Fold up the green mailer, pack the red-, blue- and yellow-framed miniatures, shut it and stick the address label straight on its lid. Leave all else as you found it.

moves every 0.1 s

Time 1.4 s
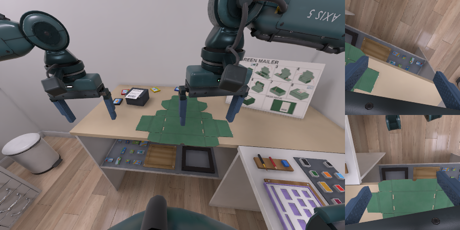C539 R518551308499600500401499490110e593509299 L438560321499600500401499490110e382517273 E494538

R500500500500500500460 L500500500500500500460
R495500490493509507460 L507509501500500500460
R487499476481522518460 L519522504500500500460
R477492468472531524460 L528532506500500500460
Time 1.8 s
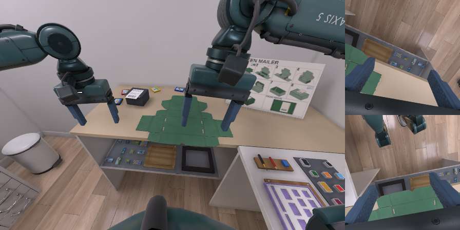C539 R515550302481597485402483511082e596512299 L444566322499600499401499490085e383518275 E494538

R468483469467534525460e521519493 L530534506500500499460
R461472474464534524460e516515494 L521525504501500499460
R460463481461534522460e513514495 L509512502501500499460
R462457490460532520460e510513497 L502502500500500500460
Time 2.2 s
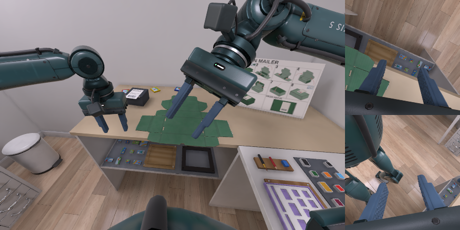C539 R499538292439568460429476566046e603518296 L451574323500600500401500490049e387521282 E494538

R466455499460530518460e507512498 L500500499500500500460
R470454508460528515460e506508498 L500500500500500500460
R474454516459527514467 L500500500500500500464
R478455524457525513500
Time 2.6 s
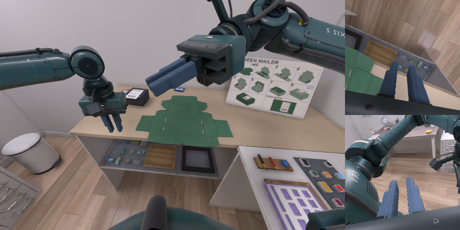C539 R487519296412528462464513592010e606522295 L451574323500600500401500490013e388521282 E494538

R482458530456524512500
R485461538453524511500
R488465546449524511500
R493474554450524511500
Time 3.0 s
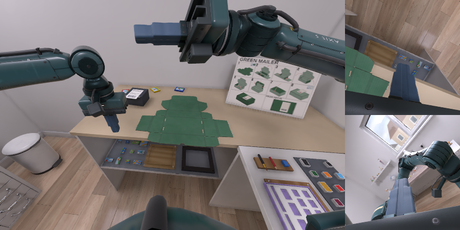C539 R482503313401494487487569571000e606524296 L451574323500600500401500490000e388521282 E494538

R498485559456526509500
R505493564461529508500
R514496568463532509500
R523500568464533512500
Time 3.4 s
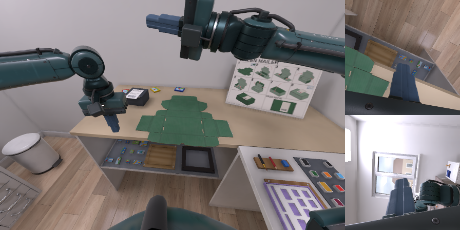C539 R484500336405486528496595531000e606520294 L451574323500600500401500490000e388521282 E494538

R529503564465533515500e500497499
R530513555462529517500
R527526545459523518500
R524540536455521519500
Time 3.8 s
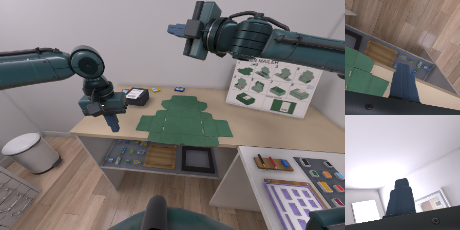C539 R497508362430498572471592475000e606521295 L451574323500600500401500490000e388521282 E494538

R524551530452522520500
R523558521452523518500e494501506
R522559511455523515500e494499505
R521561499456524512500e493500506
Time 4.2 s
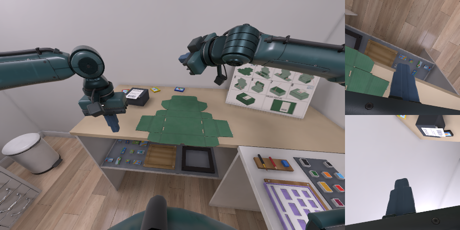C539 R507532369452536580437550440000e603522297 L451574323500600500401500490000e388521282 E494538

R520566489455525510500e492501507
R519564480456526507500e492500507
R518558471458525504500e491500507
R519553459458525500500e491500507
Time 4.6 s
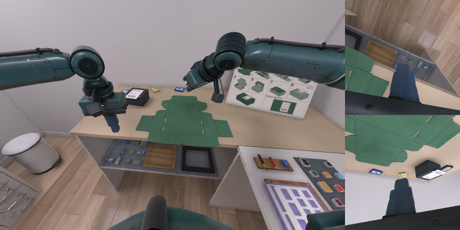C539 R515558359474577558413507451000e600523300 L451574323500600500401500490000e388521282 E494538

R521551447454527497500e490500507
R522543438454527492500e488499508
R522530436457525488500e490499507
R517516451470517489500
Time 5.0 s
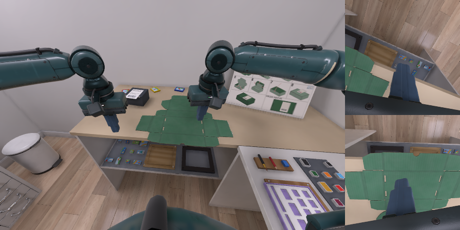C539 R524573334497600507401498486000e597523303 L451574323500600500401500490000e388521282 E494538

R508506477485508494500
R502501495
hold
hold
B504500494
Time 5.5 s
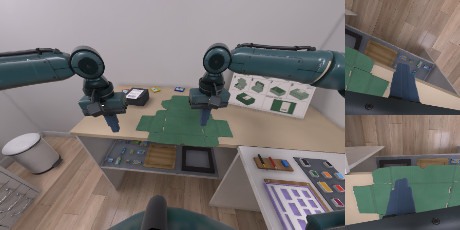C539 R525574331501600500400501490000e595523304 L451574323500600500401500490000e388521282 E494538

B515499479
B529498461
B540498447
B543498443
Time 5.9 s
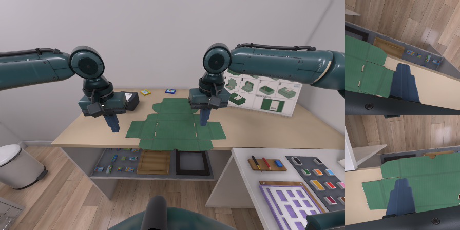C539 R525574331501600500401501490000e595523304 L451574323500600500401500490000e388521282 E494538

B538498449
B526498464
L500499499 B512499484
hold
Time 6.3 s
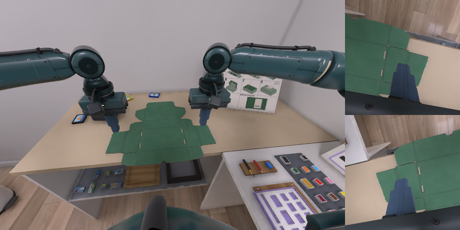C539 R525574331500600499401500490000e595523303 L451574323500600499401500490000e388521281 E494538

hold
hold
hold
hold
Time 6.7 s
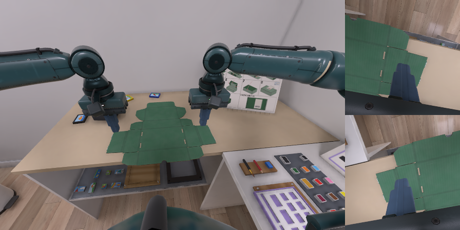C539 R525574331501600500401500490000e595523304 L451574323500600500401500490000e388521282 E494538

hold
E505505
E517516
E527525
E525523
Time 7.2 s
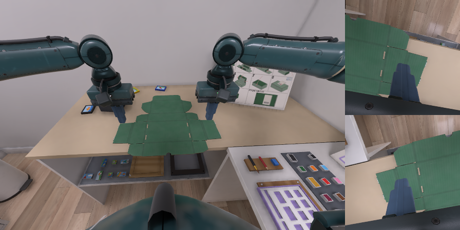C542 R532573329501600500400500497000e600521297 L457573327500600500400500496000e391520290 E498542

hold
hold
hold
hold
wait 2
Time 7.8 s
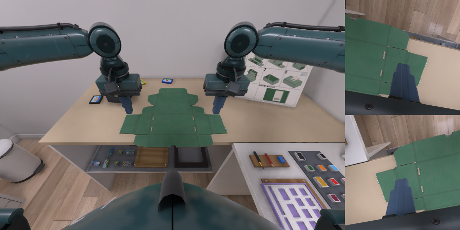C544 R536572328500600500400500501000e603521294 L461572328500600500400500500000e394519294 E500544

R504505518 L497506517
R509511535 L493511535
R511517543 L491517542
R510518540 L492518539
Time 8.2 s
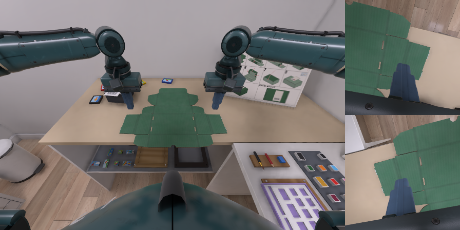C544 R539576339500600499400500501000e600524296 L459576340500600499400500500000e396522297 E500544

R509519537 L492520537
R509522536501500500500e488509510 L493522536e514509511
R509524534 L493524534
R508524532 L493524531
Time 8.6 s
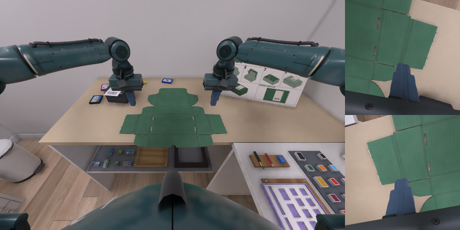C544 R542583353500600499400500501000e595528301 L456584353500600499400500500000e402527302 E500544

R508526530 L493526529
R507528529 L494528528501500501500
R507532528 L493532528
R507535526 L493535525
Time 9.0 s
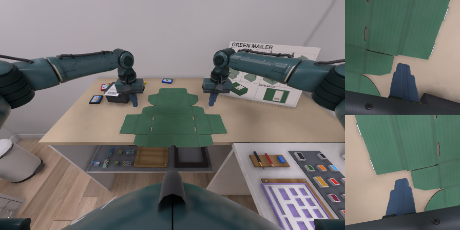C544 R545594365500600499400500501000e588535306 L454595365500600500400500500000e409534306 E500544

R505533517 L495533516
R502528508e492512504 L499527507
R499521502e496507501 L502521502
R497517501 L502517501
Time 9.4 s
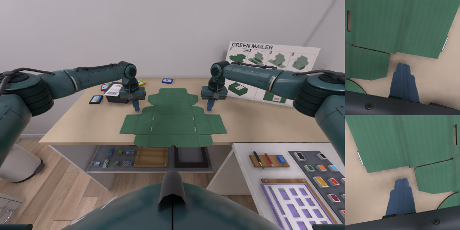C544 R546607372500600499400500501000e584541308 L452608371500600500400500500000e413541308 E500544

R497511500 L501511500
L501507500
hold
hold
R495504501 L505506500
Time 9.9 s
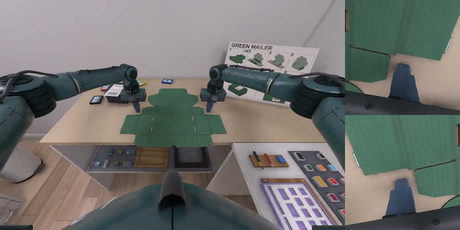C544 R546610372500600500400500501000e583542308 L453610372500600500400500500000e414542309 E500544

R491503501 L509504501
R487503502 L514503502
R488502501 L516502502
R492501501 L512501501
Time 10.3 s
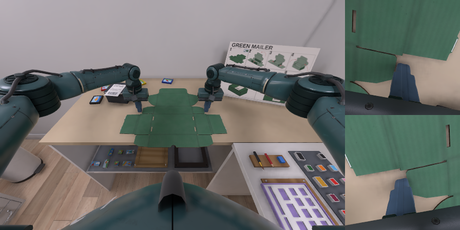C544 R543610372500600500400500501000e581542309 L455610372499600500400499500000e417542310 E500544

R496500500 L506500500
R496497500 L506497500
R496494500 L506494500e500494500
R494489500 L507489500e501492500
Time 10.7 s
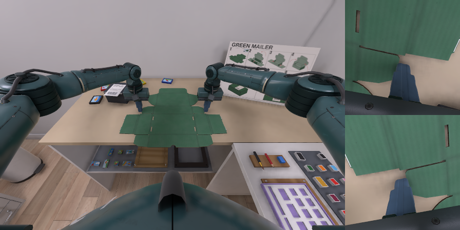C544 R543610372501600500400501501000e581542309 L456609372499600500400499500000e417541310 E500544

R493486500 L508486500e501493500
R491485500 L510485500e503493501
R489486499 L511486500e504492501
R487487500 L513486500
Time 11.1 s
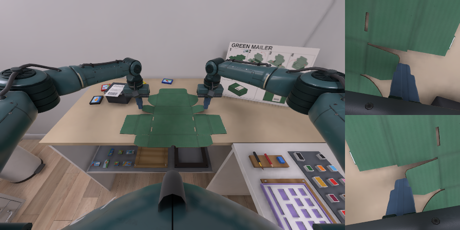C544 R541604372501600500400501501000e580539309 L458603372498600500400498500000e417538310 E500544

R485488500 L516488499
R479493500 L522493499
R473498500500499502500 L527498499500501497500
R466499500500499507500 L534500500499501493500
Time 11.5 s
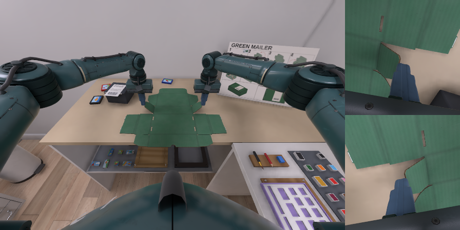C544 R535598373501600500400501501000e577537311 L464598373499600501400499500000e421536312 E500544

R465500500500499511500e493501502 L534501501499500489500
R469497500500500514500 L531497500500500486500
R470502500500500516500 L530502499501500484500
R473514500500500518500 L527514500500500482500
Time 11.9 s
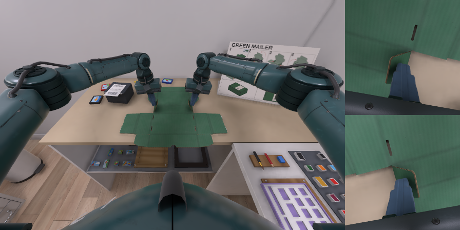C544 R521599372483598500402483500000e574540311 L477599372517598500402517500000e423539312 E500544

R478520501501500518500 L523520500500500482500
R485520500500500512500 L515521500500500488500
R492517500 L509518500
R496511500 L504511500
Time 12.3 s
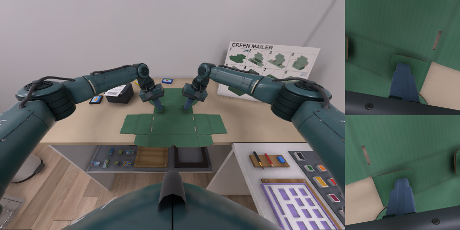C544 R515607372466594500406466500000e575547310 L484607372534594500406534500000e422547311 E500544

R499504500 L501503500e501497500
R503493500500500498500 L497493500500500502500
R508484500500500496500 L492484500500500505500
R516478500500500492500 L483478500500500509500
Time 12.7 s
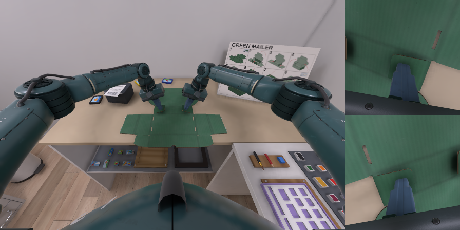C544 R515606372468595500405468500000e576546310 L484605372533595500405533500000e422544311 E500544

R523479500500500488500 L477479500500500512500
R528486500500500485500 L473486500500500514500
R528494497500500486500 L472493497500502514500
R522500484500500491500e518490494 L474499479501513514500
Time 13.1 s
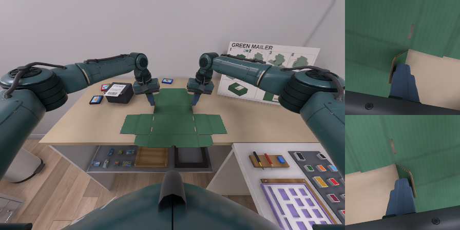C544 R526599372487599500401487500000e577540310 L473598371513599500401513501000e421538311 E500544

R515502471e532492488 L480501460502526513500
R508503470502500500500e532495487 L493501450505534511500e470485488
R500504477505501501500 L506499450507537508500e477484489
R486505483510501502500 L514499449508538507500
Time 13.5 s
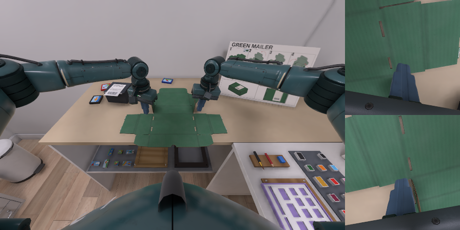C544 R530599361489599504401489500000e589537306 L468598353498600506410495544000e409532306 E500544

R472505484513500502500 L517498449509538506500
R464507486513500502500 L518498448509538506500
R463508490511500502500 L519499450509538506500
R470513493 L520499453509538506500
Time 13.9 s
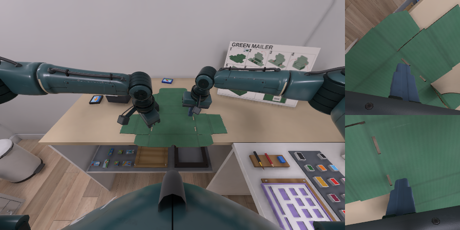C544 R519602356487597520401487499000e589537306 L474597334495598520441481579000e405528304 E500544

R478516495502500501500e486505508 L522501455509537506500e509490503
R487516498 L525511457509531507500
R495514499 L528521461511524507500
R500512500 L523529474510516505500
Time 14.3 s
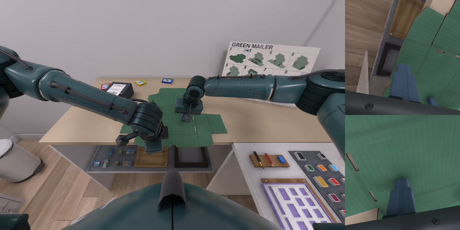C544 R511608355486596524401486498000e584539308 L483600316499594535487465593000e415527308 E500544

R501510499 L514531488510509503500
R501513498 L505529502508504502500
R501515497 L501523509507502501500
L499513509504500500500
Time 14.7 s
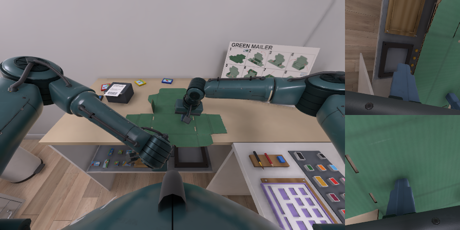C544 R511609355486596526401486498000e584540308 L489613313500587549501451587000e425534312 E500544

L499505504
R501515497498500499500
hold
hold
L498498504
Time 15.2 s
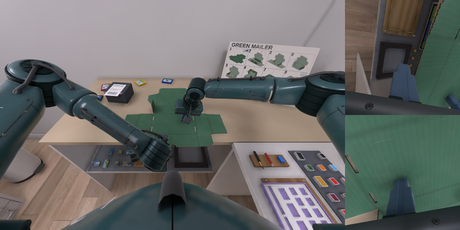C544 R511609355486596526401486498000e585540308 L488614314500587550500450587000e425535312 E500544

L497496507
L497494507499500500500
L499492505498500500500e497490498
L500489503497500500500
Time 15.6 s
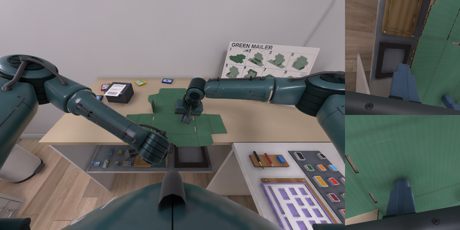C544 R511609355486596526401486498000e585540308 L487611316500588548500452588000e422533311 E500544

L500486504496500499500
L501484506492502494500
L501481509488503488500
L502479512484504483500
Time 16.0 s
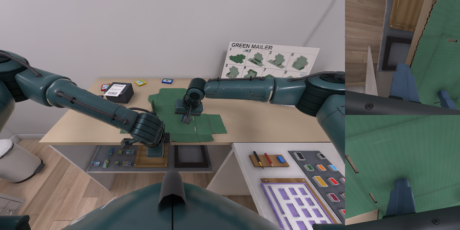C544 R511609355486596526401486498000e585540308 L488605317511593535499465594000e413529308 E500544

L502479515482504483500
L501480519482503488500
L499483522483502494500
L495488525485501498500
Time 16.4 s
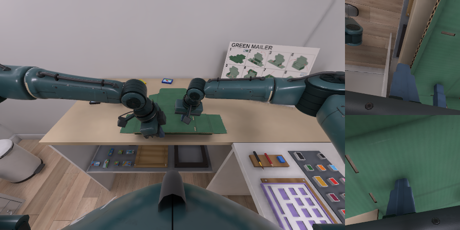C544 R511609355486595526401486498000e584540308 L488597323526596508500492600000e402529303 E500544

L491493527489501500500
L487499527498500501500
L486503527507498501500e496498497
L489507528512498500500e496498497
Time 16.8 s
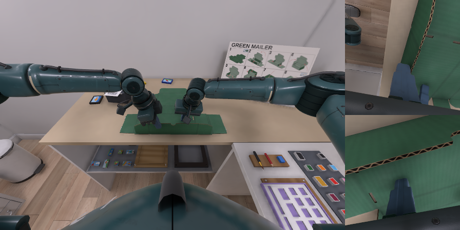C544 R511609355486595526401486498000e584540308 L484596333526596508500492600000e401529302 E500544

L494511529513498501500
L497517527513497501500
L498522524513497501500
R502516497 L498525518
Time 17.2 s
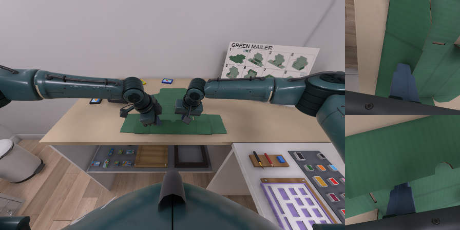C544 R511609355486595526401486498000e585540308 L484601343526593526497474597000e401531303 E500544

R501517498 L498527514
R501517499 L498526511
R501518500 L498521508
L498509503
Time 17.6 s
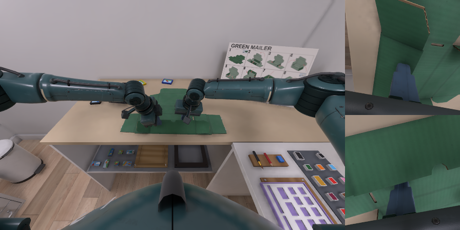C544 R511609356486595526401486498000e584541309 L484603344526593527497473596000e402533304 E500544

L498496497496500501500e500494499
L498486487492501500500e498490497
L499482478490501500500e494489495
L499488473489501500500e496492496
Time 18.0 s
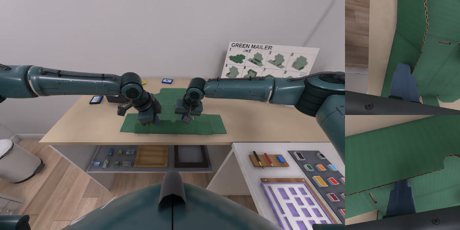C544 R511609355486596525401486498000e584540308 L483597337526595517499483599000e400529302 E500544

L498496472489501500500
L491503473490501499500
L483507477491501499500
L477509483493501498500
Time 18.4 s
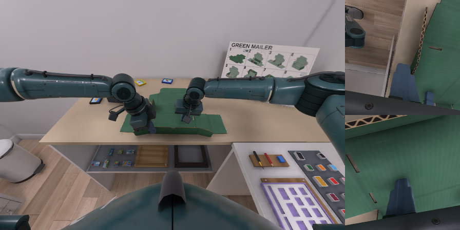C544 R511609355486596525401486498000e584540308 L479598326527596504500496600000e396530299 E500544

L476510489495501498500
L474512494497500497500
L473514498498500497500
L472515502499500496500
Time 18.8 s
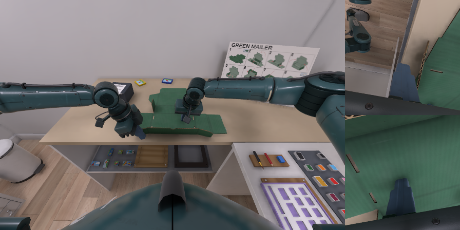C544 R511609355486596525401486498000e584540308 L469601323531595500500500600000e386534291 E500544

L473514505500500497500e481507480
L482510504500500498500
hold
L500502502
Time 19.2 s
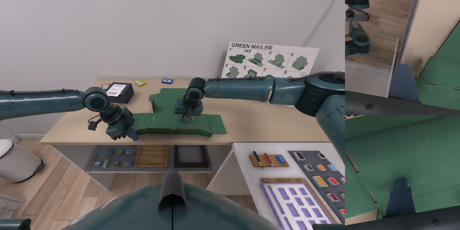C544 R511609355486596525401486498000e584540308 L462605324534594500500500600000e380536285 E500544

hold
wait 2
L500502502
L500502503
hold
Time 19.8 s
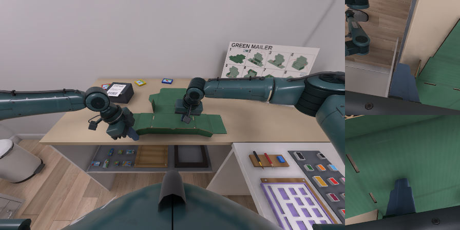C544 R511609355486596525401486498000e584540308 L462605324534594500500500600000e381536286 E500544

hold
hold
L497504506500502500500
L494506513500503500500
L493505526
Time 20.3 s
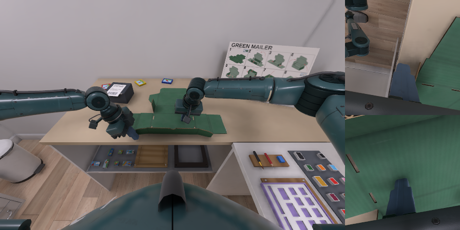C544 R511609355486596525401486498000e584540308 L461606326534594500503499600000e381537286 E500544

L496502536
L504501538
L513500533e522499522
L521501526e525498523
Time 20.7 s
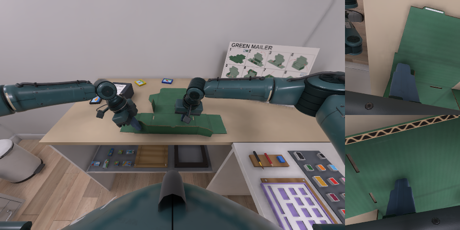C544 R511609355486596525401486498000e584540308 L462606340534594499503500600000e388538293 E500544

L526500520
L527501513
L527501507
L526501499
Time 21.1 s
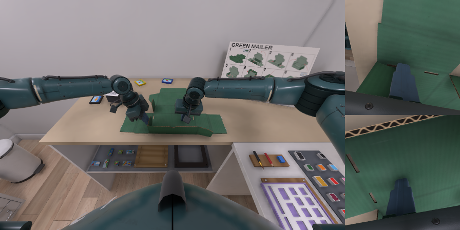C544 R511609355486596525401486498000e584540308 L473606345534594499503500600000e397538300 E500544

L526500492
L523500486
L518500483e505495503
L510501488e502495501
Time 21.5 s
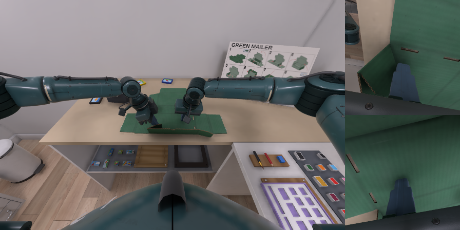C544 R511609355486596525401486498000e584540308 L482606340534594500503499600000e400537303 E500544

L502502498e500499500
L490503512e498503499
L480502522e495502497
L472503520
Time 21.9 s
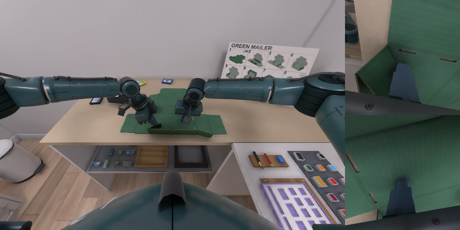C544 R511609355486596525401486498000e584541308 L479606343534594500503499600000e400537302 E500544

L469502513499500501540
L471496513499500506540
L475491517500500512540
L482491521500500515540
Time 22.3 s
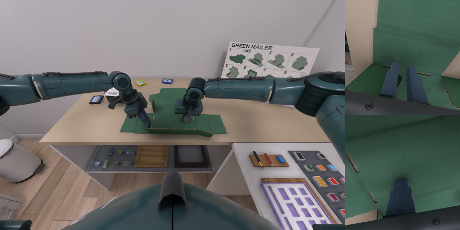C544 R511609355486596525401486498000e584540308 L468604348527596499503500600019e397535301 E500544

L487494523500500514540
L491497527498500512540
L495498532496500509540e534496517
L499501535495501507540
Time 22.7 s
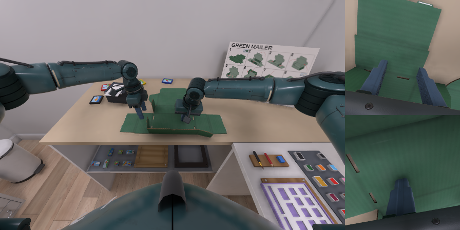C544 R511609355486596525401486498000e584540308 L464601359510599497503503600055e408532307 E500544

L501501534495501507540
L503502526495500507540
L506502518497500506537
L508503510498500503500
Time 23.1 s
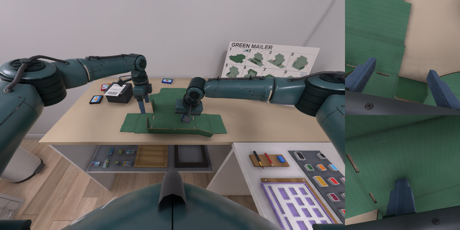C544 R511609355486596525401486498000e584540308 L465600370501600490503510599091e425535312 E500544

L510502505
L511502504
L512503503
L513503503
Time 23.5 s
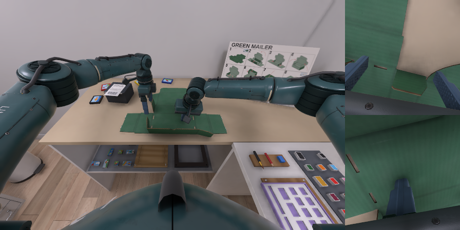C544 R511609355486596525401486498000e584540308 L469601371500599490503510599110e430536313 E500544

L513503503
L509503502
hold
L500502502
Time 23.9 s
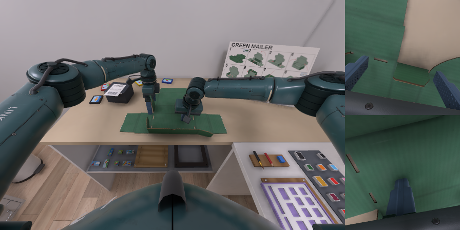C544 R511609355486596525401486498000e584540308 L473601371500599490503510599110e433537314 E500544

hold
hold
L501503495499500501500
L502503490498500501500
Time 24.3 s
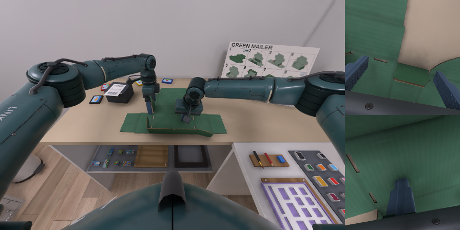C544 R511609355486596525401486498000e584540308 L473601371500599490503510599110e433537314 E500544

L502500492
L501497496
L501493494e494491498
L500489490e491488498
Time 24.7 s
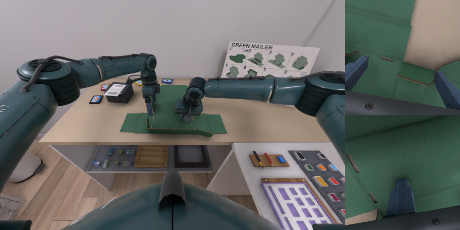C544 R511609355486596525401486498000e584540308 L473599368499599490502510599110e430535313 E500544

L500488486498500499500e487486497
L500490482e485489497
L500492480
L501493478
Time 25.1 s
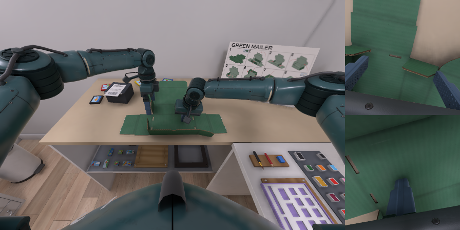C544 R511609355486596525401486498000e584540308 L473593362500600491502509600110e424529311 E500544

L500497478
L500501477
L500505478
L500508479
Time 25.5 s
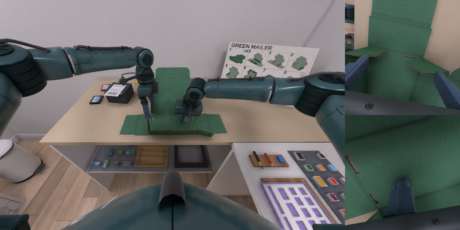C544 R511609355486596525401486498000e584540308 L473591354500600492502508600110e417526309 E500544

L500512481497500500500
L499514484
L499516488497500500500
L499517493497500500487
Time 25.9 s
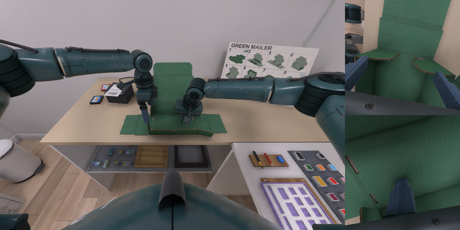C544 R511609355486596525401486498000e584541309 L473591348500600495502505600110e413526308 E500544

L499518499497500501500
L498517504496501501479
L498517507497501500500e507505504
L498518508498500500485
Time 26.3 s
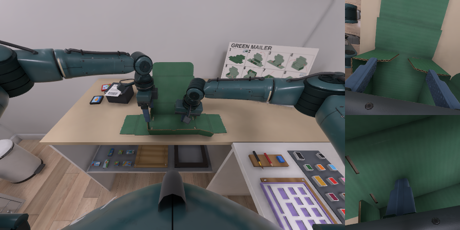C544 R511609355486596525401486498000e584541309 L473592349500600498503502600083e413525308 E500544

L499520507498500501500
L498521506498500501488
L498522504498500500500
L498522502498500500492
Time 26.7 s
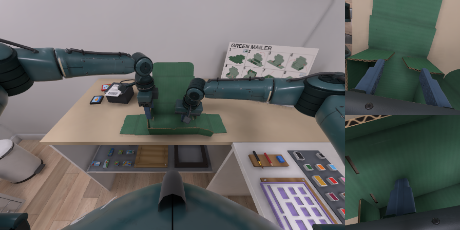C544 R511609356486596525401486498000e584541309 L474593352500600503502497600060e413525308 E500544

L498523501
hold
L497521501
hold
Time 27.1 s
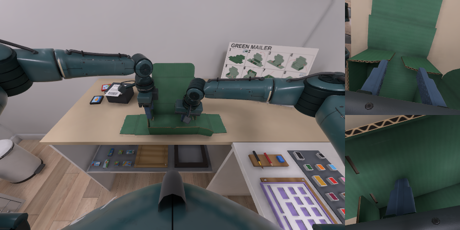C544 R511609356486596526401486498000e584541309 L474594352500600504502496600050e413525308 E500544

hold
L498521501496500500508
hold
L498520501
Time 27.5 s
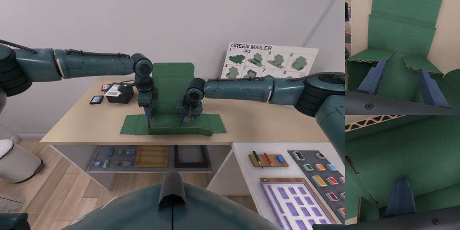C544 R511609356486596525401486498000e584541309 L474594352501600504502496600055e413525308 E500544

hold
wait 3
L498521500496500501487
hold
hold
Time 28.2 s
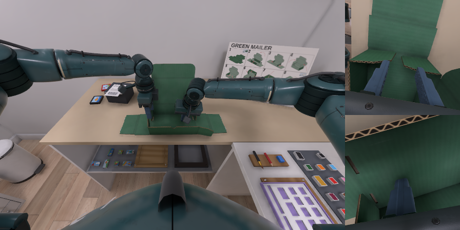C544 R511609355486596525401486498000e584541309 L474594351500600503503497600045e413525308 E500544

hold
hold
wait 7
R505500496
R509486490497500500500
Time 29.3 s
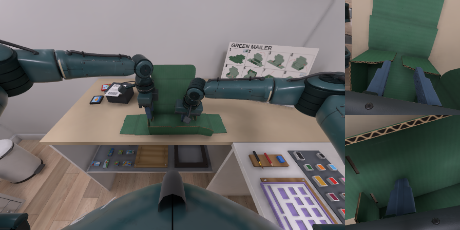C544 R511608354486596525401486498000e585540308 L474594351500600503503497600040e413525308 E500544

R517482483492500506500
R524486480486499513500 L497517502
R533495479483499515500e543506475
R538499482485498513500
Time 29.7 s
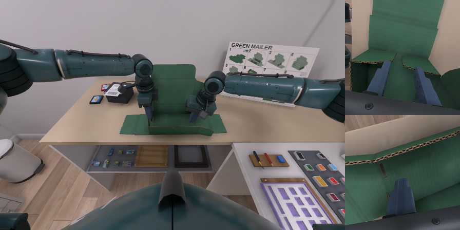C544 R521602346472596509404472501000e599540301 L474594350500600503503497600040e413525307 E500544

R543502489491499508500
R546505495
R542505495
R535506490
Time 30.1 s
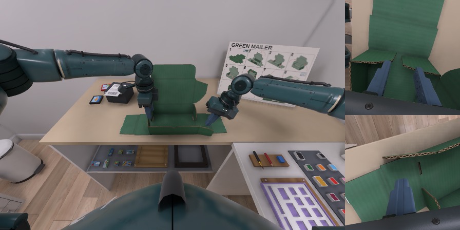C544 R539603341465594502406465502000e612542289 L474594350500600503503497600040e413525307 E500544

R527508479
R518508469e521497473
R499507466
R481505472
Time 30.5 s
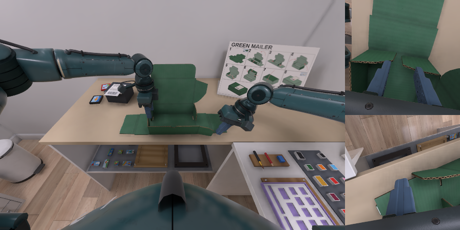C544 R546605330465594502406465502000e620542279 L474594351500600503503497600040e413525308 E500544

R474502488
R477499507
R488498523
R497500532
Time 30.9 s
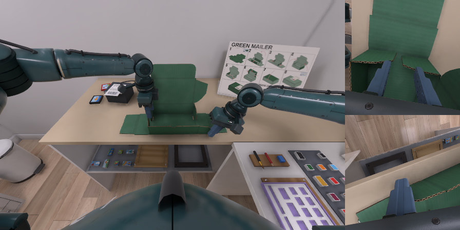C544 R537604330466594501406466502000e616542285 L474594351500600503503497600040e413525307 E500544

R496502533
R488502530
R480502525
R475502521
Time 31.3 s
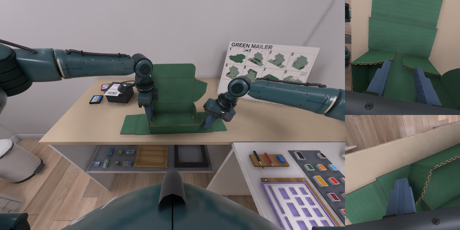C544 R533604341466594501406466502000e609543292 L474594351500600503503497600040e413525307 E500544

R473502514e478499519
R473501508e480498516
R473501501e483497513
R474501494
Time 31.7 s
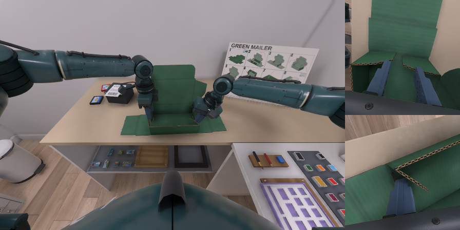C544 R522605344466594501406466502000e600543299 L474595351500600503503497600040e413525308 E500544

R477501487
R481501484
R488502489
R497502498
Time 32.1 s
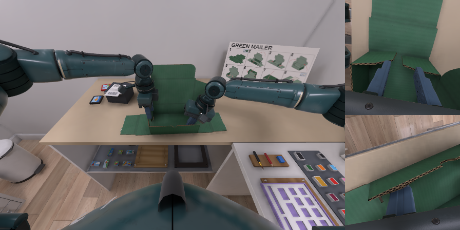C544 R514604339466594502406466502000e598542301 L474595351500600503503497600040e413525308 E500544

R511503511
R522503520
R529502519
R531501512499500498500
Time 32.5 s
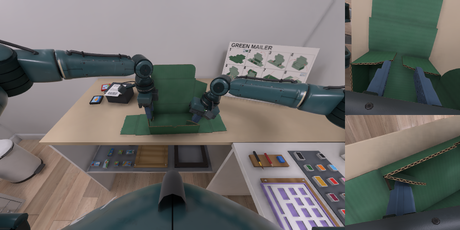C544 R522605344466594501406466502000e601543299 L474595351500600502503498600040e413525307 E500544

R532497511500500492500
R532493513500500485500e498483502 Le502507502
R532495511499500484500e496483503
R534499508499500487500
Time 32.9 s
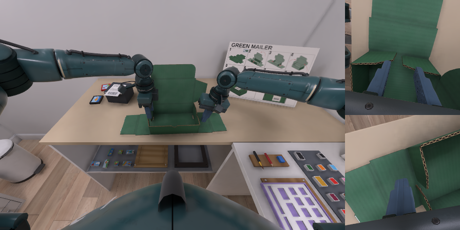C544 R535602348481598501402481502000e602538298 L474594351500600503503497600040e413525307 E500544

R536502505499500489500
R537501505499500489500
R537502503499500490500
R538504502500500493500
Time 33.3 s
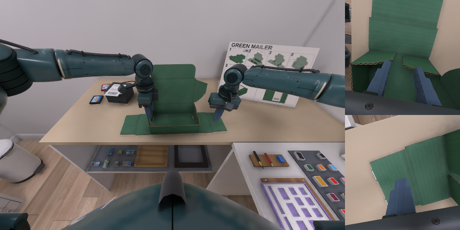C544 R551602349496600500400496503000e605536296 L474594351500600503503498600040e413525307 E500544

R538506501500500496500e515499487
R536507501e515500486
R524510501e510501490
R509514501
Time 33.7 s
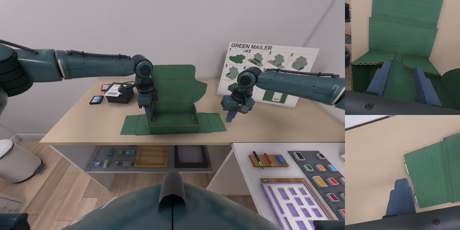C544 R565604349499600500400499503000e611537291 L474594351500600503503497600040e413525308 E500544

R499516502
R497518502
R498513502
hold
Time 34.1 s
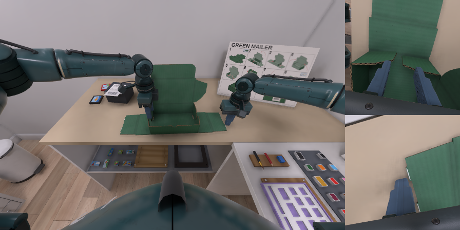C544 R564610349500600500400500503000e610539291 L474594351500600502503498600040e413525307 E500544

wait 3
R500505502
R500506502
hold
hold
R500504511500496500500
R501503519500493500500
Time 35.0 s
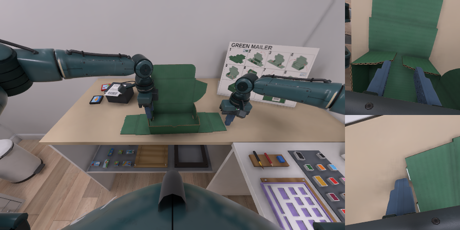C544 R564610350500600500400500501000e609539292 L474594351500600503503497600040e413525308 E500544

R498502517500495500500
R494502508
R491502503
R491502502
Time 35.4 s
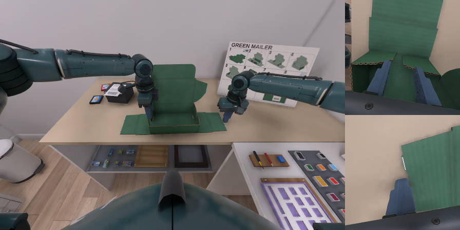C544 R563610354500600500400500496000e606540295 L474594351500600502503498600040e413525307 E500544

R494501501
R495500501
R495497501
R495494502
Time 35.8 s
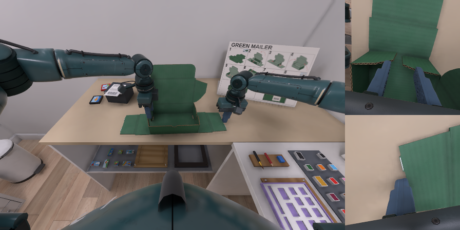C544 R562609353501600500400501497000e606539295 L473594351500600502503498600040e413525307 E500544

R494490502
R493487502
R492485502
R490486502
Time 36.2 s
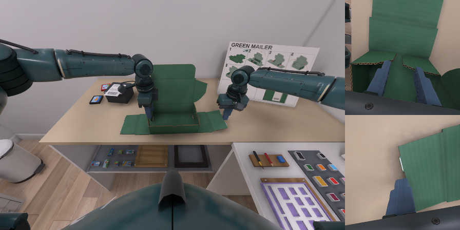C544 R561604353501600500400501496000e606537295 L473594351500600502503498600040e413525307 E500544

R488486502e496491503
R485488501500500503500
R482494501500500512500
R479500501499500522500
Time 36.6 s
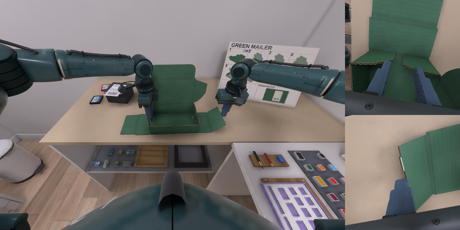C544 R557599353495600500400495497000e606535295 L473595351500600503503497600040e413525308 E500544

R476504501498499530500
R476506501498499531500
R485511501499500523500
R492518501500501513500
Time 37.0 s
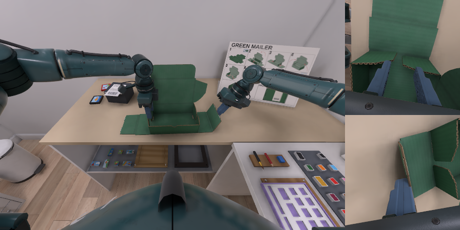C544 R549600353458591498409458496000e611544290 L473594351500600502503498600040e413525308 E500544

R495522501500501506500
R496520501e498506502
R495508502501500501500
R495494503503501500500
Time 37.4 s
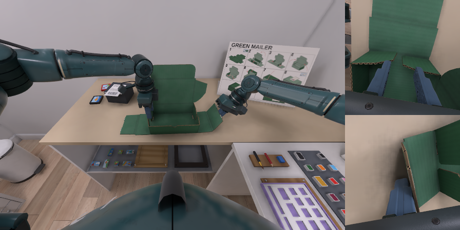C544 R547607353453588499412453496000e611547290 L474595351500600502503498600040e413525307 E500544

R494484503505503499500
R490479503506504498500 L498516501
R486477504507504497500
R481479504507503497540
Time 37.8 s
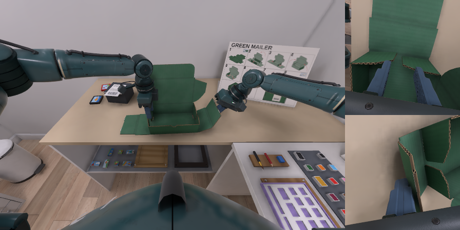C544 R544598353456589509410456497000e613543288 L473595351500600502502498600040e413525307 E500544

R480483504507503496500
R480488504508503496500
R481493504508503497500
R482498504507503498500e496492504
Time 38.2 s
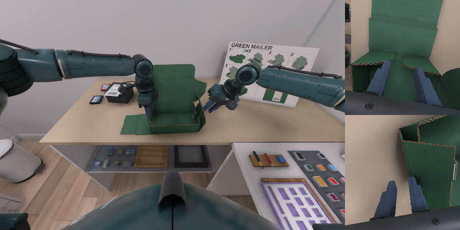C544 R536592354461590521408461496025e611539290 L473595351500600502502498600040e413525308 E500544

R483501504506503499500
R483504504506503500500
R482506503507503500500
R481506503508503500500
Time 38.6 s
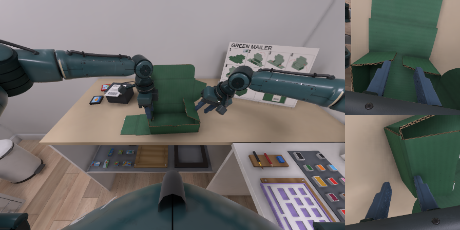C544 R530593355464587532407463496039e609538292 L473595351500600502502498600040e413525308 E500544

R479509503508503500500
R482513503508503498493
R491515504509503494500
R498515506510504490482
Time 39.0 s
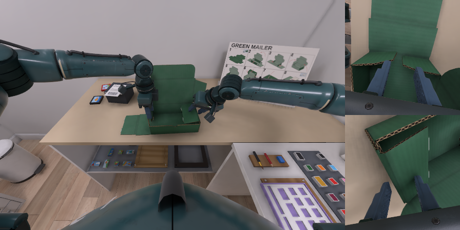C544 R523596356468583545406466496040e606539295 L474595351500600502503498600040e413525308 E500544

R503514507511504486500
R505513507511503483500e483499513
R504515506511502482500e481499514
R504515507510502484476e482502513
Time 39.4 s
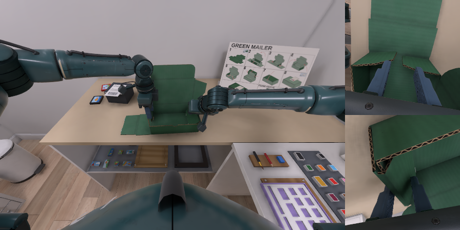C544 R524600358488579560401488496024e600539300 L474595351500600503503497600040e413525308 E500544

R503510505506501489500e486501509
R504506504501500493500e494500504
Re496501502
hold
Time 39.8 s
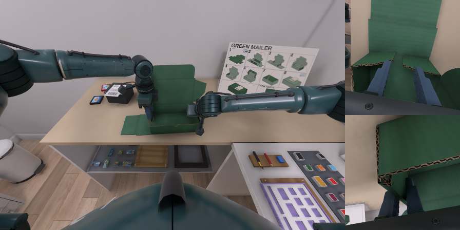C544 R525601359496576565400499496012e597539302 L473595351500600503503497600039e413525308 E500544

R502505503499501499495
hold
R502505503499501498504
hold
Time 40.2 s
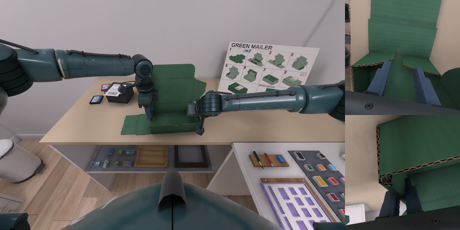C544 R525600359496576565400499496011e597539302 L473595351500600503503497600039e413525308 E500544

R502507503 L498511499497499500461
R502512503 L499495497497498500500
R502519503 L495483494497493500500
R502524502 L485483494499482499500
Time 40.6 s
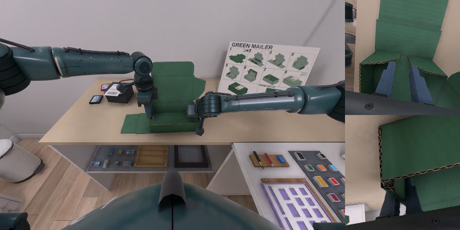C544 R526602359497576565400500496010e597540302 L473591349499600501498499600020e412523306 E500544

R501525500 L473494493499472499500
R501526500 L463502492499466500500e471495484
R501525499 L460502492499466500500e471494482
R501524500 L466504495499466500500e475496483
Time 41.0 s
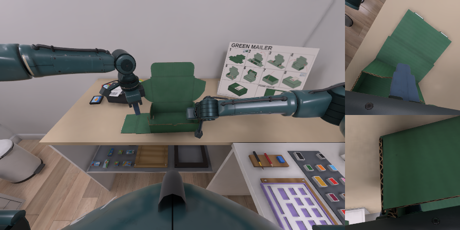C544 R525606359498576565400500496009e596542303 L459590346500600500455500589000e401521300 E500544

L473507499499466500500
L478508502499466500500
L479510504500466500500
R501521501501500500500 L479513505500466500500e491501493
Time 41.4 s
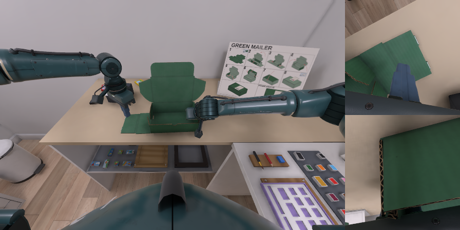C544 R525606359498577564400500496009e596542303 L449592345500600501418500557000e394522296 E500544

L479515506499467500500
L478517507499467500500
R501519501 L477521507500468500500
R501515501 L477527506500474500500
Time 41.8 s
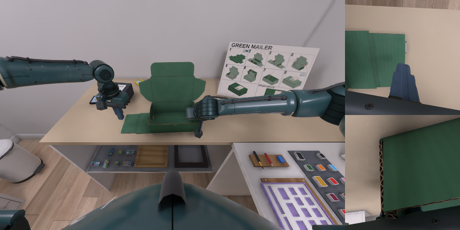C544 R525606359498577563400500496009e595542303 L440599347500600501401500513000e391524294 E500544

R501512501 L482530504499482500500
R501511501 L491527503499491500500e500508502
L499520502
L502511501
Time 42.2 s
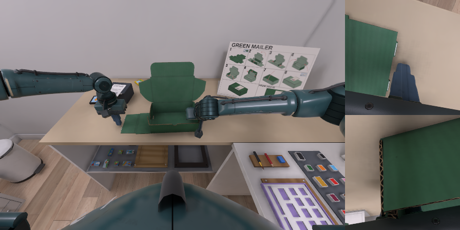C544 R525606359498578563400500496009e596542302 L435609348500600500400500496000e390528294 E500544

hold
L501503501500500500500
hold
hold
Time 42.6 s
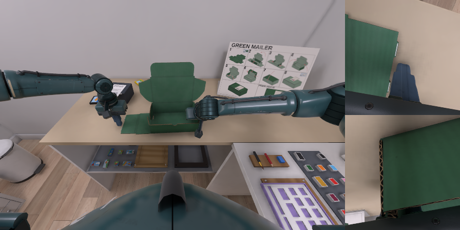C544 R525607359497578563400500496009e596542302 L435610348500600500400500496000e390529294 E500544

hold
hold
hold
hold
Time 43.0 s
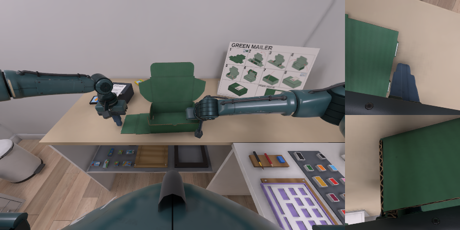C544 R525607359497578563400500496009e596542302 L435610348500600500400500496000e390529294 E500544

hold
hold
hold
R502515501
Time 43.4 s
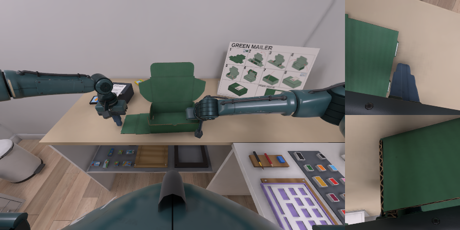C544 R525607359497578563400500496009e596542302 L435610348500600500400500496000e390529294 E500544

R502518501
R502522501
R502524501e497512501
R502525501e497512501
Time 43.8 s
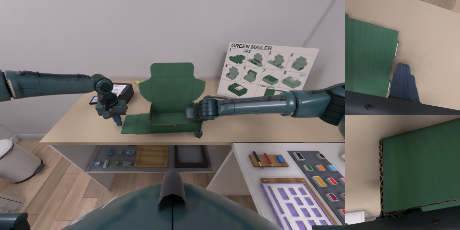C544 R525607359497578563400500496010e595542303 L435610349500600500400500496000e390529295 E500544

Re497512501
hold
hold
hold
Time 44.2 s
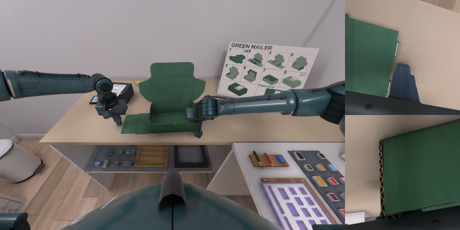C544 R525607359498578563400500496010e595541303 L435610349500600500400500496000e390529295 E500544

hold
R502519501
R502514501
R502513502
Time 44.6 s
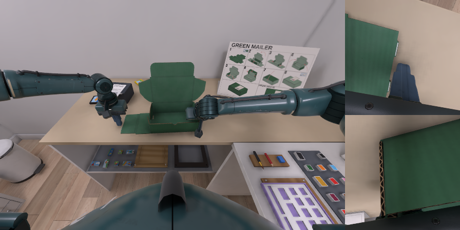C544 R525607359497578562400500496010e595541303 L435610348500600500400500496000e390528294 E500544

R502513502
hold
hold
hold
L503503501
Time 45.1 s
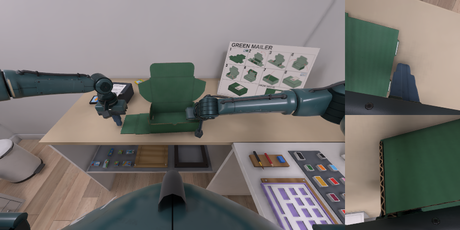C544 R525607359497579562400500495009e595541303 L435610348500600500400500496000e390528294 E500544

L505503502
L507503502
L508503503
L508503503
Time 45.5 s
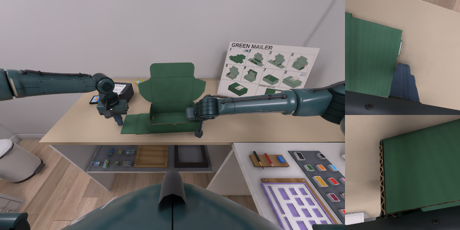C544 R525607359497578562400500495009e596541303 L437610349500600500400499496000e391528295 E500544

L508503503
L506502502
L506501502
L506498502
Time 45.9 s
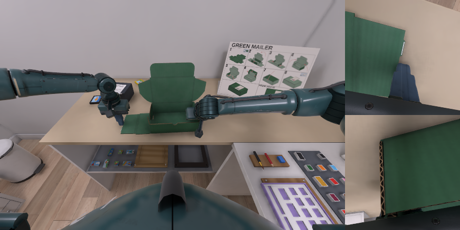C544 R525607359497579562400500496009e596541303 L437610349499600500400499495000e392528296 E500544

L506495502
L507490502
L508486501
L510484501
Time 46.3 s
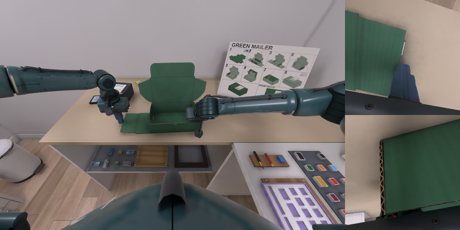C544 R526607358498579562400500496009e596541303 L438606349499600500400499495000e392527295 E500544

L511485501
L513486501
L516487501500501497500e504492501
L519493502501500488500
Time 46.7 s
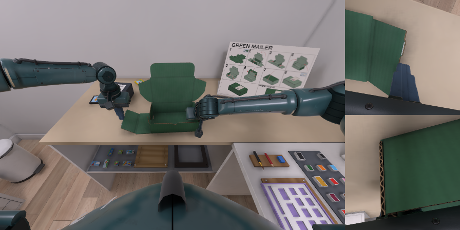C544 R526607359498579562400500496009e596541303 L440600349499600500400499495000e393524295 E500544

L523500502501499478500
L525505501501500470500
L523507502502500469500
L515510502502500476500
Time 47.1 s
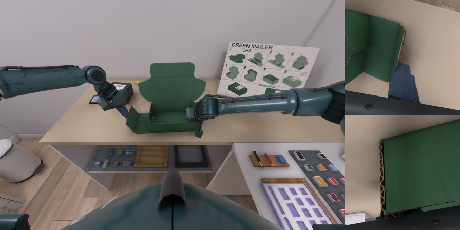C544 R525606358497579562400500496009e595541302 L448599349530595502405530494000e385532290 E500544

L508516502501500486500
L505521501e500510501
L504520501
L505508501501499499500
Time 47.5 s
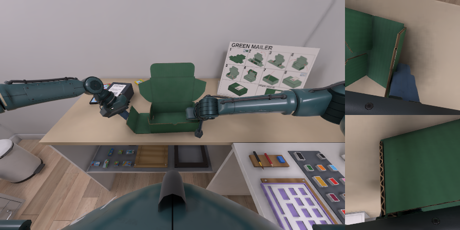C544 R525607359497579562400500496009e595541303 L452607350546588503412547495000e384537289 E500544

L504494503503498500500
L506482504505498501500
L510478505506497503500
L515477505507496504500
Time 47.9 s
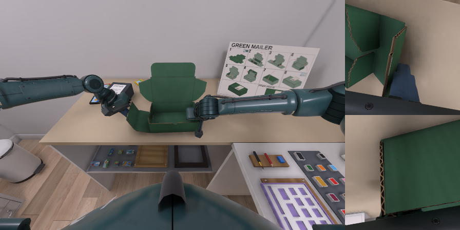C544 R526607359497579562400499496009e596541302 L454601351545589510411545495000e383535288 E500544

L519478505508496504540
L521482505507497504500e509482506
L520488506507497505500
L519493506507497504500
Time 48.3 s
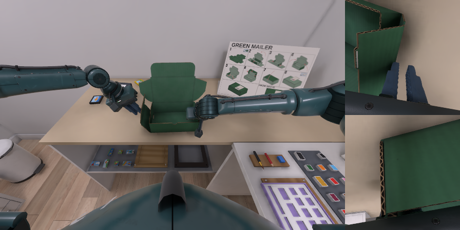C544 R526606359498579562400500497009e595541303 L462593352538590522408540495018e387527290 E500544

L518497505507497503500
L516501505506497502500
L516504505506497501500
L517506505507497501500
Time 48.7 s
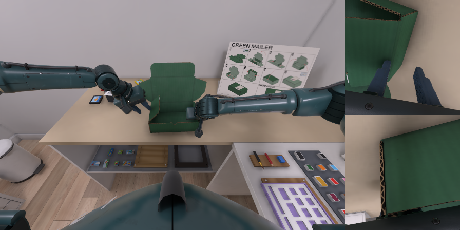C544 R526606359498579562400500497009e595541303 L468592353533589532407537494039e391524294 E500544

L520506505508497500500
L522509505508497501500e516496512
L518514505508497503493
L508514505509497507500
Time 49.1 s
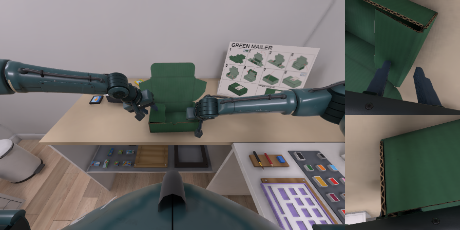C544 R526607359498578562400500497009e595541303 L475594355530584545407536495039e396523298 E500544

L500514505509496511483
L497514506510497516500
L498515507510498518500e526498515
L498516507509498518500e530501516
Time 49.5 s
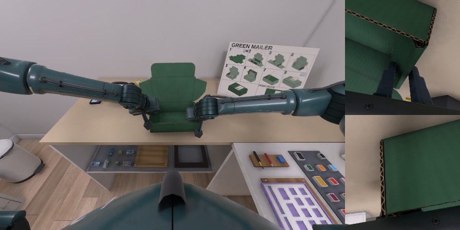C544 R526607359498578562400500497009e595541303 L475598357511581558402517495023e404522303 E500544

L498516506508498516490e527503514
L497510504505499511490e517500508
L496504502501500506491
L495504502499500504500
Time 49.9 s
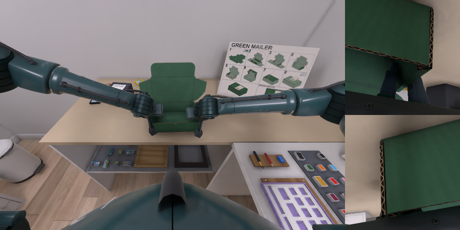C544 R526607359498578562400500497009e595541303 L474600358498576565400502494016e412522306 E500544

L496504502
hold
hold
hold
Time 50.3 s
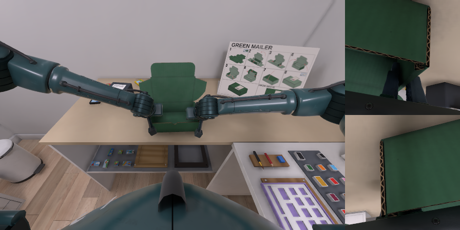C544 R526607359498578562400500497009e595541303 L474600358497576565400501495012e412522306 E500544

L497504502499499501495
hold
L499501502
L499499502
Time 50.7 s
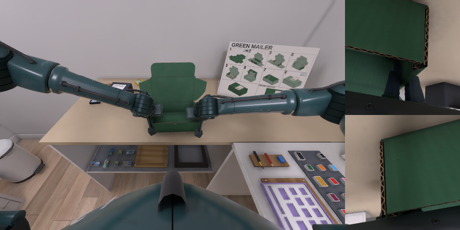C544 R526606359498578562400500497009e595541303 L473600358496576565400500494009e412521306 E500544

hold
hold
hold
L499508503
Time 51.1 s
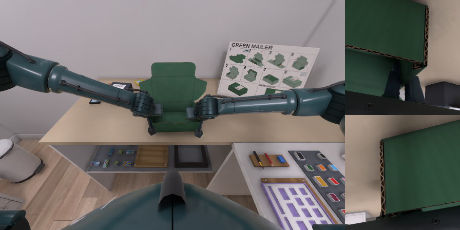C544 R526606359498578562400500497009e595541303 L473600357496576565400500494009e412521306 E500544

L499515503
L499520502
L499526501
L499532501
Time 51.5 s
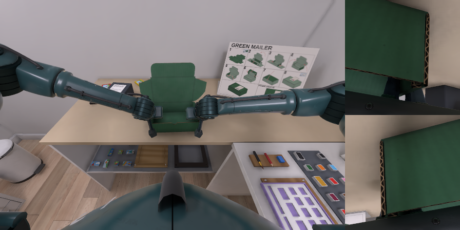C544 R526607359498578562400500497009e595541303 L473604358496576565400500494010e412524307 E500544

L499530501e505515505
L499524501e505511504
L499523501499500500503e503509503
L499522501500500500497e503511503
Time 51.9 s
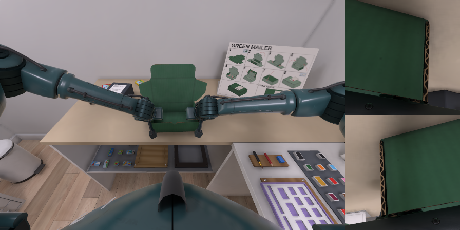C544 R526607359498578562400500497009e595542303 L474606358497577563400501495013e413525308 E500544

L499521501501500501495e502511503
L498520502
hold
hold
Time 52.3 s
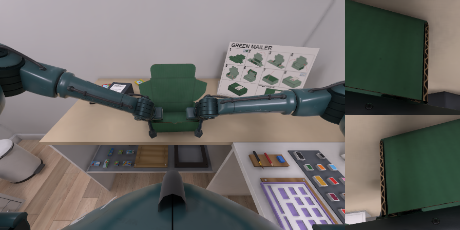C544 R526606359498578562400500497009e595541303 L473606358497578562400500494010e413525308 E500544

hold
R500503503499500500500 L500503503499500500500
L500503503499500500497
L500502504503500500505
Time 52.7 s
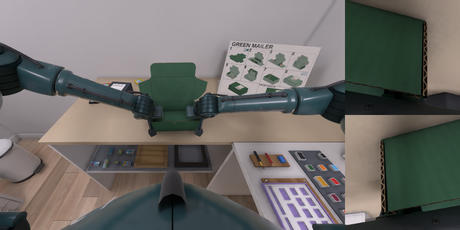C544 R526606359498579561400500497009e595541302 L473606357497580560400500495010e413524306 E500544

hold
hold
R500502500500500500511 L500502500501500500511
R500497498499500500500 L501497498500500500500
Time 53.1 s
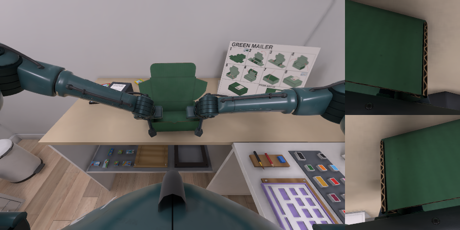C544 R525606359498579561400500497016e595541302 L473606357497579561400500495020e413524306 E500544

R500475488493500500500 L501476488494500500500
R502454476486499499500 L500454475487502499500e487466484
R508454462483494499500 L493454462483507500500
R515469452481489498500 L486469453482513501500
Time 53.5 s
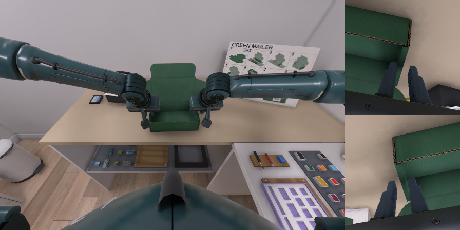C544 R528591347496589545400500491020e599532299 L472591346500589545400500502020e407514301 E500544

R523481446481486497500e528484475 L477480447482517502500
R526483442482483496500e529487472 L471483443482520502500
R527484440482482495500e527491472 L470484442482521504500
R526484440482482494500e523494474 L471485443482521505500
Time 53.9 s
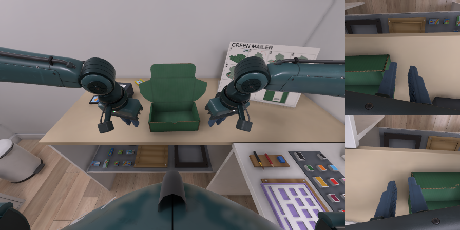C544 R538583323494598520405501468020e611527288 L460583322505598521404499530020e391511287 E500544

R526485441482482493500e518494477 L472485443482521507500
R524485445484483493500 L474485446483519507500
R516490465489489495500 L483490465489513505500
R507497486 L493497486
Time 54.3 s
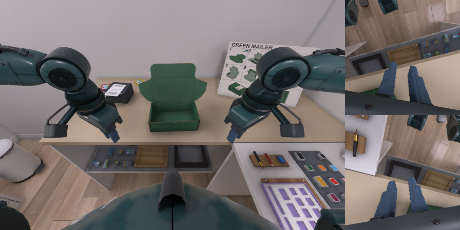C544 R546578305500600501413500450020e617525280 L452578305500600502413499550020e382511278 E500544

R501500498
hold
hold
hold
L500500499
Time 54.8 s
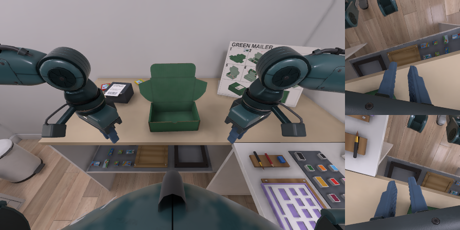C544 R546578305500600501413500450020e617525280 L452578305500600501413499550020e382511278 E500544

hold
L500500499
hold
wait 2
B500502495
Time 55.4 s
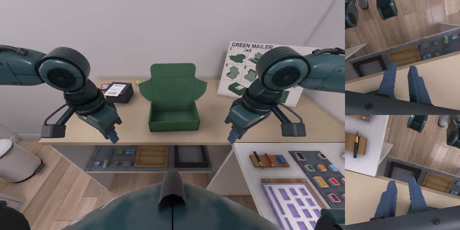C544 R546578305500600500413500450020e617525280 L452578304500600501413499550020e382511277 E500544

B500504487
B500507476
B500510466
B501513457
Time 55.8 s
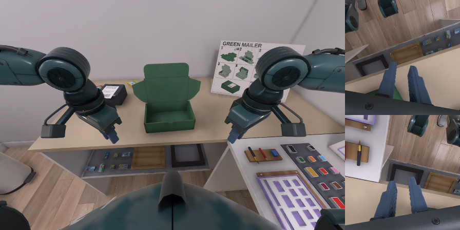C544 R546578305500600501413500450020e617525282 L452578304500600501413499550020e382511276 E500544

B501516449
B501518441
B501520434
B502522428
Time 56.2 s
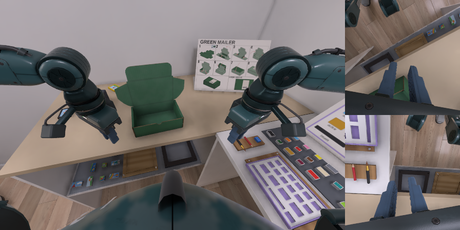C544 R546578305500600501413500450020e617525283 L452578304500600501413499550020e382511274 E500544

B502524424
B502525420
B502525418
B502525416
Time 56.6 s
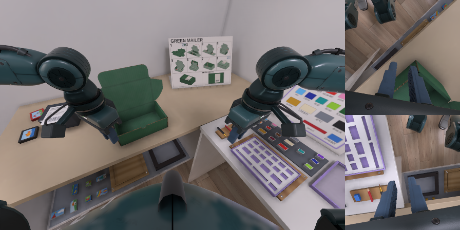C544 R546578305500600501413500450020e617525284 L452578304500600501413499550020e382511274 E500544

B502525416
B502525418
B502524421
B502523424
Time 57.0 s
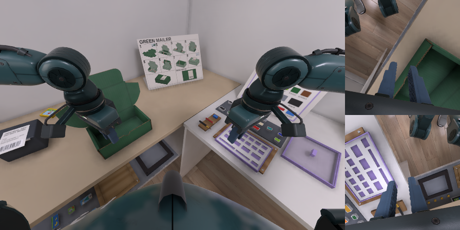C544 R546578305500600501413500450020e617525280 L452578304500600501413499550020e382511278 E500544

B502522429
B501520435
B501518442
B501515449
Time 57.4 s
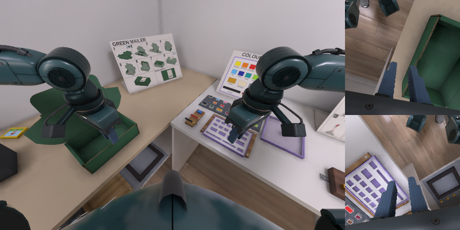C544 R546578305500600501413500450020e617525282 L452578304500600501413499550020e382511275 E500544

B501512458
B500510468
B500507478
B500504487
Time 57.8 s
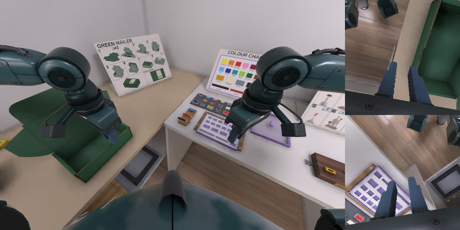C544 R546578305500600501413500450020e617525281 L452578304500600501413499550020e382511277 E500544

hold
hold
hold
hold
hold
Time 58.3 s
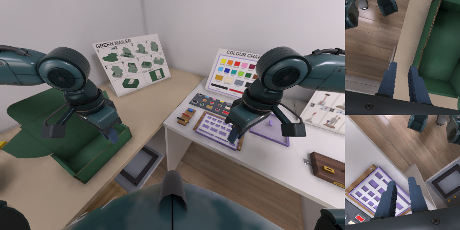C544 R546578305500600501413500450020e617525280 L452578304500600501413499550020e382511277 E500544

L476492488500499500540
L452483475500497500540
L440481468500496499540
L440484468499497500540
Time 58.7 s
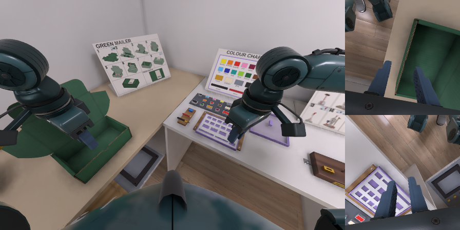C544 R546578305500600501413500450020e617525280 L436573297501600502412500547043e369521259 E500544

L441487468499497501540
L444490468499497501540
L458494476499497501533
L474498485
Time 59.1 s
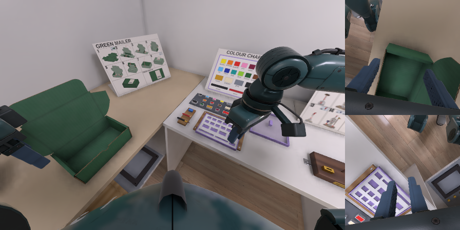C544 R546578305500600501413500450020e617525280 L414569284502600501410501544079e363543236 E500544

L483499491
L484499491499499501500e502509486
L484499491e502502482
L484499491500499501500e502499478
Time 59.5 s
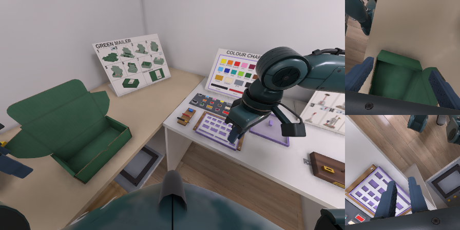C544 R546578305500600500413500450020e617525280 L407568281501600501410500543094e364548229 E500544

L485499492500499501500e502498478
L479500488500498500500e505500469
L463501475500498500500e514499447
L447502462500497501500e524499429
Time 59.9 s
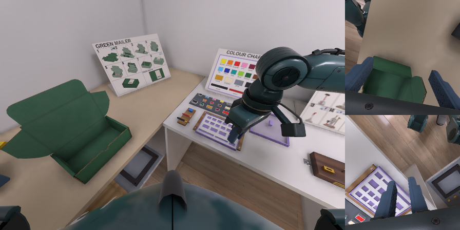C544 R546579305500600500413500450020e617525280 L398569274501600501409501541094e367548213 E500544

L441503455500496501500e533492426
L440505456499496501500e537481432
L441506460499497501500e536469448
L441507466499497502500e529465465
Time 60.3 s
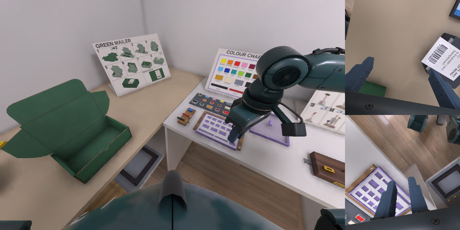C544 R546578305500600501413500450020e617525280 L373570257501600500407501536094e381540186 E500544

L442509477500497502500e514477486
L442510487500497501500e499493502
L442513496500497500500e488502513
L441516501500497501500
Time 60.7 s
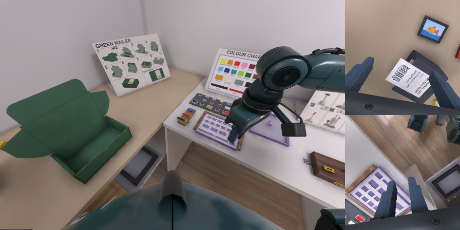C544 R546578305500600501413500450020e617525280 L349574251501600500405501532094e382534185 E500544

L439520505500497501500
L436523507500497501500
L434525511499497501500
L436526514499497501500
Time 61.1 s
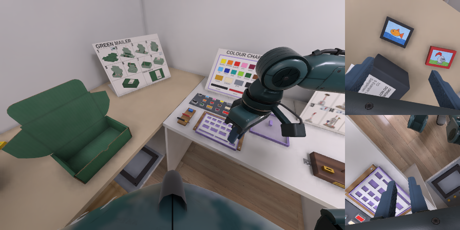C544 R546579305500600501413500450020e617525280 L323582253501600500404501528094e373535198 E500544

L444525515500497501500
L452522515500498501500
L459518514500498501500
L475512510
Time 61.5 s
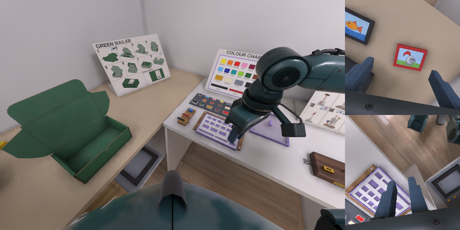C544 R546579305500600501413500450020e617525280 L302591259501600500403501524094e365537218 E500544

hold
hold
hold
L500501502
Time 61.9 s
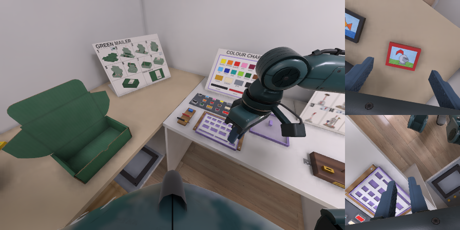C544 R546579305500600501413500450020e617525280 L300592260500600500403500524094e364537221 E500544

hold
L500500502
hold
hold
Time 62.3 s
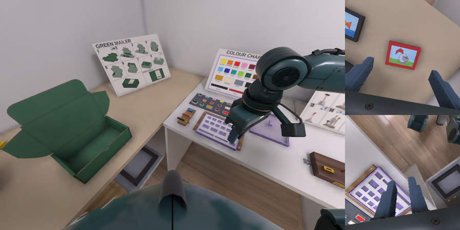C544 R546579305500600500413500450020e617525280 L300592260500600500403500524094e364538221 E500544

hold
L501519501500500500496
L502536502500500500490
L501537501
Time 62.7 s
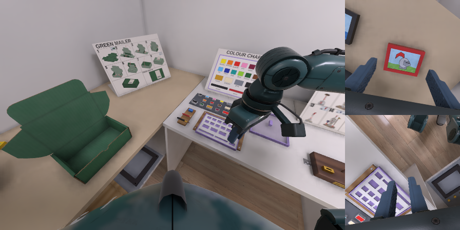C544 R546579305500600500413500450020e617525280 L300602261500600500403500524084e364538222 E500544

L500527500
L500518499
L500513500500500500482
L500507500
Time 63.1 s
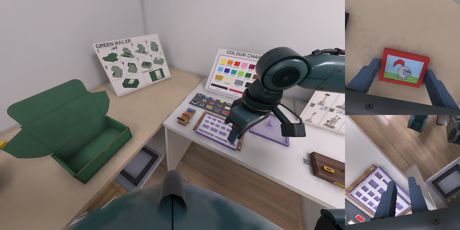C544 R546579305500600501413500450020e617525280 L300609261500600500403500524072e364539223 E500544

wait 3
L500501500500500500491
L500499500
L500489500
L500478500
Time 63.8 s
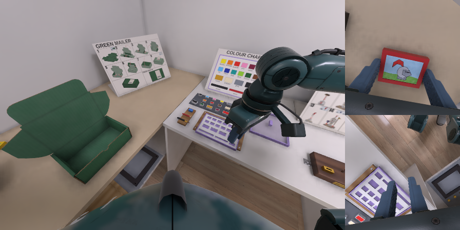C544 R546579305500600500413500450020e617525280 L300608261500600500403500524071e364539223 E500544

L500471500
L500472500
L500483500
hold
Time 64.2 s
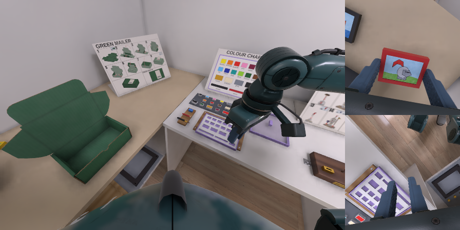C544 R546579305500600500413500450020e617525280 L300597261500600500403500524071e364538221 E500544

L500500500
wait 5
L500499500
hold
hold
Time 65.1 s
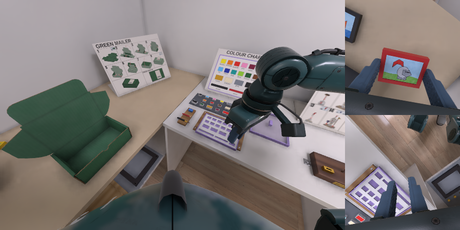C544 R546579305500600500413500450020e617525280 L300597261500600500403500524071e364538221 E500544

hold
L519491494500501500500e506501473
L537481489500502500500e514498452
L548475485500502500500e518492448
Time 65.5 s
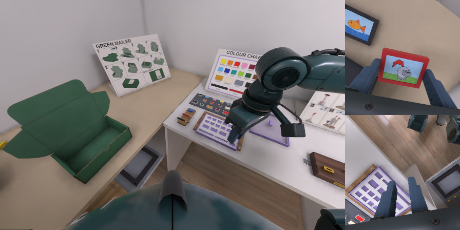C544 R546579305500600500413500450020e617525280 L310592258499600500403499526071e367538212 E500544

L555473486500503499500e521492452
L562472487500503499500
L565474489501503499500
L565478491500504499500
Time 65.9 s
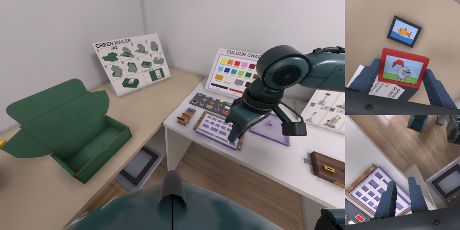C544 R546578305500600501413500450020e617525280 L335581252499600500405499530071e377534192 E500544

L565483495500504499500e522498472
L565487499500504498500e519502477
L568489508500504498500e512502486
L571491517500505499500e504499496
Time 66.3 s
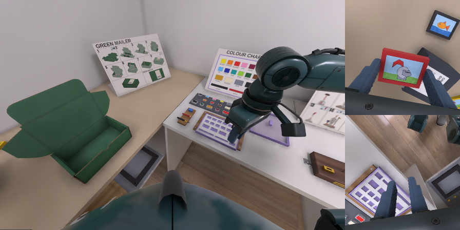C544 R546578305500600500413500450020e617525280 L362576253499600500407499536071e385534182 E500544

L571493526500505499500e492498509
L568495532500504498500e480497524
L562499540500504498500e469495541
L558502547500504499500e461497559
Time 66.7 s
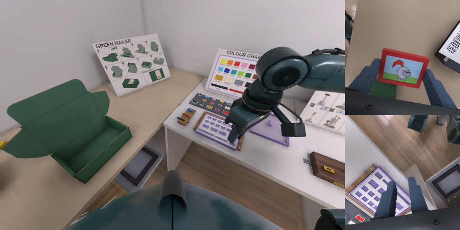C544 R546578305500600501413500450020e617525280 L389574267499600499409499542071e378532191 E500544

L554506554500504499500e459502580
L553510559501504499500e465506593
L551515562501504498500e477514601
L548519560501504498500
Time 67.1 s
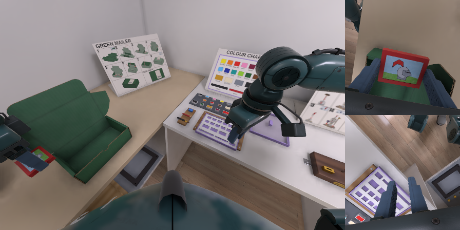C544 R546578305500600501413500450020e617525280 L410579291500600499412500547071e364535228 E500544

L536523547501503499500
L522527530501503500500
L510538514
L504550505
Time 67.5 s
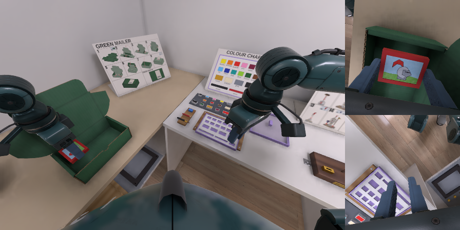C544 R546579305500600501413500450020e617525280 L418592301499600500413499550071e364543249 E500544

L501549501
L500539500
L500527500
L500517499500500500510
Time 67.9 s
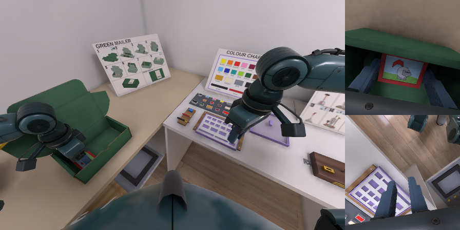C544 R546579305500600501413500450020e617525280 L419606302500600500413500550071e364546249 E500544

L500509500500500500509
L500503500
hold
hold
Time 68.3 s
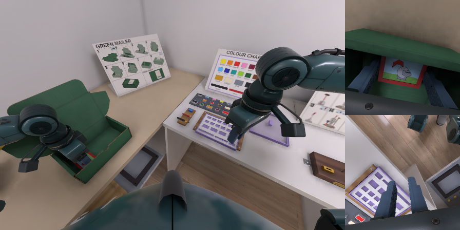C544 R546579305500600501413500450020e617525280 L419608301500600500413500550076e364546249 E500544

hold
hold
hold
L500478500
L500456500
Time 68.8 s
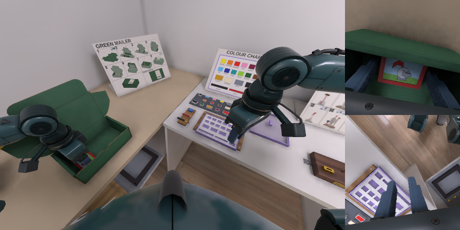C544 R546579305500600500413500450020e617525280 L419608301500600500413500550080e364546249 E500544

L499439499
L497434493499499500500
L490433476
L481438458500498499500
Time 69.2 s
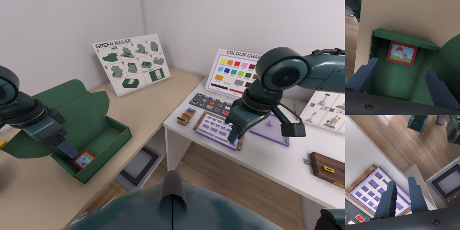C544 R546579305500600500413500450020e617525280 L417579297500600500413500549080e364541246 E500544

L475453450500497500500
L469471452499495500513e505485430
L452487464499492500500e514487425
L434496477499489500500e522477427
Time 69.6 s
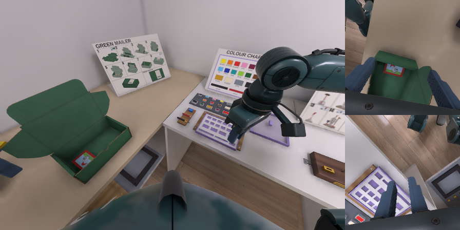C544 R546579305500600500413500450020e617525280 L403566279500600501410500543093e366533217 E500544

L425499494501486500500e521473452
L426501510503483501500e510484482
L432505528506480501500
L438509540509477501500
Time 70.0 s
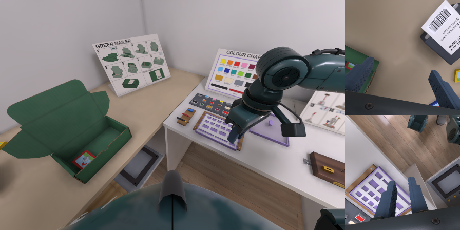C544 R546579305500600501413500450020e617525280 L377566280501600504403500524093e370527206 E500544

L444513550510476501500
L449517556510476501500
L456519559510476501500
L463520559511476502500
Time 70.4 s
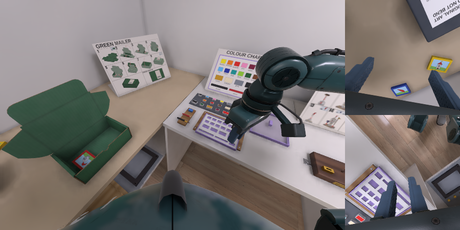C544 R546579305500600501413500450020e617525280 L354571302498599517401500490093e365530221 E500544

L470521560510477503500
L476523561509477504500
L482525564508478505500
L487528567508478505500
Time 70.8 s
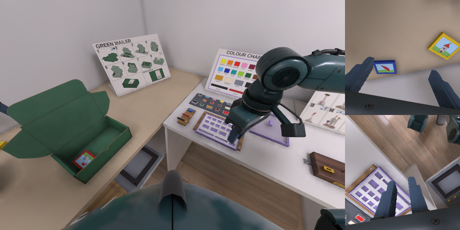C544 R546579305500600501413500450020e617525280 L342581330485595527411499454093e363539241 E500544

L494530571508478505500
L499529568507480504500e518524564
L502519545505487503500e515515541
L501506518e506504516
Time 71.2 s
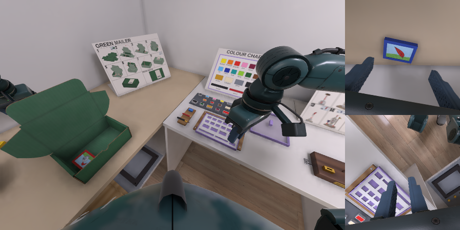C544 R546578305500600500413500450020e617525280 L341592355474592529426500433093e369549264 E500544

Le501501501
hold
hold
L501501501
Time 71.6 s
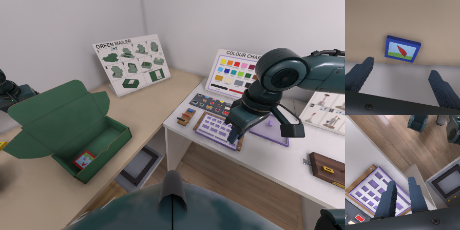C544 R546579305500600500413500450020e617525280 L341593355472591530427500432093e369550265 E500544

L500503502500500500497
L498517507
L495532511500500500491
L495535510
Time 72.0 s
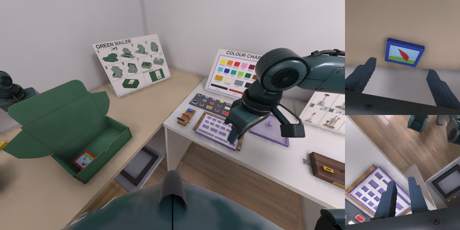C544 R546579305500600500413500450020e617525280 L340599358473591530427500432084e371552268 E500544

L495527507
L496518504
L497512503500500500482
L498506501
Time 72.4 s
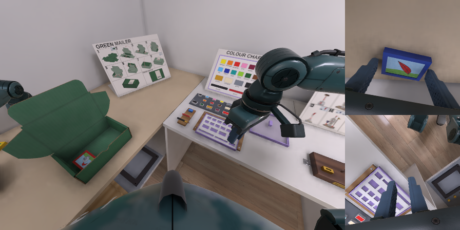C544 R546579305500600501413500450020e617525280 L338608360473591530427500432075e373556271 E500544

L499502501
hold
hold
L500501500500500500492
L500499500
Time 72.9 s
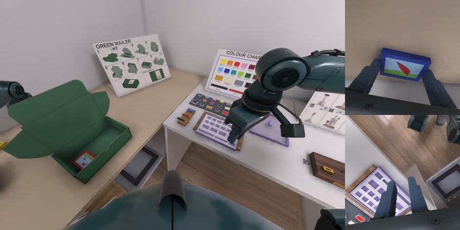C544 R546579305500600501413500450020e617525280 L338608360473591530427500432071e373556271 E500544

L502490498
L504479496
L505471494
L505473494
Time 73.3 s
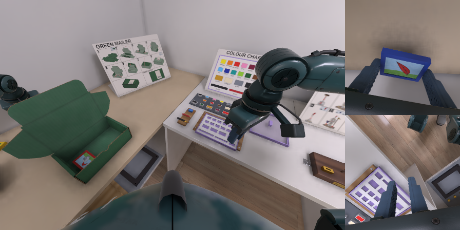C544 R546579305500600500413500450020e617525280 L340600359473591530427500432071e372553269 E500544

L504483497
L502494499
hold
hold
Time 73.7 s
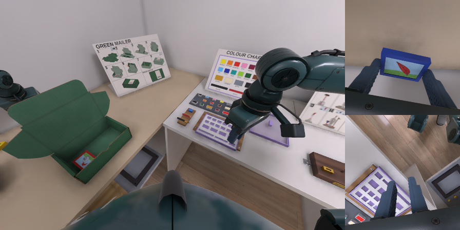C544 R546579305500600500413500450020e617525280 L340597358473591530427500432071e371552268 E500544

L501485474497508499500
L503470449495515497500
L506462435494518496500
L512465437493519495500
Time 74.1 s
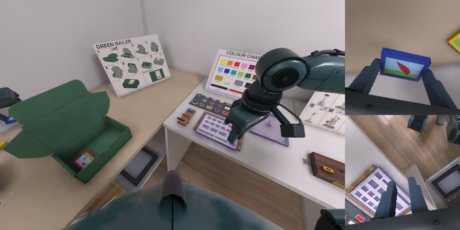C544 R546579305500600501413500450020e617525280 L342586338481594529414499448071e365545251 E500544

L516469439492519495500
L520473440492519496500e498475449
L525476441492521497500e502482452
L529479440490523497500e506483453
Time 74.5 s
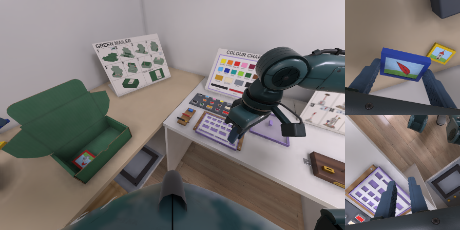C544 R546578305500600500413500450020e617525280 L351574313493597522403498475071e364534229 E500544

L534481439489524498500e509482455
L539483438489525499500e512484456
L545484441490525499500
L549487446490524499500
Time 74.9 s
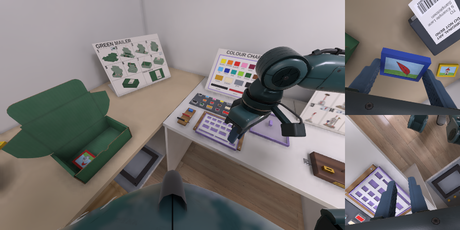C544 R546578305500600500413500450020e617525280 L367567288499600510401498510071e368527211 E500544

L554491457490523499500
L559494469491521499500
L568497485495518499500
L575498500498515499500e485511531
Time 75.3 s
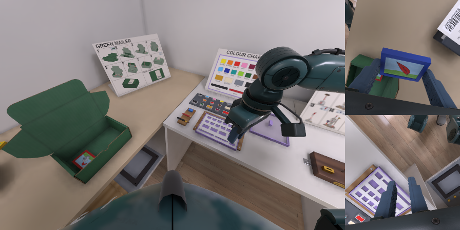C544 R546578305500600500413500450020e617525280 L393565277499600501407499538071e371526206 E500544

L568500515501512498500
L556503529504510496500
L545512545508507494500
L539520557513504492500
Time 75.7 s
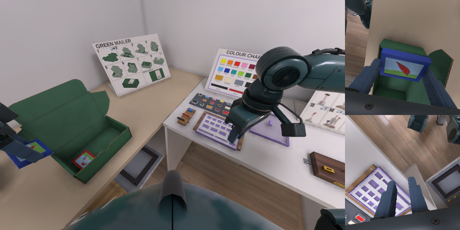C544 R546578305500600501413500450020e617525280 L412567288503600506413500549071e363533230 E500544

L534527563516502491500
L530532562518501490500
L523539550517501491500
L516544534515501492500
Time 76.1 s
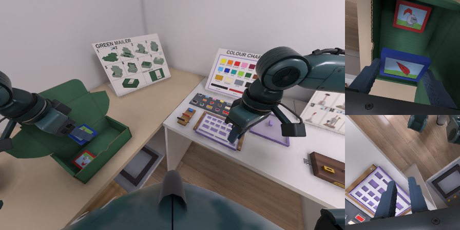C544 R546578305500600501413500450020e617525280 L426583314517594530414500550071e364541244 E500544

L508550516510500495500
L502553505504500498500
L500546500
L499534499
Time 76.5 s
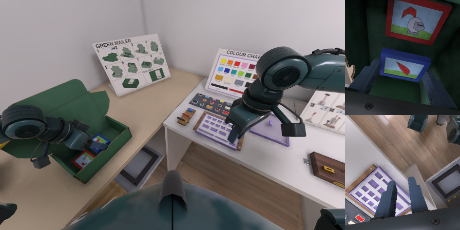C544 R546578305500600500413500450020e617525280 L427602316521591535414500550071e364543243 E500544

L499522499
L500515500500500500510
L500508500500500500509
hold
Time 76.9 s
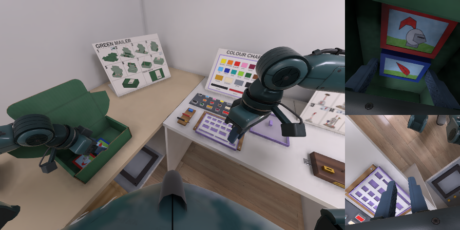C544 R546578305500600500413500450020e617525280 L427608316520591535414500550080e364545244 E500544

hold
hold
hold
L500479500
L500457500
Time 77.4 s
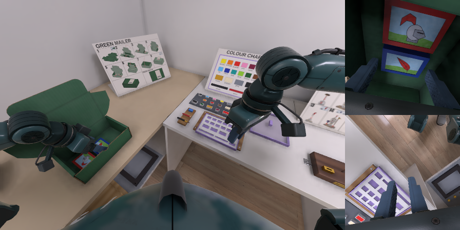C544 R546578305500600500413500450020e617525280 L427602316521591535414500550080e364544243 E500544

L499442499498500501500
L497439494495500503500
L489442476490500506500
L480450455485500508500
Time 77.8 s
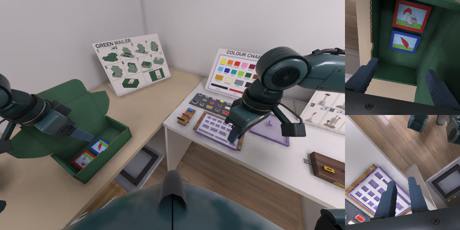C544 R546578305500600500413500450020e617525280 L424578309515595526414500550080e363541243 E500544

L473460442483499509500
L470469439483498509500e499483465
L467478442485497508500e503483456
L463486449487496507514
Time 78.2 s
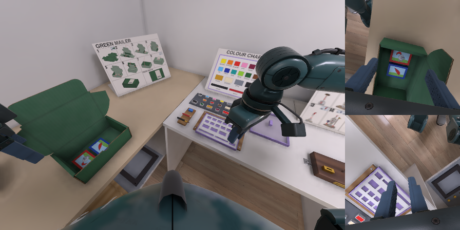C544 R546578305500600500413500450020e617525280 L411566285502600506412500548081e364533229 E500544

L449494463491493504500
L436499478496491502500
L427502494500490501500
L426504507501489500500e507496483
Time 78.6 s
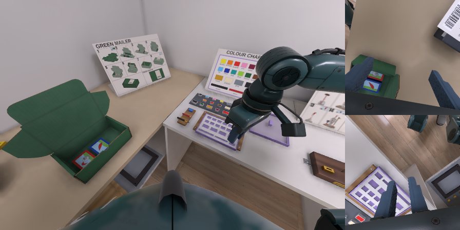C544 R546578305500600501413500450020e617525280 L385565279501600501407500536094e370526206 E500544

L429508517502487500500e499501501
L432512523504486500500e494505512
L434515526505485501500
L434518528506485501500
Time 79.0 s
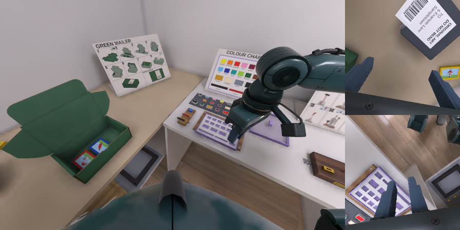C544 R546578305500600501413500450020e617525280 L357570288502600507401500517094e369527210 E500544

L436521528506486501500
L438524529506487500500
L441527531505488501500
L444531532505488502500
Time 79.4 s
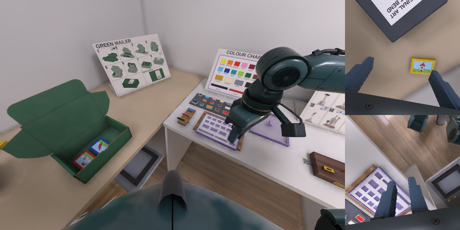C544 R546579305500600501413500450020e617525280 L332580301501599515400501499094e365531223 E500544

L448536535505489502500
L453537533505490502500
L471525522
L488510509
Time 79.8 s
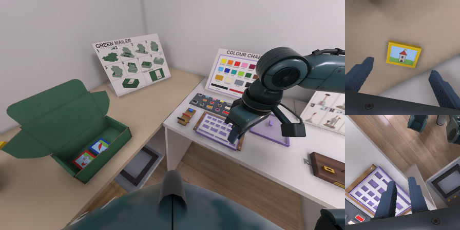C544 R546579305500600500413500450020e617525280 L317592312498598520401501488094e363539240 E500544

L498501502501499501500
hold
hold
L501518504500499501496
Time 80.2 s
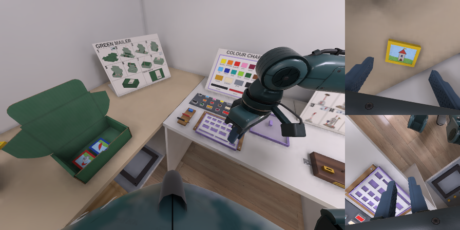C544 R546579305500600501413500450020e617525280 L317592312497598521401500487094e363540240 E500544

L503535507500498501490
L503538508
L501528506
L499518503
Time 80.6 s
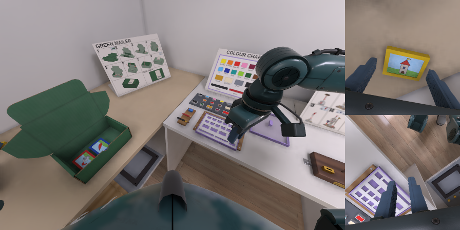C544 R546579305500600500413500450020e617525280 L318605315497598521401500485084e363542243 E500544

L499513502500500500481
L499507501
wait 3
L500500500500500500492
L500499500
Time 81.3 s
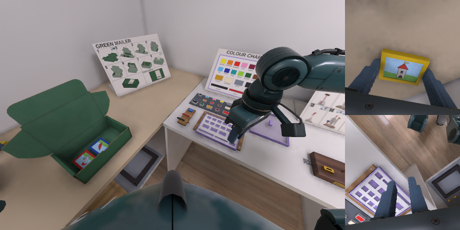C544 R546579305500600500413500450020e617525280 L318609316497598521401500485071e364543244 E500544

L501489499
L501477497
L500471495
L501473496
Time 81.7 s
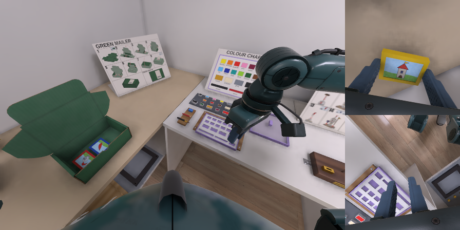C544 R546579305500600500413500450020e617525280 L318600314496598521401500485071e363541242 E500544

L500483497
hold
hold
hold
L523485490498501499500
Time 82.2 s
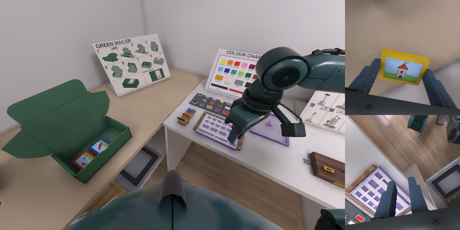C544 R546579305500600500413500450020e617525280 L318597314496598521401500485071e363540241 E500544

L545471479497502499500
L557465471496503499500e504477452
L558470470495504498500e506483460
L559475470495504498500e508486463
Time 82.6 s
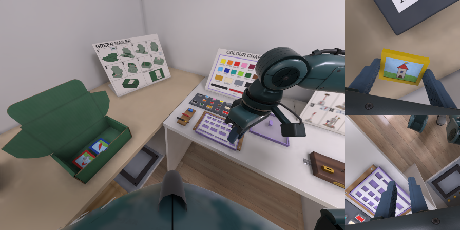C544 R546579305500600500413500450020e617525280 L339584303498599515401499489071e364531223 E500544

L560478470495503499500
L562481469495503499500
L563486469495504498500
L563493468495504498500
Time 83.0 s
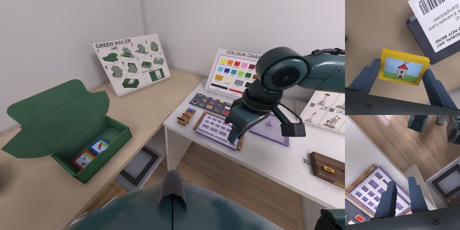C544 R546579305500600500413500450020e617525280 L360577292498600509400499493071e369526210 E500544

L563498468494504498500
L564501468494504499500e508496484
L560503470495503499500e506499488
L539503480497502499500
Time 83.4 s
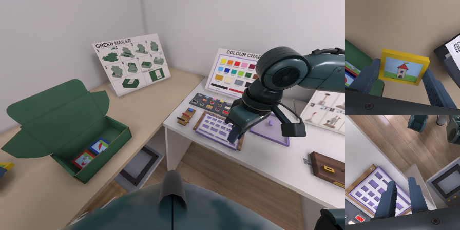C544 R546578305500600500413500450020e617525280 L389577277499600501400499500071e372524203 E500544

L515501492
hold
hold
hold
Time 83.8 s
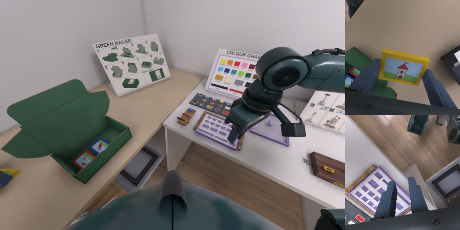C544 R546578305500600500413500450020e617525280 L393577275500600500400500500071e373524202 E500544

B500499505
B500496514
B500493525
B500491535
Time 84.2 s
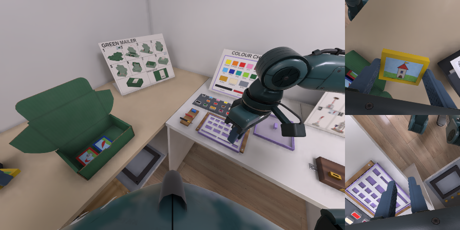C544 R546579305500600500413500450020e617525278 L393577275500600500400500500071e372524204 E500544

B500489544
B501487552
B501485560
B501483567
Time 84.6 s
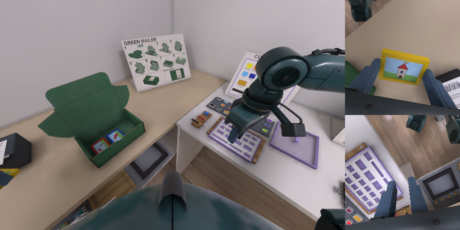C544 R546578305500600500413500450020e617525280 L393577275500600500400500500071e373524202 E500544

B501482573
B501481578
B501480581
B501479583
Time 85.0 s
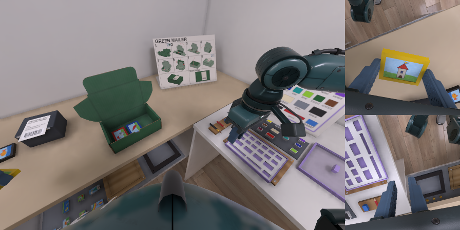C544 R546578305500600500413500450020e618525276 L393577275500600500400500500071e371524206 E500544

B501479583
B501479583
B501480581
B501480578
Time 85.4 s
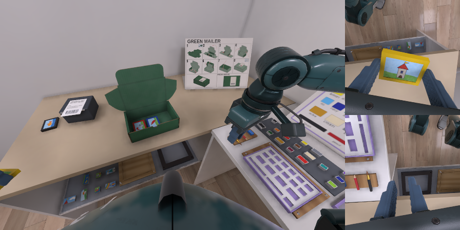C544 R546578305500600500413500450020e618525277 L393577275500600500400500500071e371524205 E500544

B501481573
B501483568
B501485561
B501487553
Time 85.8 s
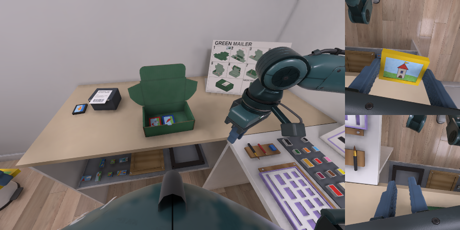C544 R546578305500600500413500450020e618525278 L393577275500600500400500500071e372524204 E500544

B501489544
B500491535
B500494526
B500496516
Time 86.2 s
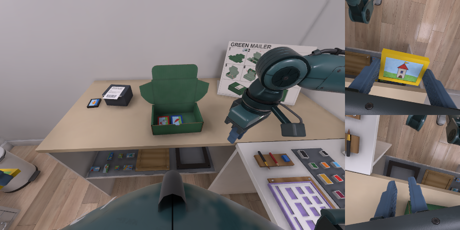C544 R546578305500600500413500450020e617525280 L393577275500600500400500500071e373524202 E500544

hold
hold
hold
hold
hold
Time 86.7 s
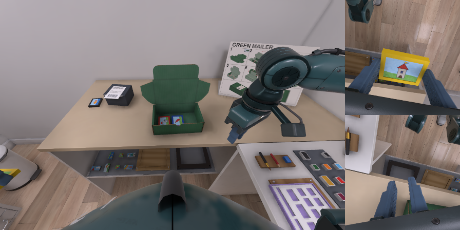C544 R546578305500600500413500450020e617525280 L393577275500600500400500500071e373524202 E500544

L524501515501508500500
L547503529502516499500
L559505536502519499500
L559504536503519498500
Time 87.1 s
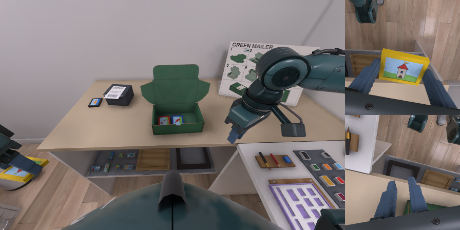C544 R546579305500600500413500450020e617525280 L408578284500600502402500518071e365529221 E500544

L559504535503519498500
L558504535503519498500e509546597
L559504536503519499500e523540594
L559503535503520499500e532529584
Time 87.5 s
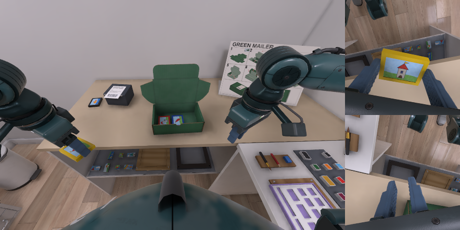C544 R546578305500600501413500450020e617525280 L432579299503600506410500544071e368547261 E500544

L559504535502520498500e536511571
L558504535502520497500e537499559
L558503535503519497500e541498552
L558504535503519497500
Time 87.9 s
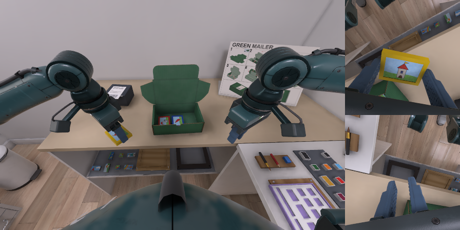C544 R546579305500600501413500450020e617525280 L456581313507600507426500568071e384550288 E500544

L558504535503520498500
L558504536502520498500
L562503539502520497500
L566504542502519497500
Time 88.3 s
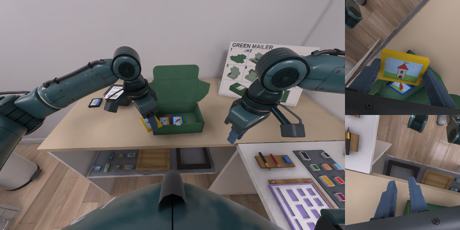C544 R546579305500600501413500450020e617525280 L481582328512599506448501586071e406552304 E500544

L570503544502519496500
L571503545502520496500
L565503541502520496500
L555505535503519497500
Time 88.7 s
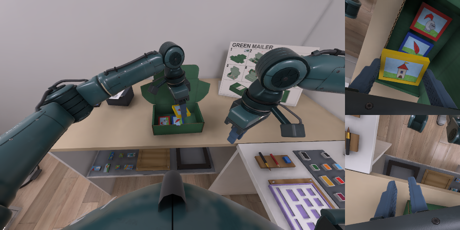C544 R546579305500600501413500450020e617525280 L510583345517598503475502597071e435550313 E500544

L535509523503516497500
L517517513502512498500
L505535506501506498500
L501550502
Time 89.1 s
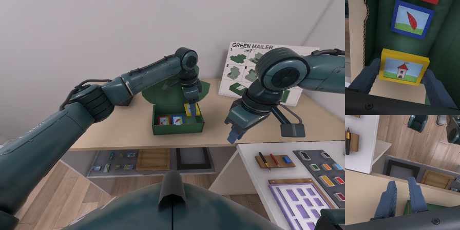C544 R546579305500600501413500450020e617525280 L520588351520598502491500600071e446552312 E500544

L499548501
L499534500
L499521500
L499514500500500500510
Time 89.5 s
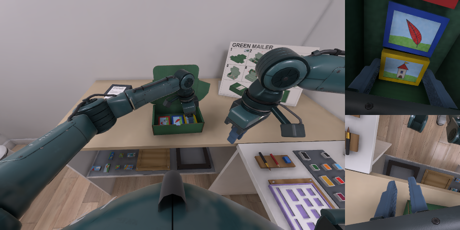C544 R546579305500600501413500450020e617525280 L520607352521598502492500600071e445560311 E500544

L500507500500501500508
L500503500
hold
hold
hold
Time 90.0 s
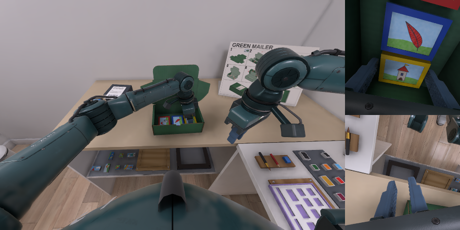C544 R546579305500600501413500450020e617525280 L520608352521598501493500600079e445561310 E500544

R500498500 L500499501
R500493500e500494500 L500494501e500493500
R500486500e500486500 L500486500e500485500
R500480500e500479500 L500479499e500478500
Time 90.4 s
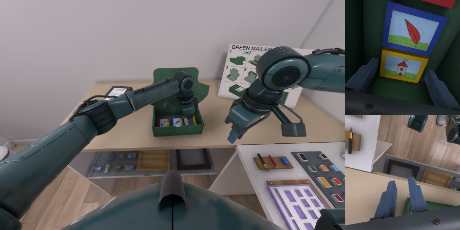C544 R546578305500600501413500450020e617525280 L520608352521598502493500600079e445561310 E500544

R500475500e500475500 L500475500e500475500
R500470500e500474500 L500470500e500473501
R500471500e500474500 L500471500e500474501
R500475500e500476500 L500474500e500476500
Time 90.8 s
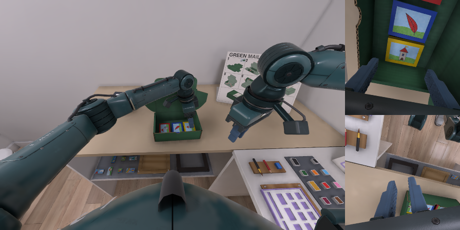C544 R546577305500600501413500450020e617526280 L520607352521598502493500600079e445561311 E500544

R500477500e500476500 L500477500e500477500
R500477500e500477500 L500477500e500477500
R500478500e500477500 L500478500e500477500
R500478500e500477500 L500477500e500477500
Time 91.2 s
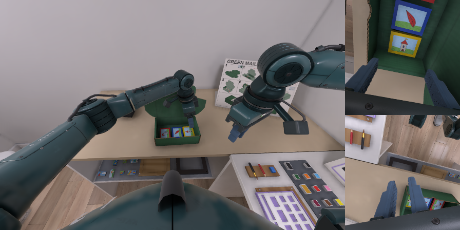C544 R546577305500600501413500450020e617525280 L520607352521598502493500600079e445560311 E500544

R500478500e500477500 L500478500e500477500
R500481500e500479500 L500481500e500479500
R500488500e500484501 L500488500e501484499
R500495500
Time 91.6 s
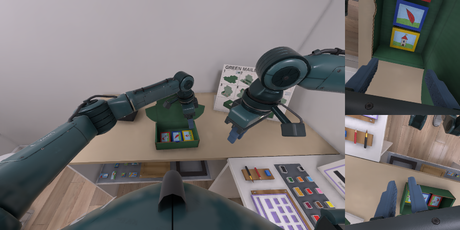C544 R546579305500600500413500450020e617526280 L520609352521598502493500600079e445561311 E500544

hold
hold
hold
hold
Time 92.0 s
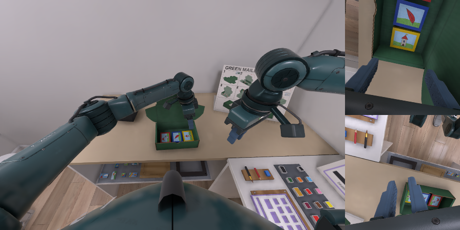C544 R546579305500600500413500450020e617526280 L520609352521598502493500600079e445561310 E500544

R500507524506485505515 L488492500500478500460
R501516548511470509500 L475486499499457501460
R501520559512463512500 L469484500499447501460
R501520560512462514500 L470484499499447501500e476499499
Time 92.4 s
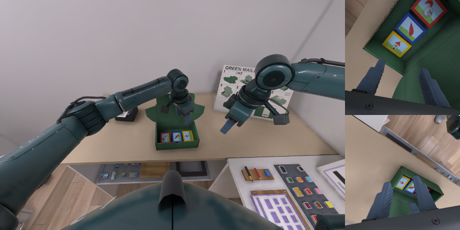C544 R546584320487599509435498424035e619531279 L512604352517598511447500585058e437561310 E500544

R502520560510462515500e500517503 L470484499498447501500e481496500
R503520560509463516500 L470484499496447501500e486495500
R502519558506465516500e485524521 L470485500492450500500e493497500
R502519554504467515500e476529529 L472487499489453499500e494498500
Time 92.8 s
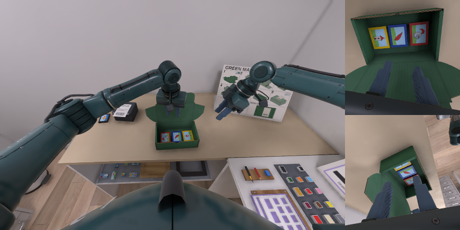C544 R547593347458591503489498401035e616540284 L498597351505599512402503517036e430560310 E500544

R498514550502476511500 L472487499487453499500e493493501
R492506547501487506500 L471485499486451499500e487486501
R487497542501495503500 L471485499484452494500e478485499
R484494537 L473486499482456487500e470495494
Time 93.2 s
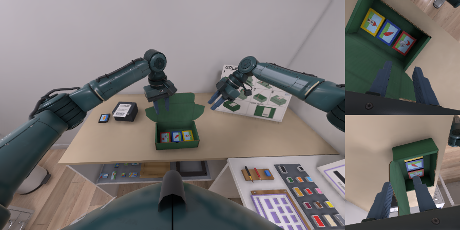C544 R543595366450586495507498400035e602545297 L486591351509599494414505450036e425555310 E500544

R487494525501500500500 L473487498481461477500e459512485
R493497511 L473487497481465468500e451524476
L473488496481468463500
L475488497482469462500
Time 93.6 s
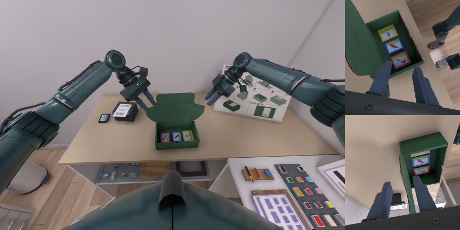C544 R541593370450587496507499400035e595545302 L475585350558580484454515412036e406563301 E500544

L479490498482468462500e462541455
L482491500482468462500
L488493506485473467500
L494494513489479475500
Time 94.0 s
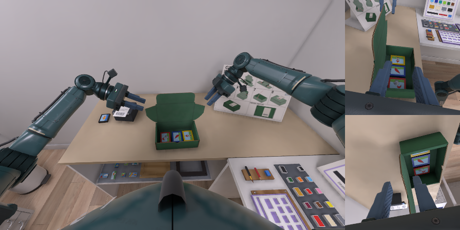C544 R541593370450587496507499400035e595545302 L469582350590543499496506400036e393579283 E500544

L504496528493488485500
L510498544497495494500
L511499538
L506500518
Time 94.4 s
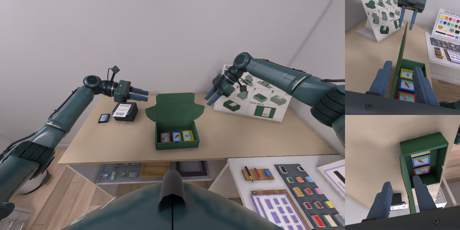C544 R541594370450587496507499400035e595545302 L471580365595531507507498400036e400580289 E500544

hold
hold
R492514499500500500503 L515505501500500500503
R484528498499500500500 L530510502
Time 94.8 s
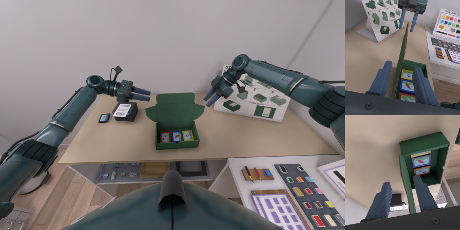C544 R539597370450587496507499400038e595545302 L476581365595531507507499400036e402580290 E500544

R483531497 L533511502
R488523499500500500462 L524508502500500500464
R493513499 L513505501
hold
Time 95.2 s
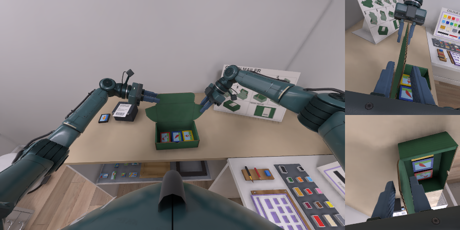C544 R534605369450586495507499400022e592551303 L484584366595531507507499400023e408582292 E500544

hold
hold
hold
hold
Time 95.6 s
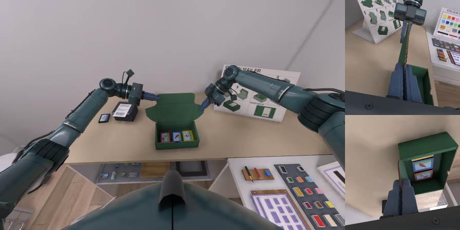C544 R534605369450586495507499400002e592551303 L484584366595531506507499400002e408582292 E500544

hold
hold
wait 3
L500500496513500501500
L501501492527500502500
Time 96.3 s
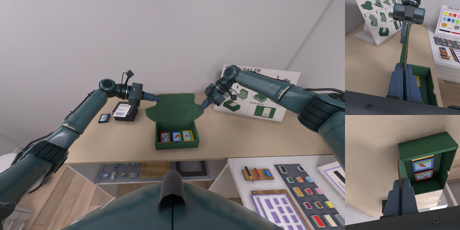C544 R534605369450586495507499400002e592551303 L484584365595531508507505400002e407583291 E500544

L501503488542500504500
L501506486551501505500
L501510486558501505500
L501513488559501505500
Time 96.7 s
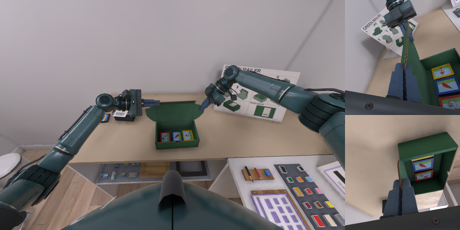C544 R534605370450587496507500400002e592551303 L485587359593520530505576435002e403593278 E500544

L501514491556501506500e523536465
L501515494552501506500e536536470
L501516497550501505500e545531477
L501516500549501505500e550524486
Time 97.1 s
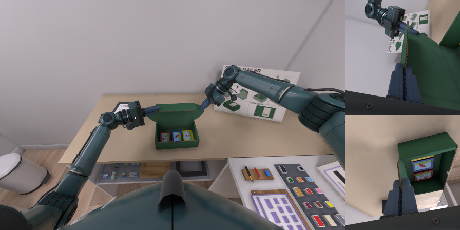C544 R534605369450587496507499400002e592551303 L484592358593498538501600505002e416608265 E500544

L501516502548501505500e550515495
L501516504547501506500e539505506
L502514504539500505500e523499511
L502507501512500503500
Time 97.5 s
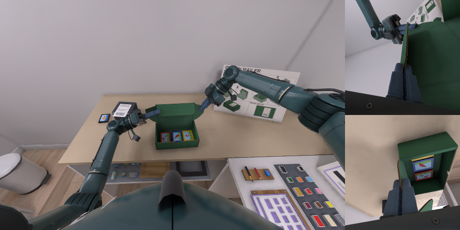C544 R534605370450587496507500400002e592551303 L484597359593480531497579561002e433611266 E500544

L501499498483500500500e487501493
L501493496463500499500e469499491
L501490496455500497520e463495495
L501489497453500496500
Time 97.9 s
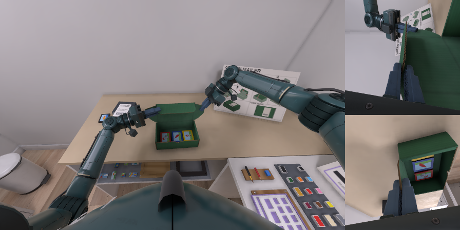C544 R534605370450587496507499400002e592551303 L485594358593496538499599513012e423610263 E500544

L499486499453500496500
L483487501462503500500
L465489501474508505508
L462494502495515511500
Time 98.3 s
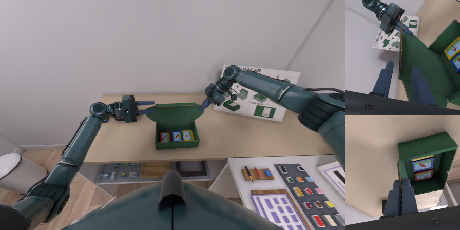C544 R534605369450587495507499400002e592551303 L478589358594514531496595468030e410603270 E500544

L471497504515521515500
L481500504527525517500
L484500505530526517500
L486501505529525517500
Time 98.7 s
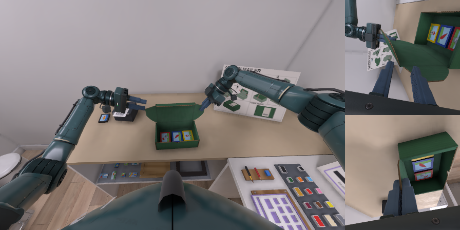C544 R534605369450587495507499400002e592551303 L467589360594533504467594510030e407591283 E500544

L487501505529525517500
L490502504529525518500
L492502504529526518500
L495503504529526518500
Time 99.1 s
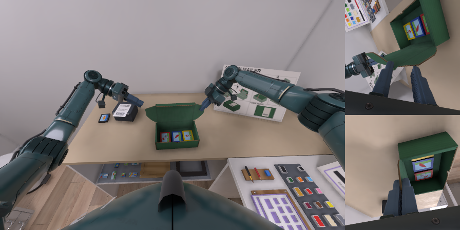C544 R534605369450587495507499400002e592551303 L463590361582557490459569560030e408580293 E500544

L497503505530525518500
L500506504530525518500
L502508504529525517500
L506512504529525517500
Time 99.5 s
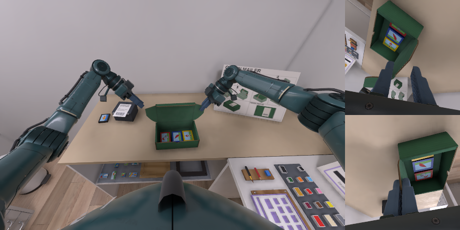C544 R534605369450587495507499400002e592551303 L464593363562579494475526593030e409574298 E500544

L509514505528525517508
L510517504520517512500
L511518502509507505500
L512521500
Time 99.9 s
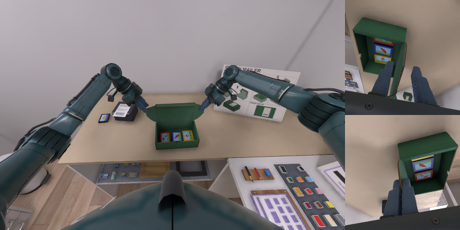C544 R534605369450587495507499400002e592551303 L468600365550587503493501600036e410575298 E500544

L512520500500500500469
L508514500
hold
hold
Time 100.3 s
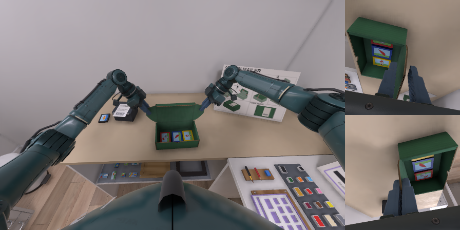C544 R534605369450587495507499400002e592551303 L471605365550587503493501600016e412578297 E500544

L500500500
L500500500
hold
hold
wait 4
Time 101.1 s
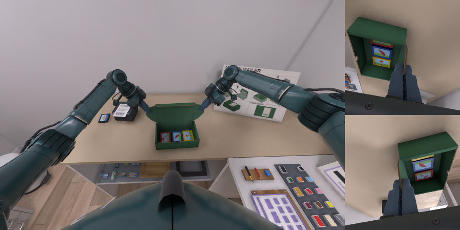C544 R534605369450587495507499400002e592551303 L471605365550587503493501600002e412578297 E500544

R500500496501515500500 L501500495501486500500
R499500491502530500500 L502500491502471500500
R498499486503536500500e536489477 L504500488503464500500
R497499487502536501500 L506500489503464499500
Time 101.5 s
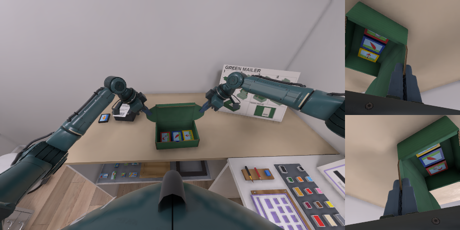C544 R534605366453586519467503406002e603548297 L472604361544586525455498589002e407583291 E500544

R495500489501536502500 L506500490502464499500
R493501490501536502500 L507500491502464499500
R492501490500535502500e503501497 L508501492502465499500
R492501491500534502500e500517498 L509501493502466499500
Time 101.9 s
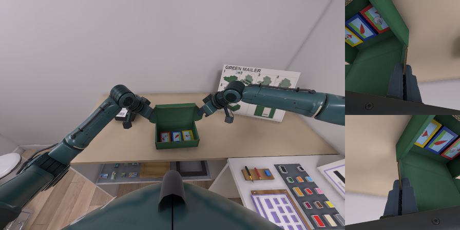C544 R532605362465585540429504430002e608546292 L474605358530585544420497560002e408590286 E500544

R491502492501537503500e491534502 L510502495502463498500
R490502493502542503500e482539507 L512502495503458498500
R490502495502543504500 L512502496504458497500
R490502497502539504500 L511502497504461497500
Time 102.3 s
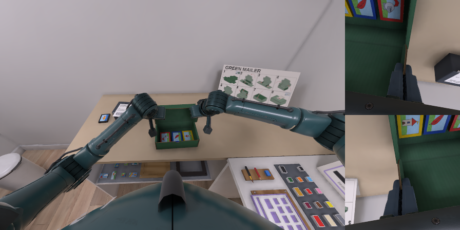C544 R527606359493581558401501487002e601559295 L479605355499582557400500499002e421595287 E500544

R494505495507528504500 L508504495509472498500
R498507490515515504500 L504507490517486500500
R501511485522505503500 L502510485523496501500
R502513484525502502500e509522484 L501512484526499502500e478514473
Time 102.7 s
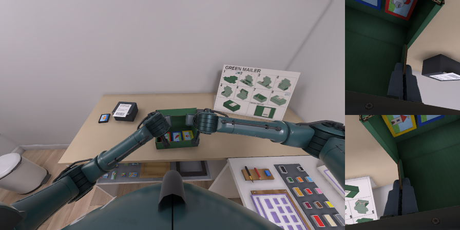C544 R526609355502565576400495506002e598567295 L481609351488565575402505480002e425601281 E500544

R502515485525501502500 L500514486527500503500
R502516487525501502500 L500515487527500503500
R502517488524500501500 L500516488526501504500
R503518490524498499500e498522486 L500517490525503505500
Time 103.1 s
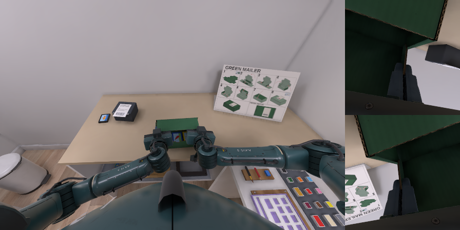C544 R527615350500532595400491503002e599578288 L481615346487533594402508483002e418606270 E500544

R502514493518498498500 L500513493518503504500
R501507497508499499500 L500506497509501502500
hold
L500500500
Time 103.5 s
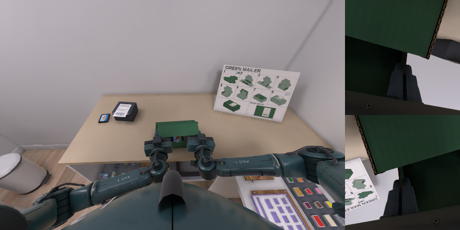C544 R527618348498520598400492500002e598581285 L481617345488521597401508486002e416607267 E500544

R500500500499500500518
hold
R501500500
R502500500
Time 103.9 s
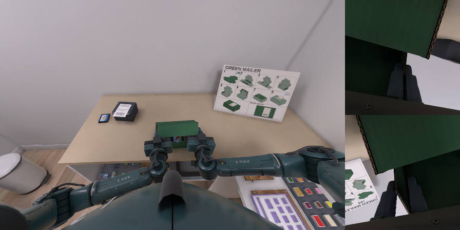C544 R527618348498521598400492500020e599581285 L481617345488521597401508486002e416607267 E500544

R504500500
R505499489500499499500
R506497471499498498500
R518493469497492494500e529483484
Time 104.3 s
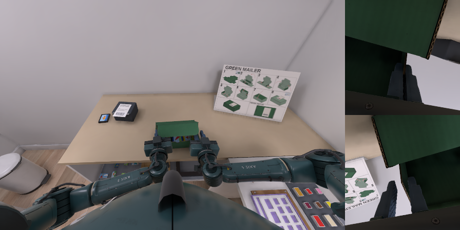C544 R530617341496523597400494497020e602581282 L481617345488521597401508486002e416607267 E500544

R534488484494485490500e547458477
R537482499491477484500e554438471
R524475503488470479500
R510473503487469479500
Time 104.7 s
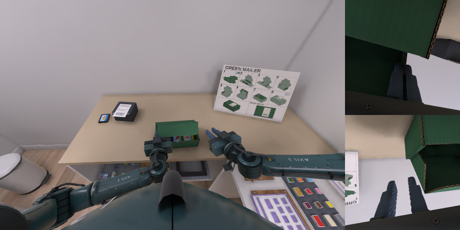C544 R542609340471540587409516462020e621559272 L481617345488521597401508486002e416607267 E500544

R502475503489473482500
R500479503491476485500
R499481503492478486534
R494484503492479487500e494456512 Le499500500
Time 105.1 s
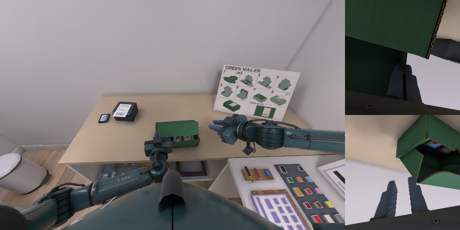C544 R542600341456559567432527432024e626542267 L481617345488521597401507486002e416607267 E500544

R489486503492479487500
R488487503492480486500
R488488502493482486500e466436527
R487490503494484487500e465447524
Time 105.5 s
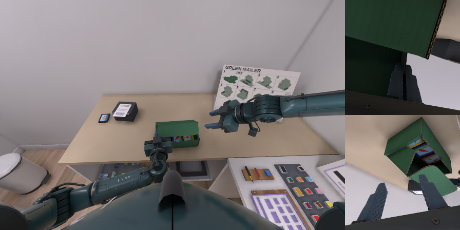C544 R537595341453575547460529413054e617517277 L481617345488521597401507486002e416606267 E500544

R486493503494485489500e470468520
R484494502494485489500e480488517
R481494500494484489500e487504517
R469498498493484490500e482512525
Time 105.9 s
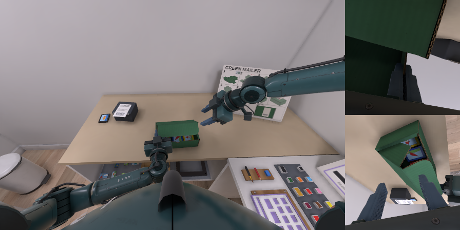C544 R529593342457585530484525404054e607511285 L481617345488521597401507486002e416607267 E500544

R456503497494485490500e473516533
R447509497495487491500e461516538
R445512496496490493500
R455515496497493496500
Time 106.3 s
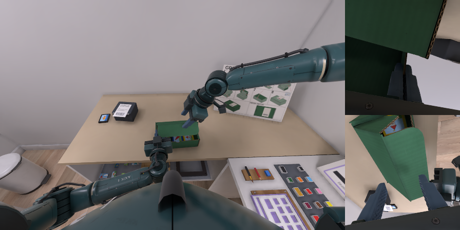C544 R508597340464592516504518402054e592516299 L481617345488521597401507486002e416607267 E500544

R470516497498496497500 L500500500500500500518
R484519499 L499500500
R491520499500499500500 L499500500
R496515499 L497500500
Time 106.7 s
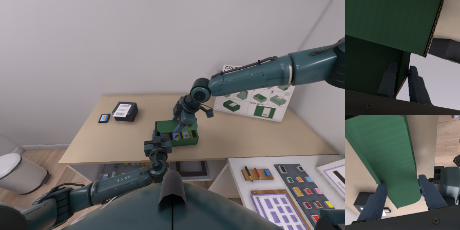C544 R501604340465593514507517402054e583520306 L480617345488521597401507486020e416607267 E500544

R499508500 L497500498
L497498484501503504500
L497497469502507511500e482497491
Re498497500 L488496473503513522500e465486494
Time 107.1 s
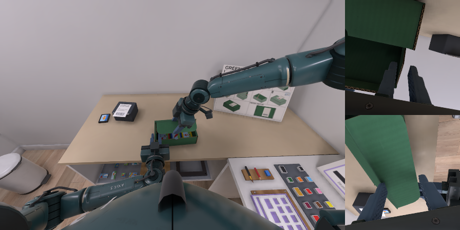C544 R500604340465592514507518402054e582520306 L479616336492518598400497493020e411606264 E500544

L477497487505518532480e452473499
R501502501 L478498498506521538500e452466504
L487500503506522539500e461466507
L495500508506523539500e470467510
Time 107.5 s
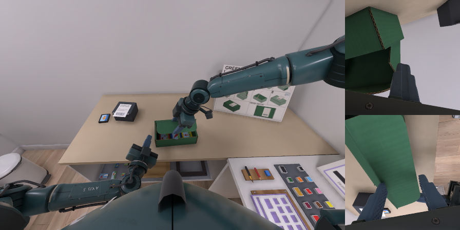C544 R500605340465592514507517402054e582520306 L472616336515511598418445519000e393594266 E500544

L498503512506523539500e475468511
L500504515506522539500e481469513
L501504516506522539500e485470514
L505505517505522538500e490471517
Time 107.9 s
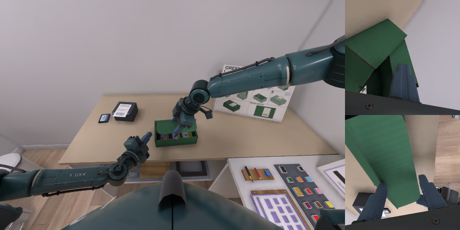C544 R500604340465592514507517402054e582519306 L472617342538518591470410531000e384581271 E500544

L509507516505522537500e497474521
L511509513505518531500
L510512508503513523500
L506517504501507512500
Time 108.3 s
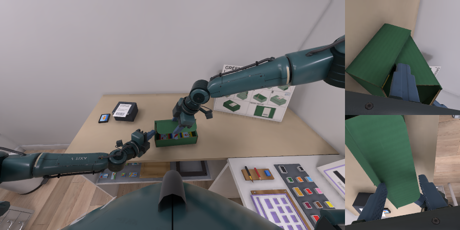C544 R500605340465593514507517402054e582519306 L476621346548530582514405527000e385573279 E500544

L503520502
L501516500
hold
hold
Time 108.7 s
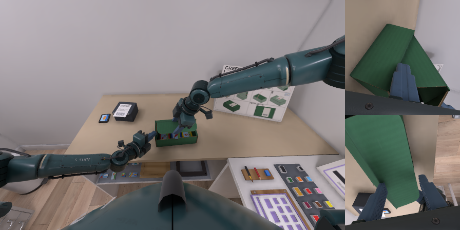C544 R501605340465593514507517402054e582520306 L477623347549528582515404524000e386575279 E500544

R499502511500498500500
R497504518501496500500 L500512499497500502500
R497507517505497500500 L500512499
R498510509509499501500
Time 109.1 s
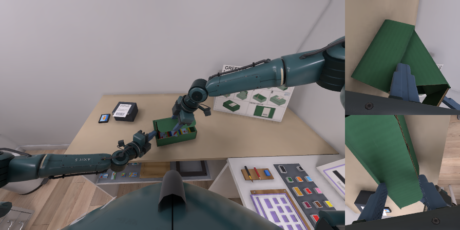C544 R500605345464592517511523403053e581522307 L476623348549528583515404524000e386575279 E500544

R498511504511500501500e499499500
R498512504510500501500e502506501
R498515507506500501500e500511503
R498518511501499501500e497512504
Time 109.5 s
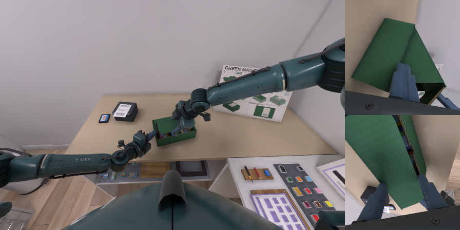C544 R500609346463588529510535407054e581522307 L476623348549528583515404523000e386575280 E500544

R498519513494500500500e492515506
R498517514490500499500
R498515514488500498500 L499512497
R499512513488500498500
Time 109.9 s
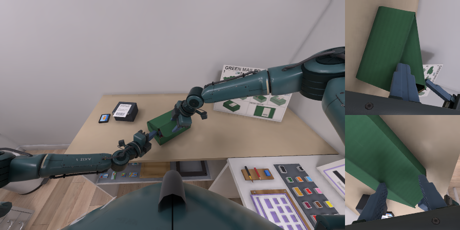C544 R499614350464592517511522403053e578529309 L477623348549528583515404523000e386575279 E500544

R500507509492500499500
hold
R500502504
hold
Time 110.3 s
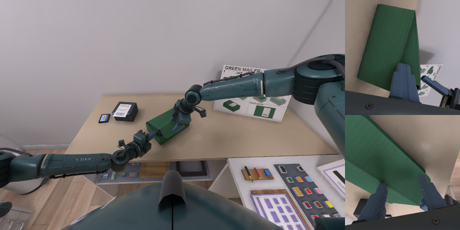C544 R499615351464593512511518402053e577532310 L477623348549528583515404523000e386575279 E500544

R501502505499500500507
R505502511495499497500
R511503519490498495511
R514503522485497493500
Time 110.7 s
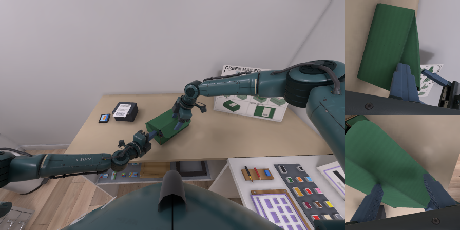C544 R502616356469595503514507401069e575535311 L477623348549528583515404524000e386575279 E500544

R516502524484497493500
R515503524489498495500 L498509497
R514504521495499498500 L498506497
R512504511
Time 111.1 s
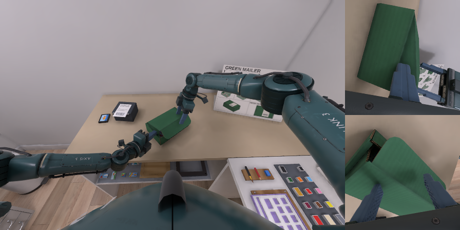C544 R507616364474596489517493402069e566542313 L477623348549529582515404524000e386574279 E500544

R510502498500501500500
R510502487500502499500e519490497
R512502481500503499500e524487495
R512503476500503500500e527489494
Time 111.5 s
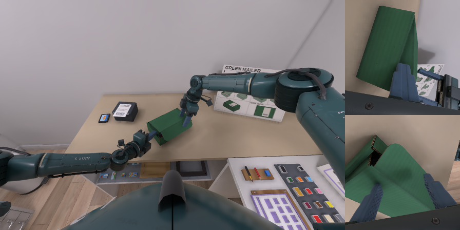C544 R512617359474596490514493401070e572540312 L477623347549529582516404525000e386574279 E500544

R511502473500503500500e528489492
R509503470499503500500e524489492
R507502470499503500500
R505503472
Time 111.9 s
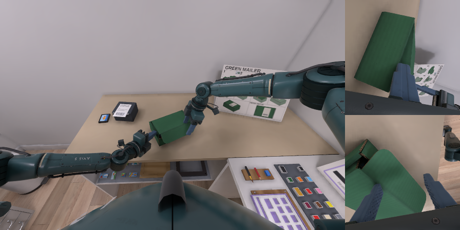C544 R516617346473596491510494401070e583535308 L477623347549529582516404525000e386574279 E500544

R503502476499502500500
R501501486
hold
hold
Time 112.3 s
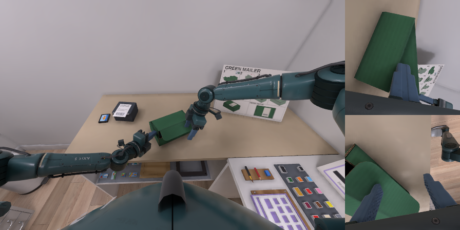C544 R516618341473596491508493401069e587533306 L477623347549529582516404525000e386574279 E500544

hold
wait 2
R499501501
hold
hold
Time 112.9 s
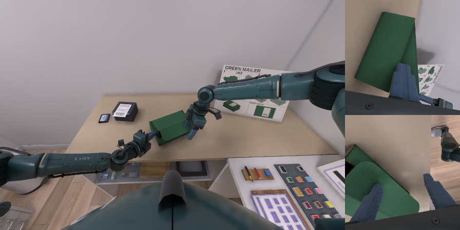C544 R516618342473596491508493401069e586534307 L477623347549529582516404525000e386574279 E500544

R500501501
hold
R504501503501499500485
R523500510505493497500
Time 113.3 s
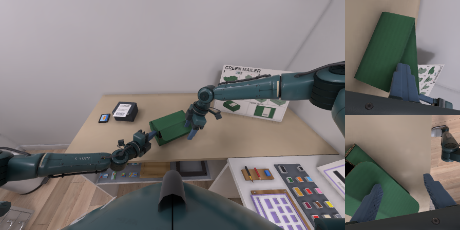C544 R517618342473596491509494401069e587534306 L477623347549529582516404525000e386574279 E500544

R543499518510486495500e519493490
R545500523512482493500
R532503527512481493500
R515508537512482493500
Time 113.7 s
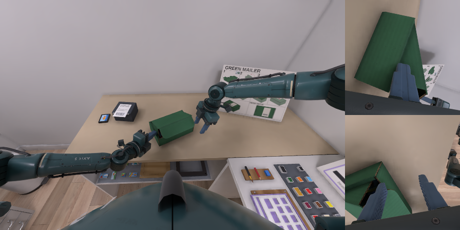C544 R531618349481598500529505404054e592532304 L477623347549529582516404525000e386574279 E500544

R503514545511485493500
R492519536507491496500e471513514
R486520521e474514512
R489517509
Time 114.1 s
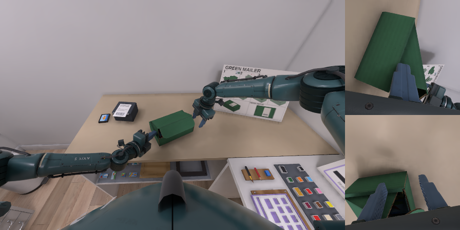C544 R532624364487599509546514412054e583538308 L477623347549529582516404525000e386574279 E500544

R495512503
R499506500
R500503499500500499500
hold
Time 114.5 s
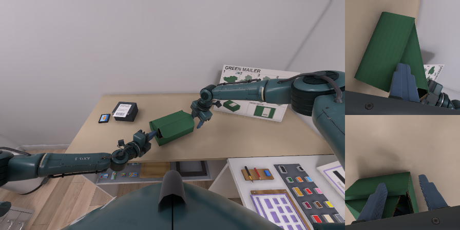C544 R530627365487599510546515412054e581540309 L477623347549529582516404525000e386574279 E500544

hold
R498501498
R497500497
R496503498
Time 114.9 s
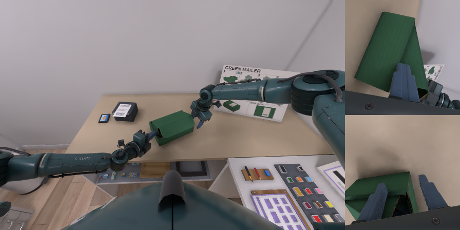C544 R530627365488599510546514412054e581540309 L477623347549529582516404525000e386574279 E500544

R497507498
R498508492499502501500 L499506497
R500507484498505501500 L499506496
R502507474498509500500 L500506494
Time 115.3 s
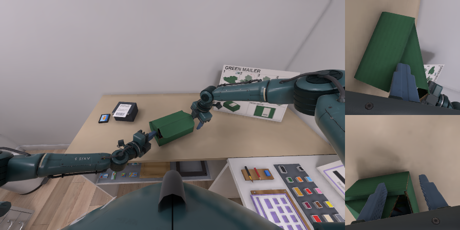C544 R530627363487598511542516410055e583539308 L477623347549530582516405525000e386574279 E500544

R504507466498512499500 L500506494
R504506460497515500500e518495492 L501506493
R502506456497517500500e521501490 L502506492
R500506456497517500500e520505490 L502506492
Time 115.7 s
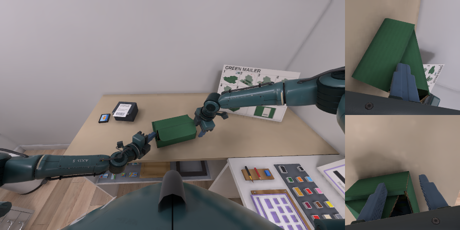C544 R532627350490598515521517404055e591535305 L476623345548530582516405525000e385574278 E500544

R497506460497514500500 L502506493
R496506474496508500500 L502506495
R496506487
hold
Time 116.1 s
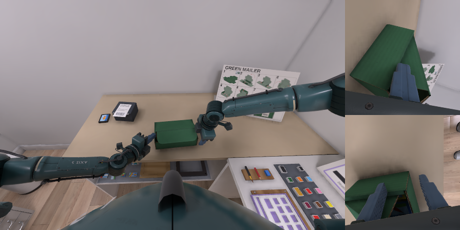C544 R532627340493598516507516402055e594536303 L476623343548530583516405525000e385574278 E500544

hold
R498506497497497501500 L500499498
R499506499497496501500 L498493500498500500500
L496493509499498499500e499492505
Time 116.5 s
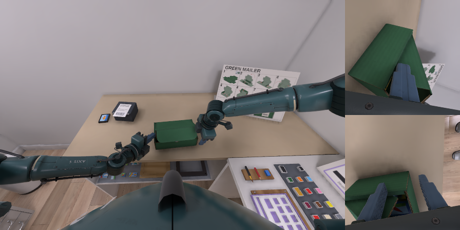C544 R532627341491599515509516402054e595536303 L476621343548531582516405526000e384573278 E500544

R499506499498498500500 L496497517500496499500
L498505513500497500500
R499503499 L499511505
R501485500499499501500 L500514501
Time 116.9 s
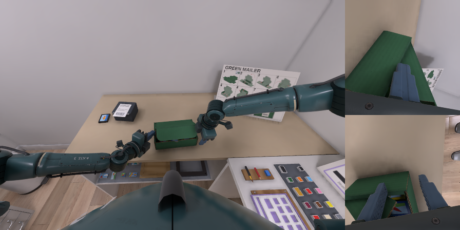C544 R532627340491599514510515402054e595536302 L475623347546530584515405526000e386573279 E500544

R501463501500499502500 L500513500
R496451501502498506500e515476487 L499513500
R487456500504498509500 L499513500
R470468499506497512500
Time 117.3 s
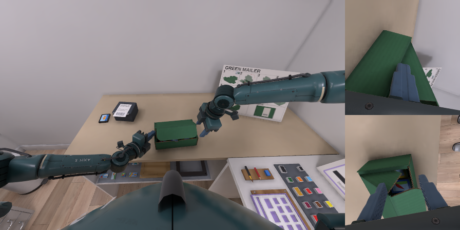C544 R530610340483597518511520403054e600528298 L475623348546528584514404524000e386575279 E500544

R454479498507497513500
R441491495506496512500
R437503491503496510500e468505521
R438516487501495509500
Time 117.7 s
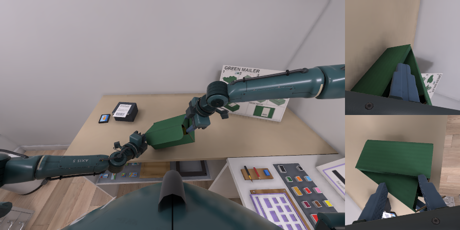C544 R515601340471592528507531405053e597527301 L470625349541529586515404525000e385574279 E500544

R502504505499500499500 L502502502499501499500
hold
hold
hold
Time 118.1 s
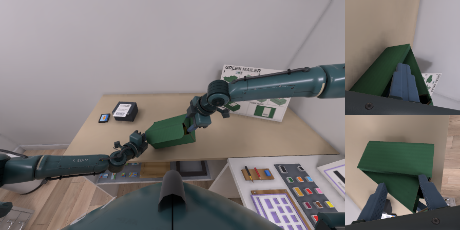C544 R516601341472592528507531405054e597526299 L471624349542529586515404525000e385574278 E500544

hold
R502506499500499501500 L502502499499502500500
R506510498500499502500 L504502499499503500500
R512516498500499503500 L506502498499505500500
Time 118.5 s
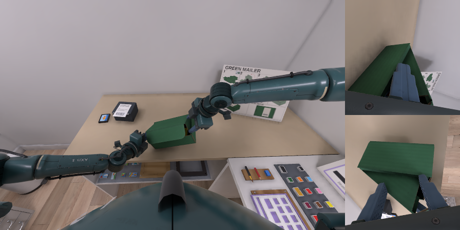C544 R518603341470591529507532406055e599527298 L471624349544529585515404525000e385574278 E500544

R516520498499499504500 L508502498498507500500
R519525497499500505500 L509502497498509500500
R518526497500499505500 L509503497498509500500
R517527497500499504500 L509504496498509501500
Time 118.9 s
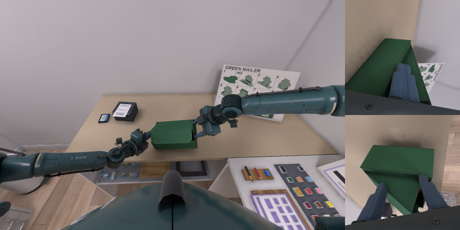C544 R526612340464589529505533406054e607533293 L475623349553529580517404523000e384573278 E500544

R515525497500499504500 L508504496497508501500
R512521498500500504500 L507505496497507501500
R509517499500500503500 L505506496498506500500
R506513499 L503506497498504500500
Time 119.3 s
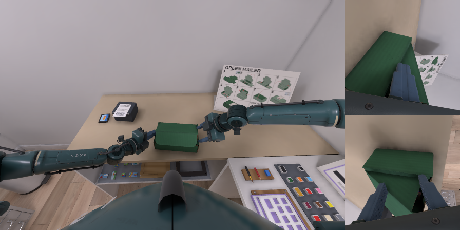C544 R530620339460587529503533406054e611539290 L478623348560530574519404523000e384572278 E500544

R505509499500500501500 L502506497498503501500
R508505499
R511503499e504496495
R507499500
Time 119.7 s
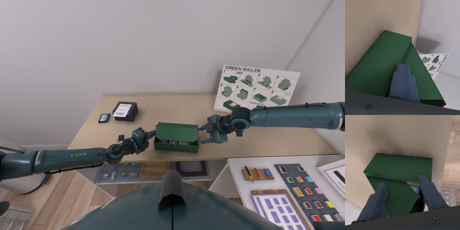C544 R534621339459586529503533406054e613539288 L478623348561530573519405523000e384572278 E500544

hold
hold
R500500501
R501497500499500500500
R508481494498501500500
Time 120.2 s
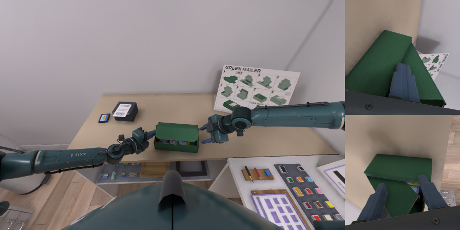C544 R534621339459587529503533406054e613539287 L478623348561530573519405523000e384572278 E500544

R513464487497503499500
R508451486496504498500
R498449488494505498500
R486457492494505499500e494477503
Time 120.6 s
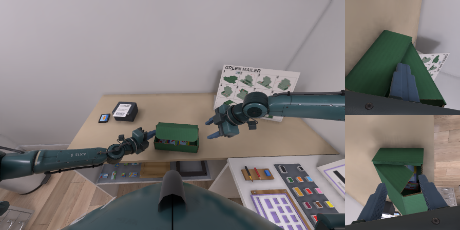C544 R537602334462589526499527404054e618531281 L478623348561530573520405523000e384572279 E500544

R475469495494504499500
R460481500494504498500
R448489505495504498500
R442499507496503499500e451489541
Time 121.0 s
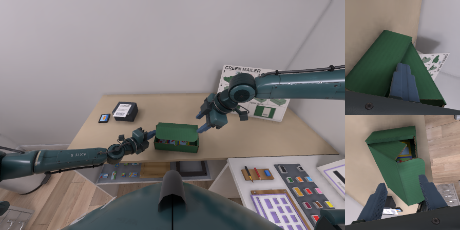C544 R524593333466591522493521402054e607524292 L478623348561530573520405523000e384572279 E500544

R444507506497502500500e450495536
R450515505498502500500e453502530
R458520505e461507523
R472521503
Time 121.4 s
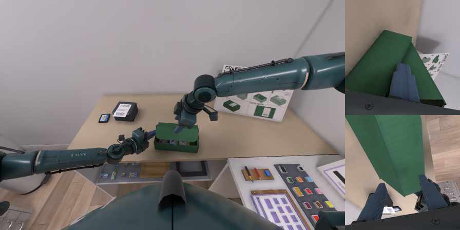C544 R500598335467593519490517402054e587524305 L478623348561530573519405523000e384572278 E500544

R486520502
R494519501
R497517501500500500500
R499510501
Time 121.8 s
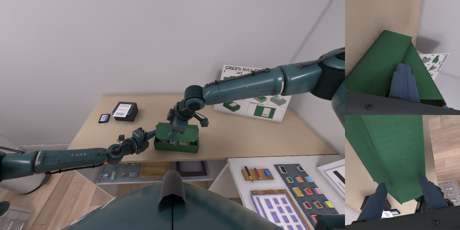C544 R496605335467592519490517402054e582528308 L478623348561530573520405523000e384572278 E500544

hold
R500501500
hold
L500507497
R500501501 L500511497
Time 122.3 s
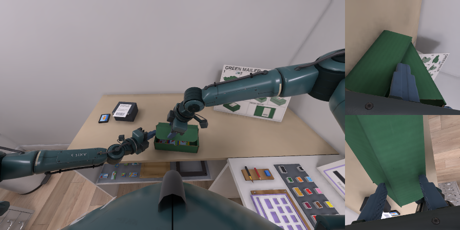C544 R496607336467592519490517402054e582529308 L478623348561530573519405523000e384572278 E500544

R500502501 L500516497
R500504501504500500500 L500517497
R500506502508500499500
R501509503512500498500
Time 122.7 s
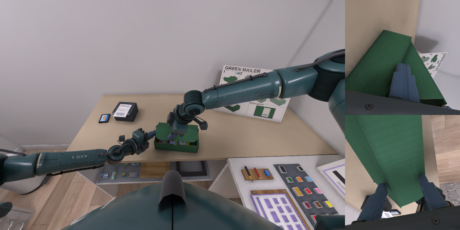C544 R496608336468591525490523403054e582529308 L478623349562528574518404521000e384574278 E500544

R501512505514500498500e496502502
R501514508509500499500e496505502
R501515511502500500500e496507502 Le502498505
R501514513494500501500
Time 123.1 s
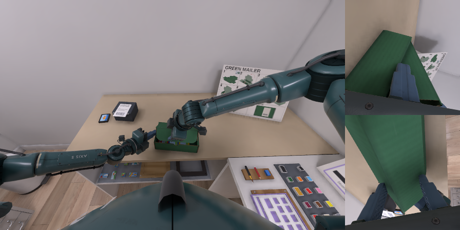C544 R496612339469588536491535407054e580530309 L478623349562527574518404521000e384573278 E500544

R501513514489500501500
R501511514487500501500
R501508514488500501500
R501505510493500501500
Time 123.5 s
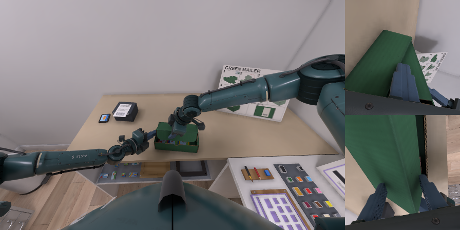C544 R496616343467592521491519402055e578533310 L478623349562527574518404521000e384573279 E500544

R501503506
hold
R501502503500500500497
R501502503500500500496
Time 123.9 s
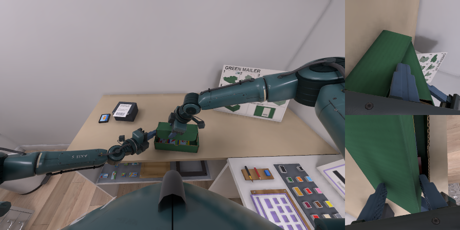C544 R496617344467592519491517402054e578533310 L478623349562527574518404521000e384573279 E500544

hold
hold
R500507501505500499500
R500512499509500499500
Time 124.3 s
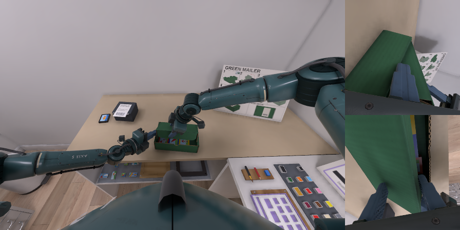C544 R496617344467592522491520402052e578533310 L478623349562527574518404521000e384573279 E500544

R500516498511499498500
R500516498510499499503
R500513498504500499500e495504502
R500510498498500500500 L499515497
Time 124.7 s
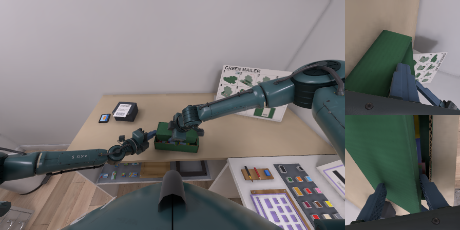C544 R496622343468588534492534406056e577535311 L478624349562528574518404521000e384573279 E500544

R500509498494500500497 L496507497
R500508496492500500519 L491498498
R502504488488500501500 L479490500
R503502480487500501500 L464484502499498501532
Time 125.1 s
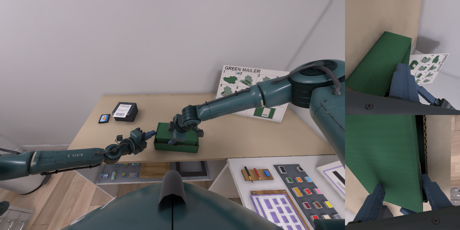C544 R496624340467591526492524403066e577535310 L474622348561531573520405524000e381570276 E500544

R502507481491500501500 L452482504503489499500
R501513490497500500500 L442487505506480498500
R500516495 L438493508507475498500e486495478
R500514497e495506502 L440498513507475498500e492498487
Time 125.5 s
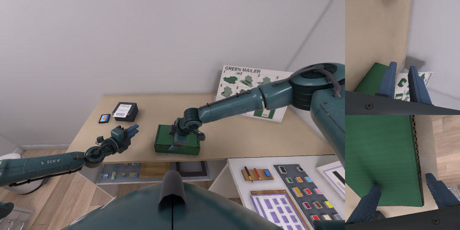C544 R497626336467592520491518402076e578537310 L451616350543525587512403522026e374565266 E500544

R500512497 L443504521506479498500e497502493
R500513497 L445512528505482498500e502506499
R500507497 L448520536504484498500
R500498497496501499500 L454524538504486498500
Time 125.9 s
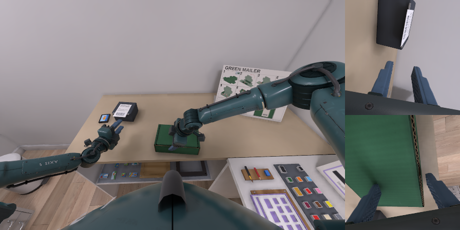C544 R497626336466592522491520402076e577536311 L431619359521517596505402517032e374567266 E500544

R501479498495505499500 L471517525502491499500
R501461500494512499460 L490506509
R505459505491524498460e498474497
R510469509488535496460e494477498
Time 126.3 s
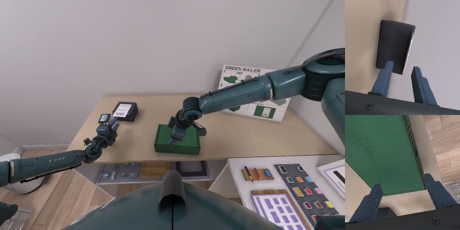C544 R497616335470593520479514403070e578528309 L421624367510514598502401514032e376570267 E500544

R516477516487541495460e493484499
R522481522487542495500e495489499
R530485528487542495500
R536488533487542495500
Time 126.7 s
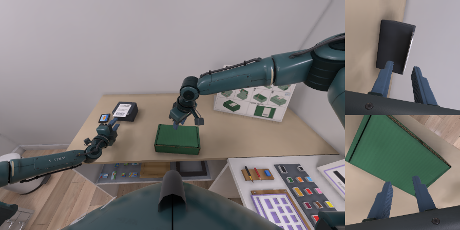C544 R505606343487598514429501430034e576523308 L421624367510515598502401515032e376570267 E500544

R542492539487542494500
R542496539488538495500e494506503
R528499525492524497500e494505503
R511500510
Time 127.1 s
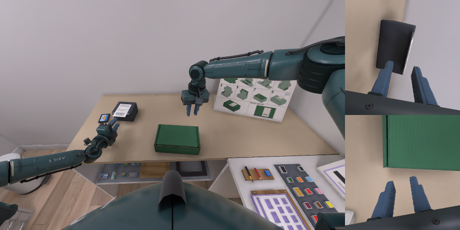C544 R522603358499600499402498482026e575525309 L421624367510515598502401515032e376570267 E500544

R501500501500501499500
hold
hold
hold
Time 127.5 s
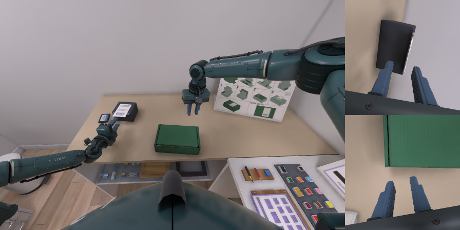C544 R523603358499600499401499483026e575525309 L421624367510515598502401515032e376570267 E500544

hold
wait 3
R501500499 L502500515
L503500528500500500488
L503500529
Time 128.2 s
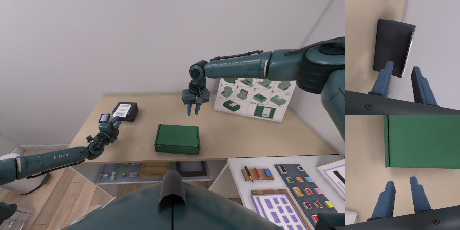C544 R523603358499600499402499482026e575525309 L422624373511514598502401514028e379572270 E500544

L502501519500500500472
L501500511
hold
L500502502
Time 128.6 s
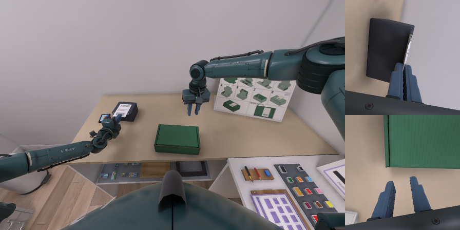C544 R523603358499600499402499483026e575525309 L423623379511514599501401513002e381573274 E500544

L500502502
L500495501e497493502
L500486499
L500480496
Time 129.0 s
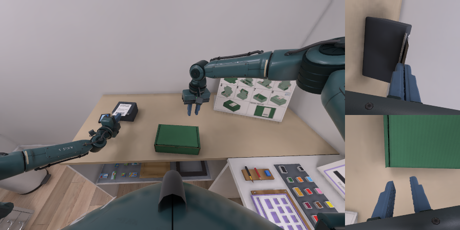C544 R523603358500600499402499483026e575525309 L423620378510514598501401514000e380570273 E500544

R500499500 L499478492
L499478489
L499481488
L499489492
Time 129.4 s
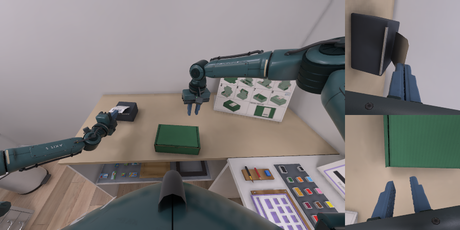C544 R523603358499600499402499483026e575525309 L422611374510515598502401515000e375565269 E500544

hold
hold
L500500500
L504500497
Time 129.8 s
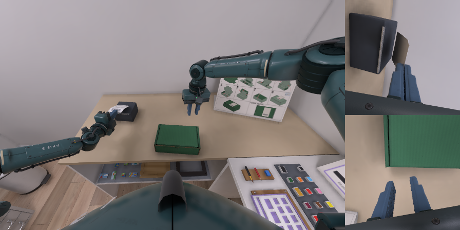C544 R523603358499600499402499483026e575525309 L422610374511515598502401514000e375565268 E500544

L522500485
L542501472
L553501466500499500500e509512508
L555500467e514515513
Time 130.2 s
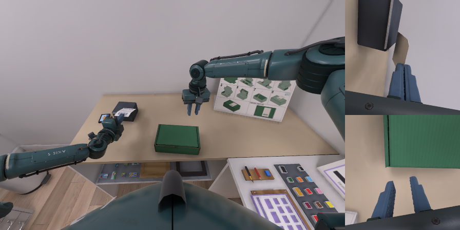C544 R523603358499600499402499482026e575525309 L436610364510515598502401515000e377568270 E500544

L555500469e519520515
L556501470e523525515
L557501472501500500500e529528517
L558500473e535530518
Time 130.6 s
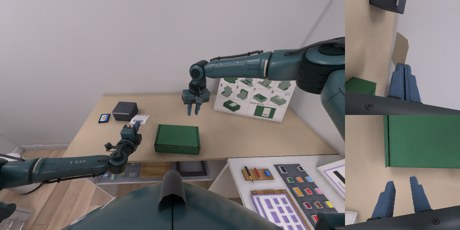C544 R523603358500600499402499483026e575525309 L459611351509515598502401515000e386577276 E500544

L561500474e542532518
R499502500 L565501475e550533517
R494508498500504500500 L569501476e560533516
R489515495500507500500 L571501477500499500500e566530512
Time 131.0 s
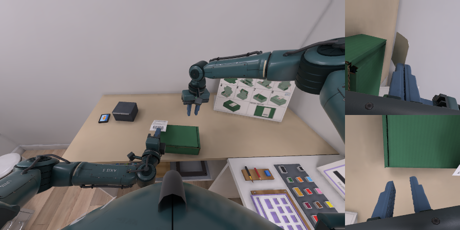C544 R522604358499600499401499485026e574525309 L486611340509514599502401514000e407591283 E500544

R486520494500508500500 L564501480e562524507
R486520494500508500500 L553502485e552516503
R486520494500509500500 L534512491
R486519494500509500500 L519521496
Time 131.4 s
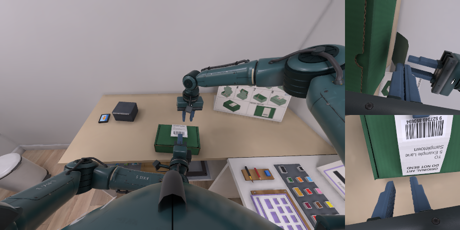C544 R516612356500600499400500497026e570529311 L508613333508514599502401514000e429599285 E500544

R486519494500508500500 L507525499
R487518495500508500500 L502522499
R491512497 L500514500
L500506500
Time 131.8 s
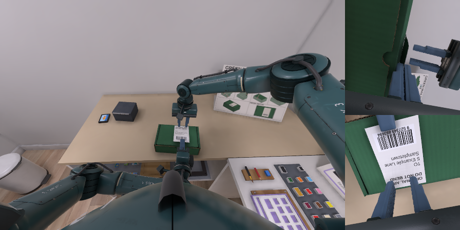C544 R511619354500600499400500507026e565533312 L510621333508514599502401514000e431601282 E500544

hold
hold
R500507499 L502500498499501500500
R500514498 L503498496
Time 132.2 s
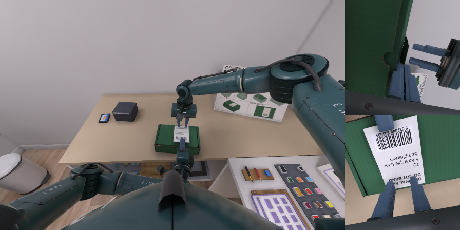C544 R511620354500600499400500507026e565533312 L511621333509514599501401514000e431602282 E500544

R500518498 L503498497499501500500
R500516499
R500514499
R500513500e497505500 L500500500500500500512
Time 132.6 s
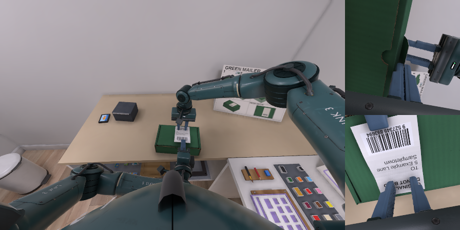C544 R511625353500600500400500507025e564537313 L511621332510514598502401514000e431602283 E500544

R501514500e497504500 L500499500
L500498501
R501514500 L500499500
L500498499
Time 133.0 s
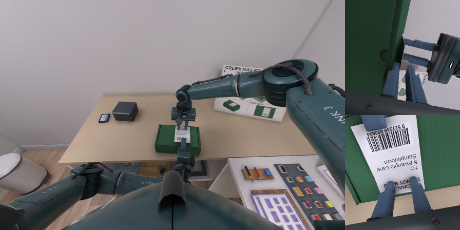C544 R511625354500600499400500507026e564536313 L511619333510514599502401514012e431601283 E500544

L499498495
R501513500 L499499490e499499498
R501506500 L499500482e499501496
R500499497 L496500478
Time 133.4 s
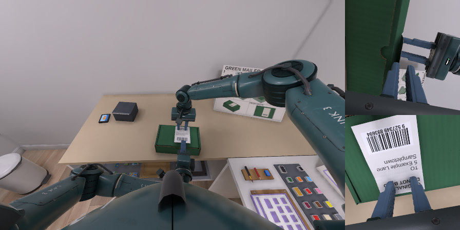C544 R511625353500600499400500507026e563536313 L511619327510514598502401514012e431602282 E500544

R499496482 L481497484
R498496468 L466492493500501500500
R498502474 L458490500500503500500
R499510489 L458489503500506500540e448478502
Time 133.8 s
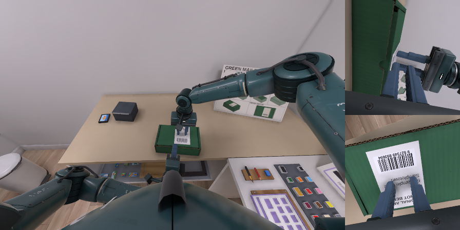C544 R510624344500600500400500507026e567532312 L499617323512515598502401515012e418600280 E500544

R500513498 L458489505500508500540e445471501
R500514498 L458489506500509500540e444466496
R500507499 L459489508500510500538e444462491
R500498496499500501500 L459489509500510500500e446458486
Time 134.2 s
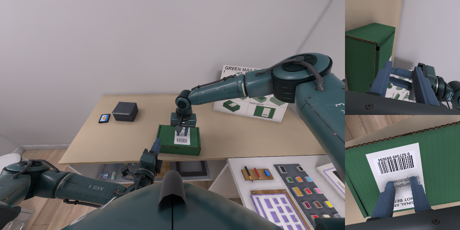C544 R510625344500600500400500507026e567533312 L482612325524515596504401514040e395586279 E500544

R499495481 L459488510500510500500e450456480
R498496467 L459486510500510500500e454453475
R498504474 L459486511500510500500
R499512490 L462487512500509500500
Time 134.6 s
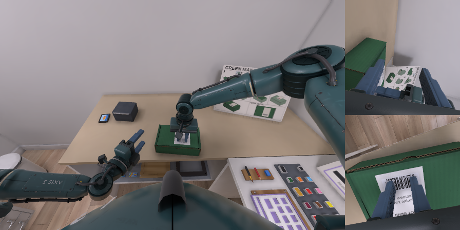C544 R509624335500600500400500507026e569529311 L465606330538515591506401513060e376567269 E500544

R500516499 L476493508500506500500
R500520499 L491498504
R500521499
hold
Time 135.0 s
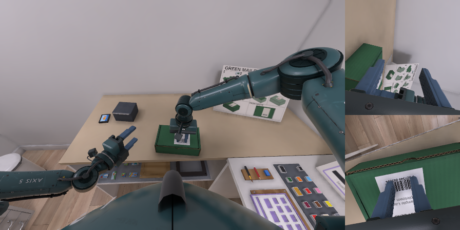C544 R509625335500600500400500507027e568530312 L458604332543514589506401513060e371561264 E500544

hold
hold
hold
L501501503
L501502504
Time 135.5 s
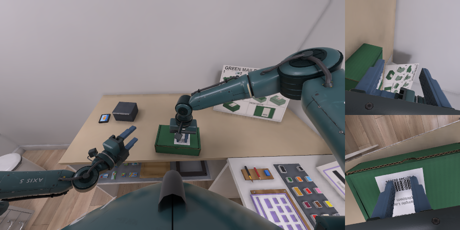C544 R509625335501600500400501507027e568530312 L459604332543514589506401513060e371561264 E500544

hold
L500501503
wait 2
R500505499 L507508506497505501460
R500490498501497501533 L514516510494509503460
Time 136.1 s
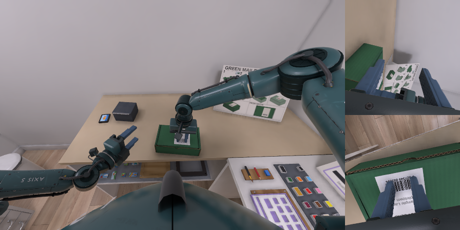C544 R509624335500600499400500507027e569530312 L460605333545516588507401514059e371561264 E500544

R499483493505483502500 L517518511493511504460
R497479490510468503500 L517516509494511504460
R495485488512460503500 L518516509495510504460
R491489492513458503500e509486495 L518517511495508503500
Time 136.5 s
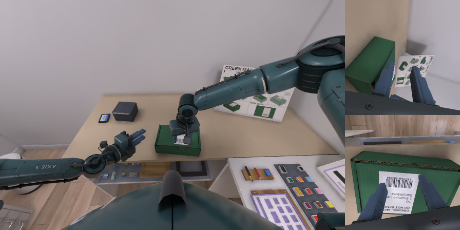C544 R508617331496599510405499469058e573524310 L467612337557526578515403520023e374562270 E500544

R487494495513458503500e502491497 L518516512496506502500e513503521
R482498498512458502500e498497500 L518515512497505502500
R476500501512458502500e494501502 L519515512498504502500
R471501504512458502500e491503503 L519515511
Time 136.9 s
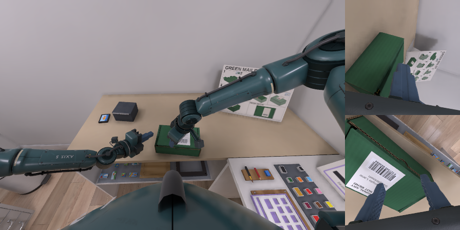C544 R501616329482596521440506420060e573522309 L475619342562531573520405523000e380564278 E500544

R473502505513459503500e491505503 L513513507499501500500
R478502505512461503500 L506510503
R488505504508473502500 L502509500
R495510503504487501500 L501508500
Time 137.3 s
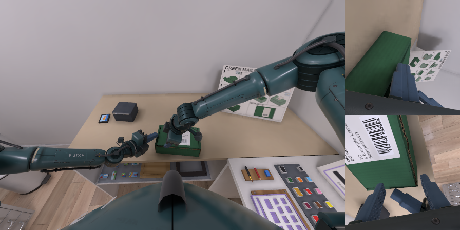C544 R492617331468592522488519403060e571524310 L479623344562531572520405524000e384568281 E500544

R499516502 L501507500
R499519501500499500500e499517503 L501508500
R500514501e500514502 L500508500
Re500507501
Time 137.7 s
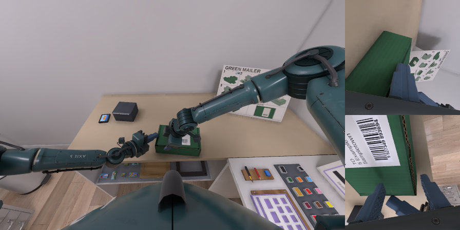C544 R492624332467592522492520402060e570530311 L479623344563530572519405523000e384569281 E500544

hold
hold
R500501501
hold
R500501502
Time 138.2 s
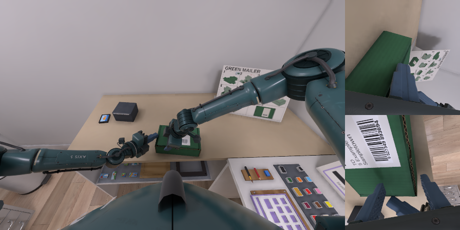C544 R492624332467592522492520402060e571530311 L479624344563529572519404522000e384569281 E500544

hold
hold
hold
R501500507
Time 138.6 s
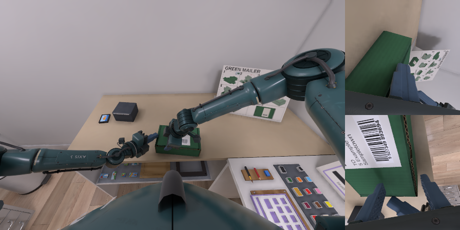C544 R492624332467592522491520402060e571530311 L479624344563529572519404522000e384569281 E500544

R501500512
R500500513500498500500 L500508502498498502500
R500500511501496500500e503508500 L499508505498496502500
R500500514501494500500e509511499 L498508508498493501500
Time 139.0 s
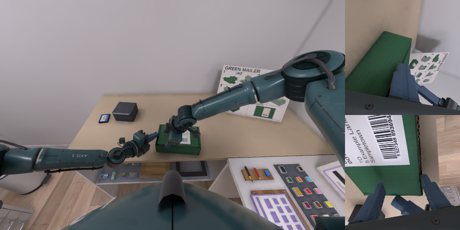C544 R492623337466592521496520402060e571531312 L479623346560530574519405523000e385569282 E500544

R501501516500492500500e505512500 L497507509499491501500
R501501517501491500500 L497507510499491501500
R501501516501492500500 L497508509498492502500
R500501513501494500500 L497508507498494502500
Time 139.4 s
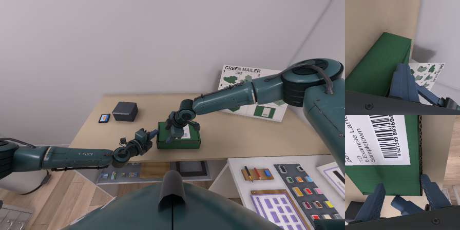C544 R492623342464592516507520402060e573535311 L479623350550530581516404525000e388570284 E500544

R500501510501496500500 L498508505498495501500
R500501507 L498508502498497501500
hold
hold
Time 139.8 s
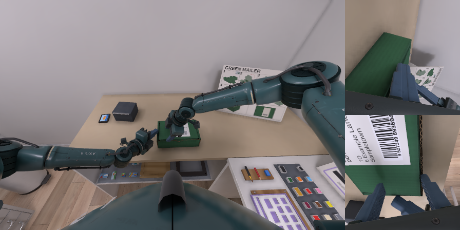C544 R492623344464592515510520403060e573536312 L478623351548529583515404525000e389571285 E500544

L498512499
L498515499
hold
R500500504 L498515499
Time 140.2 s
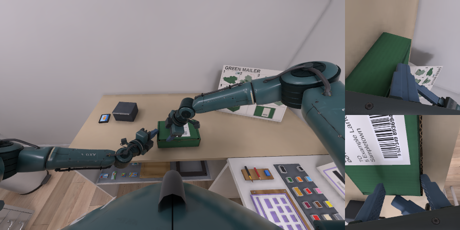C544 R492623344464592515510520403060e573536312 L479623351548528583514404524000e389572285 E500544

R500498504
R500495504
R500493504
R500491504
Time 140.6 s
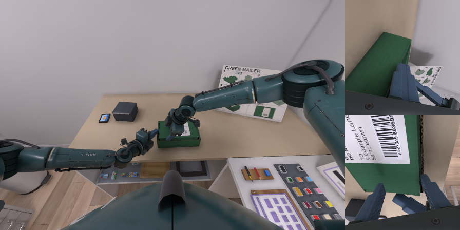C544 R492621344464592515510520403060e573535312 L479623351548528583514404524000e389572285 E500544

R500491505
R500490505
R500490505
R500490505
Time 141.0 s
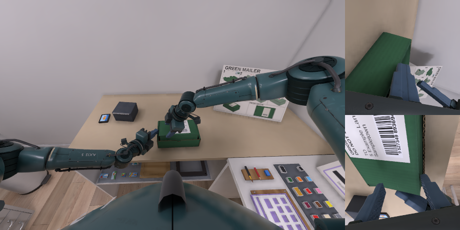C544 R492617345464592516510520403060e574533311 L479623351548528583514404524000e389572285 E500544

hold
hold
hold
R500501498e501494499
R502502495501500500494
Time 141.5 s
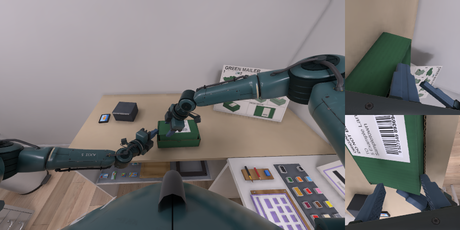C544 R492616345464592516510521403060e574532311 L479623351548528583514404524000e389572285 E500544

R510510494506502500500
R516517498510504501500e511501497
R512514503e510508498
R504507508500502501500e504511500
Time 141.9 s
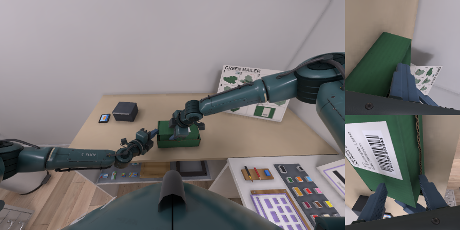C544 R496620344463589526506530405054e577532310 L479623351548528583514404524000e389572285 E500544

R500500510496501499500
R500496510494500499500
R500493511493500499500
R500491510492500500500
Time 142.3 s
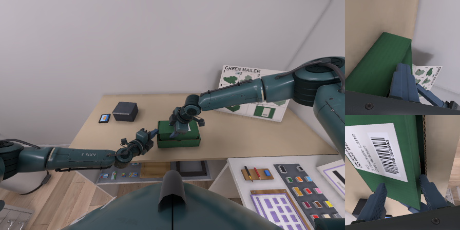C544 R497619346464592519506522403055e577534310 L479623351548528583514404524000e389572285 E500544

R500489509494500500500
R500487508e501494499 L498515499
R500486508e500490499
R500486507
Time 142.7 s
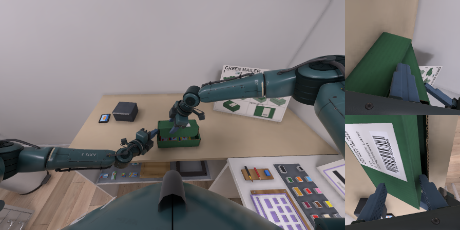C544 R496613348464592513506516402055e577532310 L479623351548528583514404524000e389572285 E500544

R500489503
R500492499501500500500
R501493495505500500500
R501493491507500500500
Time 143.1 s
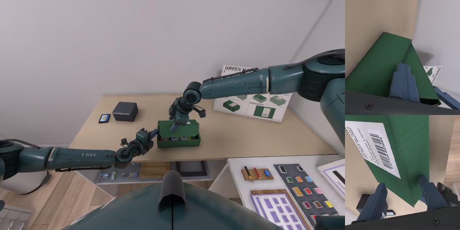C544 R497609347464592516506519402054e579529309 L479624351548528583514404524000e389572285 E500544

R500492489506500501500
R500492490503499501500
R500495494501499500500
hold
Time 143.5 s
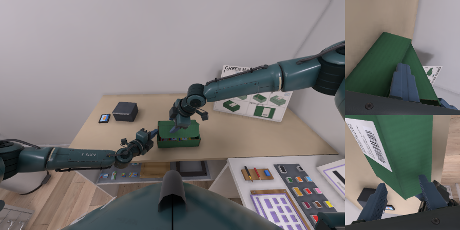C544 R497606343464591522506526404054e581524308 L479624351548528583514404524000e389572285 E500544

hold
R500502502500500500500
hold
R500501501
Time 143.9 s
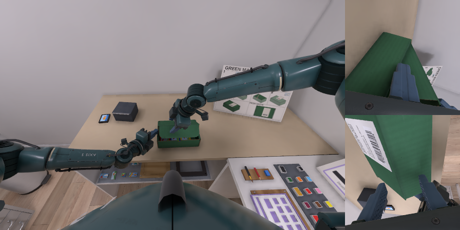C544 R497606343464591522506526404054e581524308 L479624351548528583514404524000e389572285 E500544

R501499501
R510489502e509490494
R521479502
R534480503
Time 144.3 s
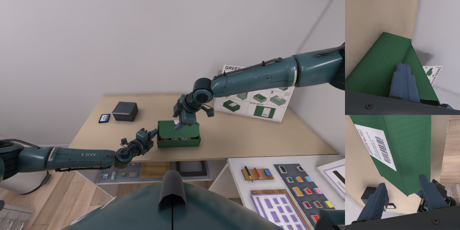C544 R503600343464591522506526404054e585521305 L479623351548528583514404524000e389572285 E500544

R542489503
R547496504
R548498504500501501486e538503475
R548501503501504503500e539505471
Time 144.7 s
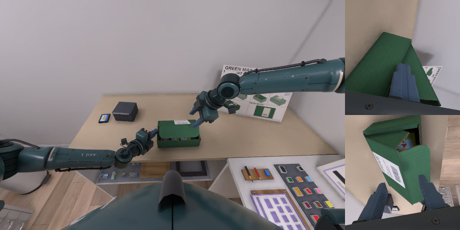C544 R522597344463590523505526404048e601521296 L479623351548528583514404524000e389572285 E500544

R547503502503507505500e538508468
R546505501504508506500e537512465
R543506500503508506500e534516464
R527505500502505504500e521513476
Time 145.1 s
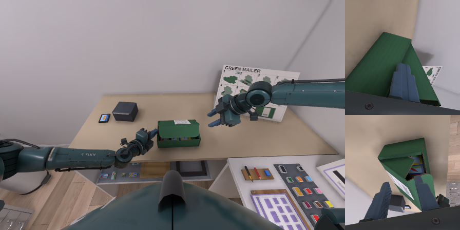C544 R541599343458585532491531405040e617526282 L479623351548528583514404524000e389572285 E500544

R510503501e508507491
hold
hold
hold
hold
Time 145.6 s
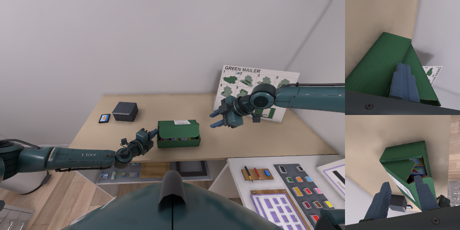C544 R542599343458585532491531405040e619528279 L479624351548528583514404524000e389572285 E500544

R503503501504511508486
R507505499509522517500e521527470
R508506496510524520500e523537465
R506506497509521517500e516538469 Le502500502
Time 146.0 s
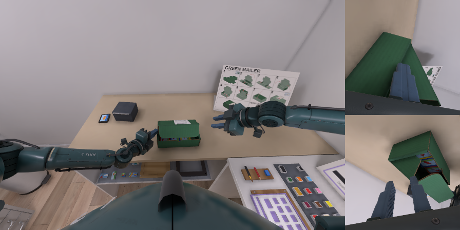C544 R544601342453570554459537416026e625537270 L478624351548528583514404524000e389572285 E500544

R503507499508519515500e510533476
R502510499508518515500
R501510499508517514500
R500511498507517514500
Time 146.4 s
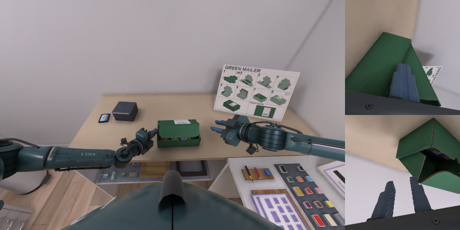C544 R545604341457553573432534435026e628549262 L479623351548528583514404524000e389572285 E500544

R499514498507518514500
R497519498508520515500
R495522498509521517500
R493522498511523519500
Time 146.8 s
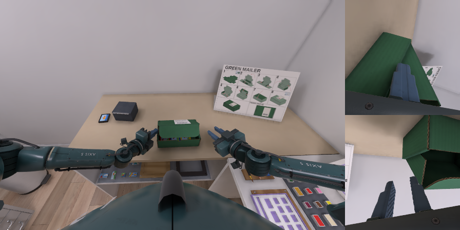C544 R544611340470534589410522462026e625564261 L479623351548528583514404524000e389572285 E500544

R490521497511524519500
R485518497508519515500
R482514499505512510500e473534508
R478510501504508506500e473527510
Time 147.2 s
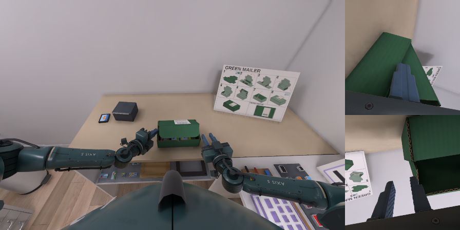C544 R537618339488520597401506486026e614583263 L479623351548528583514404524000e389572285 E500544

R476507501503507505500
R483505501501505503500
R493502502
R499501502500500500500
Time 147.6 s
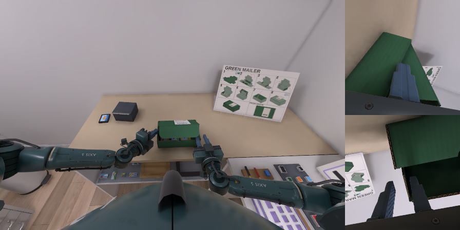C544 R532619339493517598400502492026e606591265 L479624351548528583514404524000e389572285 E500544

hold
hold
R498503514500500501500
R496505525500501502500
R496505528
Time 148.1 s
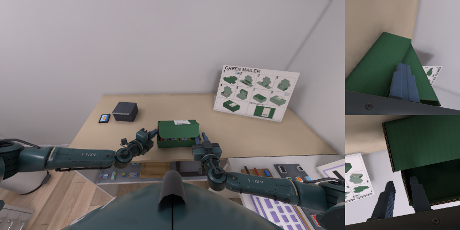C544 R531620343493516598400501493026e604592267 L479624351548528583514404524000e389572285 E500544

R497505523499500500474
R499503514
R499502506
hold
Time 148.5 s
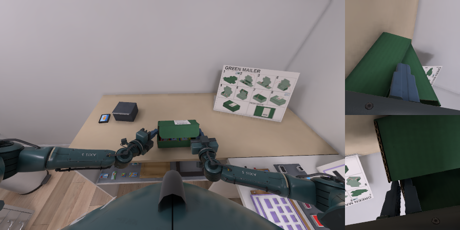C544 R530621349493517598400501493008e602592270 L479624351548528583514404524000e389572285 E500544

hold
hold
hold
hold
hold
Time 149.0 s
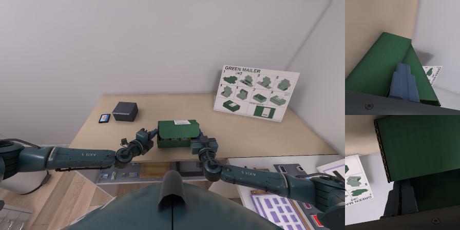C544 R530621349494517598400501493002e602592270 L479624351548528583514404524000e389572285 E500544

R500498502496500501500e503495505
R500494503491501501500
R500491505487501501500
R500490506485500501500
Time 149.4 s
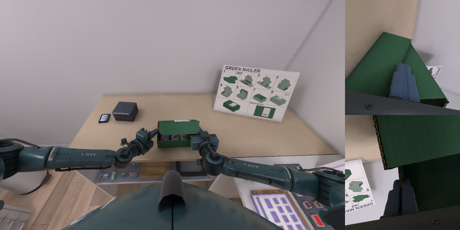C544 R530618350495531595400500494002e603589273 L479623351548528583514404524000e389572285 E500544

R500489507485500500500
R500490508487500500500
R500493507492500501500
R500496505496500501500
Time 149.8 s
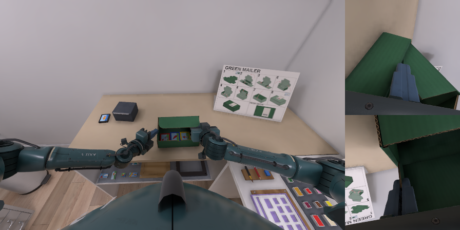C544 R530614352495548588400500494002e604584278 L479623351548528583514404524000e389572285 E500544

R500498503498500501500
hold
R500500502501500501500
hold
L497513499496500501500
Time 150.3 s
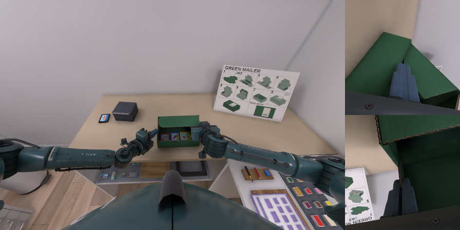C544 R530614352495550587400500494002e604584278 L479623351548528583513404524000e389572285 E500544

R500501502 L495500498494498496500
L492487495492494488500
R501502500 L487483490491487478500
R500501498 L485486486490480470500e493511482
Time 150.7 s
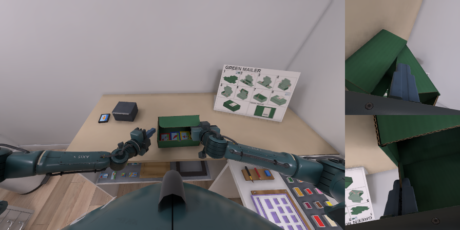C544 R530614352495549587400500494002e604584278 L475619347544526586487407535000e386572280 E500544

L489494485489476467500e501518486
L494496486490476466500
L498498485490476466500
L500498484490475466500
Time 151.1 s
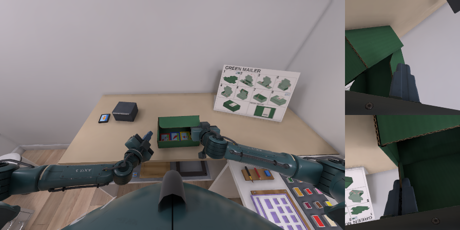C544 R530614352495549587400500494002e604584277 L472617341524524594434433534000e387581274 E500544

L505499481490475466500e521530492
L510500478490476466500e526532492
L517500477490476466500e534535492
L524501479490477467500e542537492
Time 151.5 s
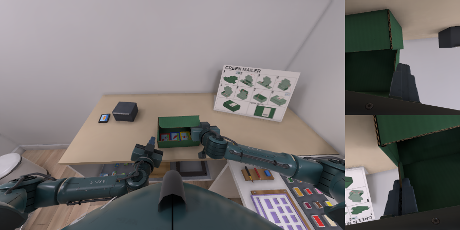C544 R530614352495549587400500494002e604584277 L476617333506530595405472515000e398595271 E500544

L536503491492481474500e552533499
L543505507495487483500e556525506
L535508525497494492500e543511513
L520512537e524500515
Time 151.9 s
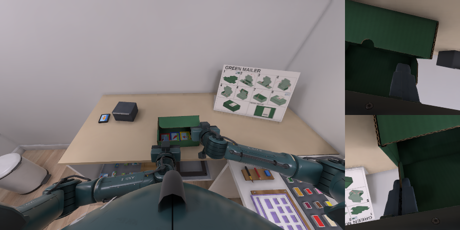C544 R530614352495549587400500494002e603584278 L492619337496538592400500495000e418605272 E500544

L507513541498500499500e510494515
L500512536497501500500
L498507522
L498503509499501500500
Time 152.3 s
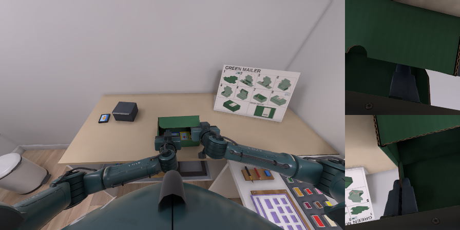C544 R530614352495549587400500494002e604584277 L493623349497541591400501496000e422603277 E500544

hold
hold
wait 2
L500500499
L501500497
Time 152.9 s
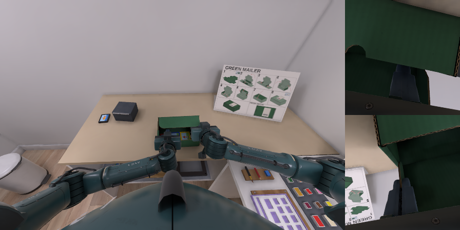C544 R530614352495549587400500494002e604584277 L493623349497541591400501496000e422603277 E500544

R500500499
hold
hold
L499508507492499500500
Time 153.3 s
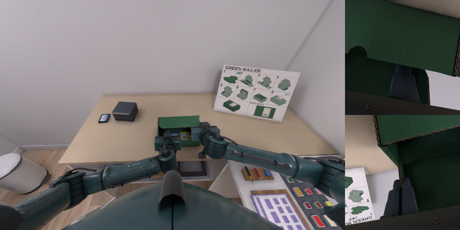C544 R530614351495549587400500494002e604584277 L493623348497541591400501496000e422603277 E500544

L498516513484499499500
L498519511482499499500
L499519503483499499500
L500517498484500499500e504497506
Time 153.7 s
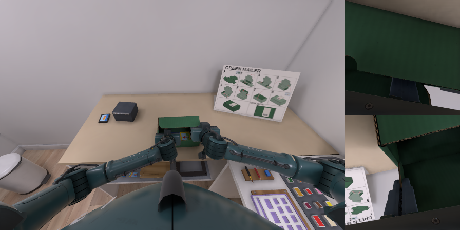C544 R530614351495549587400500494002e604584277 L493631352496561579400501495000e425602280 E500544

L500515496485500498500e502496506
L499513497486500498500
L500511497489500499500
L500508499493500500500
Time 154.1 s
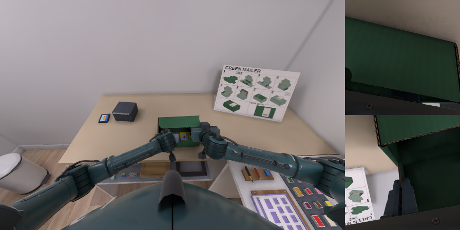C544 R530614351495549587400500494002e604584277 L492636350498575566400502495000e425601281 E500544

L500505500
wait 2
L500503500
L501504500
L504504500
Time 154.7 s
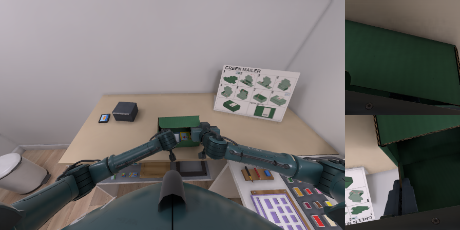C544 R530615352495549587400500494002e604584277 L493637350498577564400502495000e426601282 E500544

L507504501
L508504501
L507504500
L505504500
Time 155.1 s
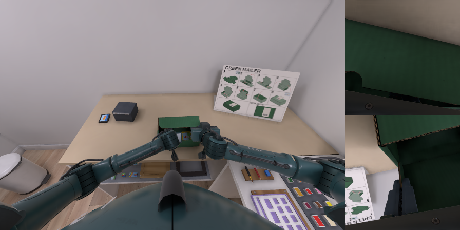C544 R530614352495549587400500494002e604584277 L495637351498577564400502494000e429601283 E500544

hold
hold
hold
L499497499504500500500
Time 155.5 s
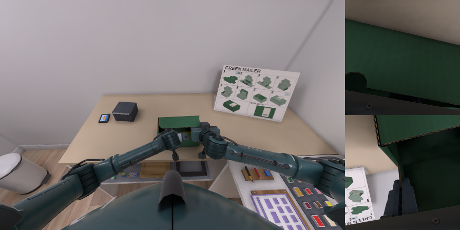C544 R530614352495549587400500494002e604584277 L496637351498577564400502494000e429601283 E500544

L498490500510500501500
L496482502516500501500
L495478503519500501500
L495475497522500502500e487502494
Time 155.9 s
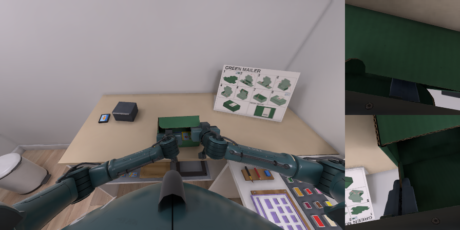C544 R530614351495549587400500494002e604584277 L494629351496560580400501494000e426602280 E500544

L496473490523500502500e488502492
L498476477518500501500e490505489
L499481465512500501500e492507486
L495486457507500501500e489507483
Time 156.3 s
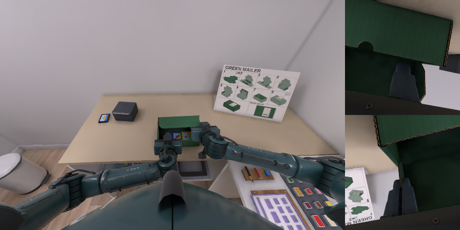C544 R530614351495549587400500494002e604584277 L493620340496539592400501495000e421604276 E500544

L487487457504500501500e483504482
L473490467502503505500e468496485
L462494481503508512500e455486490
L463497499506514520500e451476498
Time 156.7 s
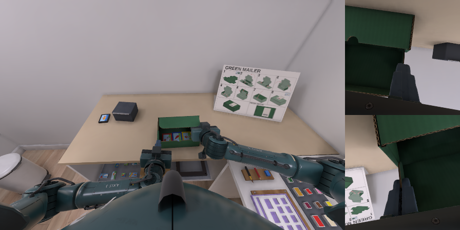C544 R530614351495549587400500494002e604584277 L481617328499535594401490503000e409602270 E500544

L471499513508518527500e456469505
L480500521509520530500e464467509
L485501523509521531500e470467510
L491501521508522531500
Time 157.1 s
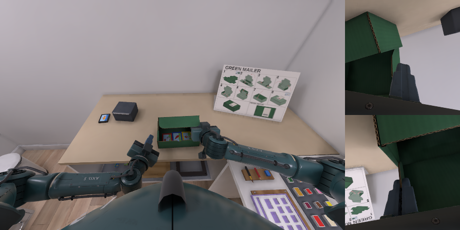C544 R530614351495549587400500494002e604584277 L473616337515525596419447526000e393589273 E500544

L496501517508522531500
L499502514509521531500
L501503513509521531500
L502503513508521530500e491474511
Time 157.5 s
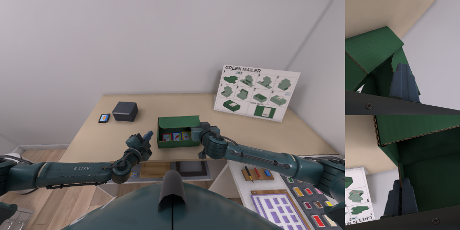C544 R530614351495549587400500494002e604584277 L473617343533523591461415536000e387579276 E500544

L504503512508522530500e494474513
L511506513509522530500e500478517
L515510513508520529500
L513511509506514521500
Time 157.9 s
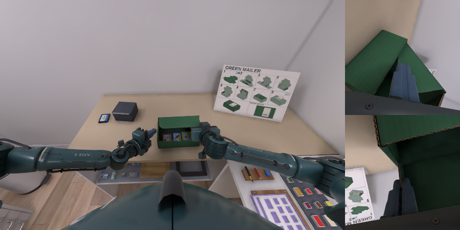C544 R530614351495549587400500494002e604584277 L478620348548530583510405529000e386570283 E500544

L507513504503508511500
L503515500
L502516500500501501500
L501514499
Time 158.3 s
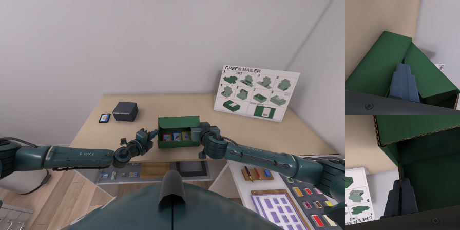C544 R530615352495549587400500494002e604584278 L479623350550529582516404524000e389571285 E500544

hold
R499501501 L500513499
hold
hold
R500503500503500500500
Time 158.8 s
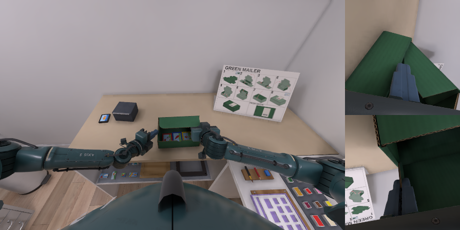C544 R530615352495549587400500494002e604584278 L479623350550528582515404524000e388571285 E500544

R500505499506499501500
R500507498509499501500e501506492
R500508497510500501500e500507492
R500509497511500501500
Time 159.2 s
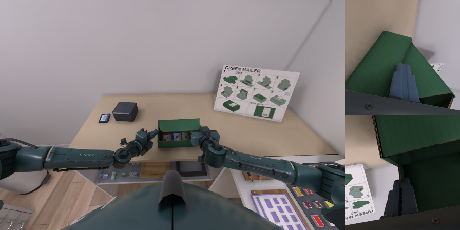C544 R530617351495537593400499494002e604587275 L479623350550528582515404524000e388571285 E500544

R500509497511500501500
R500509498510500501500
R499507499508499501500
R499505500
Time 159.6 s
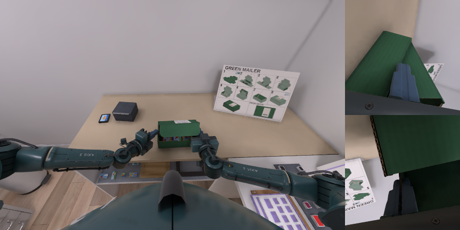C544 R530620349494522597400499494002e603591271 L479623350550528582515404524000e388571285 E500544

hold
hold
R500501501499500500518
R501501501
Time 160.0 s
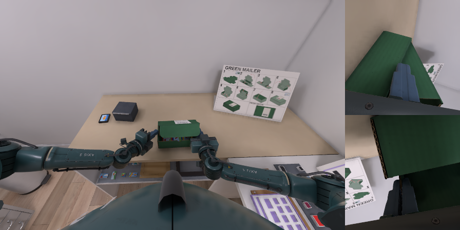C544 R530620349494522597400499494007e602591270 L479623350550528582515404524000e389571285 E500544

R503501501
R505501498
R505498482500499500500
R508495467499497498500e519491484
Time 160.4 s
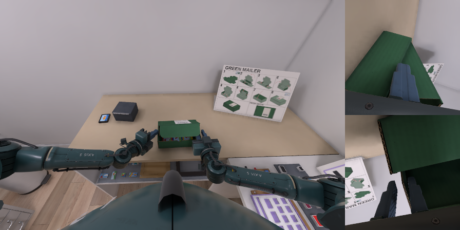C544 R532620344493522597400499493020e605591268 L479623350550528582515404524000e389571285 E500544

R524490473496491494500e537469482
R539486491493484489500e549445482
R534480503490478484500
R519476506488474481500
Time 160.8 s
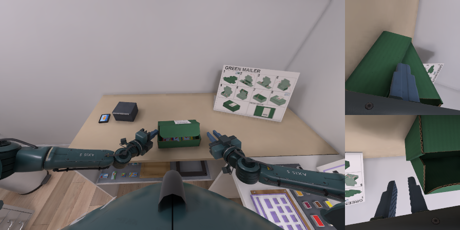C544 R544613340475536590406515468020e621572261 L479623350550528582515404524000e388571285 E500544

R508476506489474483500
R504480506491478486500
R502483506493481488500
R501485506493483488500
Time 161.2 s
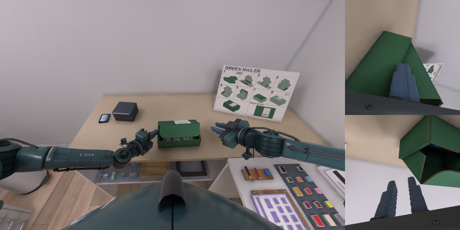C544 R546604341458553574426527439020e628554260 L479623350550528582515404524000e389571285 E500544

R499485506492483488534
R492487506492482487500
R486488505492480487500
R483490504491479486500
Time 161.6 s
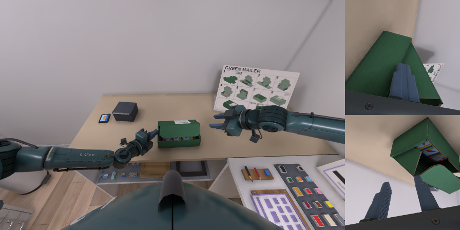C544 R542598343452569555451530418044e627544267 L479623350550528582515404524000e389571285 E500544

R471490503488474482500e477475545 Le502502501
R457491501486469478500e462472560
R446494499488472481500e451476562
R442501497492481488500
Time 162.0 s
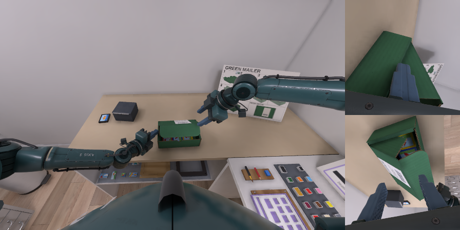C544 R524594342458588523493523403054e613534288 L479623350550528582515404524000e389571285 E500544

R443509496495488492500
R446513496496491494500
R458515498497494496500
R473517499498497498500
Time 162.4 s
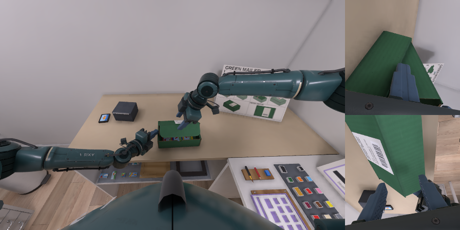C544 R504599341464592514507518402054e593534304 L479623350550528582515404524000e389571285 E500544

R485520500499498499500e484506509
R491522500e489506506
R496516501500500500500
hold
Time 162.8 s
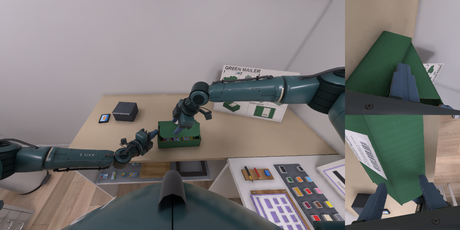C544 R500607340464592513508517402054e588537307 L479623350550528582515404524000e389571285 E500544

R500502501
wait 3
R501501502
R501501503
hold
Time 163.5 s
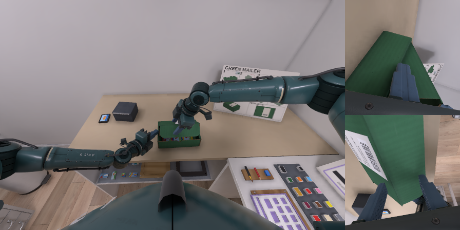C544 R500607341464592513508517402054e588537307 L479623350550528582515404524000e389571285 E500544

hold
hold
R496505500504500500500 L500515499
R493508499509501501500 L500516499
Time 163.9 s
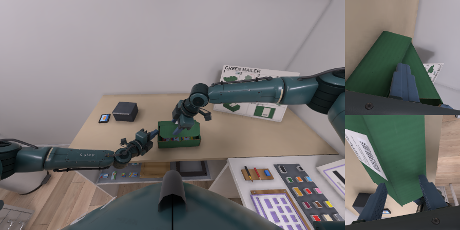C544 R499608340464592517508521403054e588537307 L479623350550528582515404523000e389572285 E500544

R494510500514501501500
R498510504515500501500
R499511508510500501500
R499513511502500501500
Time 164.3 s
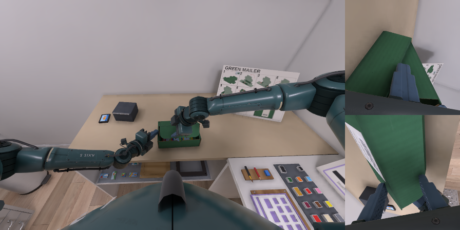C544 R498611342463587532507537407054e588539307 L479623350550527582515404523000e389572285 E500544

R499513514493500499500
R500512515488500499500
R500510516487500499500
R500508514488500499500
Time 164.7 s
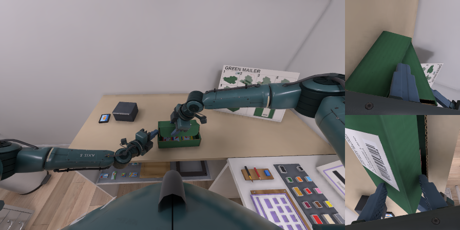C544 R498616347464591518507522403054e584541309 L479623350550527582515404523000e389572285 E500544

R500505509492500499500
R500503505
hold
hold
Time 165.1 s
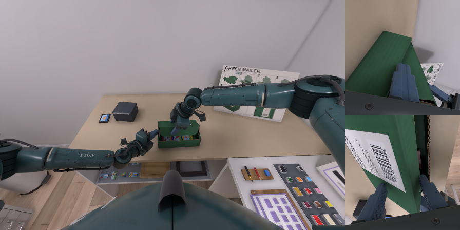C544 R498616348464592513507517402055e582542309 L479623350550527582515404523000e389572285 E500544

R500507501505500500500e500497500
R500513500510500501500e503497499
R500515498512499501500
R500514498510499501500
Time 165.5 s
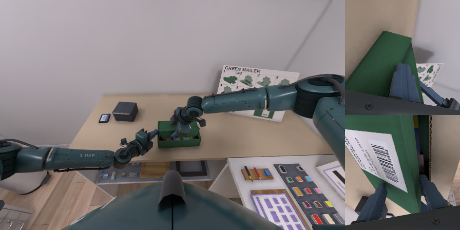C544 R498620347463589526507531405055e583542309 L479623350550527582515404523000e389572285 E500544

R500511498
R500508498498500500500 L499514499
R500506498494500499500 L496507499
R501505497492500499520 L491498499
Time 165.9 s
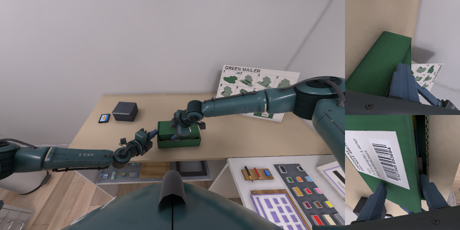C544 R498622345463590525508529405055e583543308 L478623349551529581515404525000e388571284 E500544

R503504488489500499500 L479490498e484481493
R504503480487500499500 L469483497498499501540
R503506482491500499500 L475480492499500500540
R502512490 L485483488500500500540
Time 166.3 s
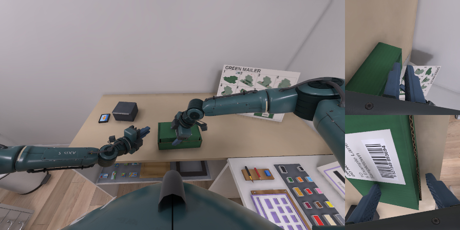C544 R499623340464592513508517402076e584543308 L468616347550531581516405527014e380563279 E500544

R501514496499500500500 L491485486500500500540
R500513498500500500500e497504501 L492486486500500500540
R500510499 L491485485500500500533
R500508499 L492486486
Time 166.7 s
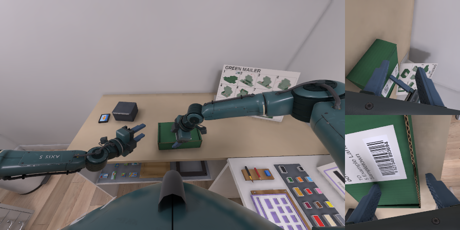C544 R499627339464592514508518402076e583545308 L465610340550532581517405527050e375559273 E500544

R500506499 L495492491
hold
hold
hold
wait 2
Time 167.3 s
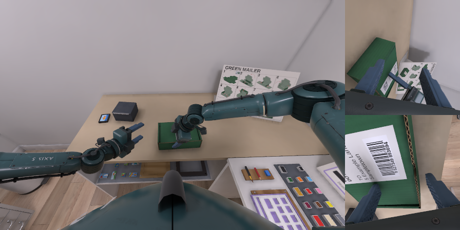C544 R499628339464592515507519402076e583545308 L464609339550531581517405527060e373558271 E500544

hold
L499501502
hold
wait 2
R500499499
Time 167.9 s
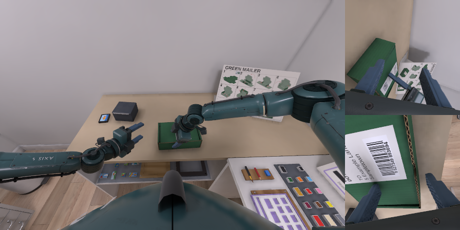C544 R499627339464592515507519402076e583545308 L464609339550531581516405527060e373558270 E500544

R500489499
R502469499
R506452498e512473495
R518450494e525470488
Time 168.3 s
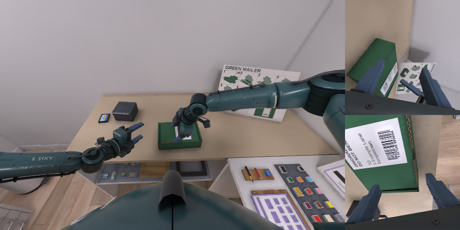C544 R501613338464592514508518402076e586539307 L464609339550532581516405527060e373557270 E500544

R533456489e535473480
R553465483
R562473479
R543485484
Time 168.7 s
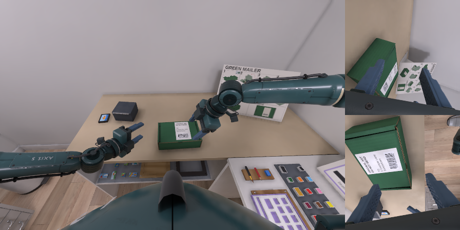C544 R522600331464592514507518402076e605530294 L464609339550532581517405527060e373557270 E500544

R516495493
R501500500
hold
hold
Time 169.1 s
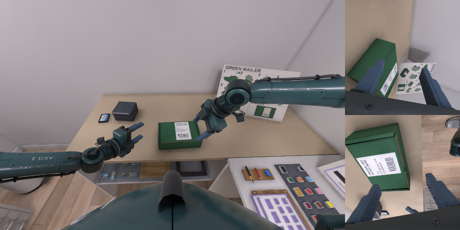C544 R524599330464592513508517402076e609530291 L464609339550532581516405527060e373557270 E500544

hold
R500500499
hold
hold
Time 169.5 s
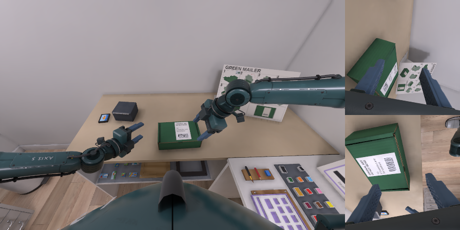C544 R524599330464592513508517402076e609530291 L464609339550532581516405527060e373557270 E500544

hold
hold
hold
hold
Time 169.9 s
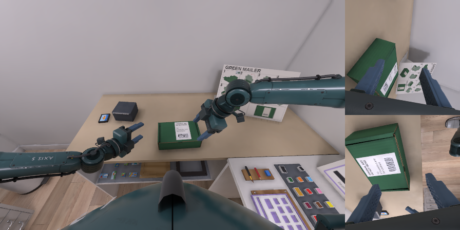C544 R524599330464592513508517402076e609530290 L464609339550532581516405527060e373557270 E500544

hold
hold
hold
hold
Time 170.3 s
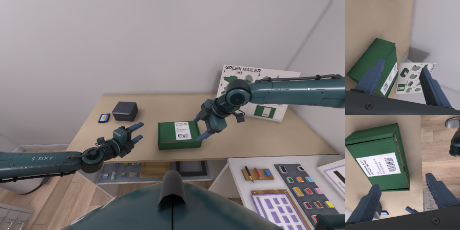C544 R524599330464592513508517402076e609530290 L464609339550532581516405527060e373557270 E500544

done
